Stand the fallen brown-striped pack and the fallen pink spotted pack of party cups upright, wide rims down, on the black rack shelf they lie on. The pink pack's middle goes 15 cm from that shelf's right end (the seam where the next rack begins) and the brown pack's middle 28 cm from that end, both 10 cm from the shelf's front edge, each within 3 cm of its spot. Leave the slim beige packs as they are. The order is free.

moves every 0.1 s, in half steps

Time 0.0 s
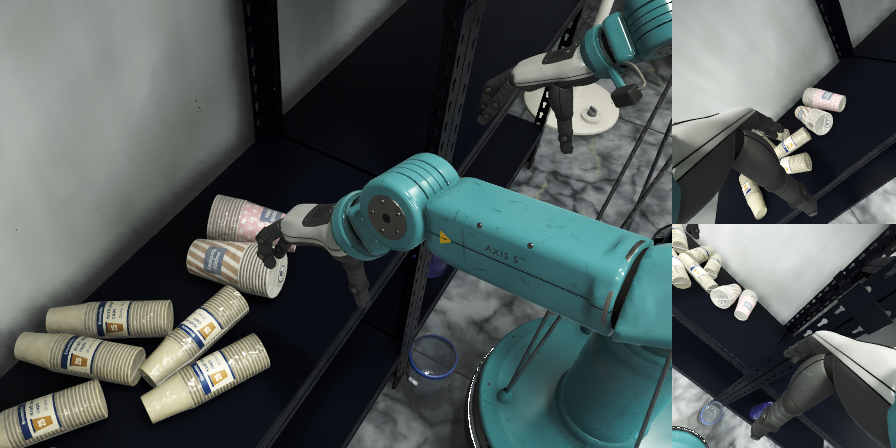C549 R568644422500600500415500552096t515488623i521606624m504606625e657593439 L499650363500600500585500448096t515512623i521394624m504394625e572580305

hold
L499496512500502502500t500494501i500506501m500506500
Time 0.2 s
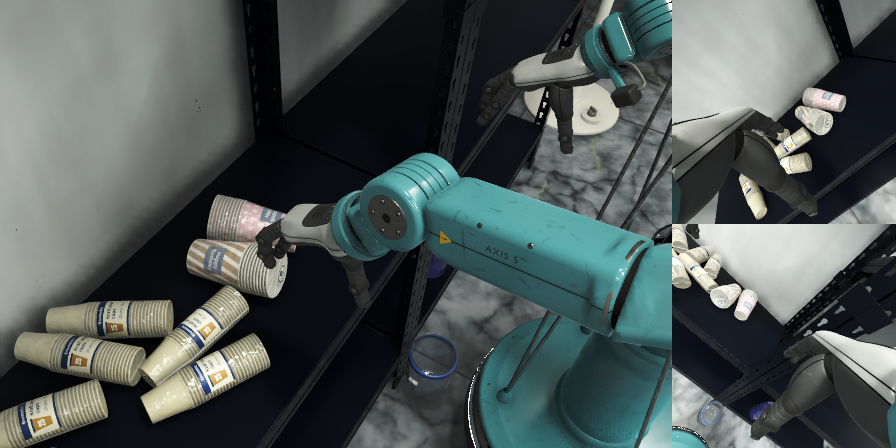C549 R568644422500600500415500552096t515488623i521606624m504606625e657593439 L499650363500600500585500448096t515512623i521395624m504394625e572580305

L498492532498504504500t500489501i500511501m500512500
L500486552495512508500t500489501i500512501m500512500
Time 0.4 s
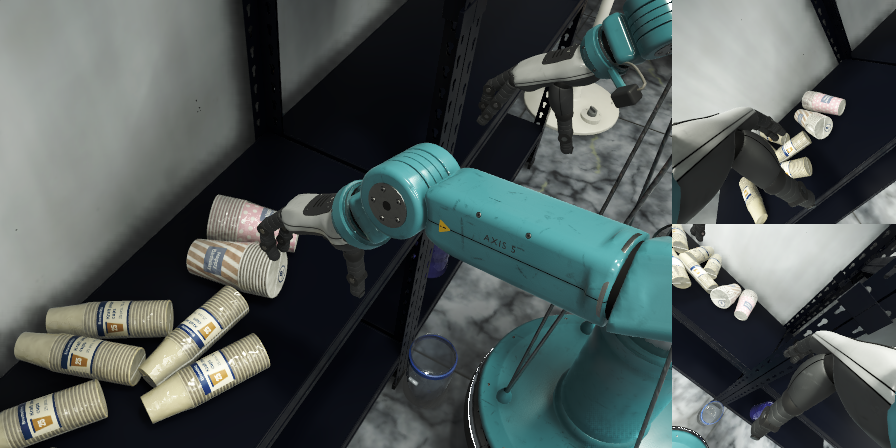C549 R568644422500600500415500552096t515488623i521606624m504606625e657593439 L499649367498600499584501446086t515504624i521403626m504402625e572581307

L501482562493522515500t500494500i500505500m500510500
L501480562491528519500t500495500i500504500m500505500
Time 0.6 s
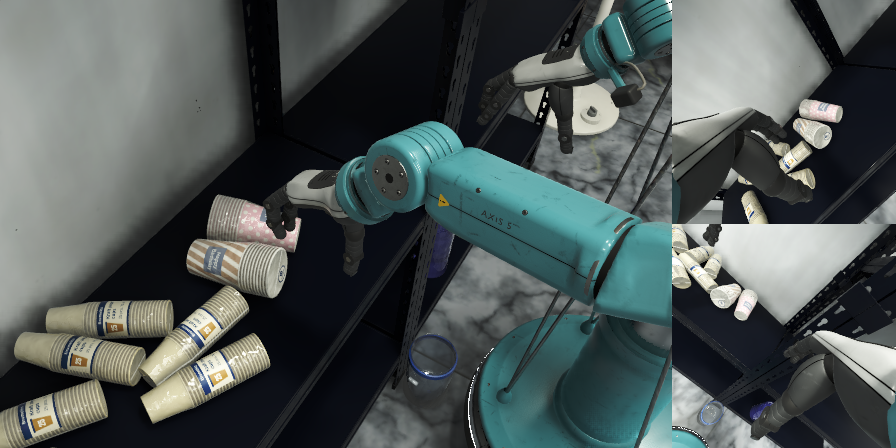C549 R568644422500600500415500552096t515488623i521606624m504606625e657593439 L499647374492600497579505439078t515500624i521406626m504408625e571582310

L500480556490530521500t500495500m500501500
L500480554490530523500t500483501i500511501m500504500
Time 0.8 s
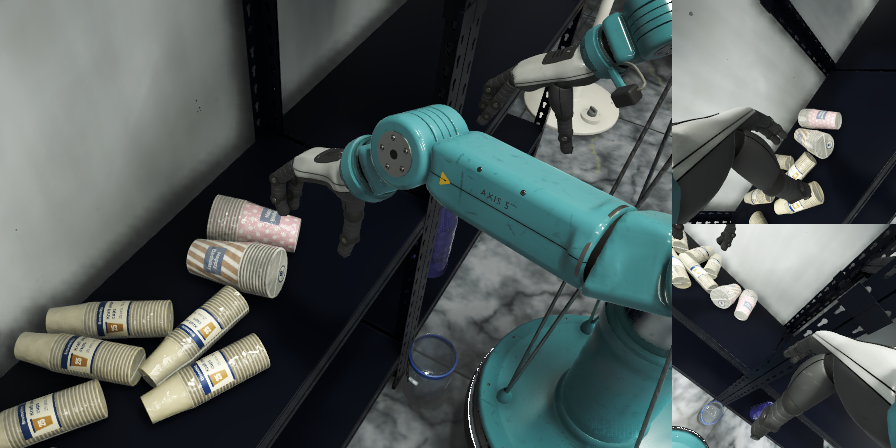C549 R568644422500600500415500552096t515488623i521606624m504606625e657593439 L498645379483598494571508430073t515497624i521409626m504408625e570582312

L502480552490532523500t500497500i500501500m500501500
L502478552490532521500t500502500
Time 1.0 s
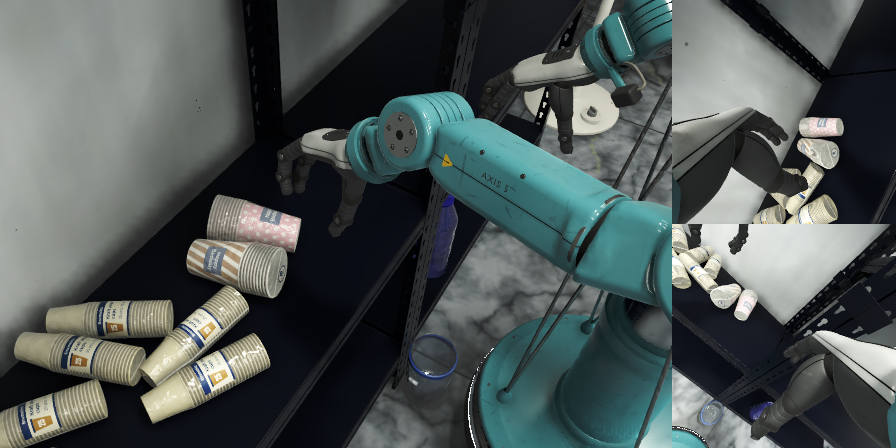C549 R568644422500600500415500552096t515488623i521606624m504606625e657593439 L498642385474596493561511422064t515491625i521412626m504410625e569583313

L500476550490532521500i500496499
L500476548492530521500
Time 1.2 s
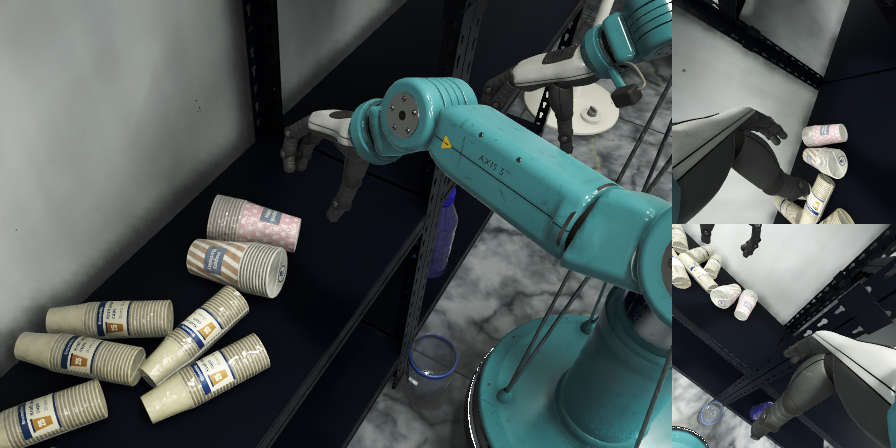C549 R568644422500600500415500552096t515488623i521606624m504606625e657593439 L498640390466594493551512415071t515496625i521410625m504410625e567583315

L501476546492530523500
L501474544490532523500
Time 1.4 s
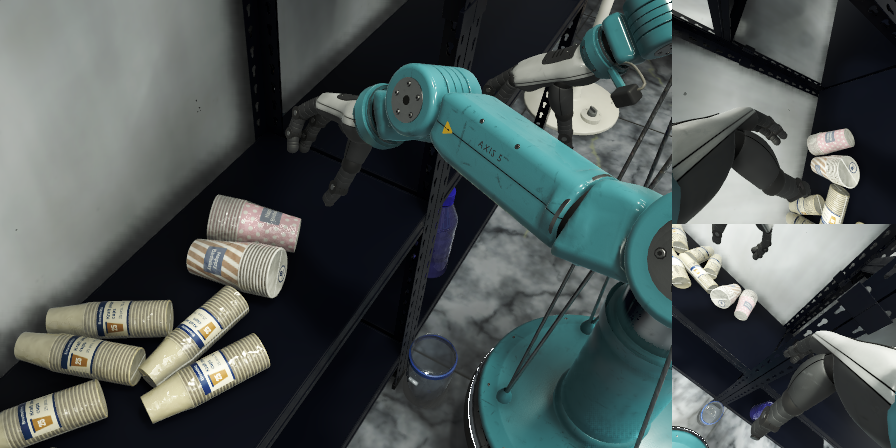C549 R568644422500600500415500552096t515488623i521606624m504606625e657593439 L498637395458590494540513409071t515496625i521410625m504410625e565582316

L501474544490532523500
L501474542490532521500
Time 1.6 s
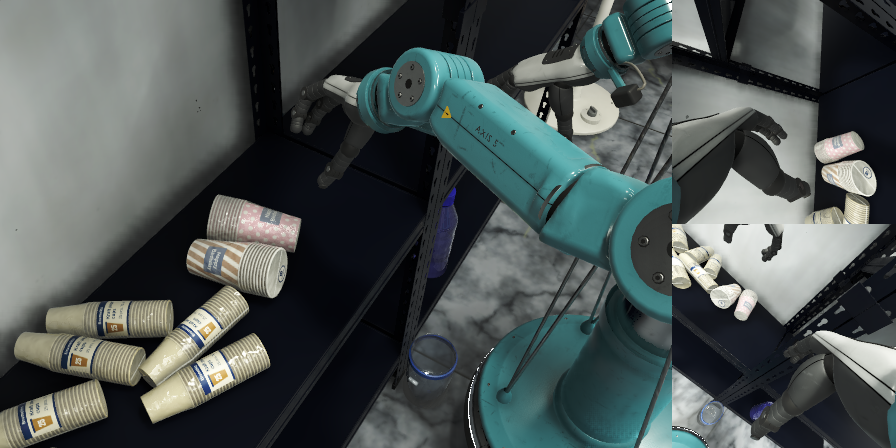C549 R568644422500600500415500552096t515488623i521606624m504606625e657593439 L497634400449586496528512405071t515496625i521410625m504410625e562582317

L501474540490532521500
L501472538490530521500
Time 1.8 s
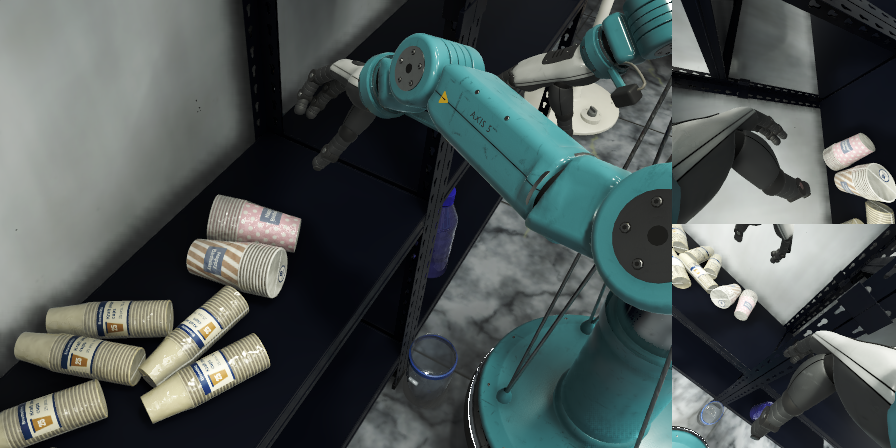C549 R568644422500600500415500552096t515488623i521606624m504606625e657593439 L497632403444583498519510402071t515496625i521410625m504410625e559580317

L501472534490530521500
L500472532490532521500
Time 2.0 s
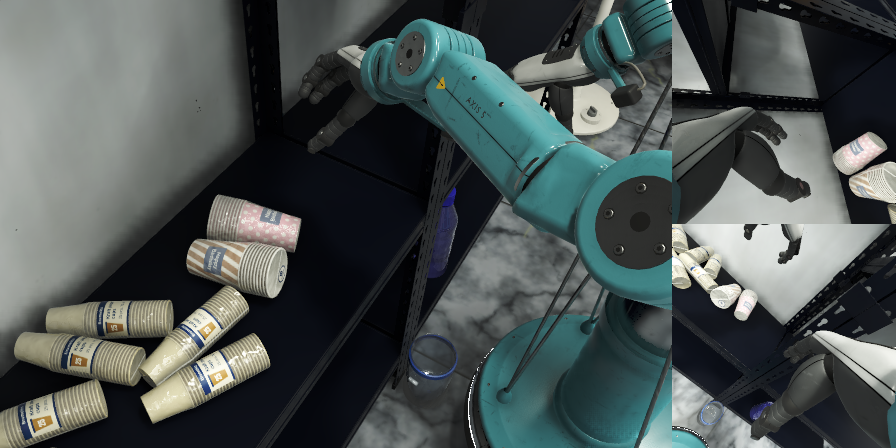C549 R568644422500600500415500552096t515488623i521606624m504606625e657593439 L497628407438578501508507401071t515496625i521410625m504410625e556579318

L500472532492530521500
L500470530493526519500
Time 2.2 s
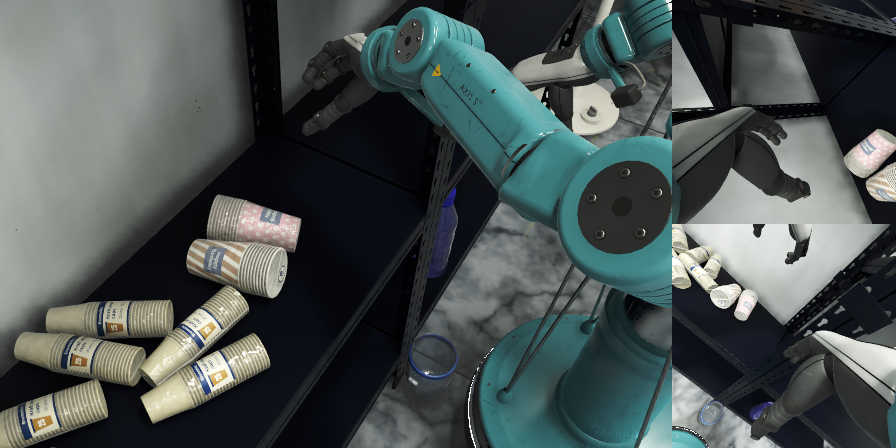C549 R568644422500600500415500552096t515488623i521606624m504606625e657593439 L497624412431572507494503400071t515496625i521410625m504410625e553577318

L500470528493520515500
L499474520495512508500
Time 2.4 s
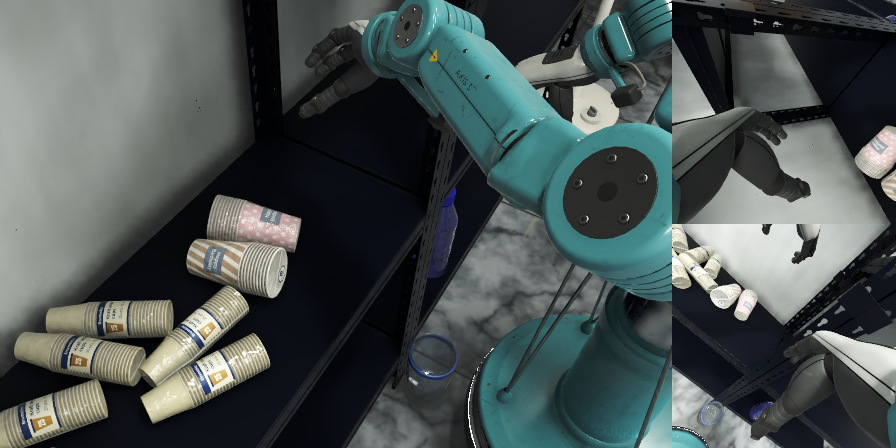C549 R568644422500600500415500552096t515488623i521606624m504606625e657593439 L497621415428569510487500401071t515496625i521410625m504410625e550575319

L499482514498506502500
L500490506500502500500
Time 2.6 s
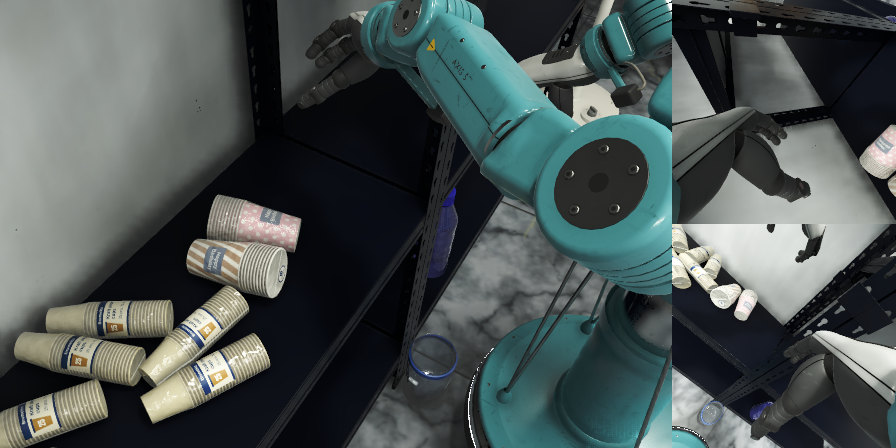C549 R568644422500600500415500552096t515488623i521606624m504606625e657593439 L497619416428568511485500401071t515496625i521410625m504410625e549574320

L500496502
hold
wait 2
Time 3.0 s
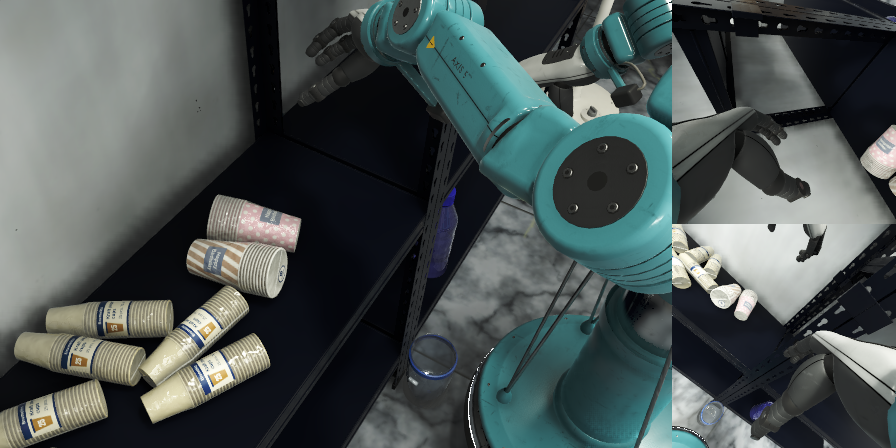C549 R568644422500600500415500552096t515488623i521606624m504606625e657593439 L497619416428568511485500401071t515496625i521410625m504410625e549574320

R500506500 L500506500
R500516500e500514500 L500516500e500514500
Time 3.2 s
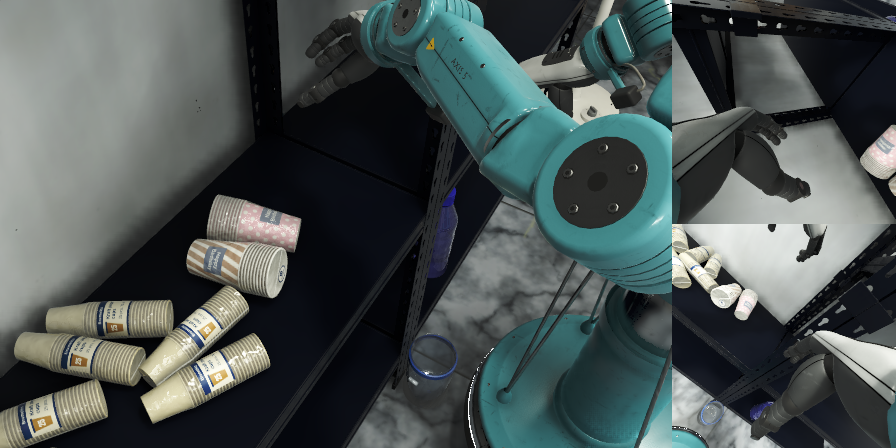C549 R568645422500600500415500552096t515488623i521606624m504606625e657593439 L497620416428568511485500401071t515496625i521410625m504410625e549574320

R500524500e500528500 L500526500e498528498
R500534500e500538500 L500534500e496538498
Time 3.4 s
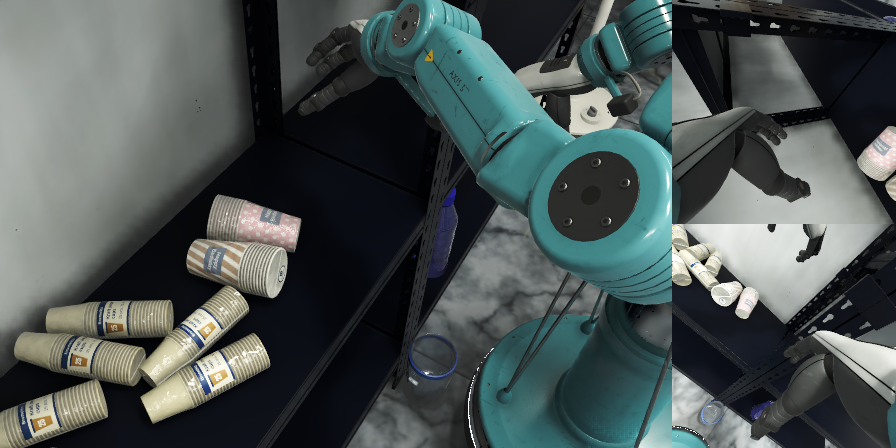C549 R568648422500600500415500552096t515488623i521606624m504606625e657596439 L497623416428569511485500401071t515496625i521410625m504410625e549577320

R500542500e500540502 L500540500e498542498
R500550500e498542502 L500550500e500546500
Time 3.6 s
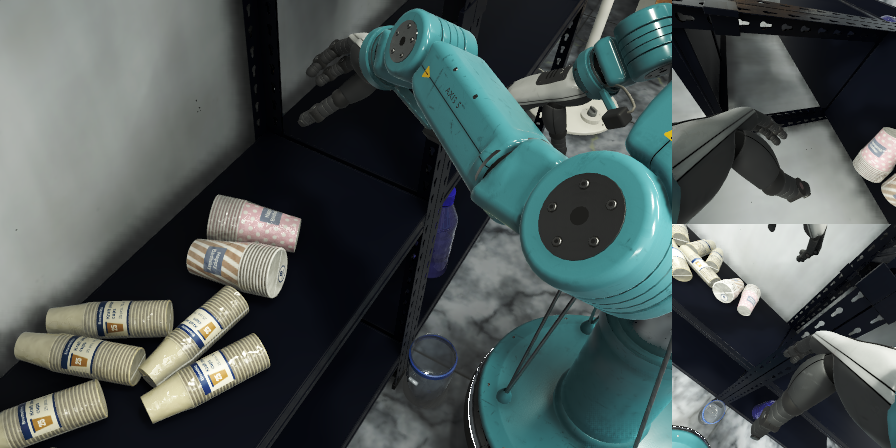C549 R568653422500600500415500552096t515488623i521606624m504606625e657600439 L497628416428569510485500401071t515496625i521410625m504410625e548582320

R500554500e498542502 L500556500e502548502
R500548500e498542502 L500550500e500546502
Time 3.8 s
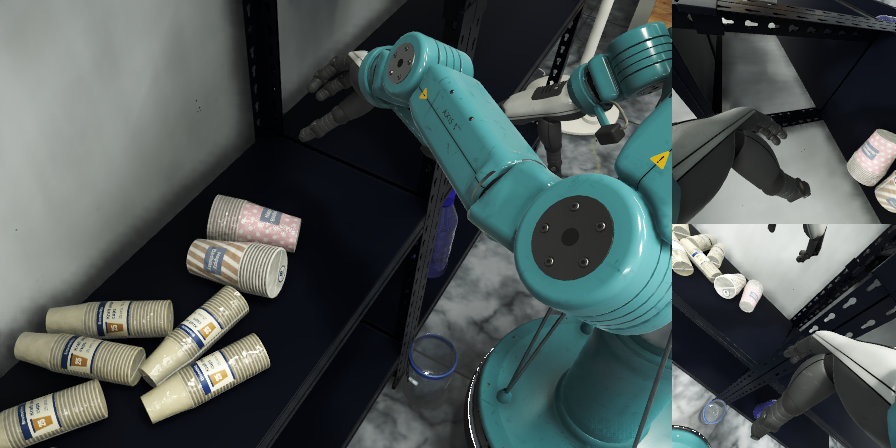C549 R568659422500600500415500552096t515488623i521606624m504606625e656605439 L497634416428569510485500401071t515496625i521410625m504410625e548587320

R500542500e500542502 L500542500e498544500
R500540500e500542500 L500540500e496542498
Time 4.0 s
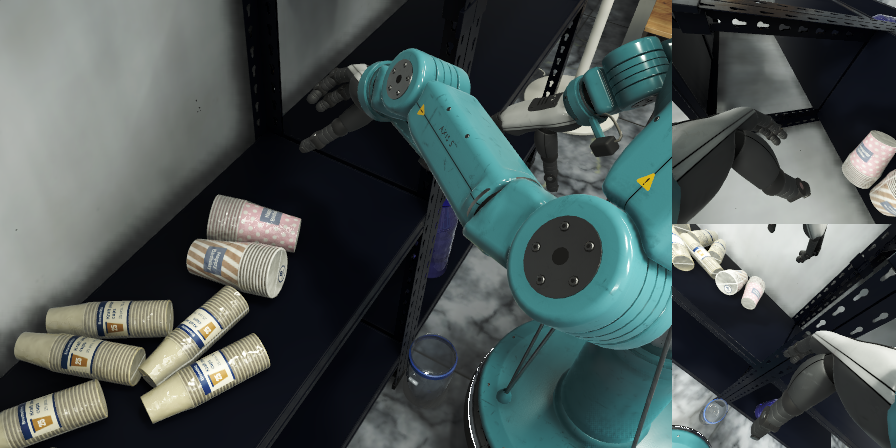C549 R568663422500600500415500552096t515488623i521606624m504606625e656609439 L497639416428569511485500401071t515496625i521410625m504410625e548591320

R500544500e500542500 L500544500e496544500
R500542500e498542502 L500542500e496544500
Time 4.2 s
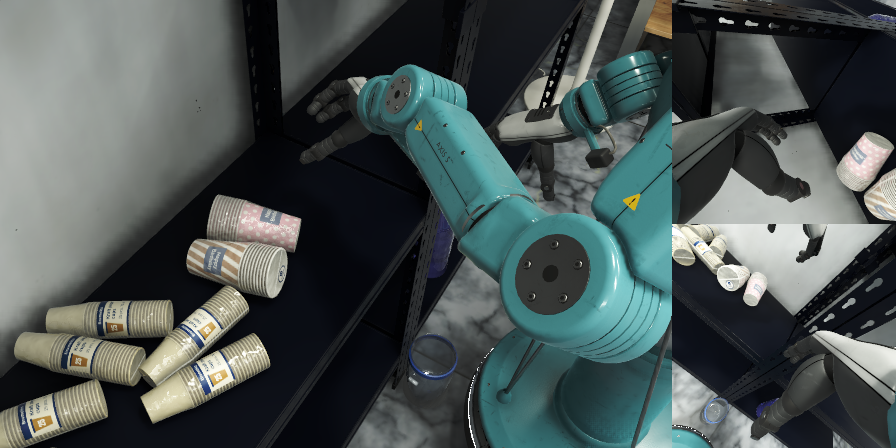C549 R568668422500600500415500552096t515488623i521606624m504606625e656613439 L497643416428569510485500401071t515496625i521410625m504410625e548596320

R500542500e498542502 L500542500e498544500
R500540500e498542502 L500540500e498544500
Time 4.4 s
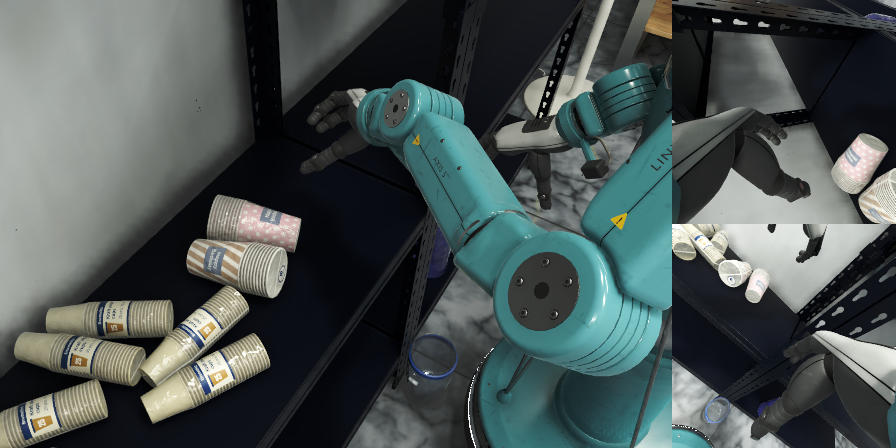C549 R568673422500600500415500552096t515488623i521606624m504606625e656618440 L497648416428569510485500401071t515496625i521410625m504410625e548601319

R500542500500500498500e498542502 L500542500e498544500
R500542500e498542504 L500542500e496544500
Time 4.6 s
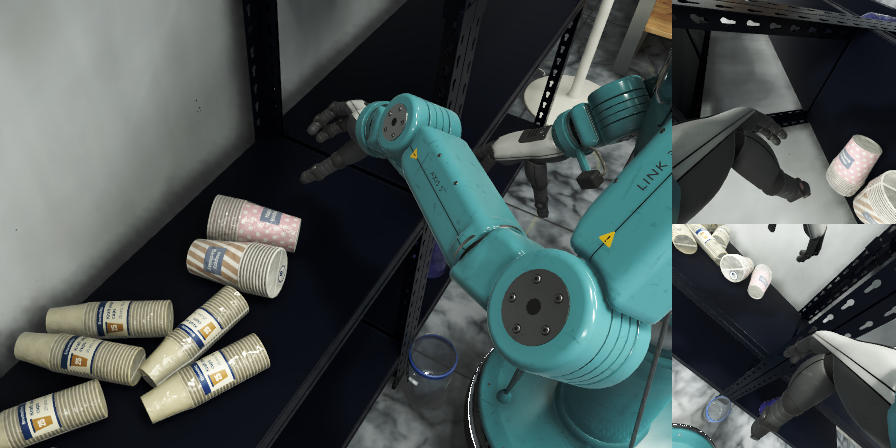C549 R568677422501600500415501552096t515488623i521606624m504606625e656622440 L497652416428569510485500401071t515496625i521410625m504410625e547605319

R500540500e497542508 L500540500e496544498
R500542500e495544514 L500542500e496544498
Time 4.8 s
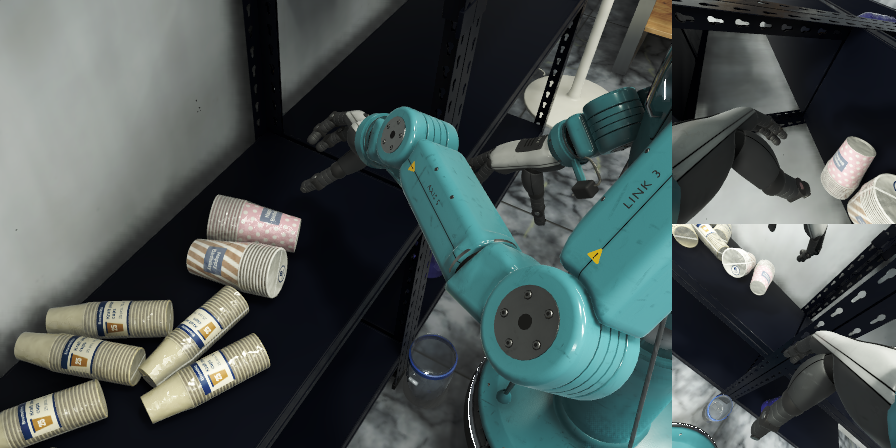C549 R568681422501600500415501552096t515488623i521606624m504606625e655627440 L497657416428569511485500401071t515496625i521410625m504410625e547610319

R500544500e493544519 L500544500e496546500
R500544500e495544516 L500544500e498546500
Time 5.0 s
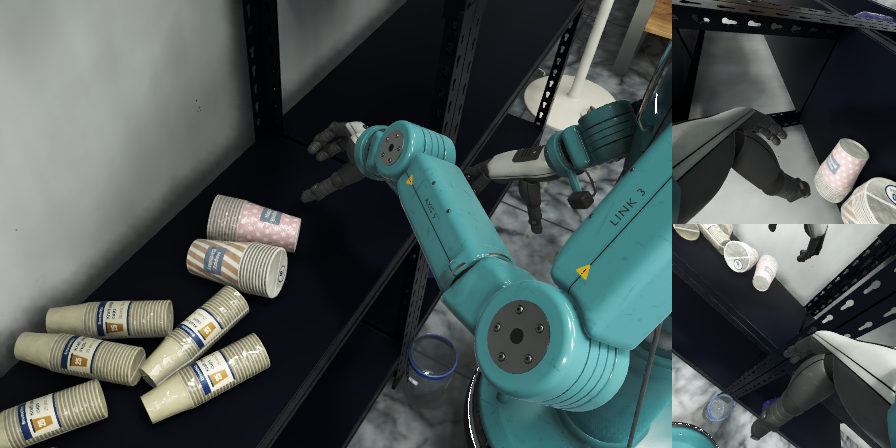C549 R568685422501600500415501552096t515488623i521606624m504606625e655632442 L497660416428569511485500401071t515496625i521410625m504410625e547615319

R500542500e497542512 L500542500e498544500
R500540500e497542508 L500542500e496544500
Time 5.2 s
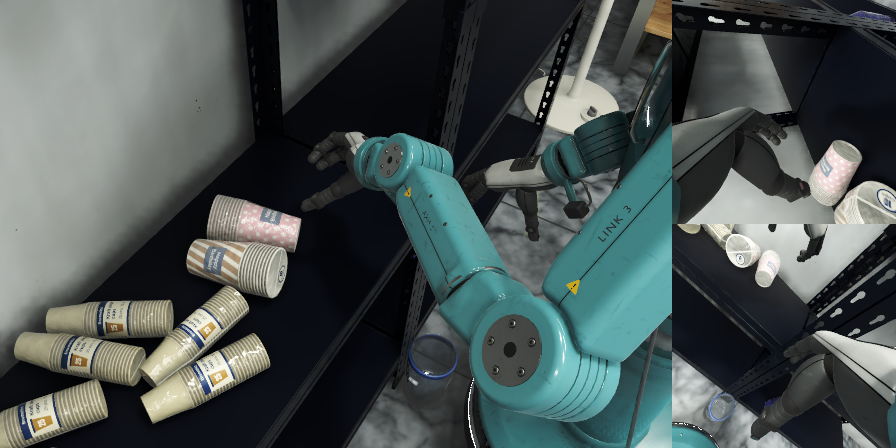C549 R568690422501600500415501552096t515488623i521606624m504606625e654636444 L497666416428569511485500401071t515496625i521410625m504410625e547619319

R500540500e495544510 L500540500e496544498
R500544500e491544517 L500542500e496546498
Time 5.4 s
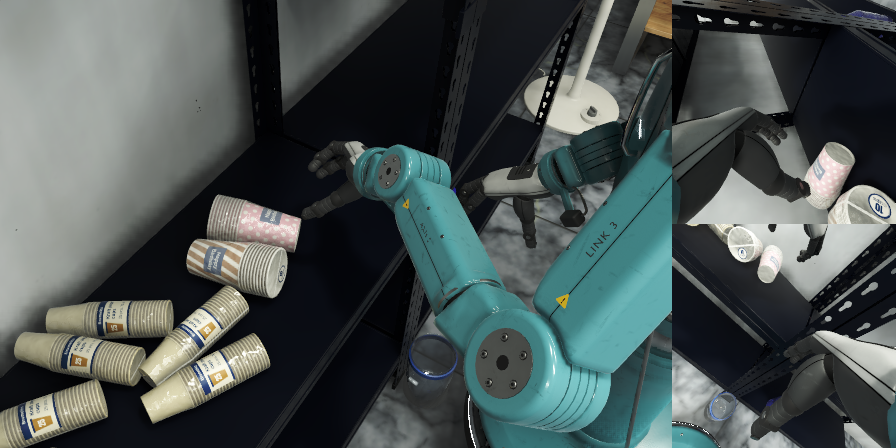C549 R568695422501600500415501552096t515488623i521606624m504606625e653641444 L497670416428569511485500401071t515496625i521410625m504410625e546624319

R500542500e491544519 L500542500e496544498
R500542500e493544517 L500542500e496544498
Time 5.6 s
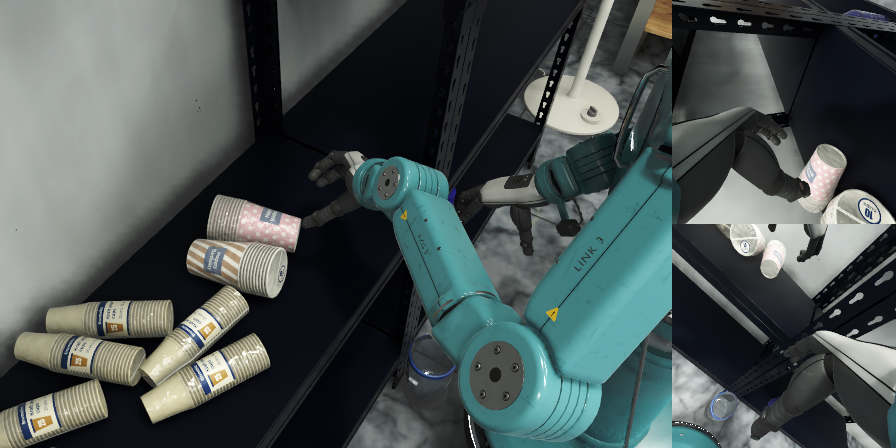C549 R568699422501600500415501552096t515488623i521606624m504606625e652645446 L497675416428569511485500401071t515496625i521410625m504410625e546629319

R500540500e493544517 L500540500e496544498
R498536500e490544521 L498534500e496544498
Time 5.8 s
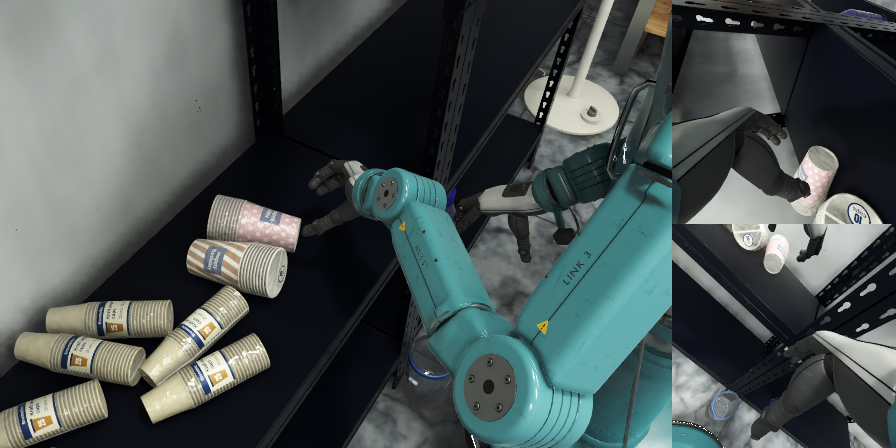C549 R568703422501600500415501552096t515488623i521606624m504606625e652650448 L497678416428569510485500401071t515496625i521410625m504410625e545634318

R498528500500500502500e488542523 L498526500e494540496
R500518500e493530515 L500518500e496528498
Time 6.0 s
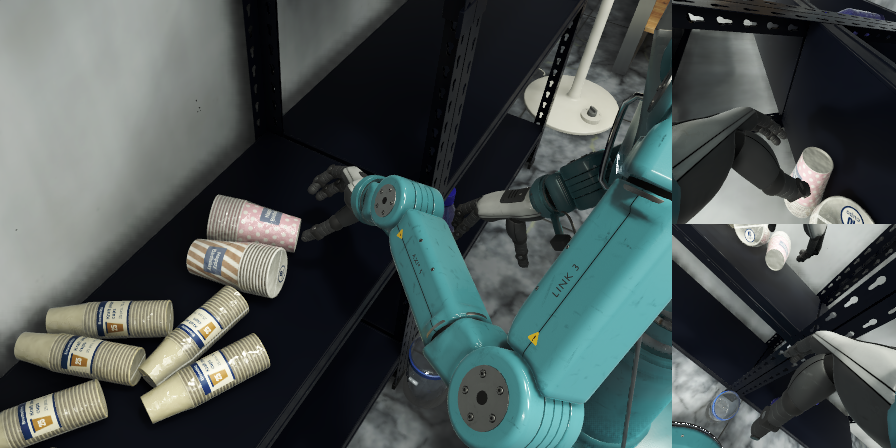C549 R568706422500600500415500552096t515488623i521606624m504606625e650655450 L497681416428569511485500401071t515496625i521410625m504410625e545638318

hold
L500500500
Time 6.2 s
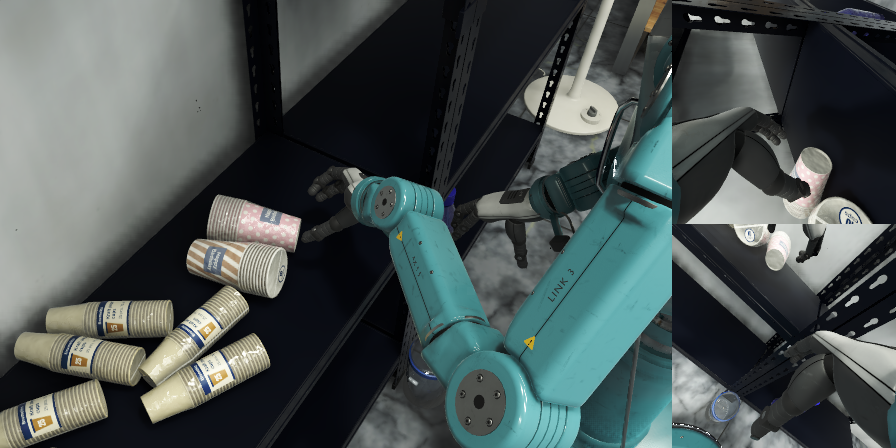C549 R568706422500600500415500552096t515488623i521606624m504606625e650656451 L497682416428569510485500401071t515496625i521410625m504410625e544639318

hold
R500504500
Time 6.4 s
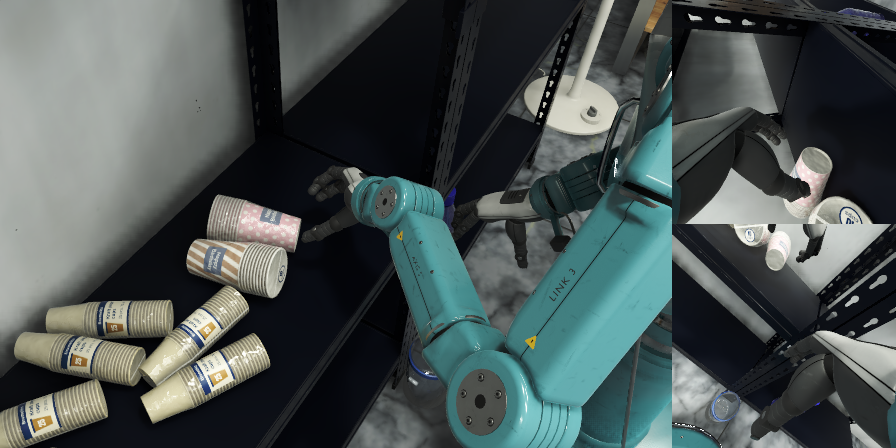C549 R568706422500600500415500552096t515488623i521606624m504606625e650656451 L497682416428568510485500401071t515496625i521410625m504410625e544639318

hold
hold
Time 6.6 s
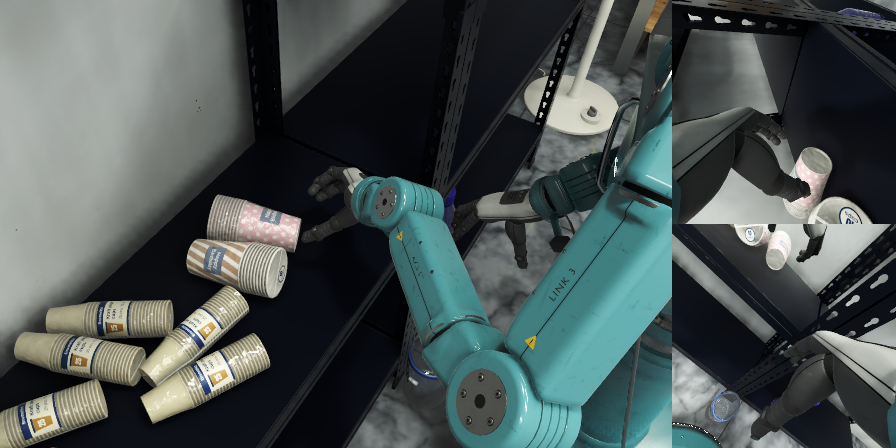C549 R568707422500600500415500552096t515488623i521606624m504606625e650656451 L497682416428568511485500401071t515496625i521410625m504410625e544639318

L492510501
L480520503
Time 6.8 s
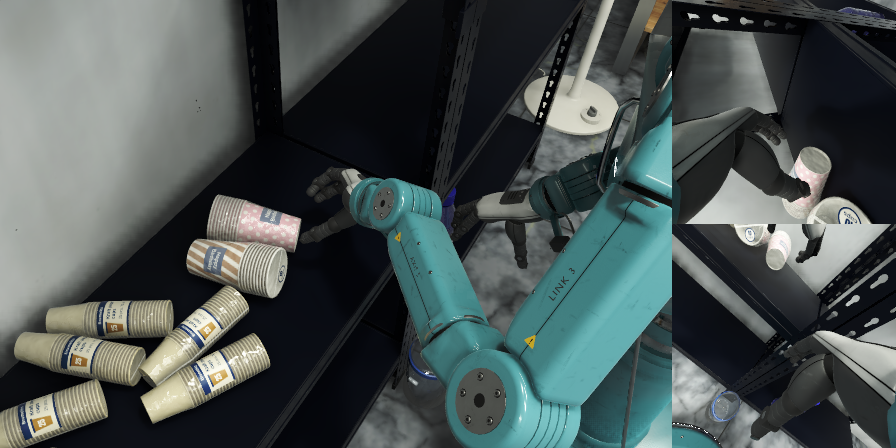C549 R568707422500600500415500552096t515488623i521606624m504606625e650656451 L496683416428569510485500401071t515496625i521410625m504410625e544639318

L468532504
L458540505
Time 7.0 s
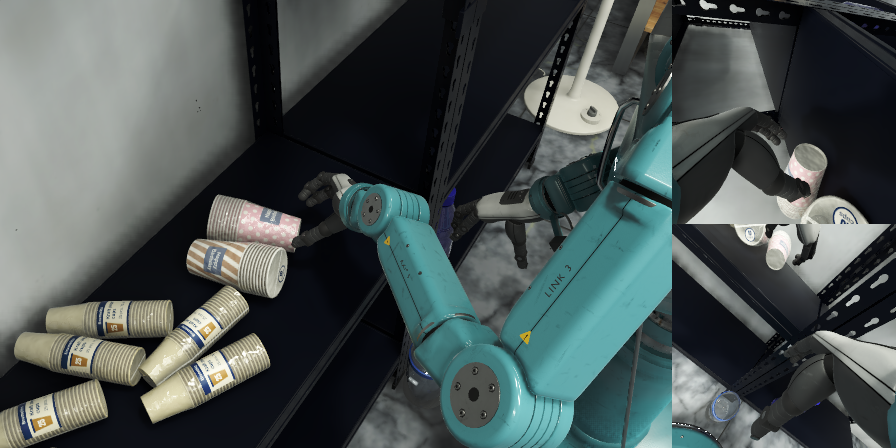C549 R568707422500600500415500552096t515488623i521606624m504606625e650656451 L493685416428568510485500401071t515496625i521410625m504410625e543640320

L458540505
L464534505i500502500m500502500
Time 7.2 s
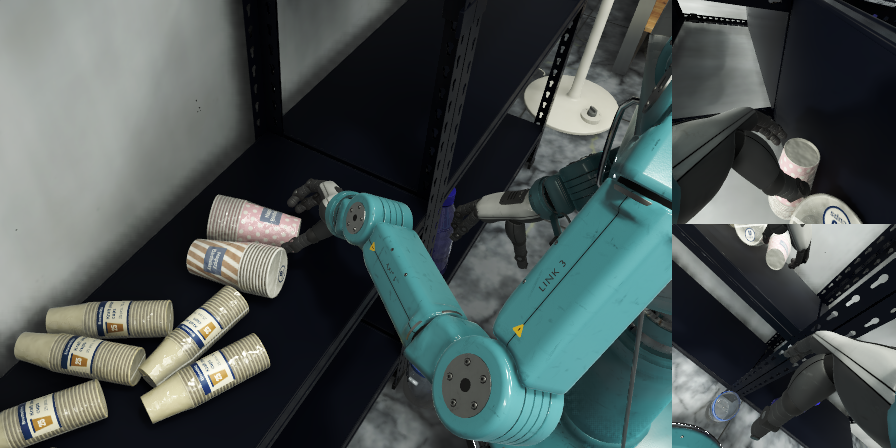C549 R568707422500600500415500552096t515488623i521606624m504606625e650656451 L487690417428569510485500401071t515496625i521410625m504410625e542640322

L472526502t500496500i500506500m500505500
L480522501
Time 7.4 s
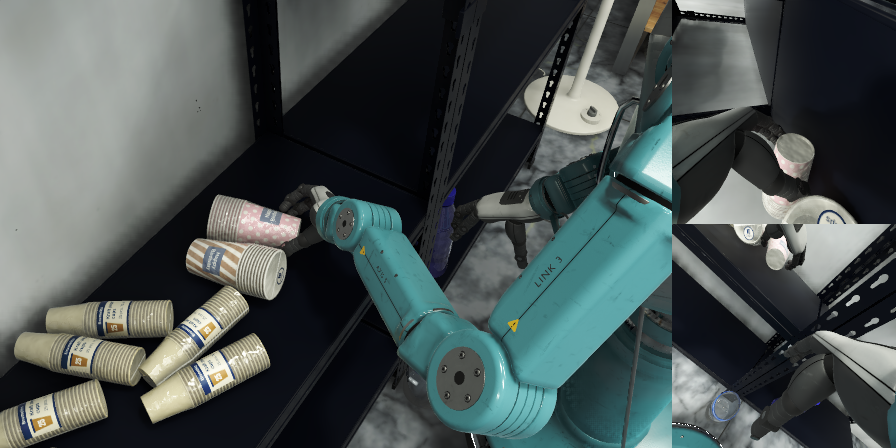C549 R568707422500600500415500552096t515488623i521606624m504606625e650656451 L485693417428568511485500401067t515495625i521413625m504413625e541640324

L488512503i500506500m500505500
Lt500497500i500505500m500505500
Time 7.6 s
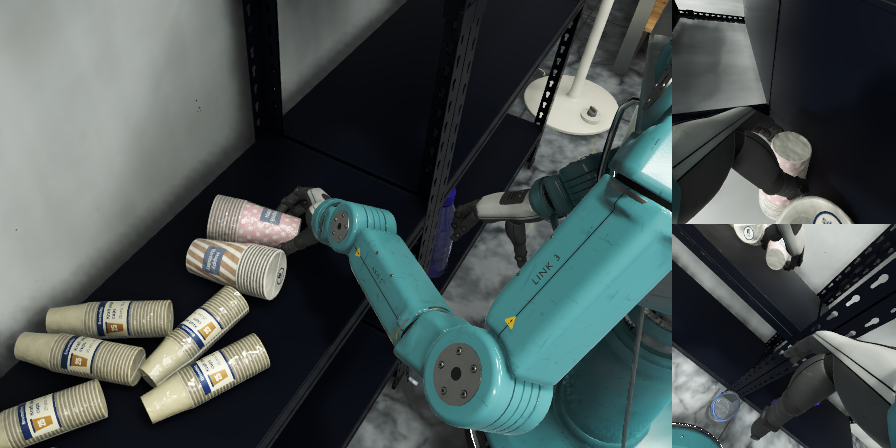C549 R568707422500600500415500552096t515488623i521606624m504606625e650656451 L484694418428569511485500401062t515493625i521416625m504415625e540640325

Lt500497500i500505500m500505500
Lt500497500i500505500m500505500
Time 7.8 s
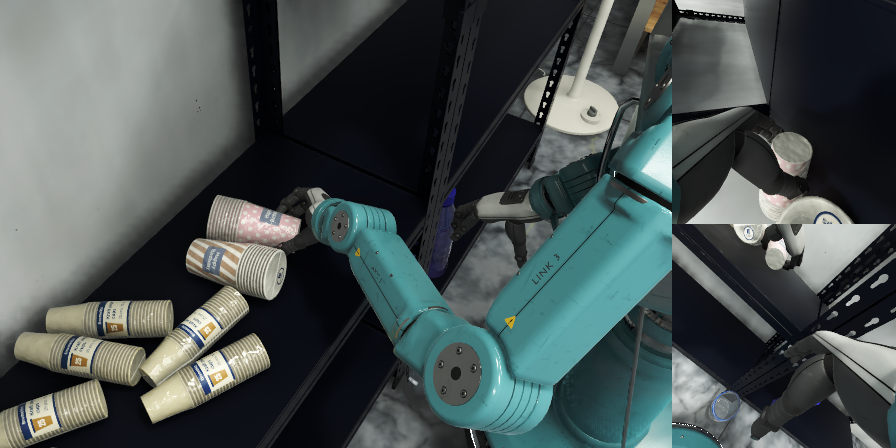C549 R568707422500600500415500552096t515488623i521606624m504606625e650656451 L484694418428569511485500401059t515492625i521419625m504417625e540640325

Lt500501500i500505500m500499500
Lt500499500i500501500m500501500
Lt500493500i500503500m500502500
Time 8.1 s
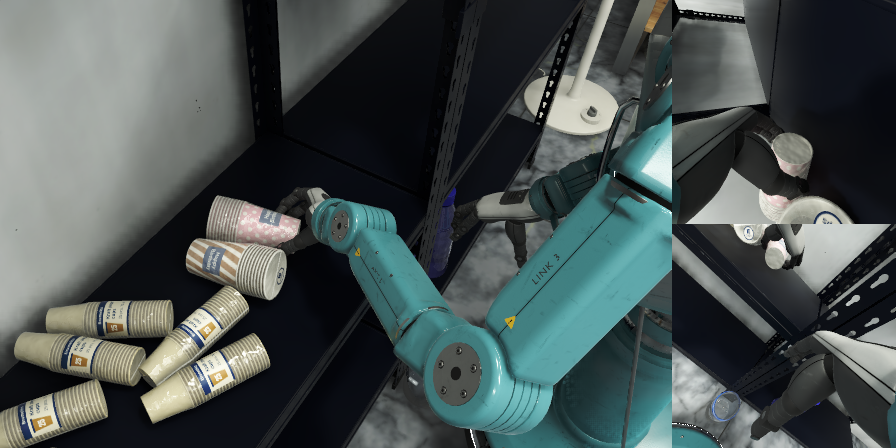C549 R568707422500600500415500552096t515488623i521606624m504606625e650656451 L484694418428569511485500401059t515493625i521421625m504418625e540640325

Lt500487499i500505499m500504499
Lt500486499i500507499m500504499
Lt501486499i500509499m500506499
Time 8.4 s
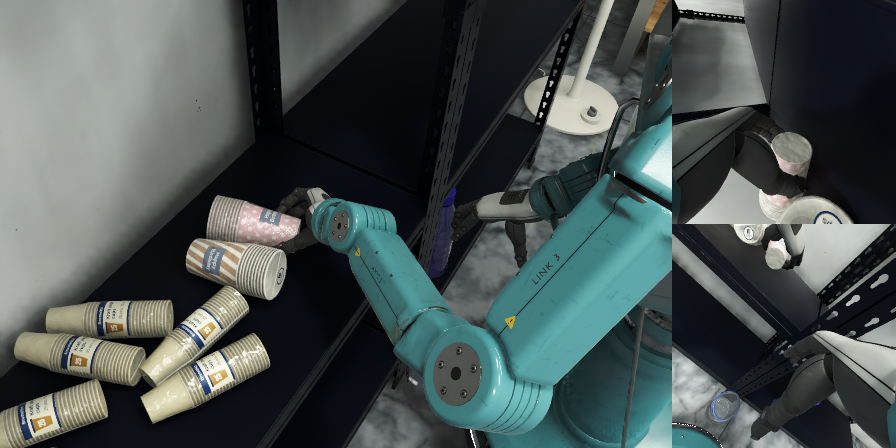C549 R568707422500600500415500552096t515488623i521606624m504606625e650656451 L484694418428569511485500401055t515490624i521421625m504418625e540640325

Lm500507499
hold
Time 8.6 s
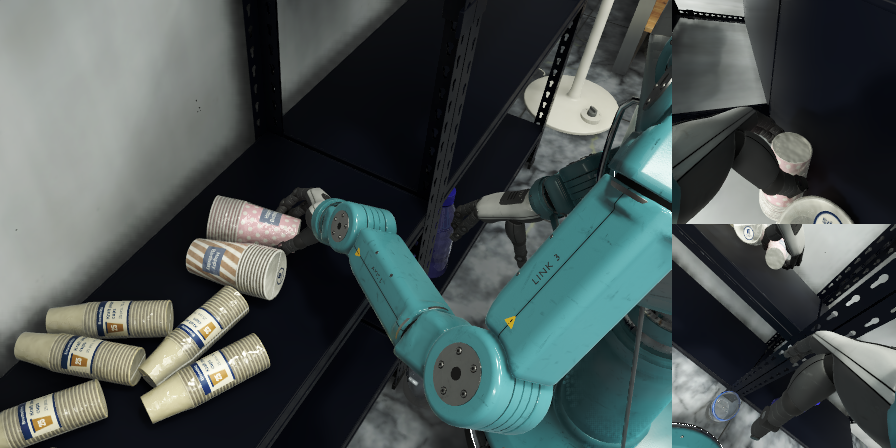C549 R568707422500600500415500552096t515488623i521606624m504606625e650656451 L484694418428569511485500401055t516490625i521422625m504419625e540640325

Lt500486499
L498484500500500498500
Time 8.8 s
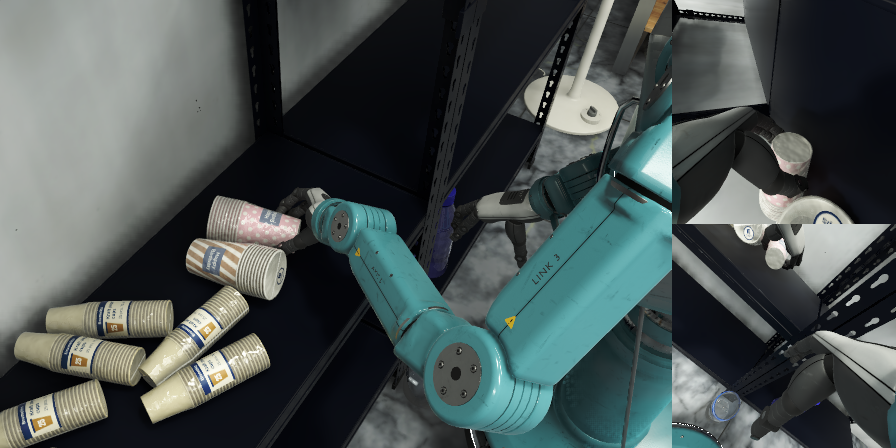C549 R568707422500600500415500552096t515488623i521606624m504606625e650656451 L484694418428569510485500401055t516490625i521422625m504419625e540640325

L498464500500500494500
L500450500499498482500
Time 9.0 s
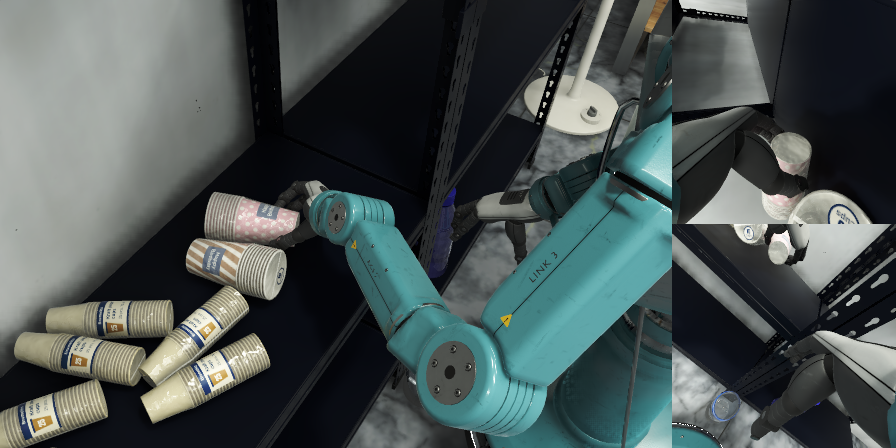C549 R568707422500600500415500552096t515488623i521606624m504606625e650656451 L484689418430571510486500401055t516490625i521422625m504419625e538638324

L502446502498498470500
L502448502497498464500
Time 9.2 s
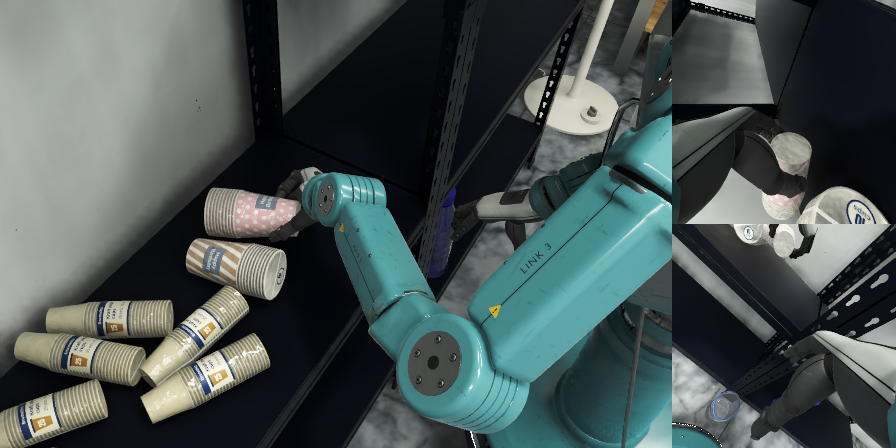C549 R568707422500600500415500552096t515488623i521606624m504606625e650656451 L484684418439579509486501401055t516490625i521422625m504419625e533634323

L504454502497498462500
L508460503495498460500
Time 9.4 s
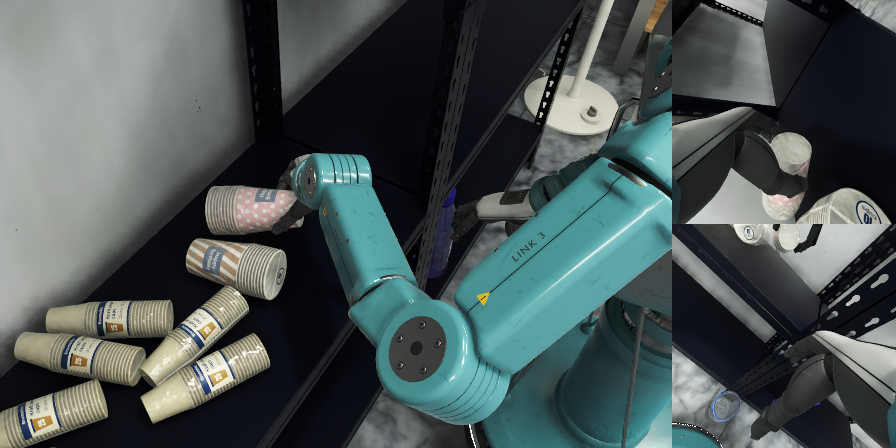C549 R568707422500600500415500552096t515488623i521606624m504606625e650656451 L485679418450587507487501401055t516490625i521422625m504419625e528629323

L508464505495498460500
L508466505497498460500
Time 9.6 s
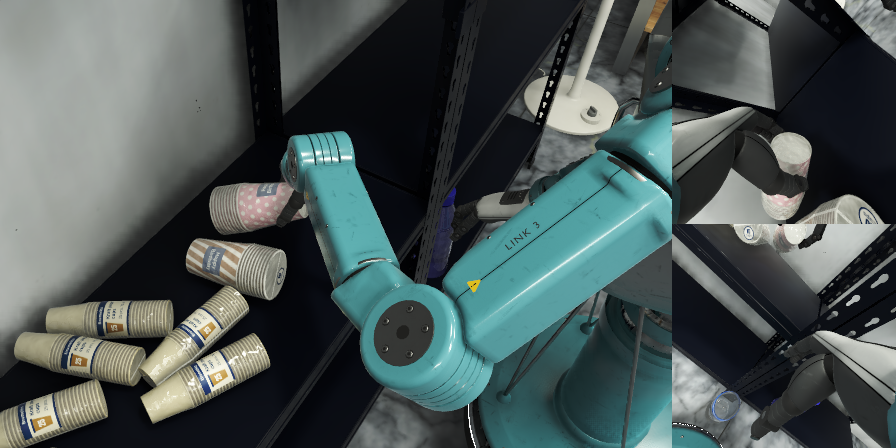C549 R568707422500600500415500552096t515488623i521606624m504606625e650656451 L486677418460592506488501401055t516490625i521422625m504419625e524625325

L510470505497498460500
L514474505497498460500
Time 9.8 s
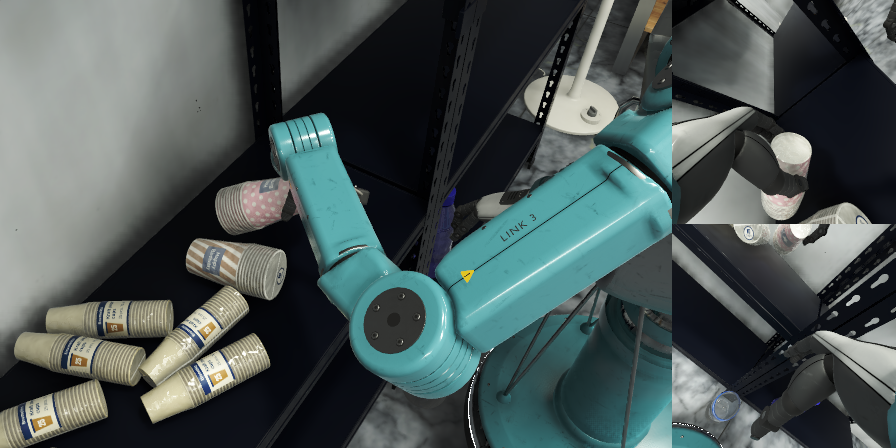C549 R568707422500600500415500552096t515488623i521606624m504606625e650656451 L488674419474596504489502401055t516490625i521422625m504419625e521623326

L517478507497498460500
L517482507497498462500
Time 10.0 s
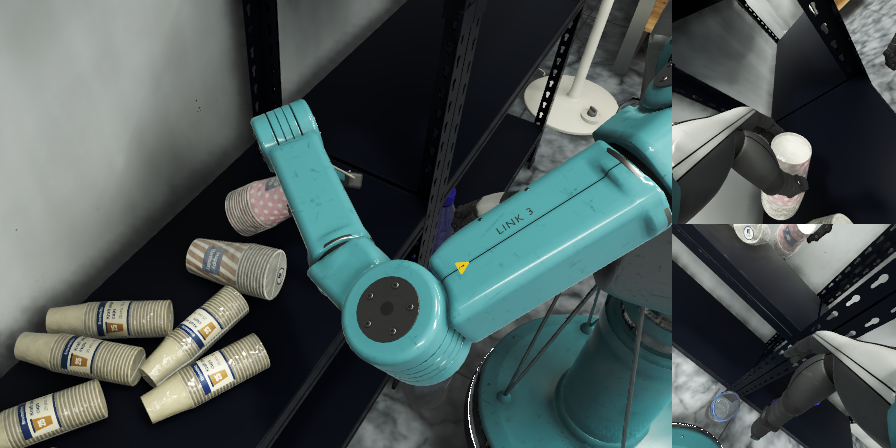C549 R568707422500600500415500552096t515488623i521606624m504606625e650656451 L491671419492600503490502401055t515490625i521422625m504419625e520622329

L517486507495496462500
L518488505495496460500
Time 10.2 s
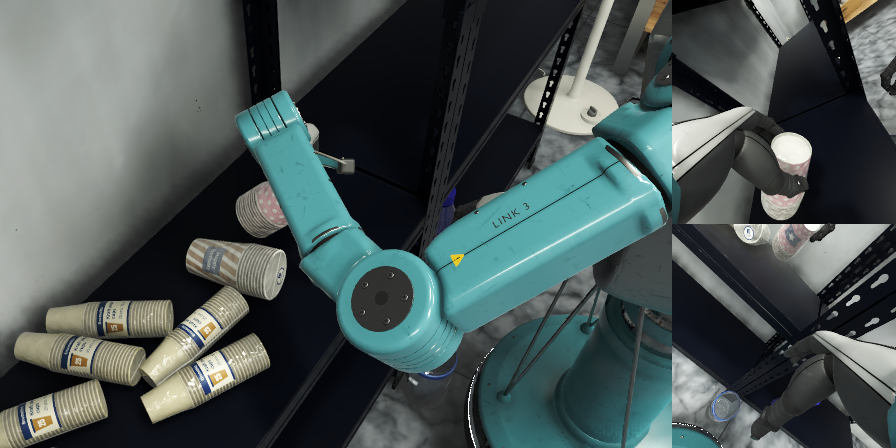C549 R568707422500600500415500552096t515488623i521606624m504606625e650656451 L493670420506600501492501400055t515490625i521422625m504419625e518622331

L519490507497498460500
L521494507497498462500
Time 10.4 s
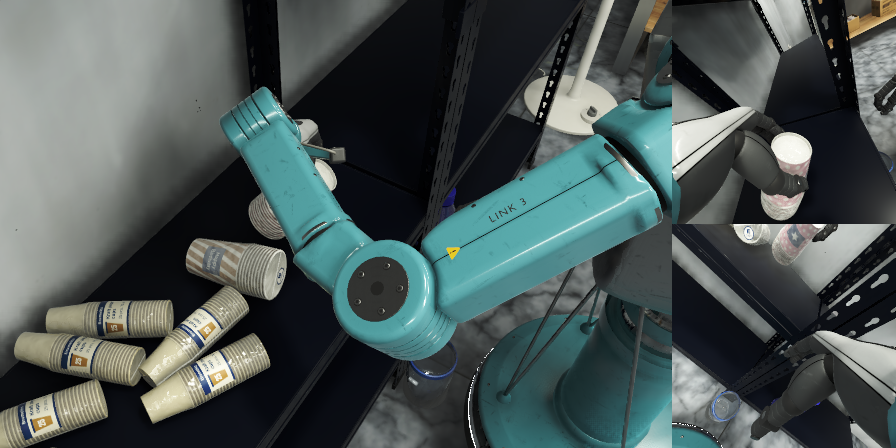C549 R568707422500600500415500552096t515488623i521606624m504606625e650656451 L495669420517599500492502400055t515490625i521422625m504419625e517622334

L521496508495498462500
L521498507495498462500
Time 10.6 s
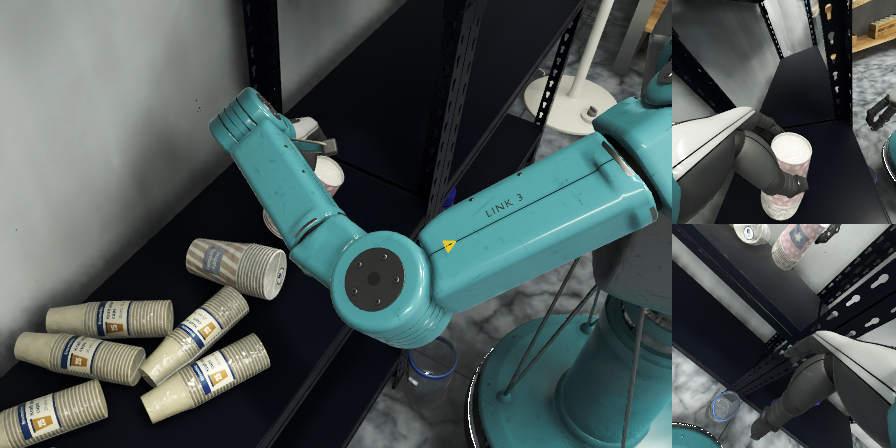C549 R568707422500600500415500552096t515488623i521606624m504606625e650656451 L498668421530595499493501400055t515490625i521422625m504419625e517622338

L519502507497496460500
L519504507497496460500
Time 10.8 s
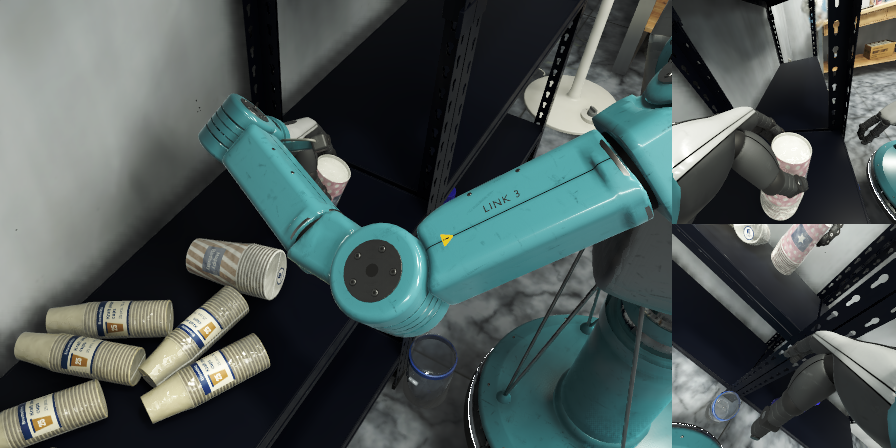C549 R568707422500600500415500552096t515488623i521606624m504606625e650656451 L501668422547588498495501400055t515490625i521422625m504419625e517623341

L519506507495498462500
L516508505495498464500
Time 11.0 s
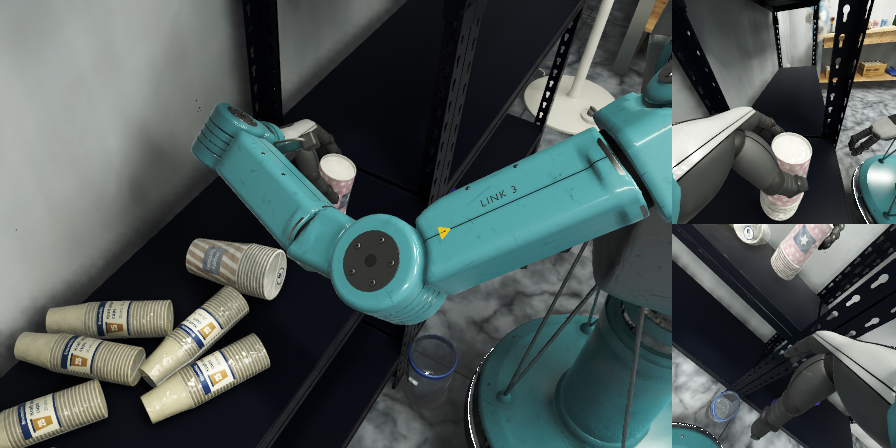C549 R568707422500600500415500552096t515488623i521606624m504606625e650656451 L504669422559581497495500400055t515490625i521422625m504419625e517624345

L514510503497498464500
L512512503498498470500
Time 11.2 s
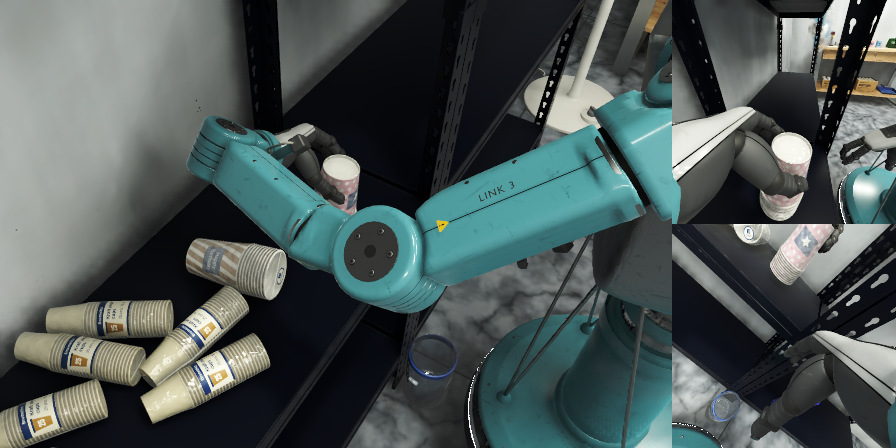C549 R568707422500600500415500552096t515488623i521606624m504606625e650656451 L505669423569572497496499400055t515490625i521422625m504419625e517625349

L510514503496498476500
L506512502497500486500
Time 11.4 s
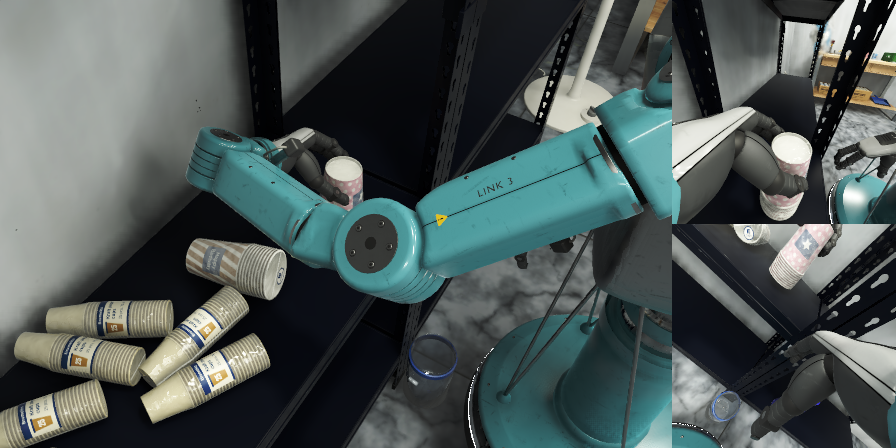C549 R568707422500600500415500552096t515488623i521606624m504606625e650656451 L507671423574567496497498400055t515490625i521422625m504419625e518626352

L504512502500500494500
L502508502
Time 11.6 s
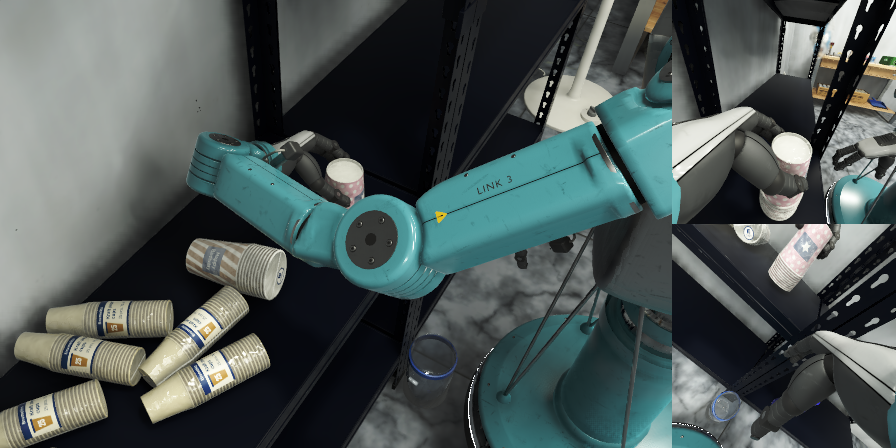C549 R568707422500600500415500552096t515488623i521606624m504606625e650656451 L507672423575566496497498400055t515490625i521422625m504419625e518626353

hold
hold
hold
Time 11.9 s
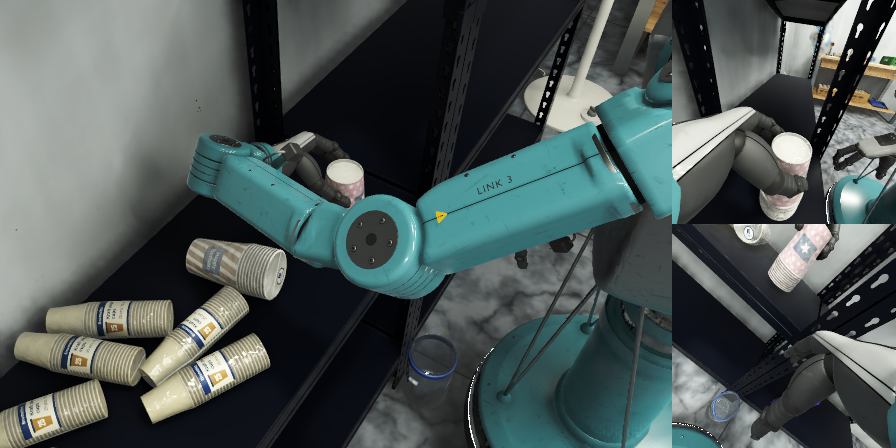C549 R568707422500600500415500552096t515488623i521606624m504606625e650656451 L507672423575566496497499400055t515490625i521422625m504419625e518626354

L500504498
L500510498
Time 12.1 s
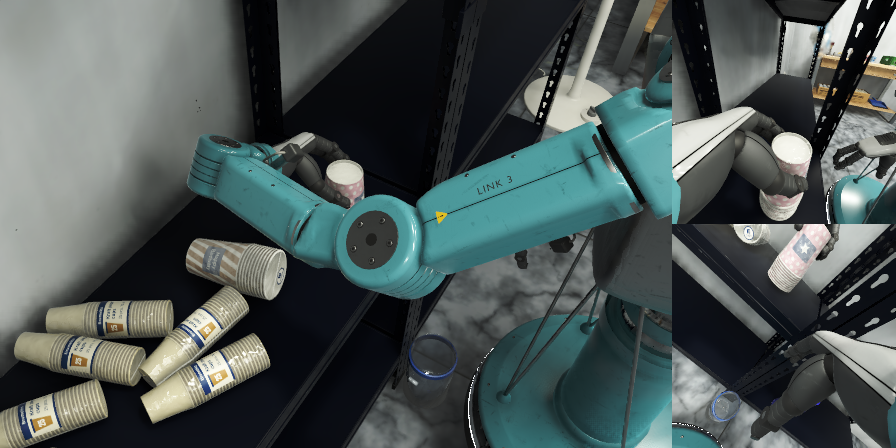C549 R568707422500600500415500552096t515488623i521606624m504606625e650656451 L507672423575566496497499400055t515490625i521422625m504419625e518626354

L500512500
L500512502
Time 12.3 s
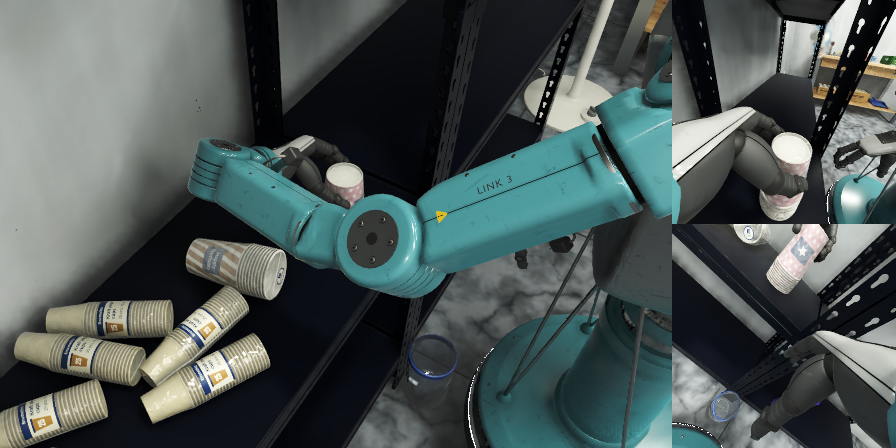C549 R568707422500600500415500552096t515488623i521606624m504606625e650656451 L507674423575566497497498400055t515490625i521422625m504419625e518627354

L500510500
L500510500
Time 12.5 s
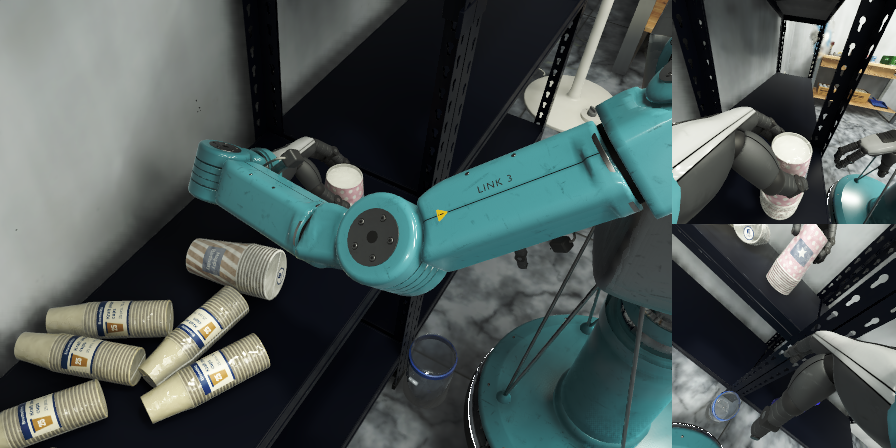C549 R568707422500600500415500552096t515488623i521606624m504606625e650656451 L507674423575566497497499400055t515490625i522422625m504419625e518627355

L500500500
hold
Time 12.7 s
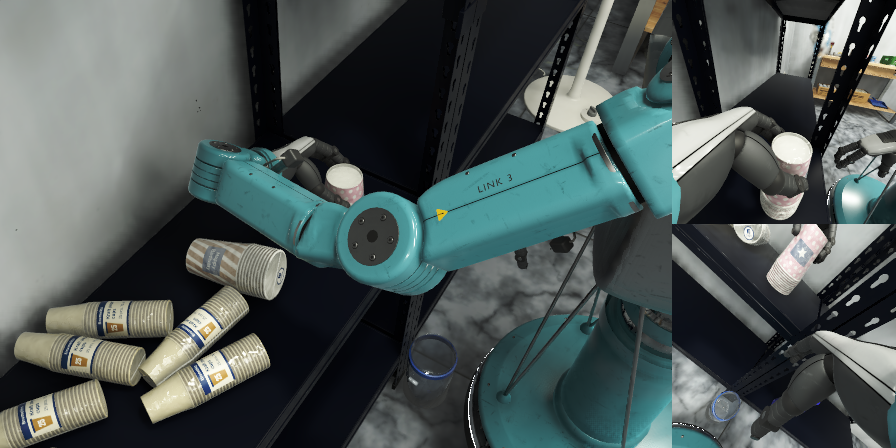C549 R568707422500600500415500552096t515488623i521606624m504606625e650656451 L507674423575566497497499400055t515491625i522422625m504419625e518627355

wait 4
Lt501490499i499506499m500504499
Lt500497500i500502500m500501500
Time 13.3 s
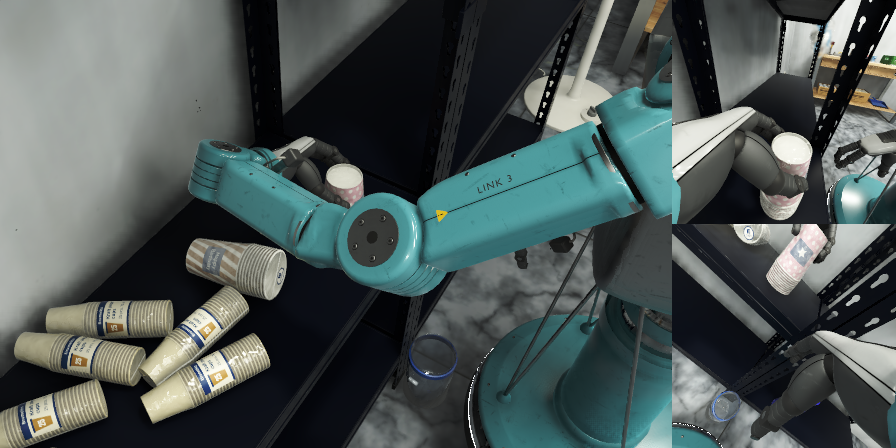C549 R568707422500600500415500552096t515488623i521606624m504606625e650656451 L507674423575566497497499400055t515491624i521422625m504419625e518627355

Lt500501500i500499500m500499500
Lt500501500i500498500m500498500
Lt500501500i500498500m500498500
Lt500502500i500497500m500497500
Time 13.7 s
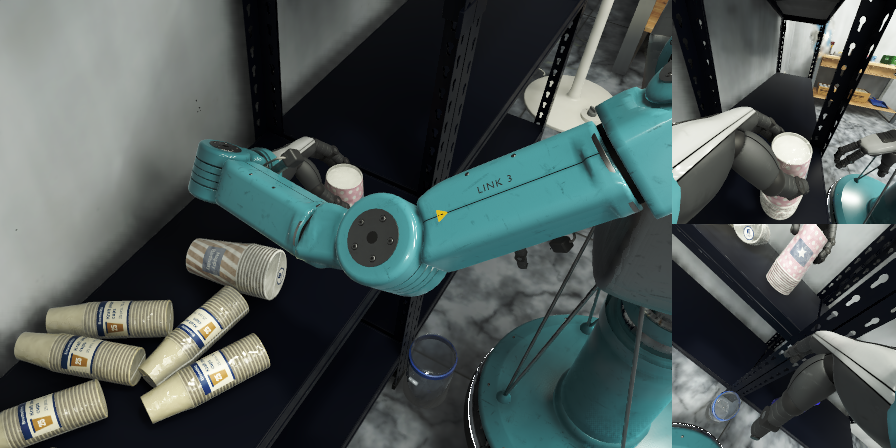C549 R568707422500600500415500552096t515488623i521606624m504606625e650656451 L507674423575566497497499400059t515493624i521420625m504417625e518627355

Lt500504500i500494500m500495500
Lt500503500i500493500
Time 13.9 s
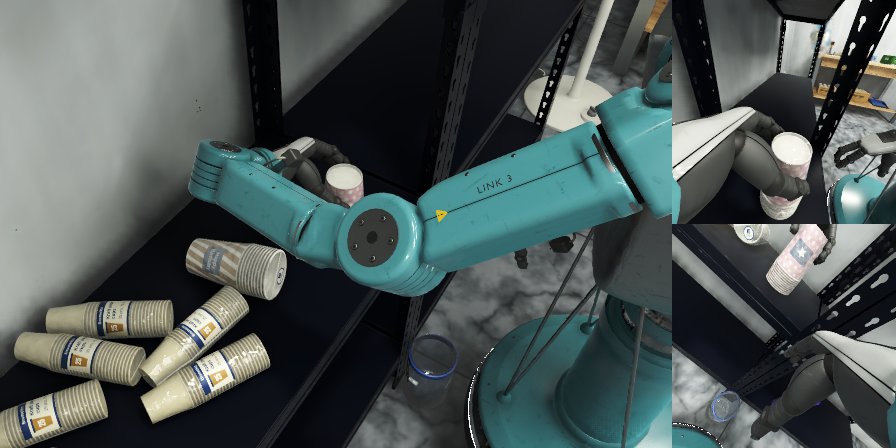C549 R568707422500600500415500552096t515488623i521606624m504606625e650656451 L507674423575566496497498400063t515494624i522417625m504415625e518627355

Lt500501500i500495500
Lt500498500
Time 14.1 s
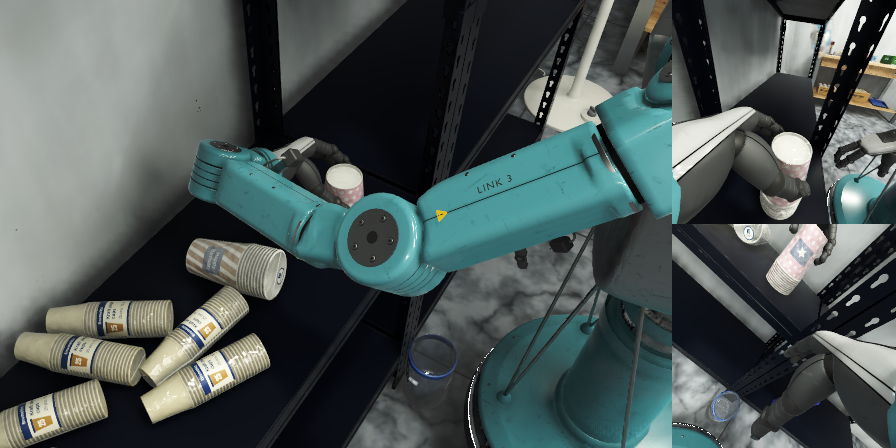C549 R568707422500600500415500552096t515488623i521606624m504606625e650656451 L507674423575566496497498400068t515496624i522413625m504413625e518627355

L498496500t500502500i500496500m500496500
L488484501t500508500i500491500m500491500
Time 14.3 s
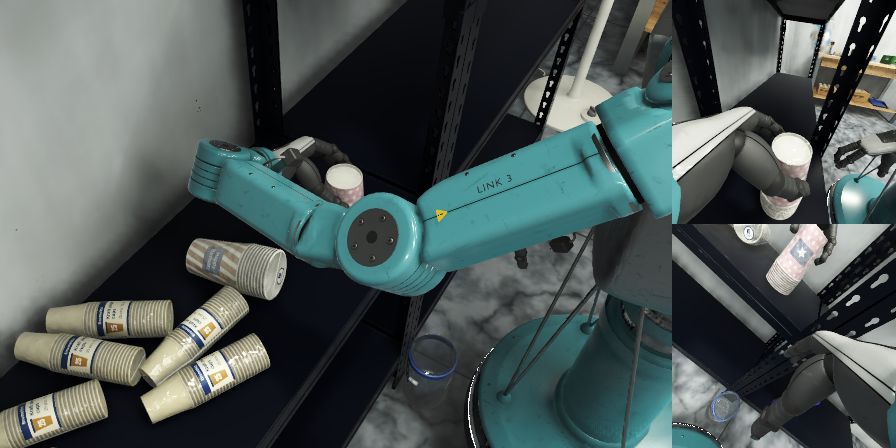C549 R568707422500600500415500552096t515488623i521606624m504606625e650656451 L507674423575566496497498400068t515495624i522412625m504412625e518627355

L472468500i500491500m500491500
L456452499498504506500
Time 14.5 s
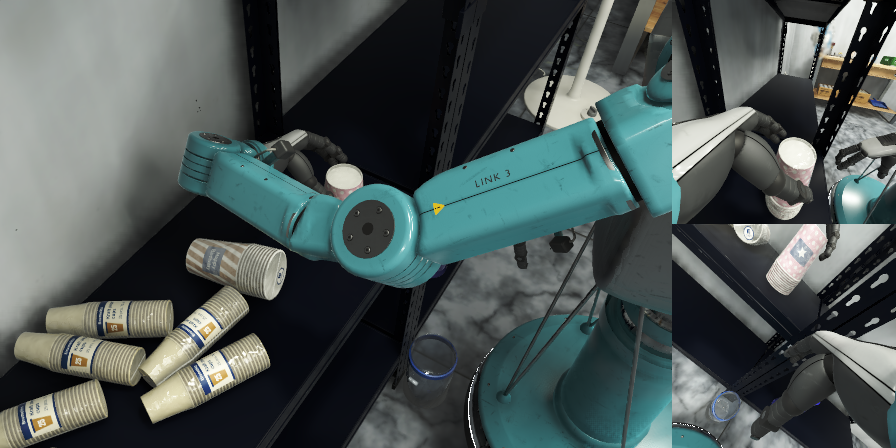C549 R568707422500600500415500552096t515488623i521606624m504606625e650656451 L504671423575566497497498400081t515502625i522405625m504405625e517625356

L446446496497510514500
L443456488494516523500
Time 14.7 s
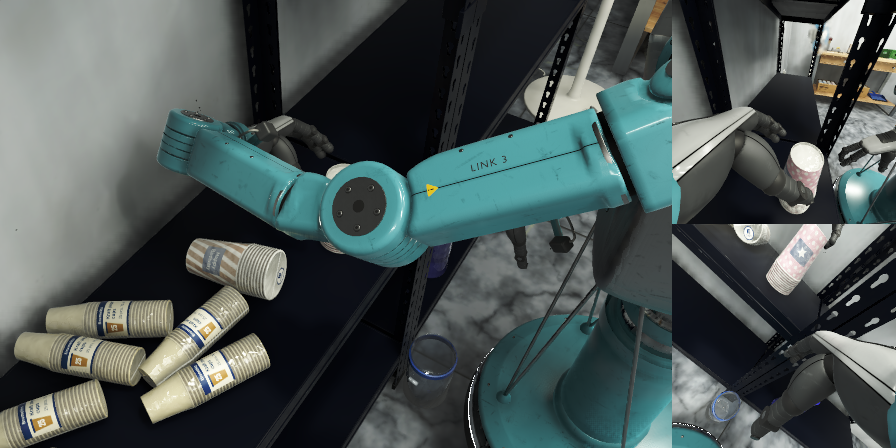C549 R568707422500600500415500552096t515488623i521606624m504606625e650656451 L497664422570571492492497400085t515504624i522403625m504403625e514620359

L446472480492520527500
L448490472492520531500
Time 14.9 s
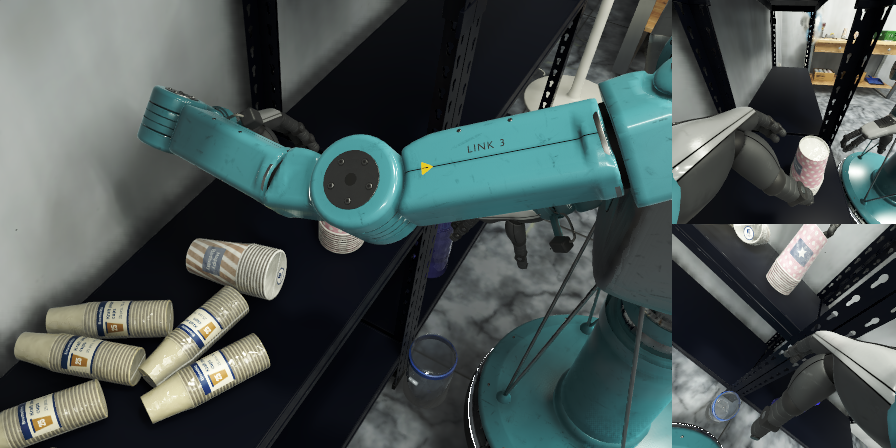C549 R568707422500600500415500552096t515488623i521606624m504606625e650656451 L491662420562577485485493401085t515504624i522403625m504403625e512615362

L447506466494520531500
L447520456494520531500
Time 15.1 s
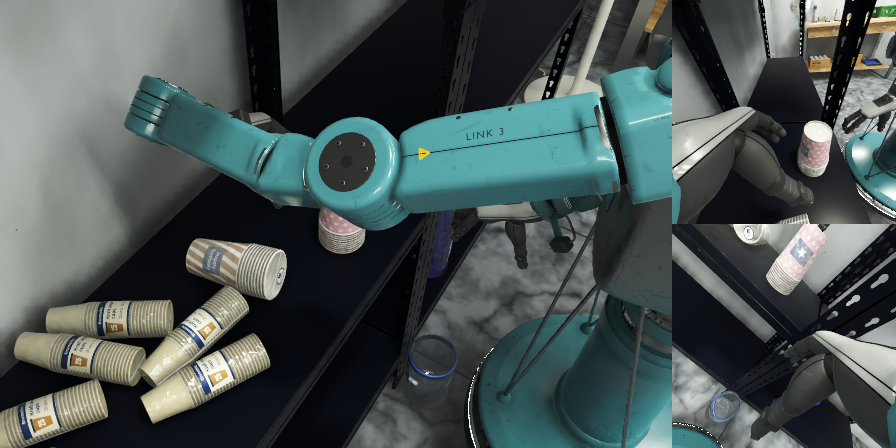C549 R568707422500600500415500552096t515488623i521606624m504606625e650656451 L485664416551583480479489403085t515504624i522403625m504403625e510611364

L450530454492522531500
L456536453492520531500
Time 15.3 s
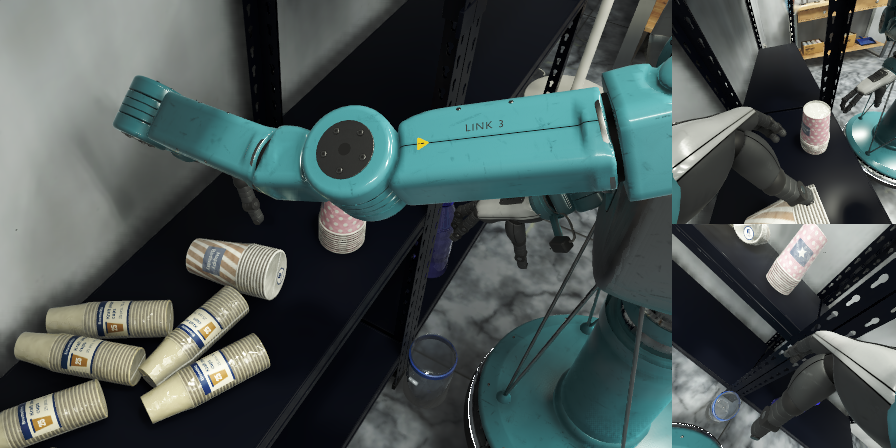C549 R568707422500600500415500552096t515488623i521606624m504606625e650656451 L479667410540588474473484405085t515504624i522403625m504403625e509609365

L465536458494518527500
L473532466495514520500
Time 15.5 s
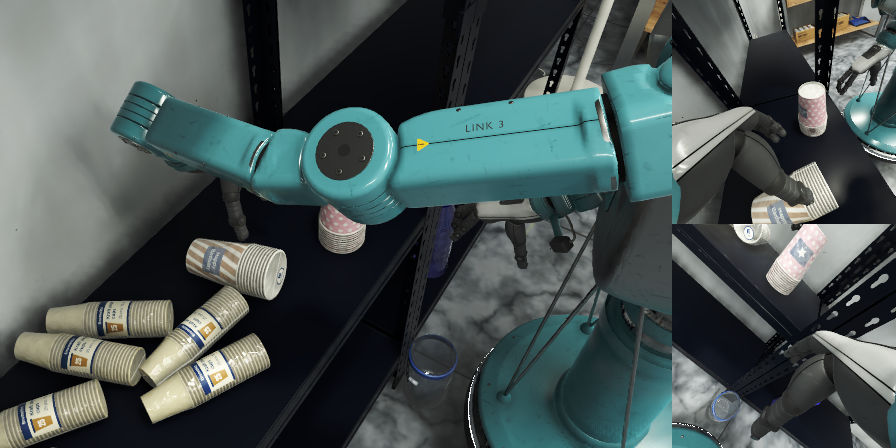C549 R568707422500600500415500552096t515488623i521606624m504606625e650656451 L475671406530590470469479407085t515504624i522403625m504403625e509609364

L482526475495510516500
L491520485497506510500
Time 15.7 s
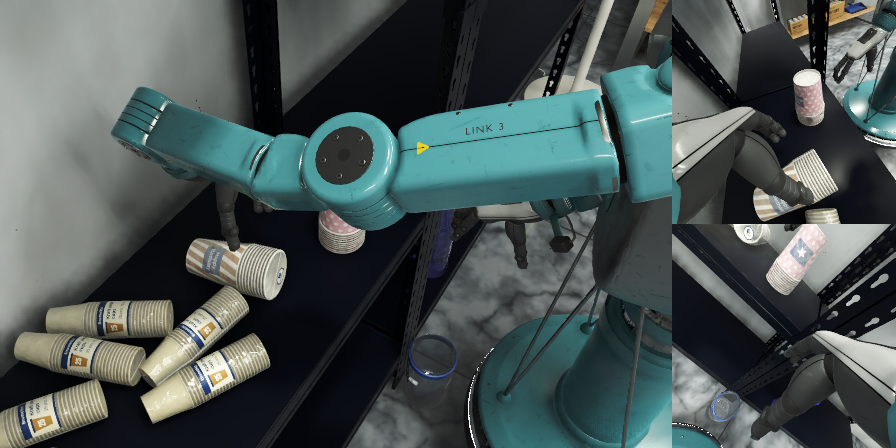C549 R568707422500600500415500552096t515488623i521606624m504606625e650656451 L473674403524591468468476408085t515504624i522403625m504403625e509610363

L497512492
L500506498
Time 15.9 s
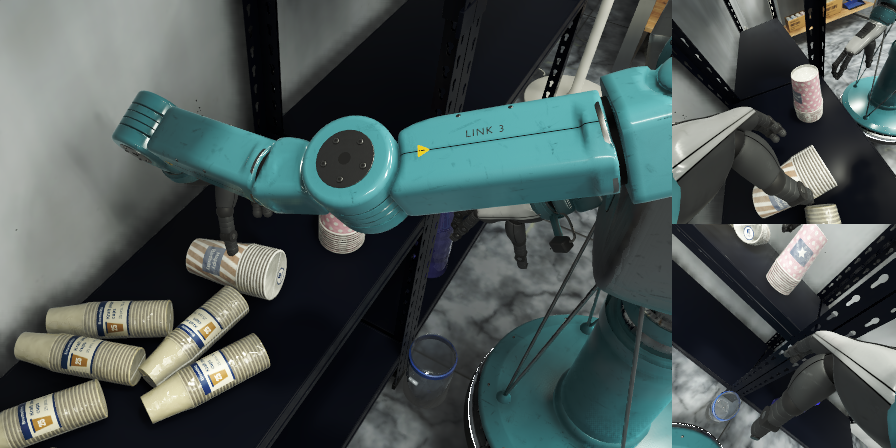C549 R568707422500600500415500552096t515488623i521606624m504606625e650656451 L473675403524592467467476409085t515504624i522403625m504403625e509610362

hold
hold
L500502500
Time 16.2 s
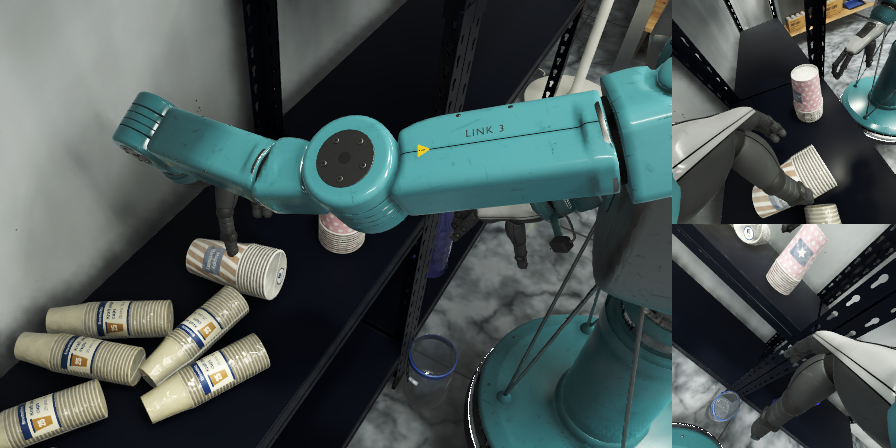C549 R568707422500600500415500552096t515488623i521606624m504606625e650656451 L473675403524592467467476409085t515504624i522403625m504403625e510610362

L504514496500502500500
L507528489
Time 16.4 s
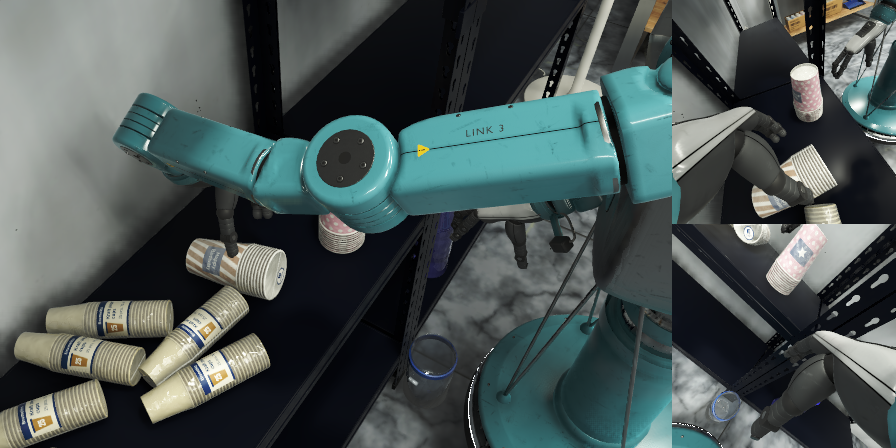C549 R568707422500600500415500552096t515488623i521606624m504606625e650656451 L474676402523592467467476409085t515504624i522403625m504403625e510611362

L511542483500504502500
L513552481500506502500
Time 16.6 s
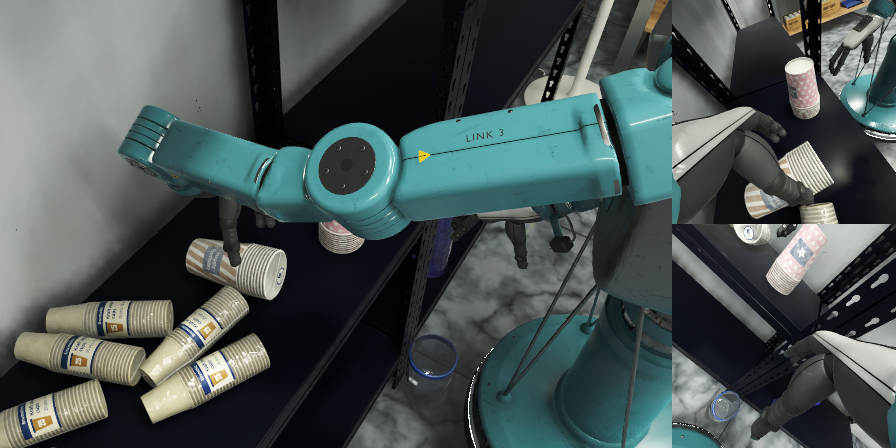C549 R568707422500600500415500552096t515488623i521606624m504606625e650656451 L474679401523592467466476409085t515504624i522403625m504403625e511613361

L515552481
L513544483t500497500i499503500m500503500
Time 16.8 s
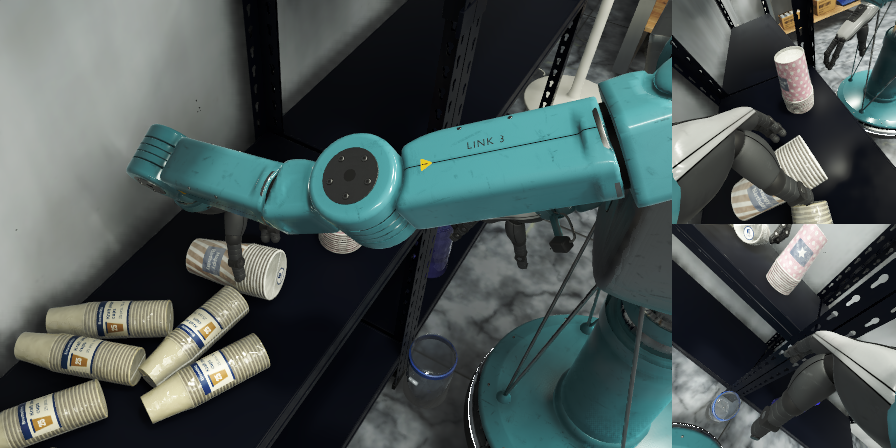C549 R568707422500600500415500552096t515488623i521606624m504606625e650656451 L476685399522592467464476410085t515504624i522403625m504403625e512615361

L507532487t500495500i499506500m500505500
L505524492m500505500
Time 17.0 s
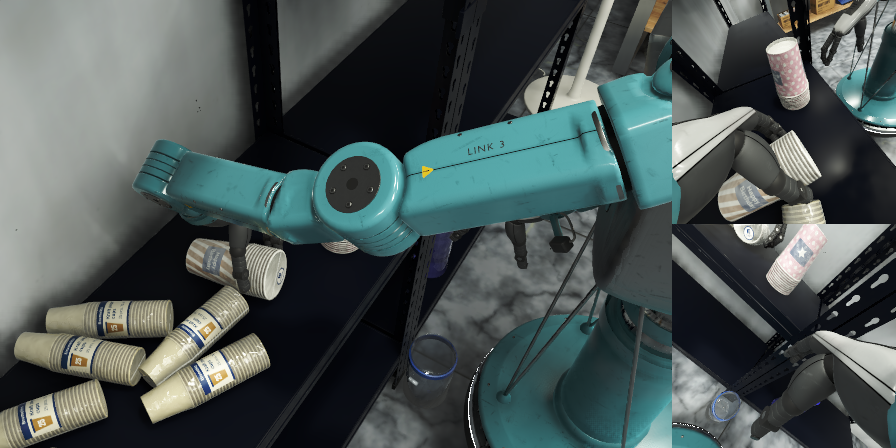C549 R568707422500600500415500552096t515488623i521606624m504606625e650656451 L477689397522592467464476410082t515502624i521405625m504404625e512617361

L504514496t500496500i500505500m500505500
Lt500495500i500505500m500505500
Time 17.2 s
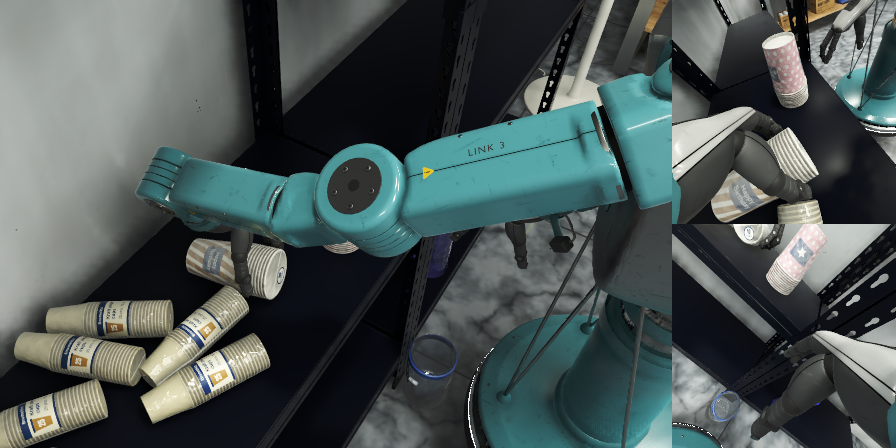C549 R568707422500600500415500552096t515488623i521606624m504606625e650656451 L477691397522592467464476410075t515499624i521409625m504408625e513617361

Li500506500m500505500
Lt499500500i500501500m499500500
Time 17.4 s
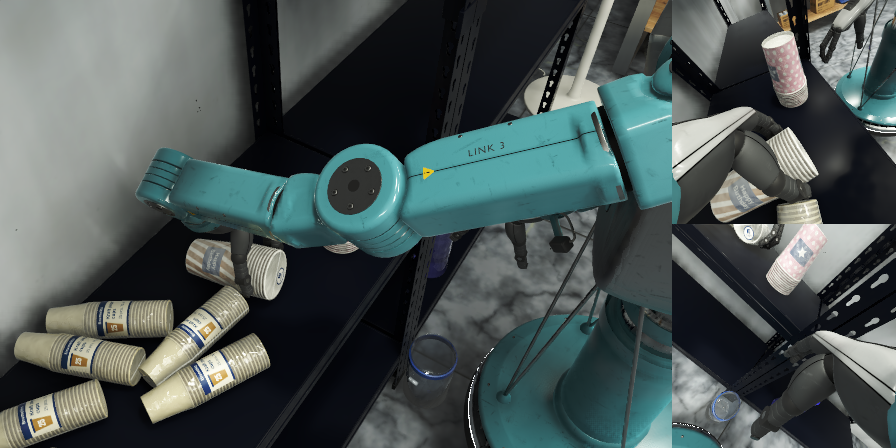C549 R568707422500600500415500552096t515488623i521606624m504606625e650656451 L477691397522592467464476410072t515498624i521411625m504410625e513617361

Lt500495501i500503501m500501500
Lt500488501i500506501m500502500
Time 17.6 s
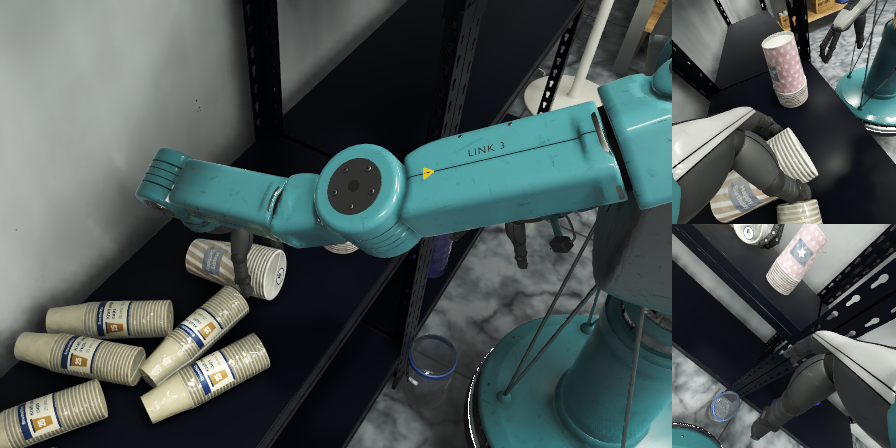C549 R568707422500600500415500552096t515488623i521606624m504606625e650656451 L477691397522592467464476410072t515498625i521411626m504410625e513617361

Lt501485500i500509500m500504499
Lm500505500
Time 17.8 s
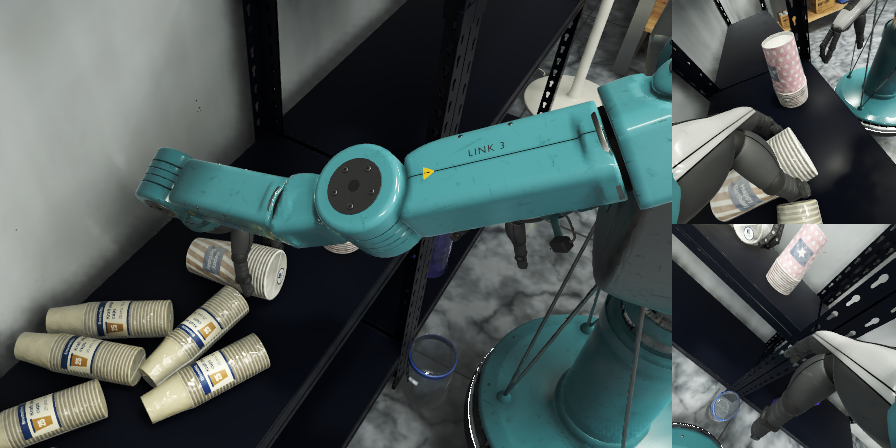C549 R568707422500600500415500552096t515488623i521606624m504606625e650656451 L477691397522592467464476410070t515496625i521411626m504411625e513617361

hold
hold
hold
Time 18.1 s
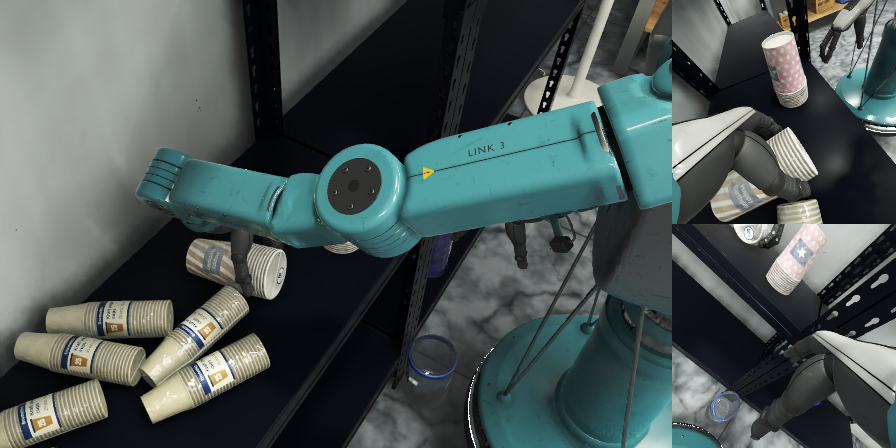C549 R568707422500600500415500552096t515488623i521606624m504606625e650656451 L477691397522592467464476410070t515496625i521412625m504411625e513617361

L500484500504500504500
L502468500507502510500e495500432
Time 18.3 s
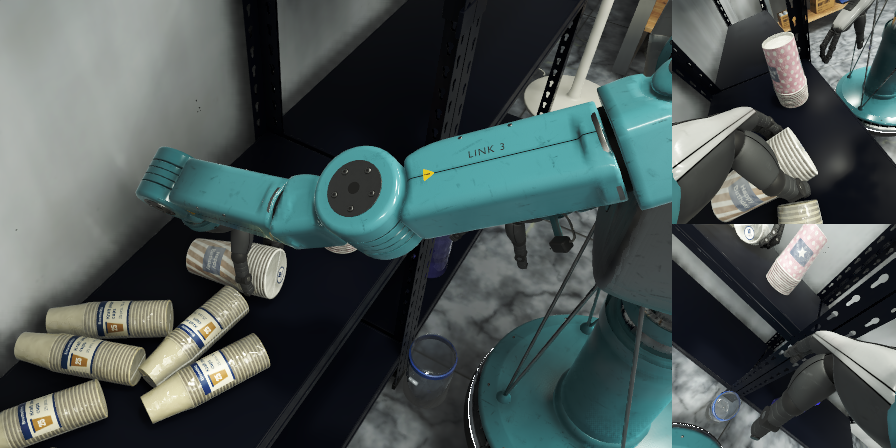C549 R568707422500600500415500552096t515488623i521606624m504606625e650656451 L477690397521592468465476410070t515496625i521412625m504411625e513618358

L504464496511504517500e499498410
L508468497516506523500
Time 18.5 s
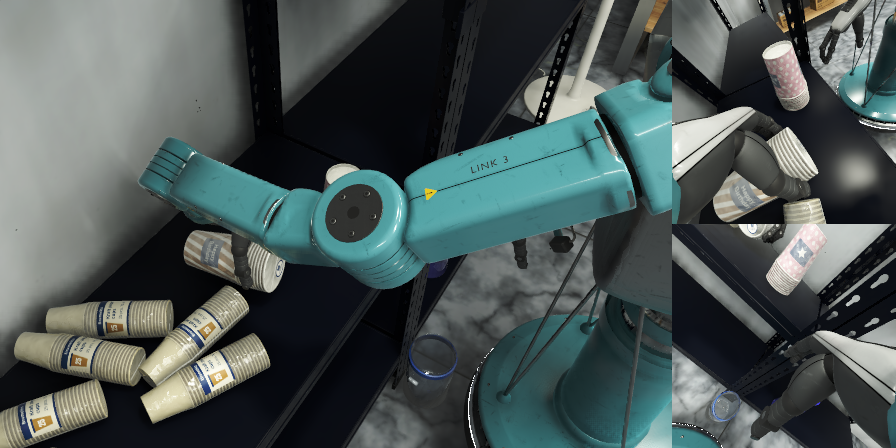C549 R568707422500600500415500552096t515488623i521606624m504606625e650656451 L477687397515594471465477409070t515496624i521412625m504411626e512618349

L510472497518508527500
L510474497520508531500
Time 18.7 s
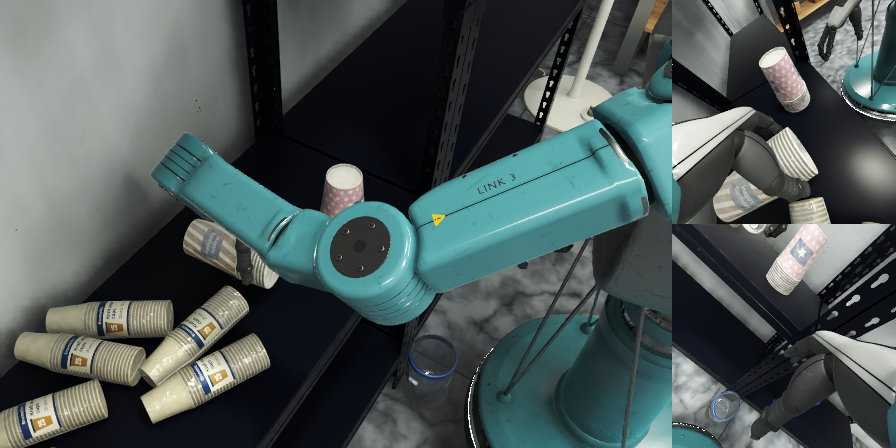C549 R568707422500600500415500552096t515488623i521606624m504606625e650656451 L478684397504597476464479409070t515496624i521412625m504411626e514618339

L512480497522508530500
L514482495522508530500
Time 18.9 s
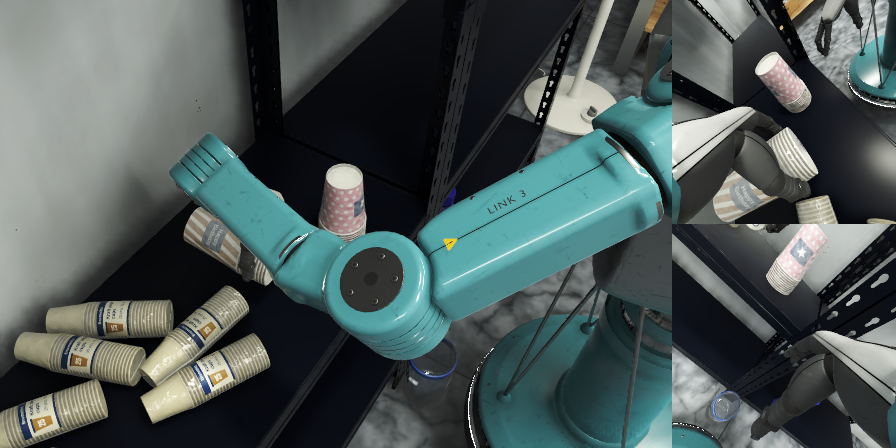C549 R568707422500600500415500552096t515488623i521606624m504606625e650656451 L479681396493598484464483408070t515496624i521412625m504411626e516618331

L514486495520508531500
L514490497520508531500
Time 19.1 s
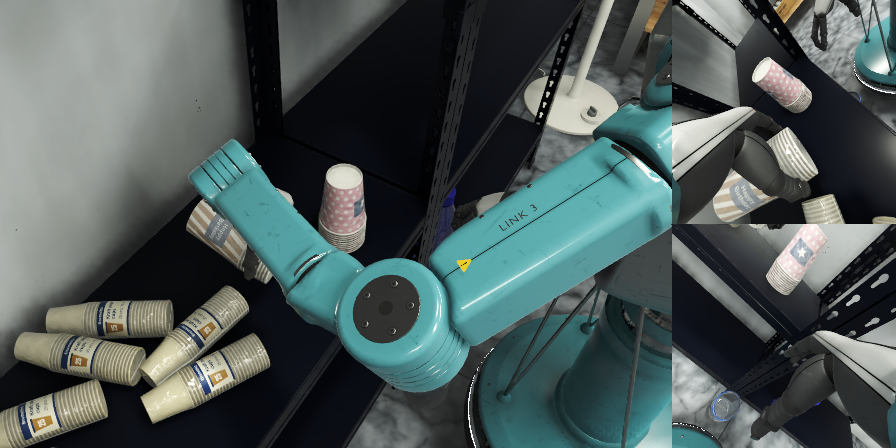C549 R568707422500600500415500552096t515488623i521606624m504606625e650656451 L480680396481598492463485408070t515496625i521412625m504411626e519617323

L514494497520508531500
L516496495520508531500
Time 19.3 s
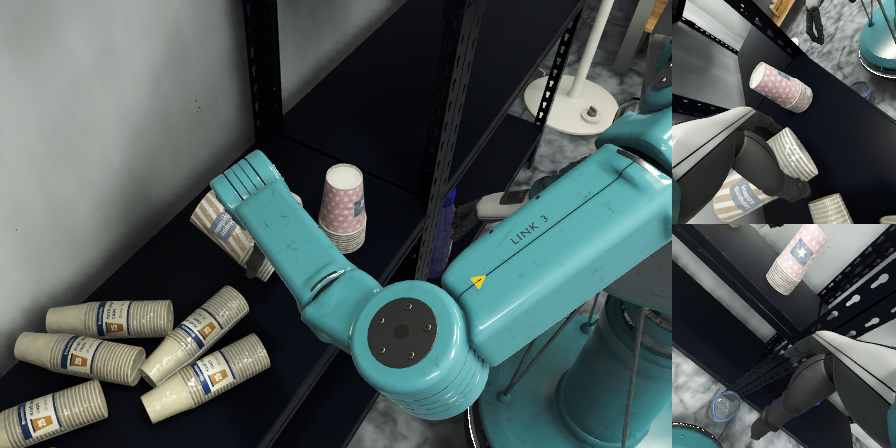C549 R568707422500600500415500552096t515488623i521606624m504606625e650656451 L480679396470595500462488408070t515496625i521412625m504411626e522616317

L516500495520508531500
L516504497520508531500
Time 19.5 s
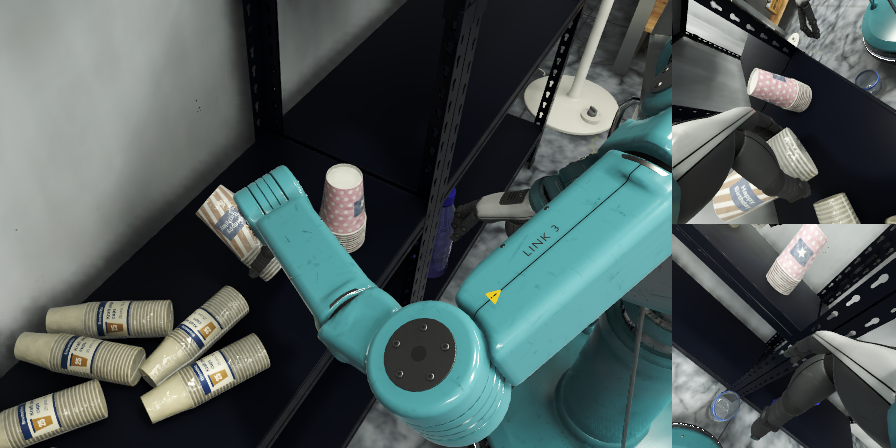C549 R568707422500600500415500552096t515488623i521606624m504606625e650656451 L482679396459591508461490408070t515496625i521412625m504411626e525615312

L518506497520508531500
L518508495520508531500
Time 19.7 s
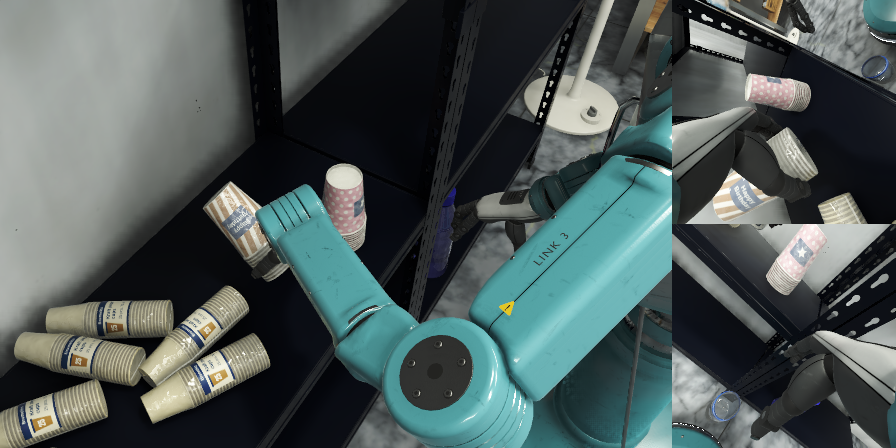C549 R568707422500600500415500552096t515488623i521606624m504606625e650656451 L483679396450585515459492409070t515496625i521412625m504411626e528615308

L516512495520506531500
L516514497520506531500
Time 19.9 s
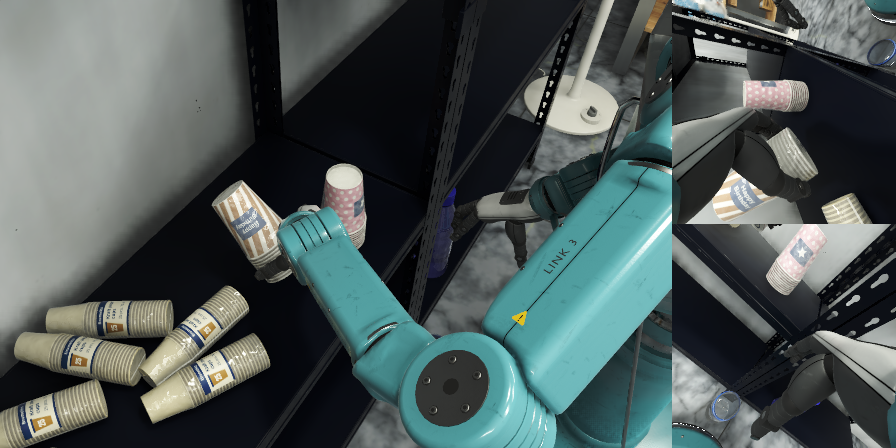C549 R568707422500600500415500552096t515488623i521606624m504606625e650656451 L485680395441577523458494409070t515496625i521412625m504411626e531614304

L518516497520508531500
L518518495520508531500
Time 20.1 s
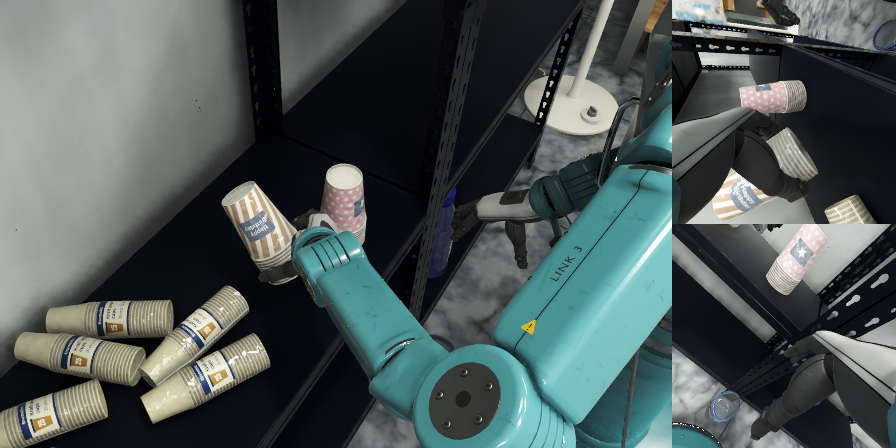C549 R568707422500600500415500552096t515488623i521606624m504606625e650656451 L486681396434568530456496410070t515496625i521412625m504411626e533615302

L516520495520508531500
L514522497520508531500
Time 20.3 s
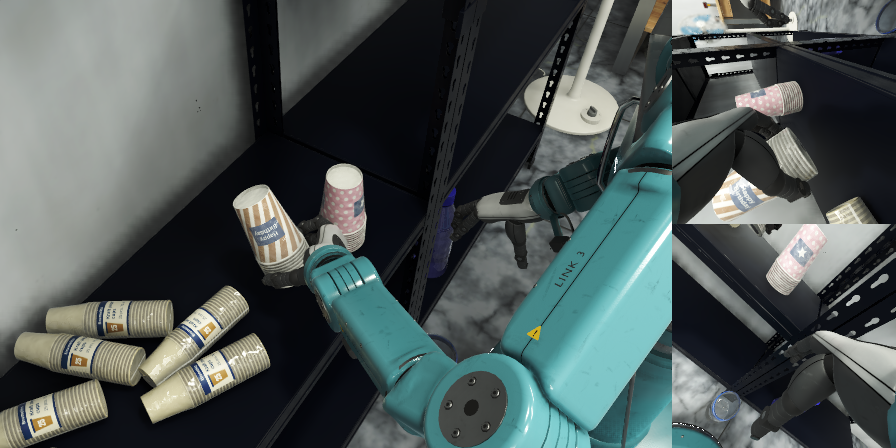C549 R568707422500600500415500552096t515488623i521606624m504606625e650656451 L488683395428558537454498411070t515496625i521412625m504411626e535615301

L512522497520508533500
L512524497520508531500
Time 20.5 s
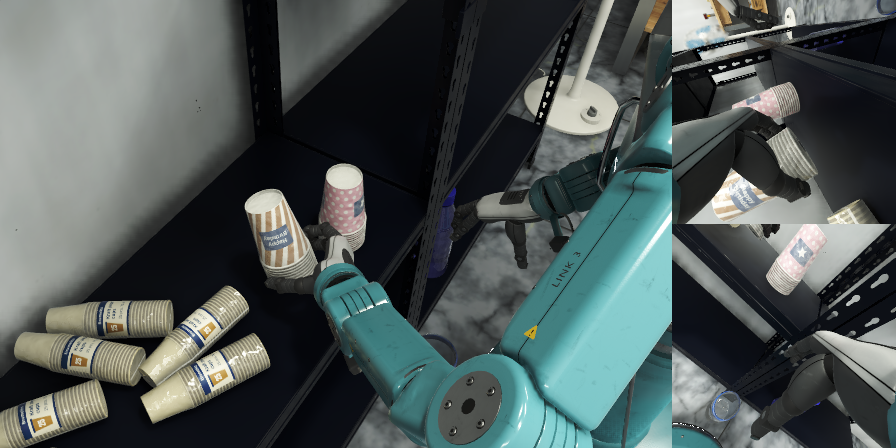C549 R568707422500600500415500552096t515488623i521606624m504606625e650656451 L489685395422546543451499413070t515496625i521412625m504411626e536617301

L512526497520506529500
L510526497518506529500
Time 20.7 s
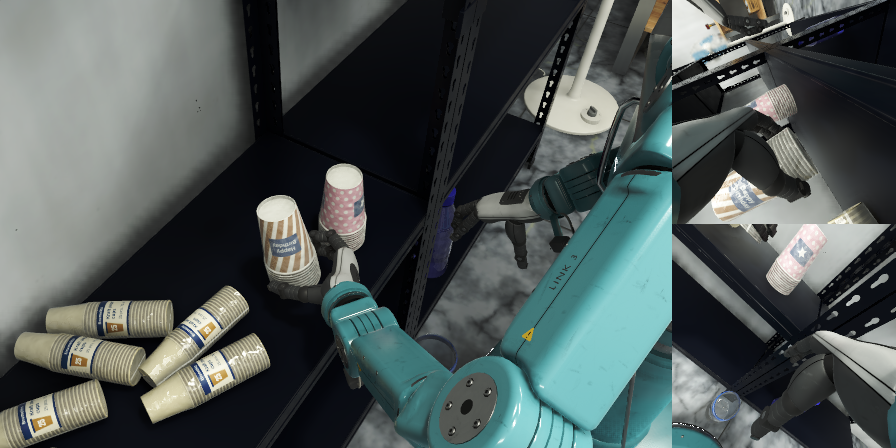C549 R568707422500600500415500552096t515488623i521606624m504606625e650656451 L490687395419535548449500414070t515496625i521412625m504411626e537620303

L508528497514506523500
L506528498511504515500
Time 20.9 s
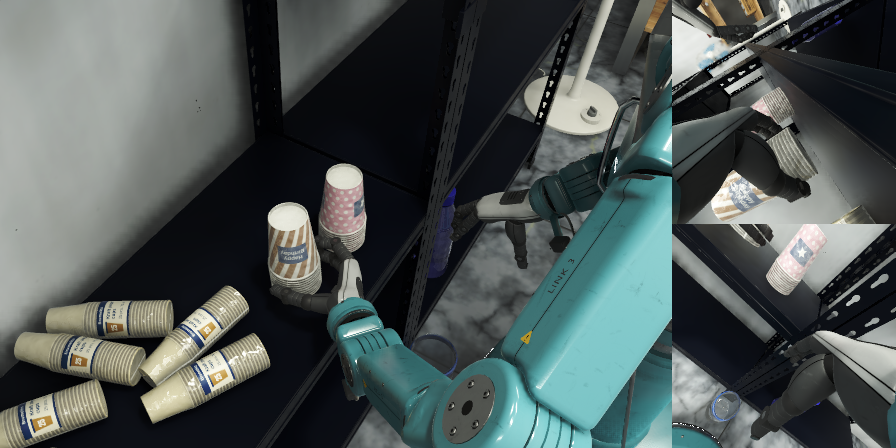C549 R568707422500600500415500552096t515488623i521606624m504606625e650656451 L491690395418525551447500415070t515496625i521412625m504411625e538624305

L504522500507502508500
L504516500
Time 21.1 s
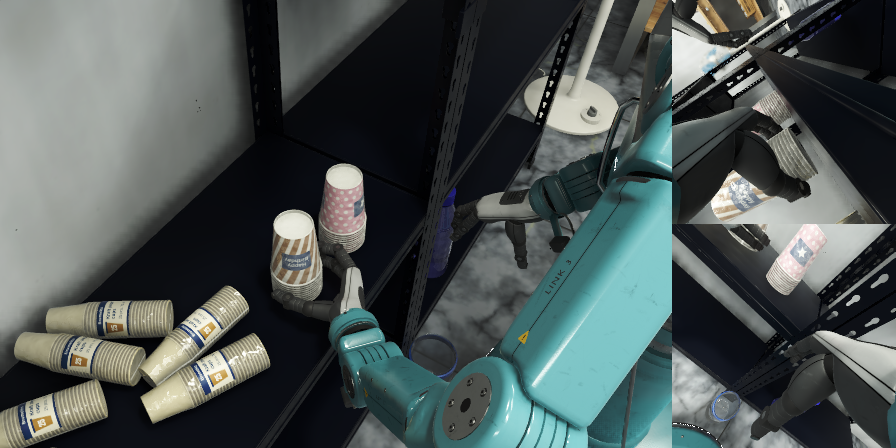C549 R568707422500600500415500552096t515488623i521606624m504606625e650656451 L491692395418521553446501416070t515496625i521412625m504411625e539626307

hold
hold
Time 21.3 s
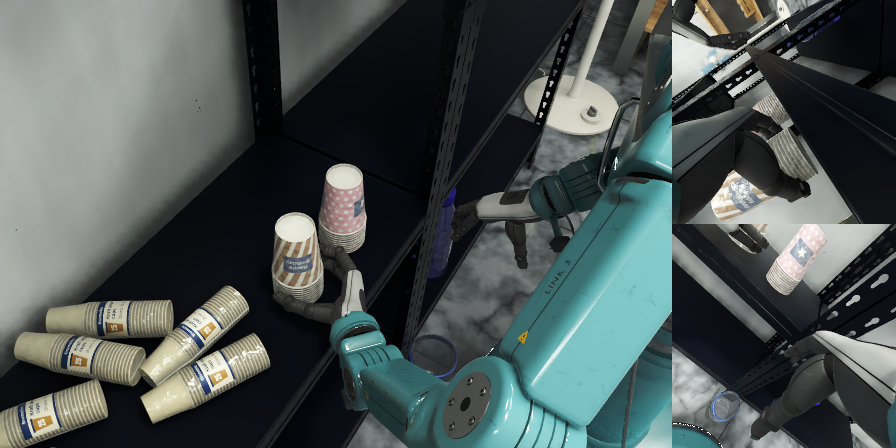C549 R568707422500600500415500552096t515488623i521606624m504606625e650656451 L491693395418520553446501416070t515496625i521412625m504411625e539627307

hold
L498502500
L500508500
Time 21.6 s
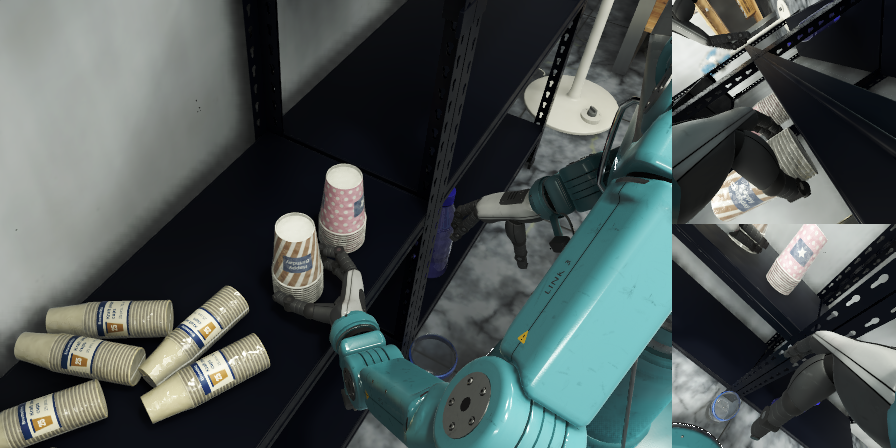C549 R568707422500600500415500552096t515488623i521606624m504606625e650656451 L491693395417520553446501416070t515496625i521412625m504411625e539627307

L500510500
L500510500
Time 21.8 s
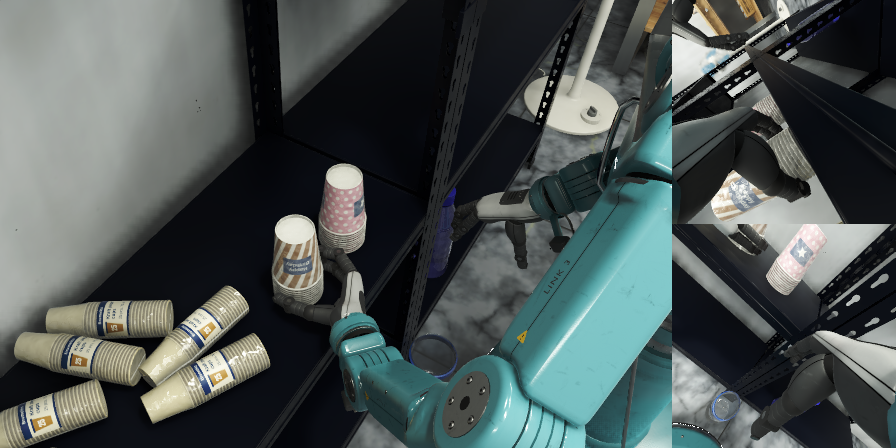C549 R568707422500600500415500552096t515488623i521606624m504606625e650656451 L491695395418520553446501416070t515496625i521412625m504411625e539628308

L500510502
L500512500
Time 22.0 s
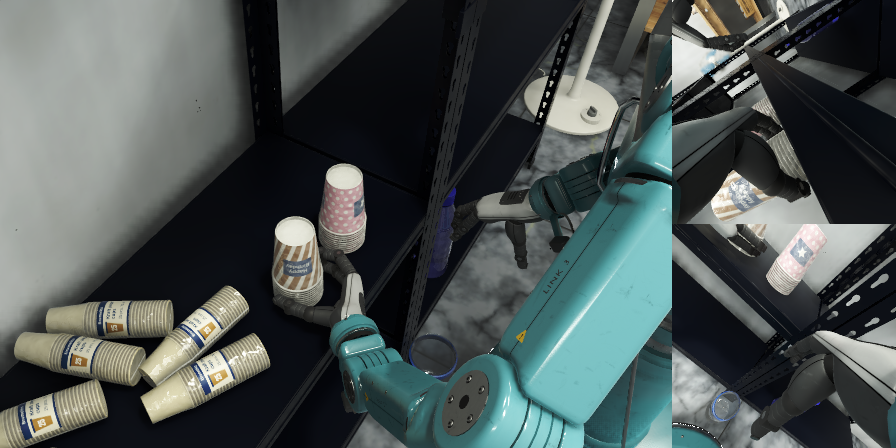C549 R568707422500600500415500552096t515488623i521606624m504606625e650656451 L491696395418520553446501416070t515496625i521412625m504411626e539628309

L498512500
L500500500
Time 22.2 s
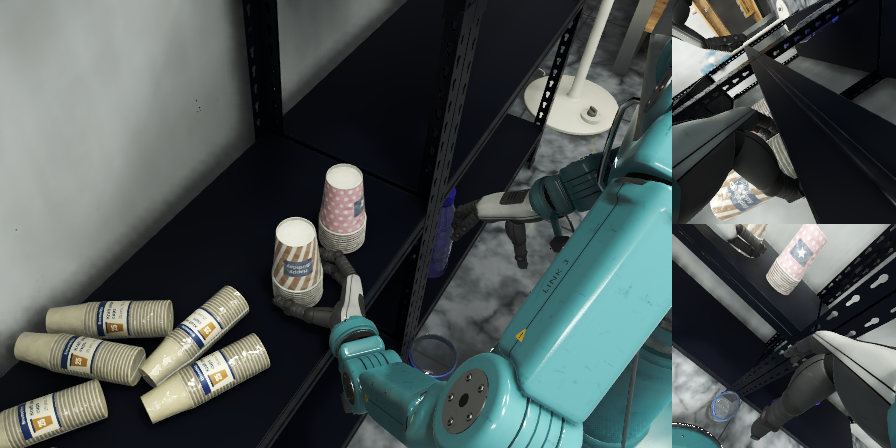C549 R568707422500600500415500552096t515488623i521606624m504606625e650656451 L491696395417520553446501416070t514496624i521412625m504411625e539629309

hold
hold
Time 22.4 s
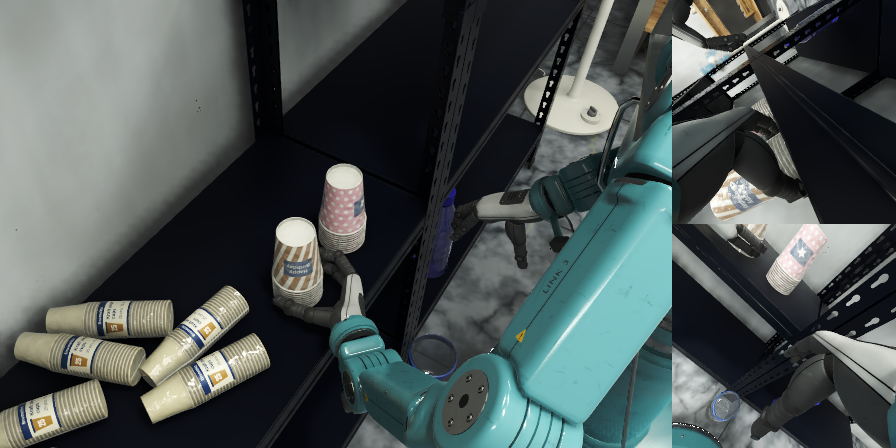C549 R568707422500600500415500552096t515488623i521606624m504606625e650656451 L491696395418520553446501416070t514496624i521412625m504411625e539629309

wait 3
Lt502488500
Lt501494500i500504500m500502499
Lt500501500i500499500m500499500
hold
Lt500501500i500498500m500498500
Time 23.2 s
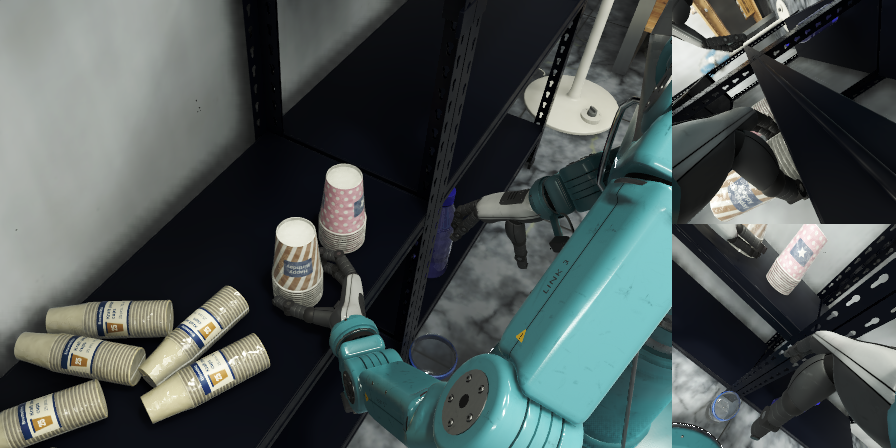C549 R568707422500600500415500552096t515488623i521606624m504606625e650656451 L491696395417520553446501416072t515498624i521411625m504410625e539629309

Lt500502500i500498500m500498500
Lt500503500i500497500m500496500
Lt500504500i500497500m500496500
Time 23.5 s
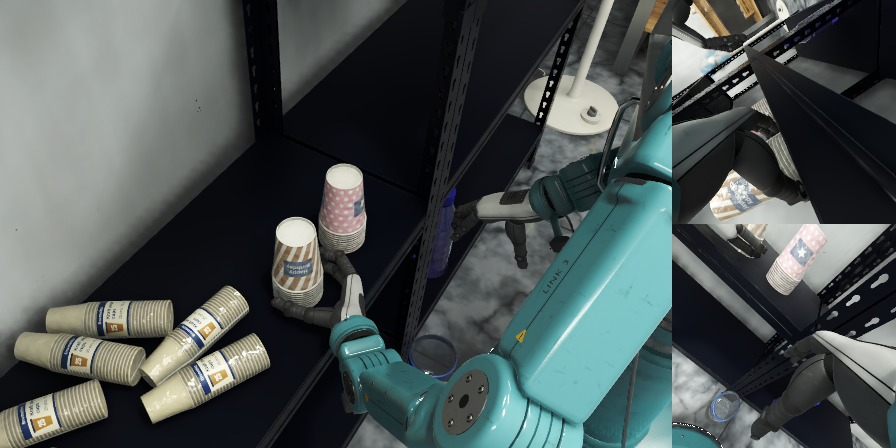C549 R568707422500600500415500552096t515488623i521606624m504606625e650656451 L491696395418521553446501416078t514501624i521408625m504407625e539629309

Lt500502500i500496500
hold
Lt501499500i500499500
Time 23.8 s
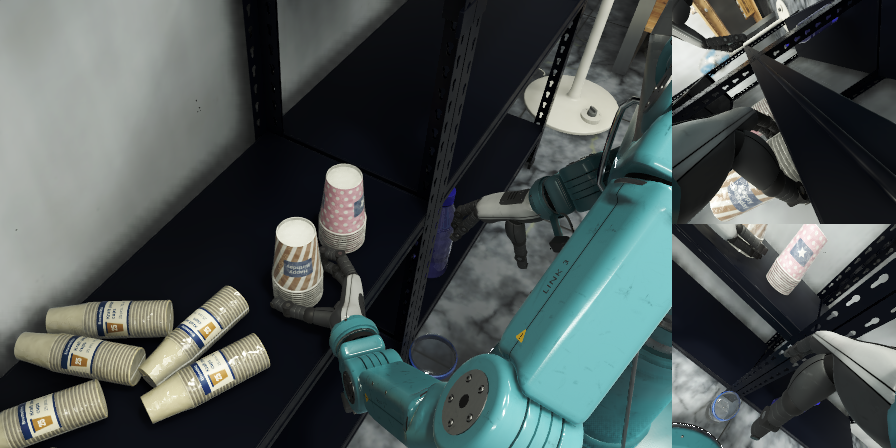C549 R568707422500600500415500552096t515488623i521606624m504606625e650656451 L491696395417520553446501416082t514502624i521405625m504405625e539629309

L508494493t501504500i500495500m500495500
L521486486
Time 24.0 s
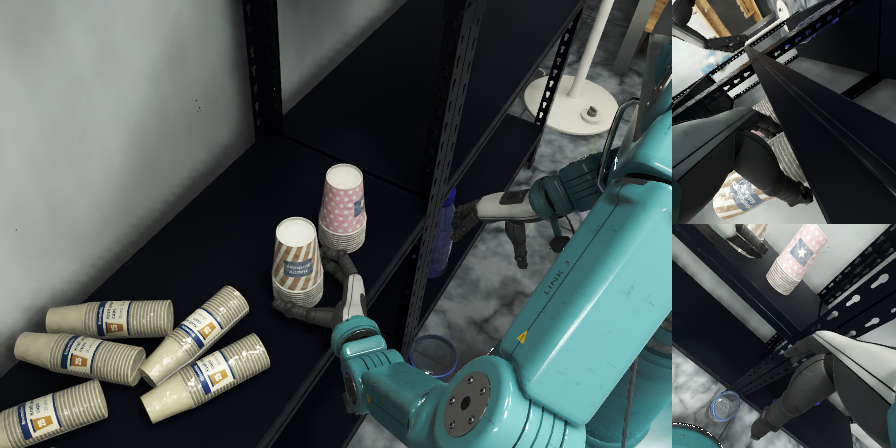C549 R568707422500600500415500552096t515488623i521606624m504606625e650656451 L492696394418520553446501416083t515502624i521404625m504404625e539628308

L538474473
L553462464500500502500
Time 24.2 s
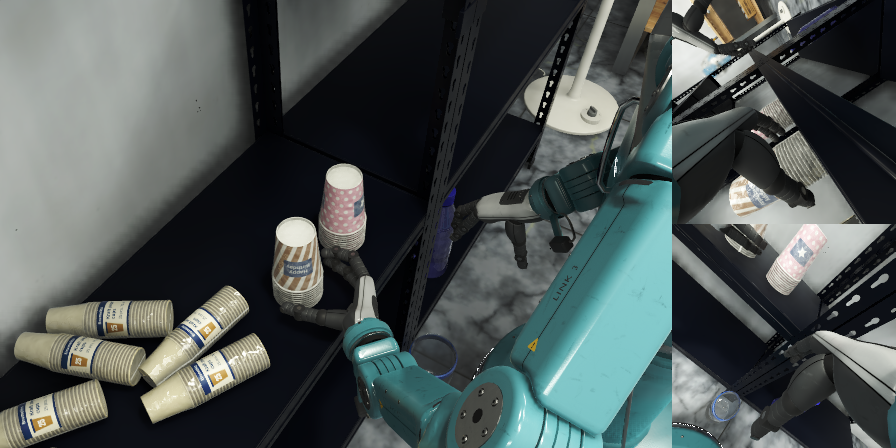C549 R568707422500600500415500552096t515488623i521606624m504606625e650656451 L496693392417521553446501416090t515506624i521400625m504401625e541626304

L561450455
L565444451
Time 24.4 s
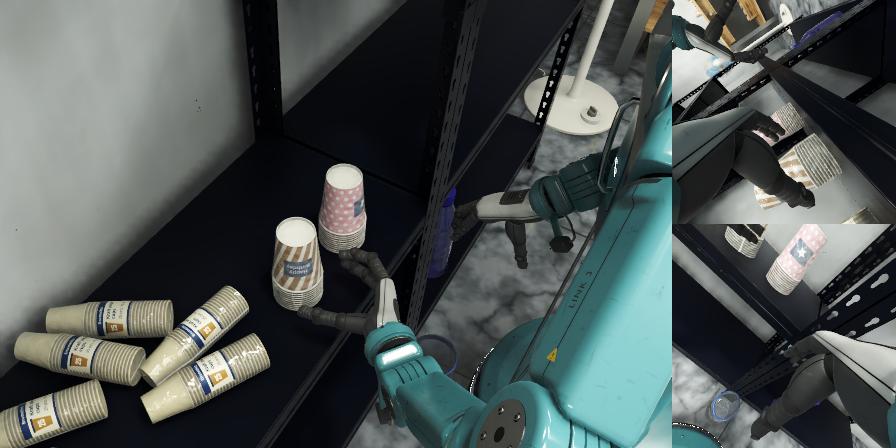C549 R568707422500600500415500552096t515488623i521606624m504606625e650656451 L504686386417520552447500415091t515506624i521400625m504401625e543620298

L558444450
L550450450
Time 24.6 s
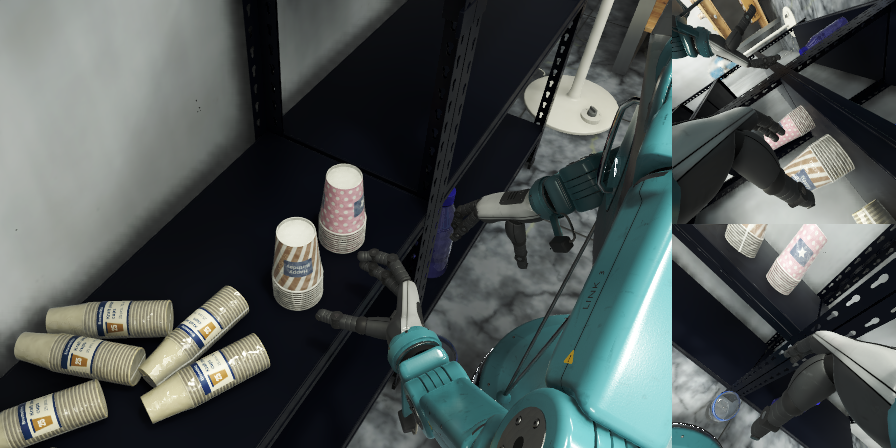C549 R568707422500600500415500552096t515488623i521606624m504606625e650656451 L510681380417520552447500416091t515506624i521400625m504401625e544613293

L537462455
L526476466
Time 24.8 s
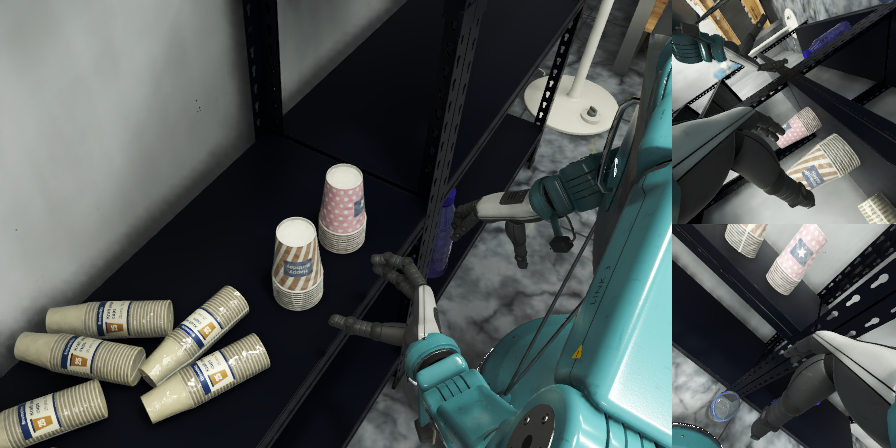C549 R568707422500600500415500552096t515488623i521606624m504606625e650656451 L513677376417520552446500416091t515506624i521400625m504401625e544607290

L514488479
hold
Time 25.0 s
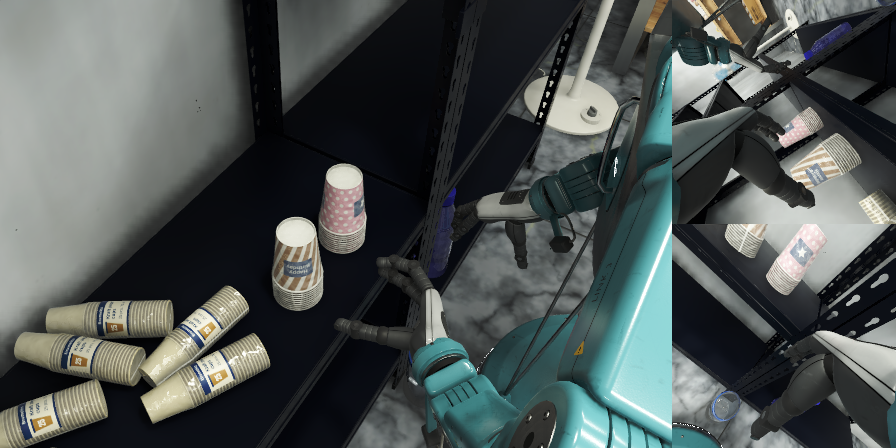C549 R568707422500600500415500552096t515488623i521606624m504606625e650656451 L515676374417520552447500416091t515506624i521400625m504401625e544604289

L500498498
L500500500
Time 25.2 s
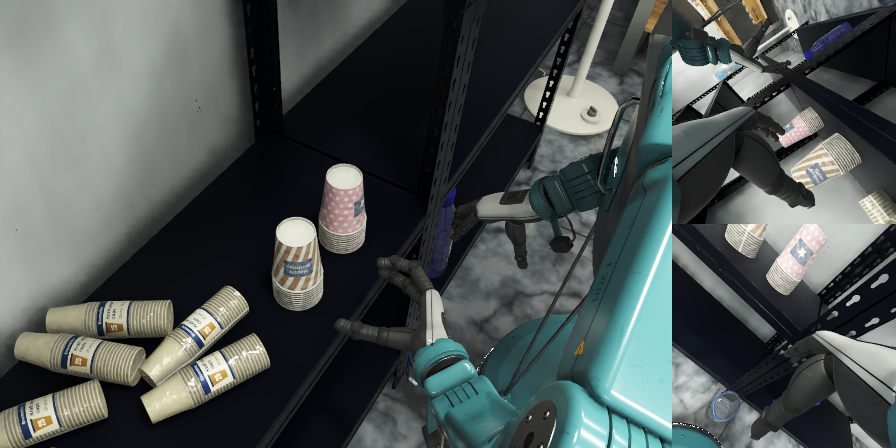C549 R568707422500600500415500552096t515488623i521606624m504606625e650656451 L515676374417520553446500416091t515506624i521400625m504401625e544604289

hold
hold
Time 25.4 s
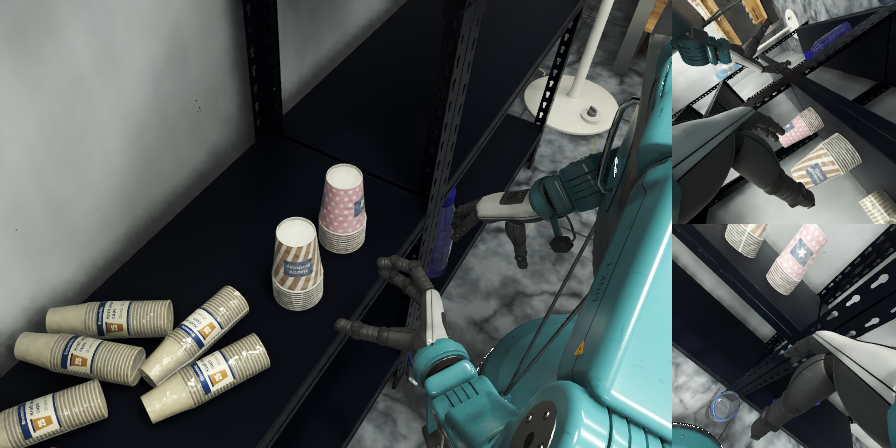C549 R568707422500600500415500552096t515488623i521606624m504606625e650656451 L515676374417520553446500416091t515506624i521400625m504401625e544604289

hold
hold
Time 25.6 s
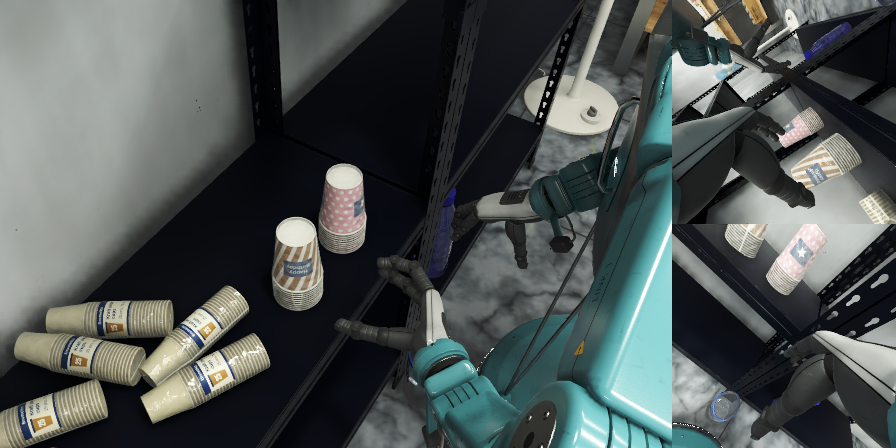C549 R568707422500600500415500552096t515488623i521606624m504606625e650656451 L515676374417520553446500416091t515506624i521400625m504401625e544604289

hold
hold
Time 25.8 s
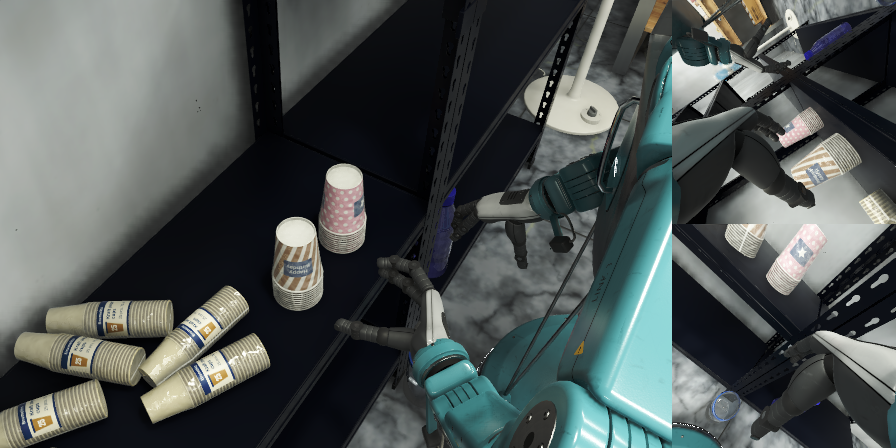C549 R568707422500600500415500552096t515488623i521606624m504606625e650656451 L515676374417520553446500416091t515506624i521400625m504401625e544604289

done
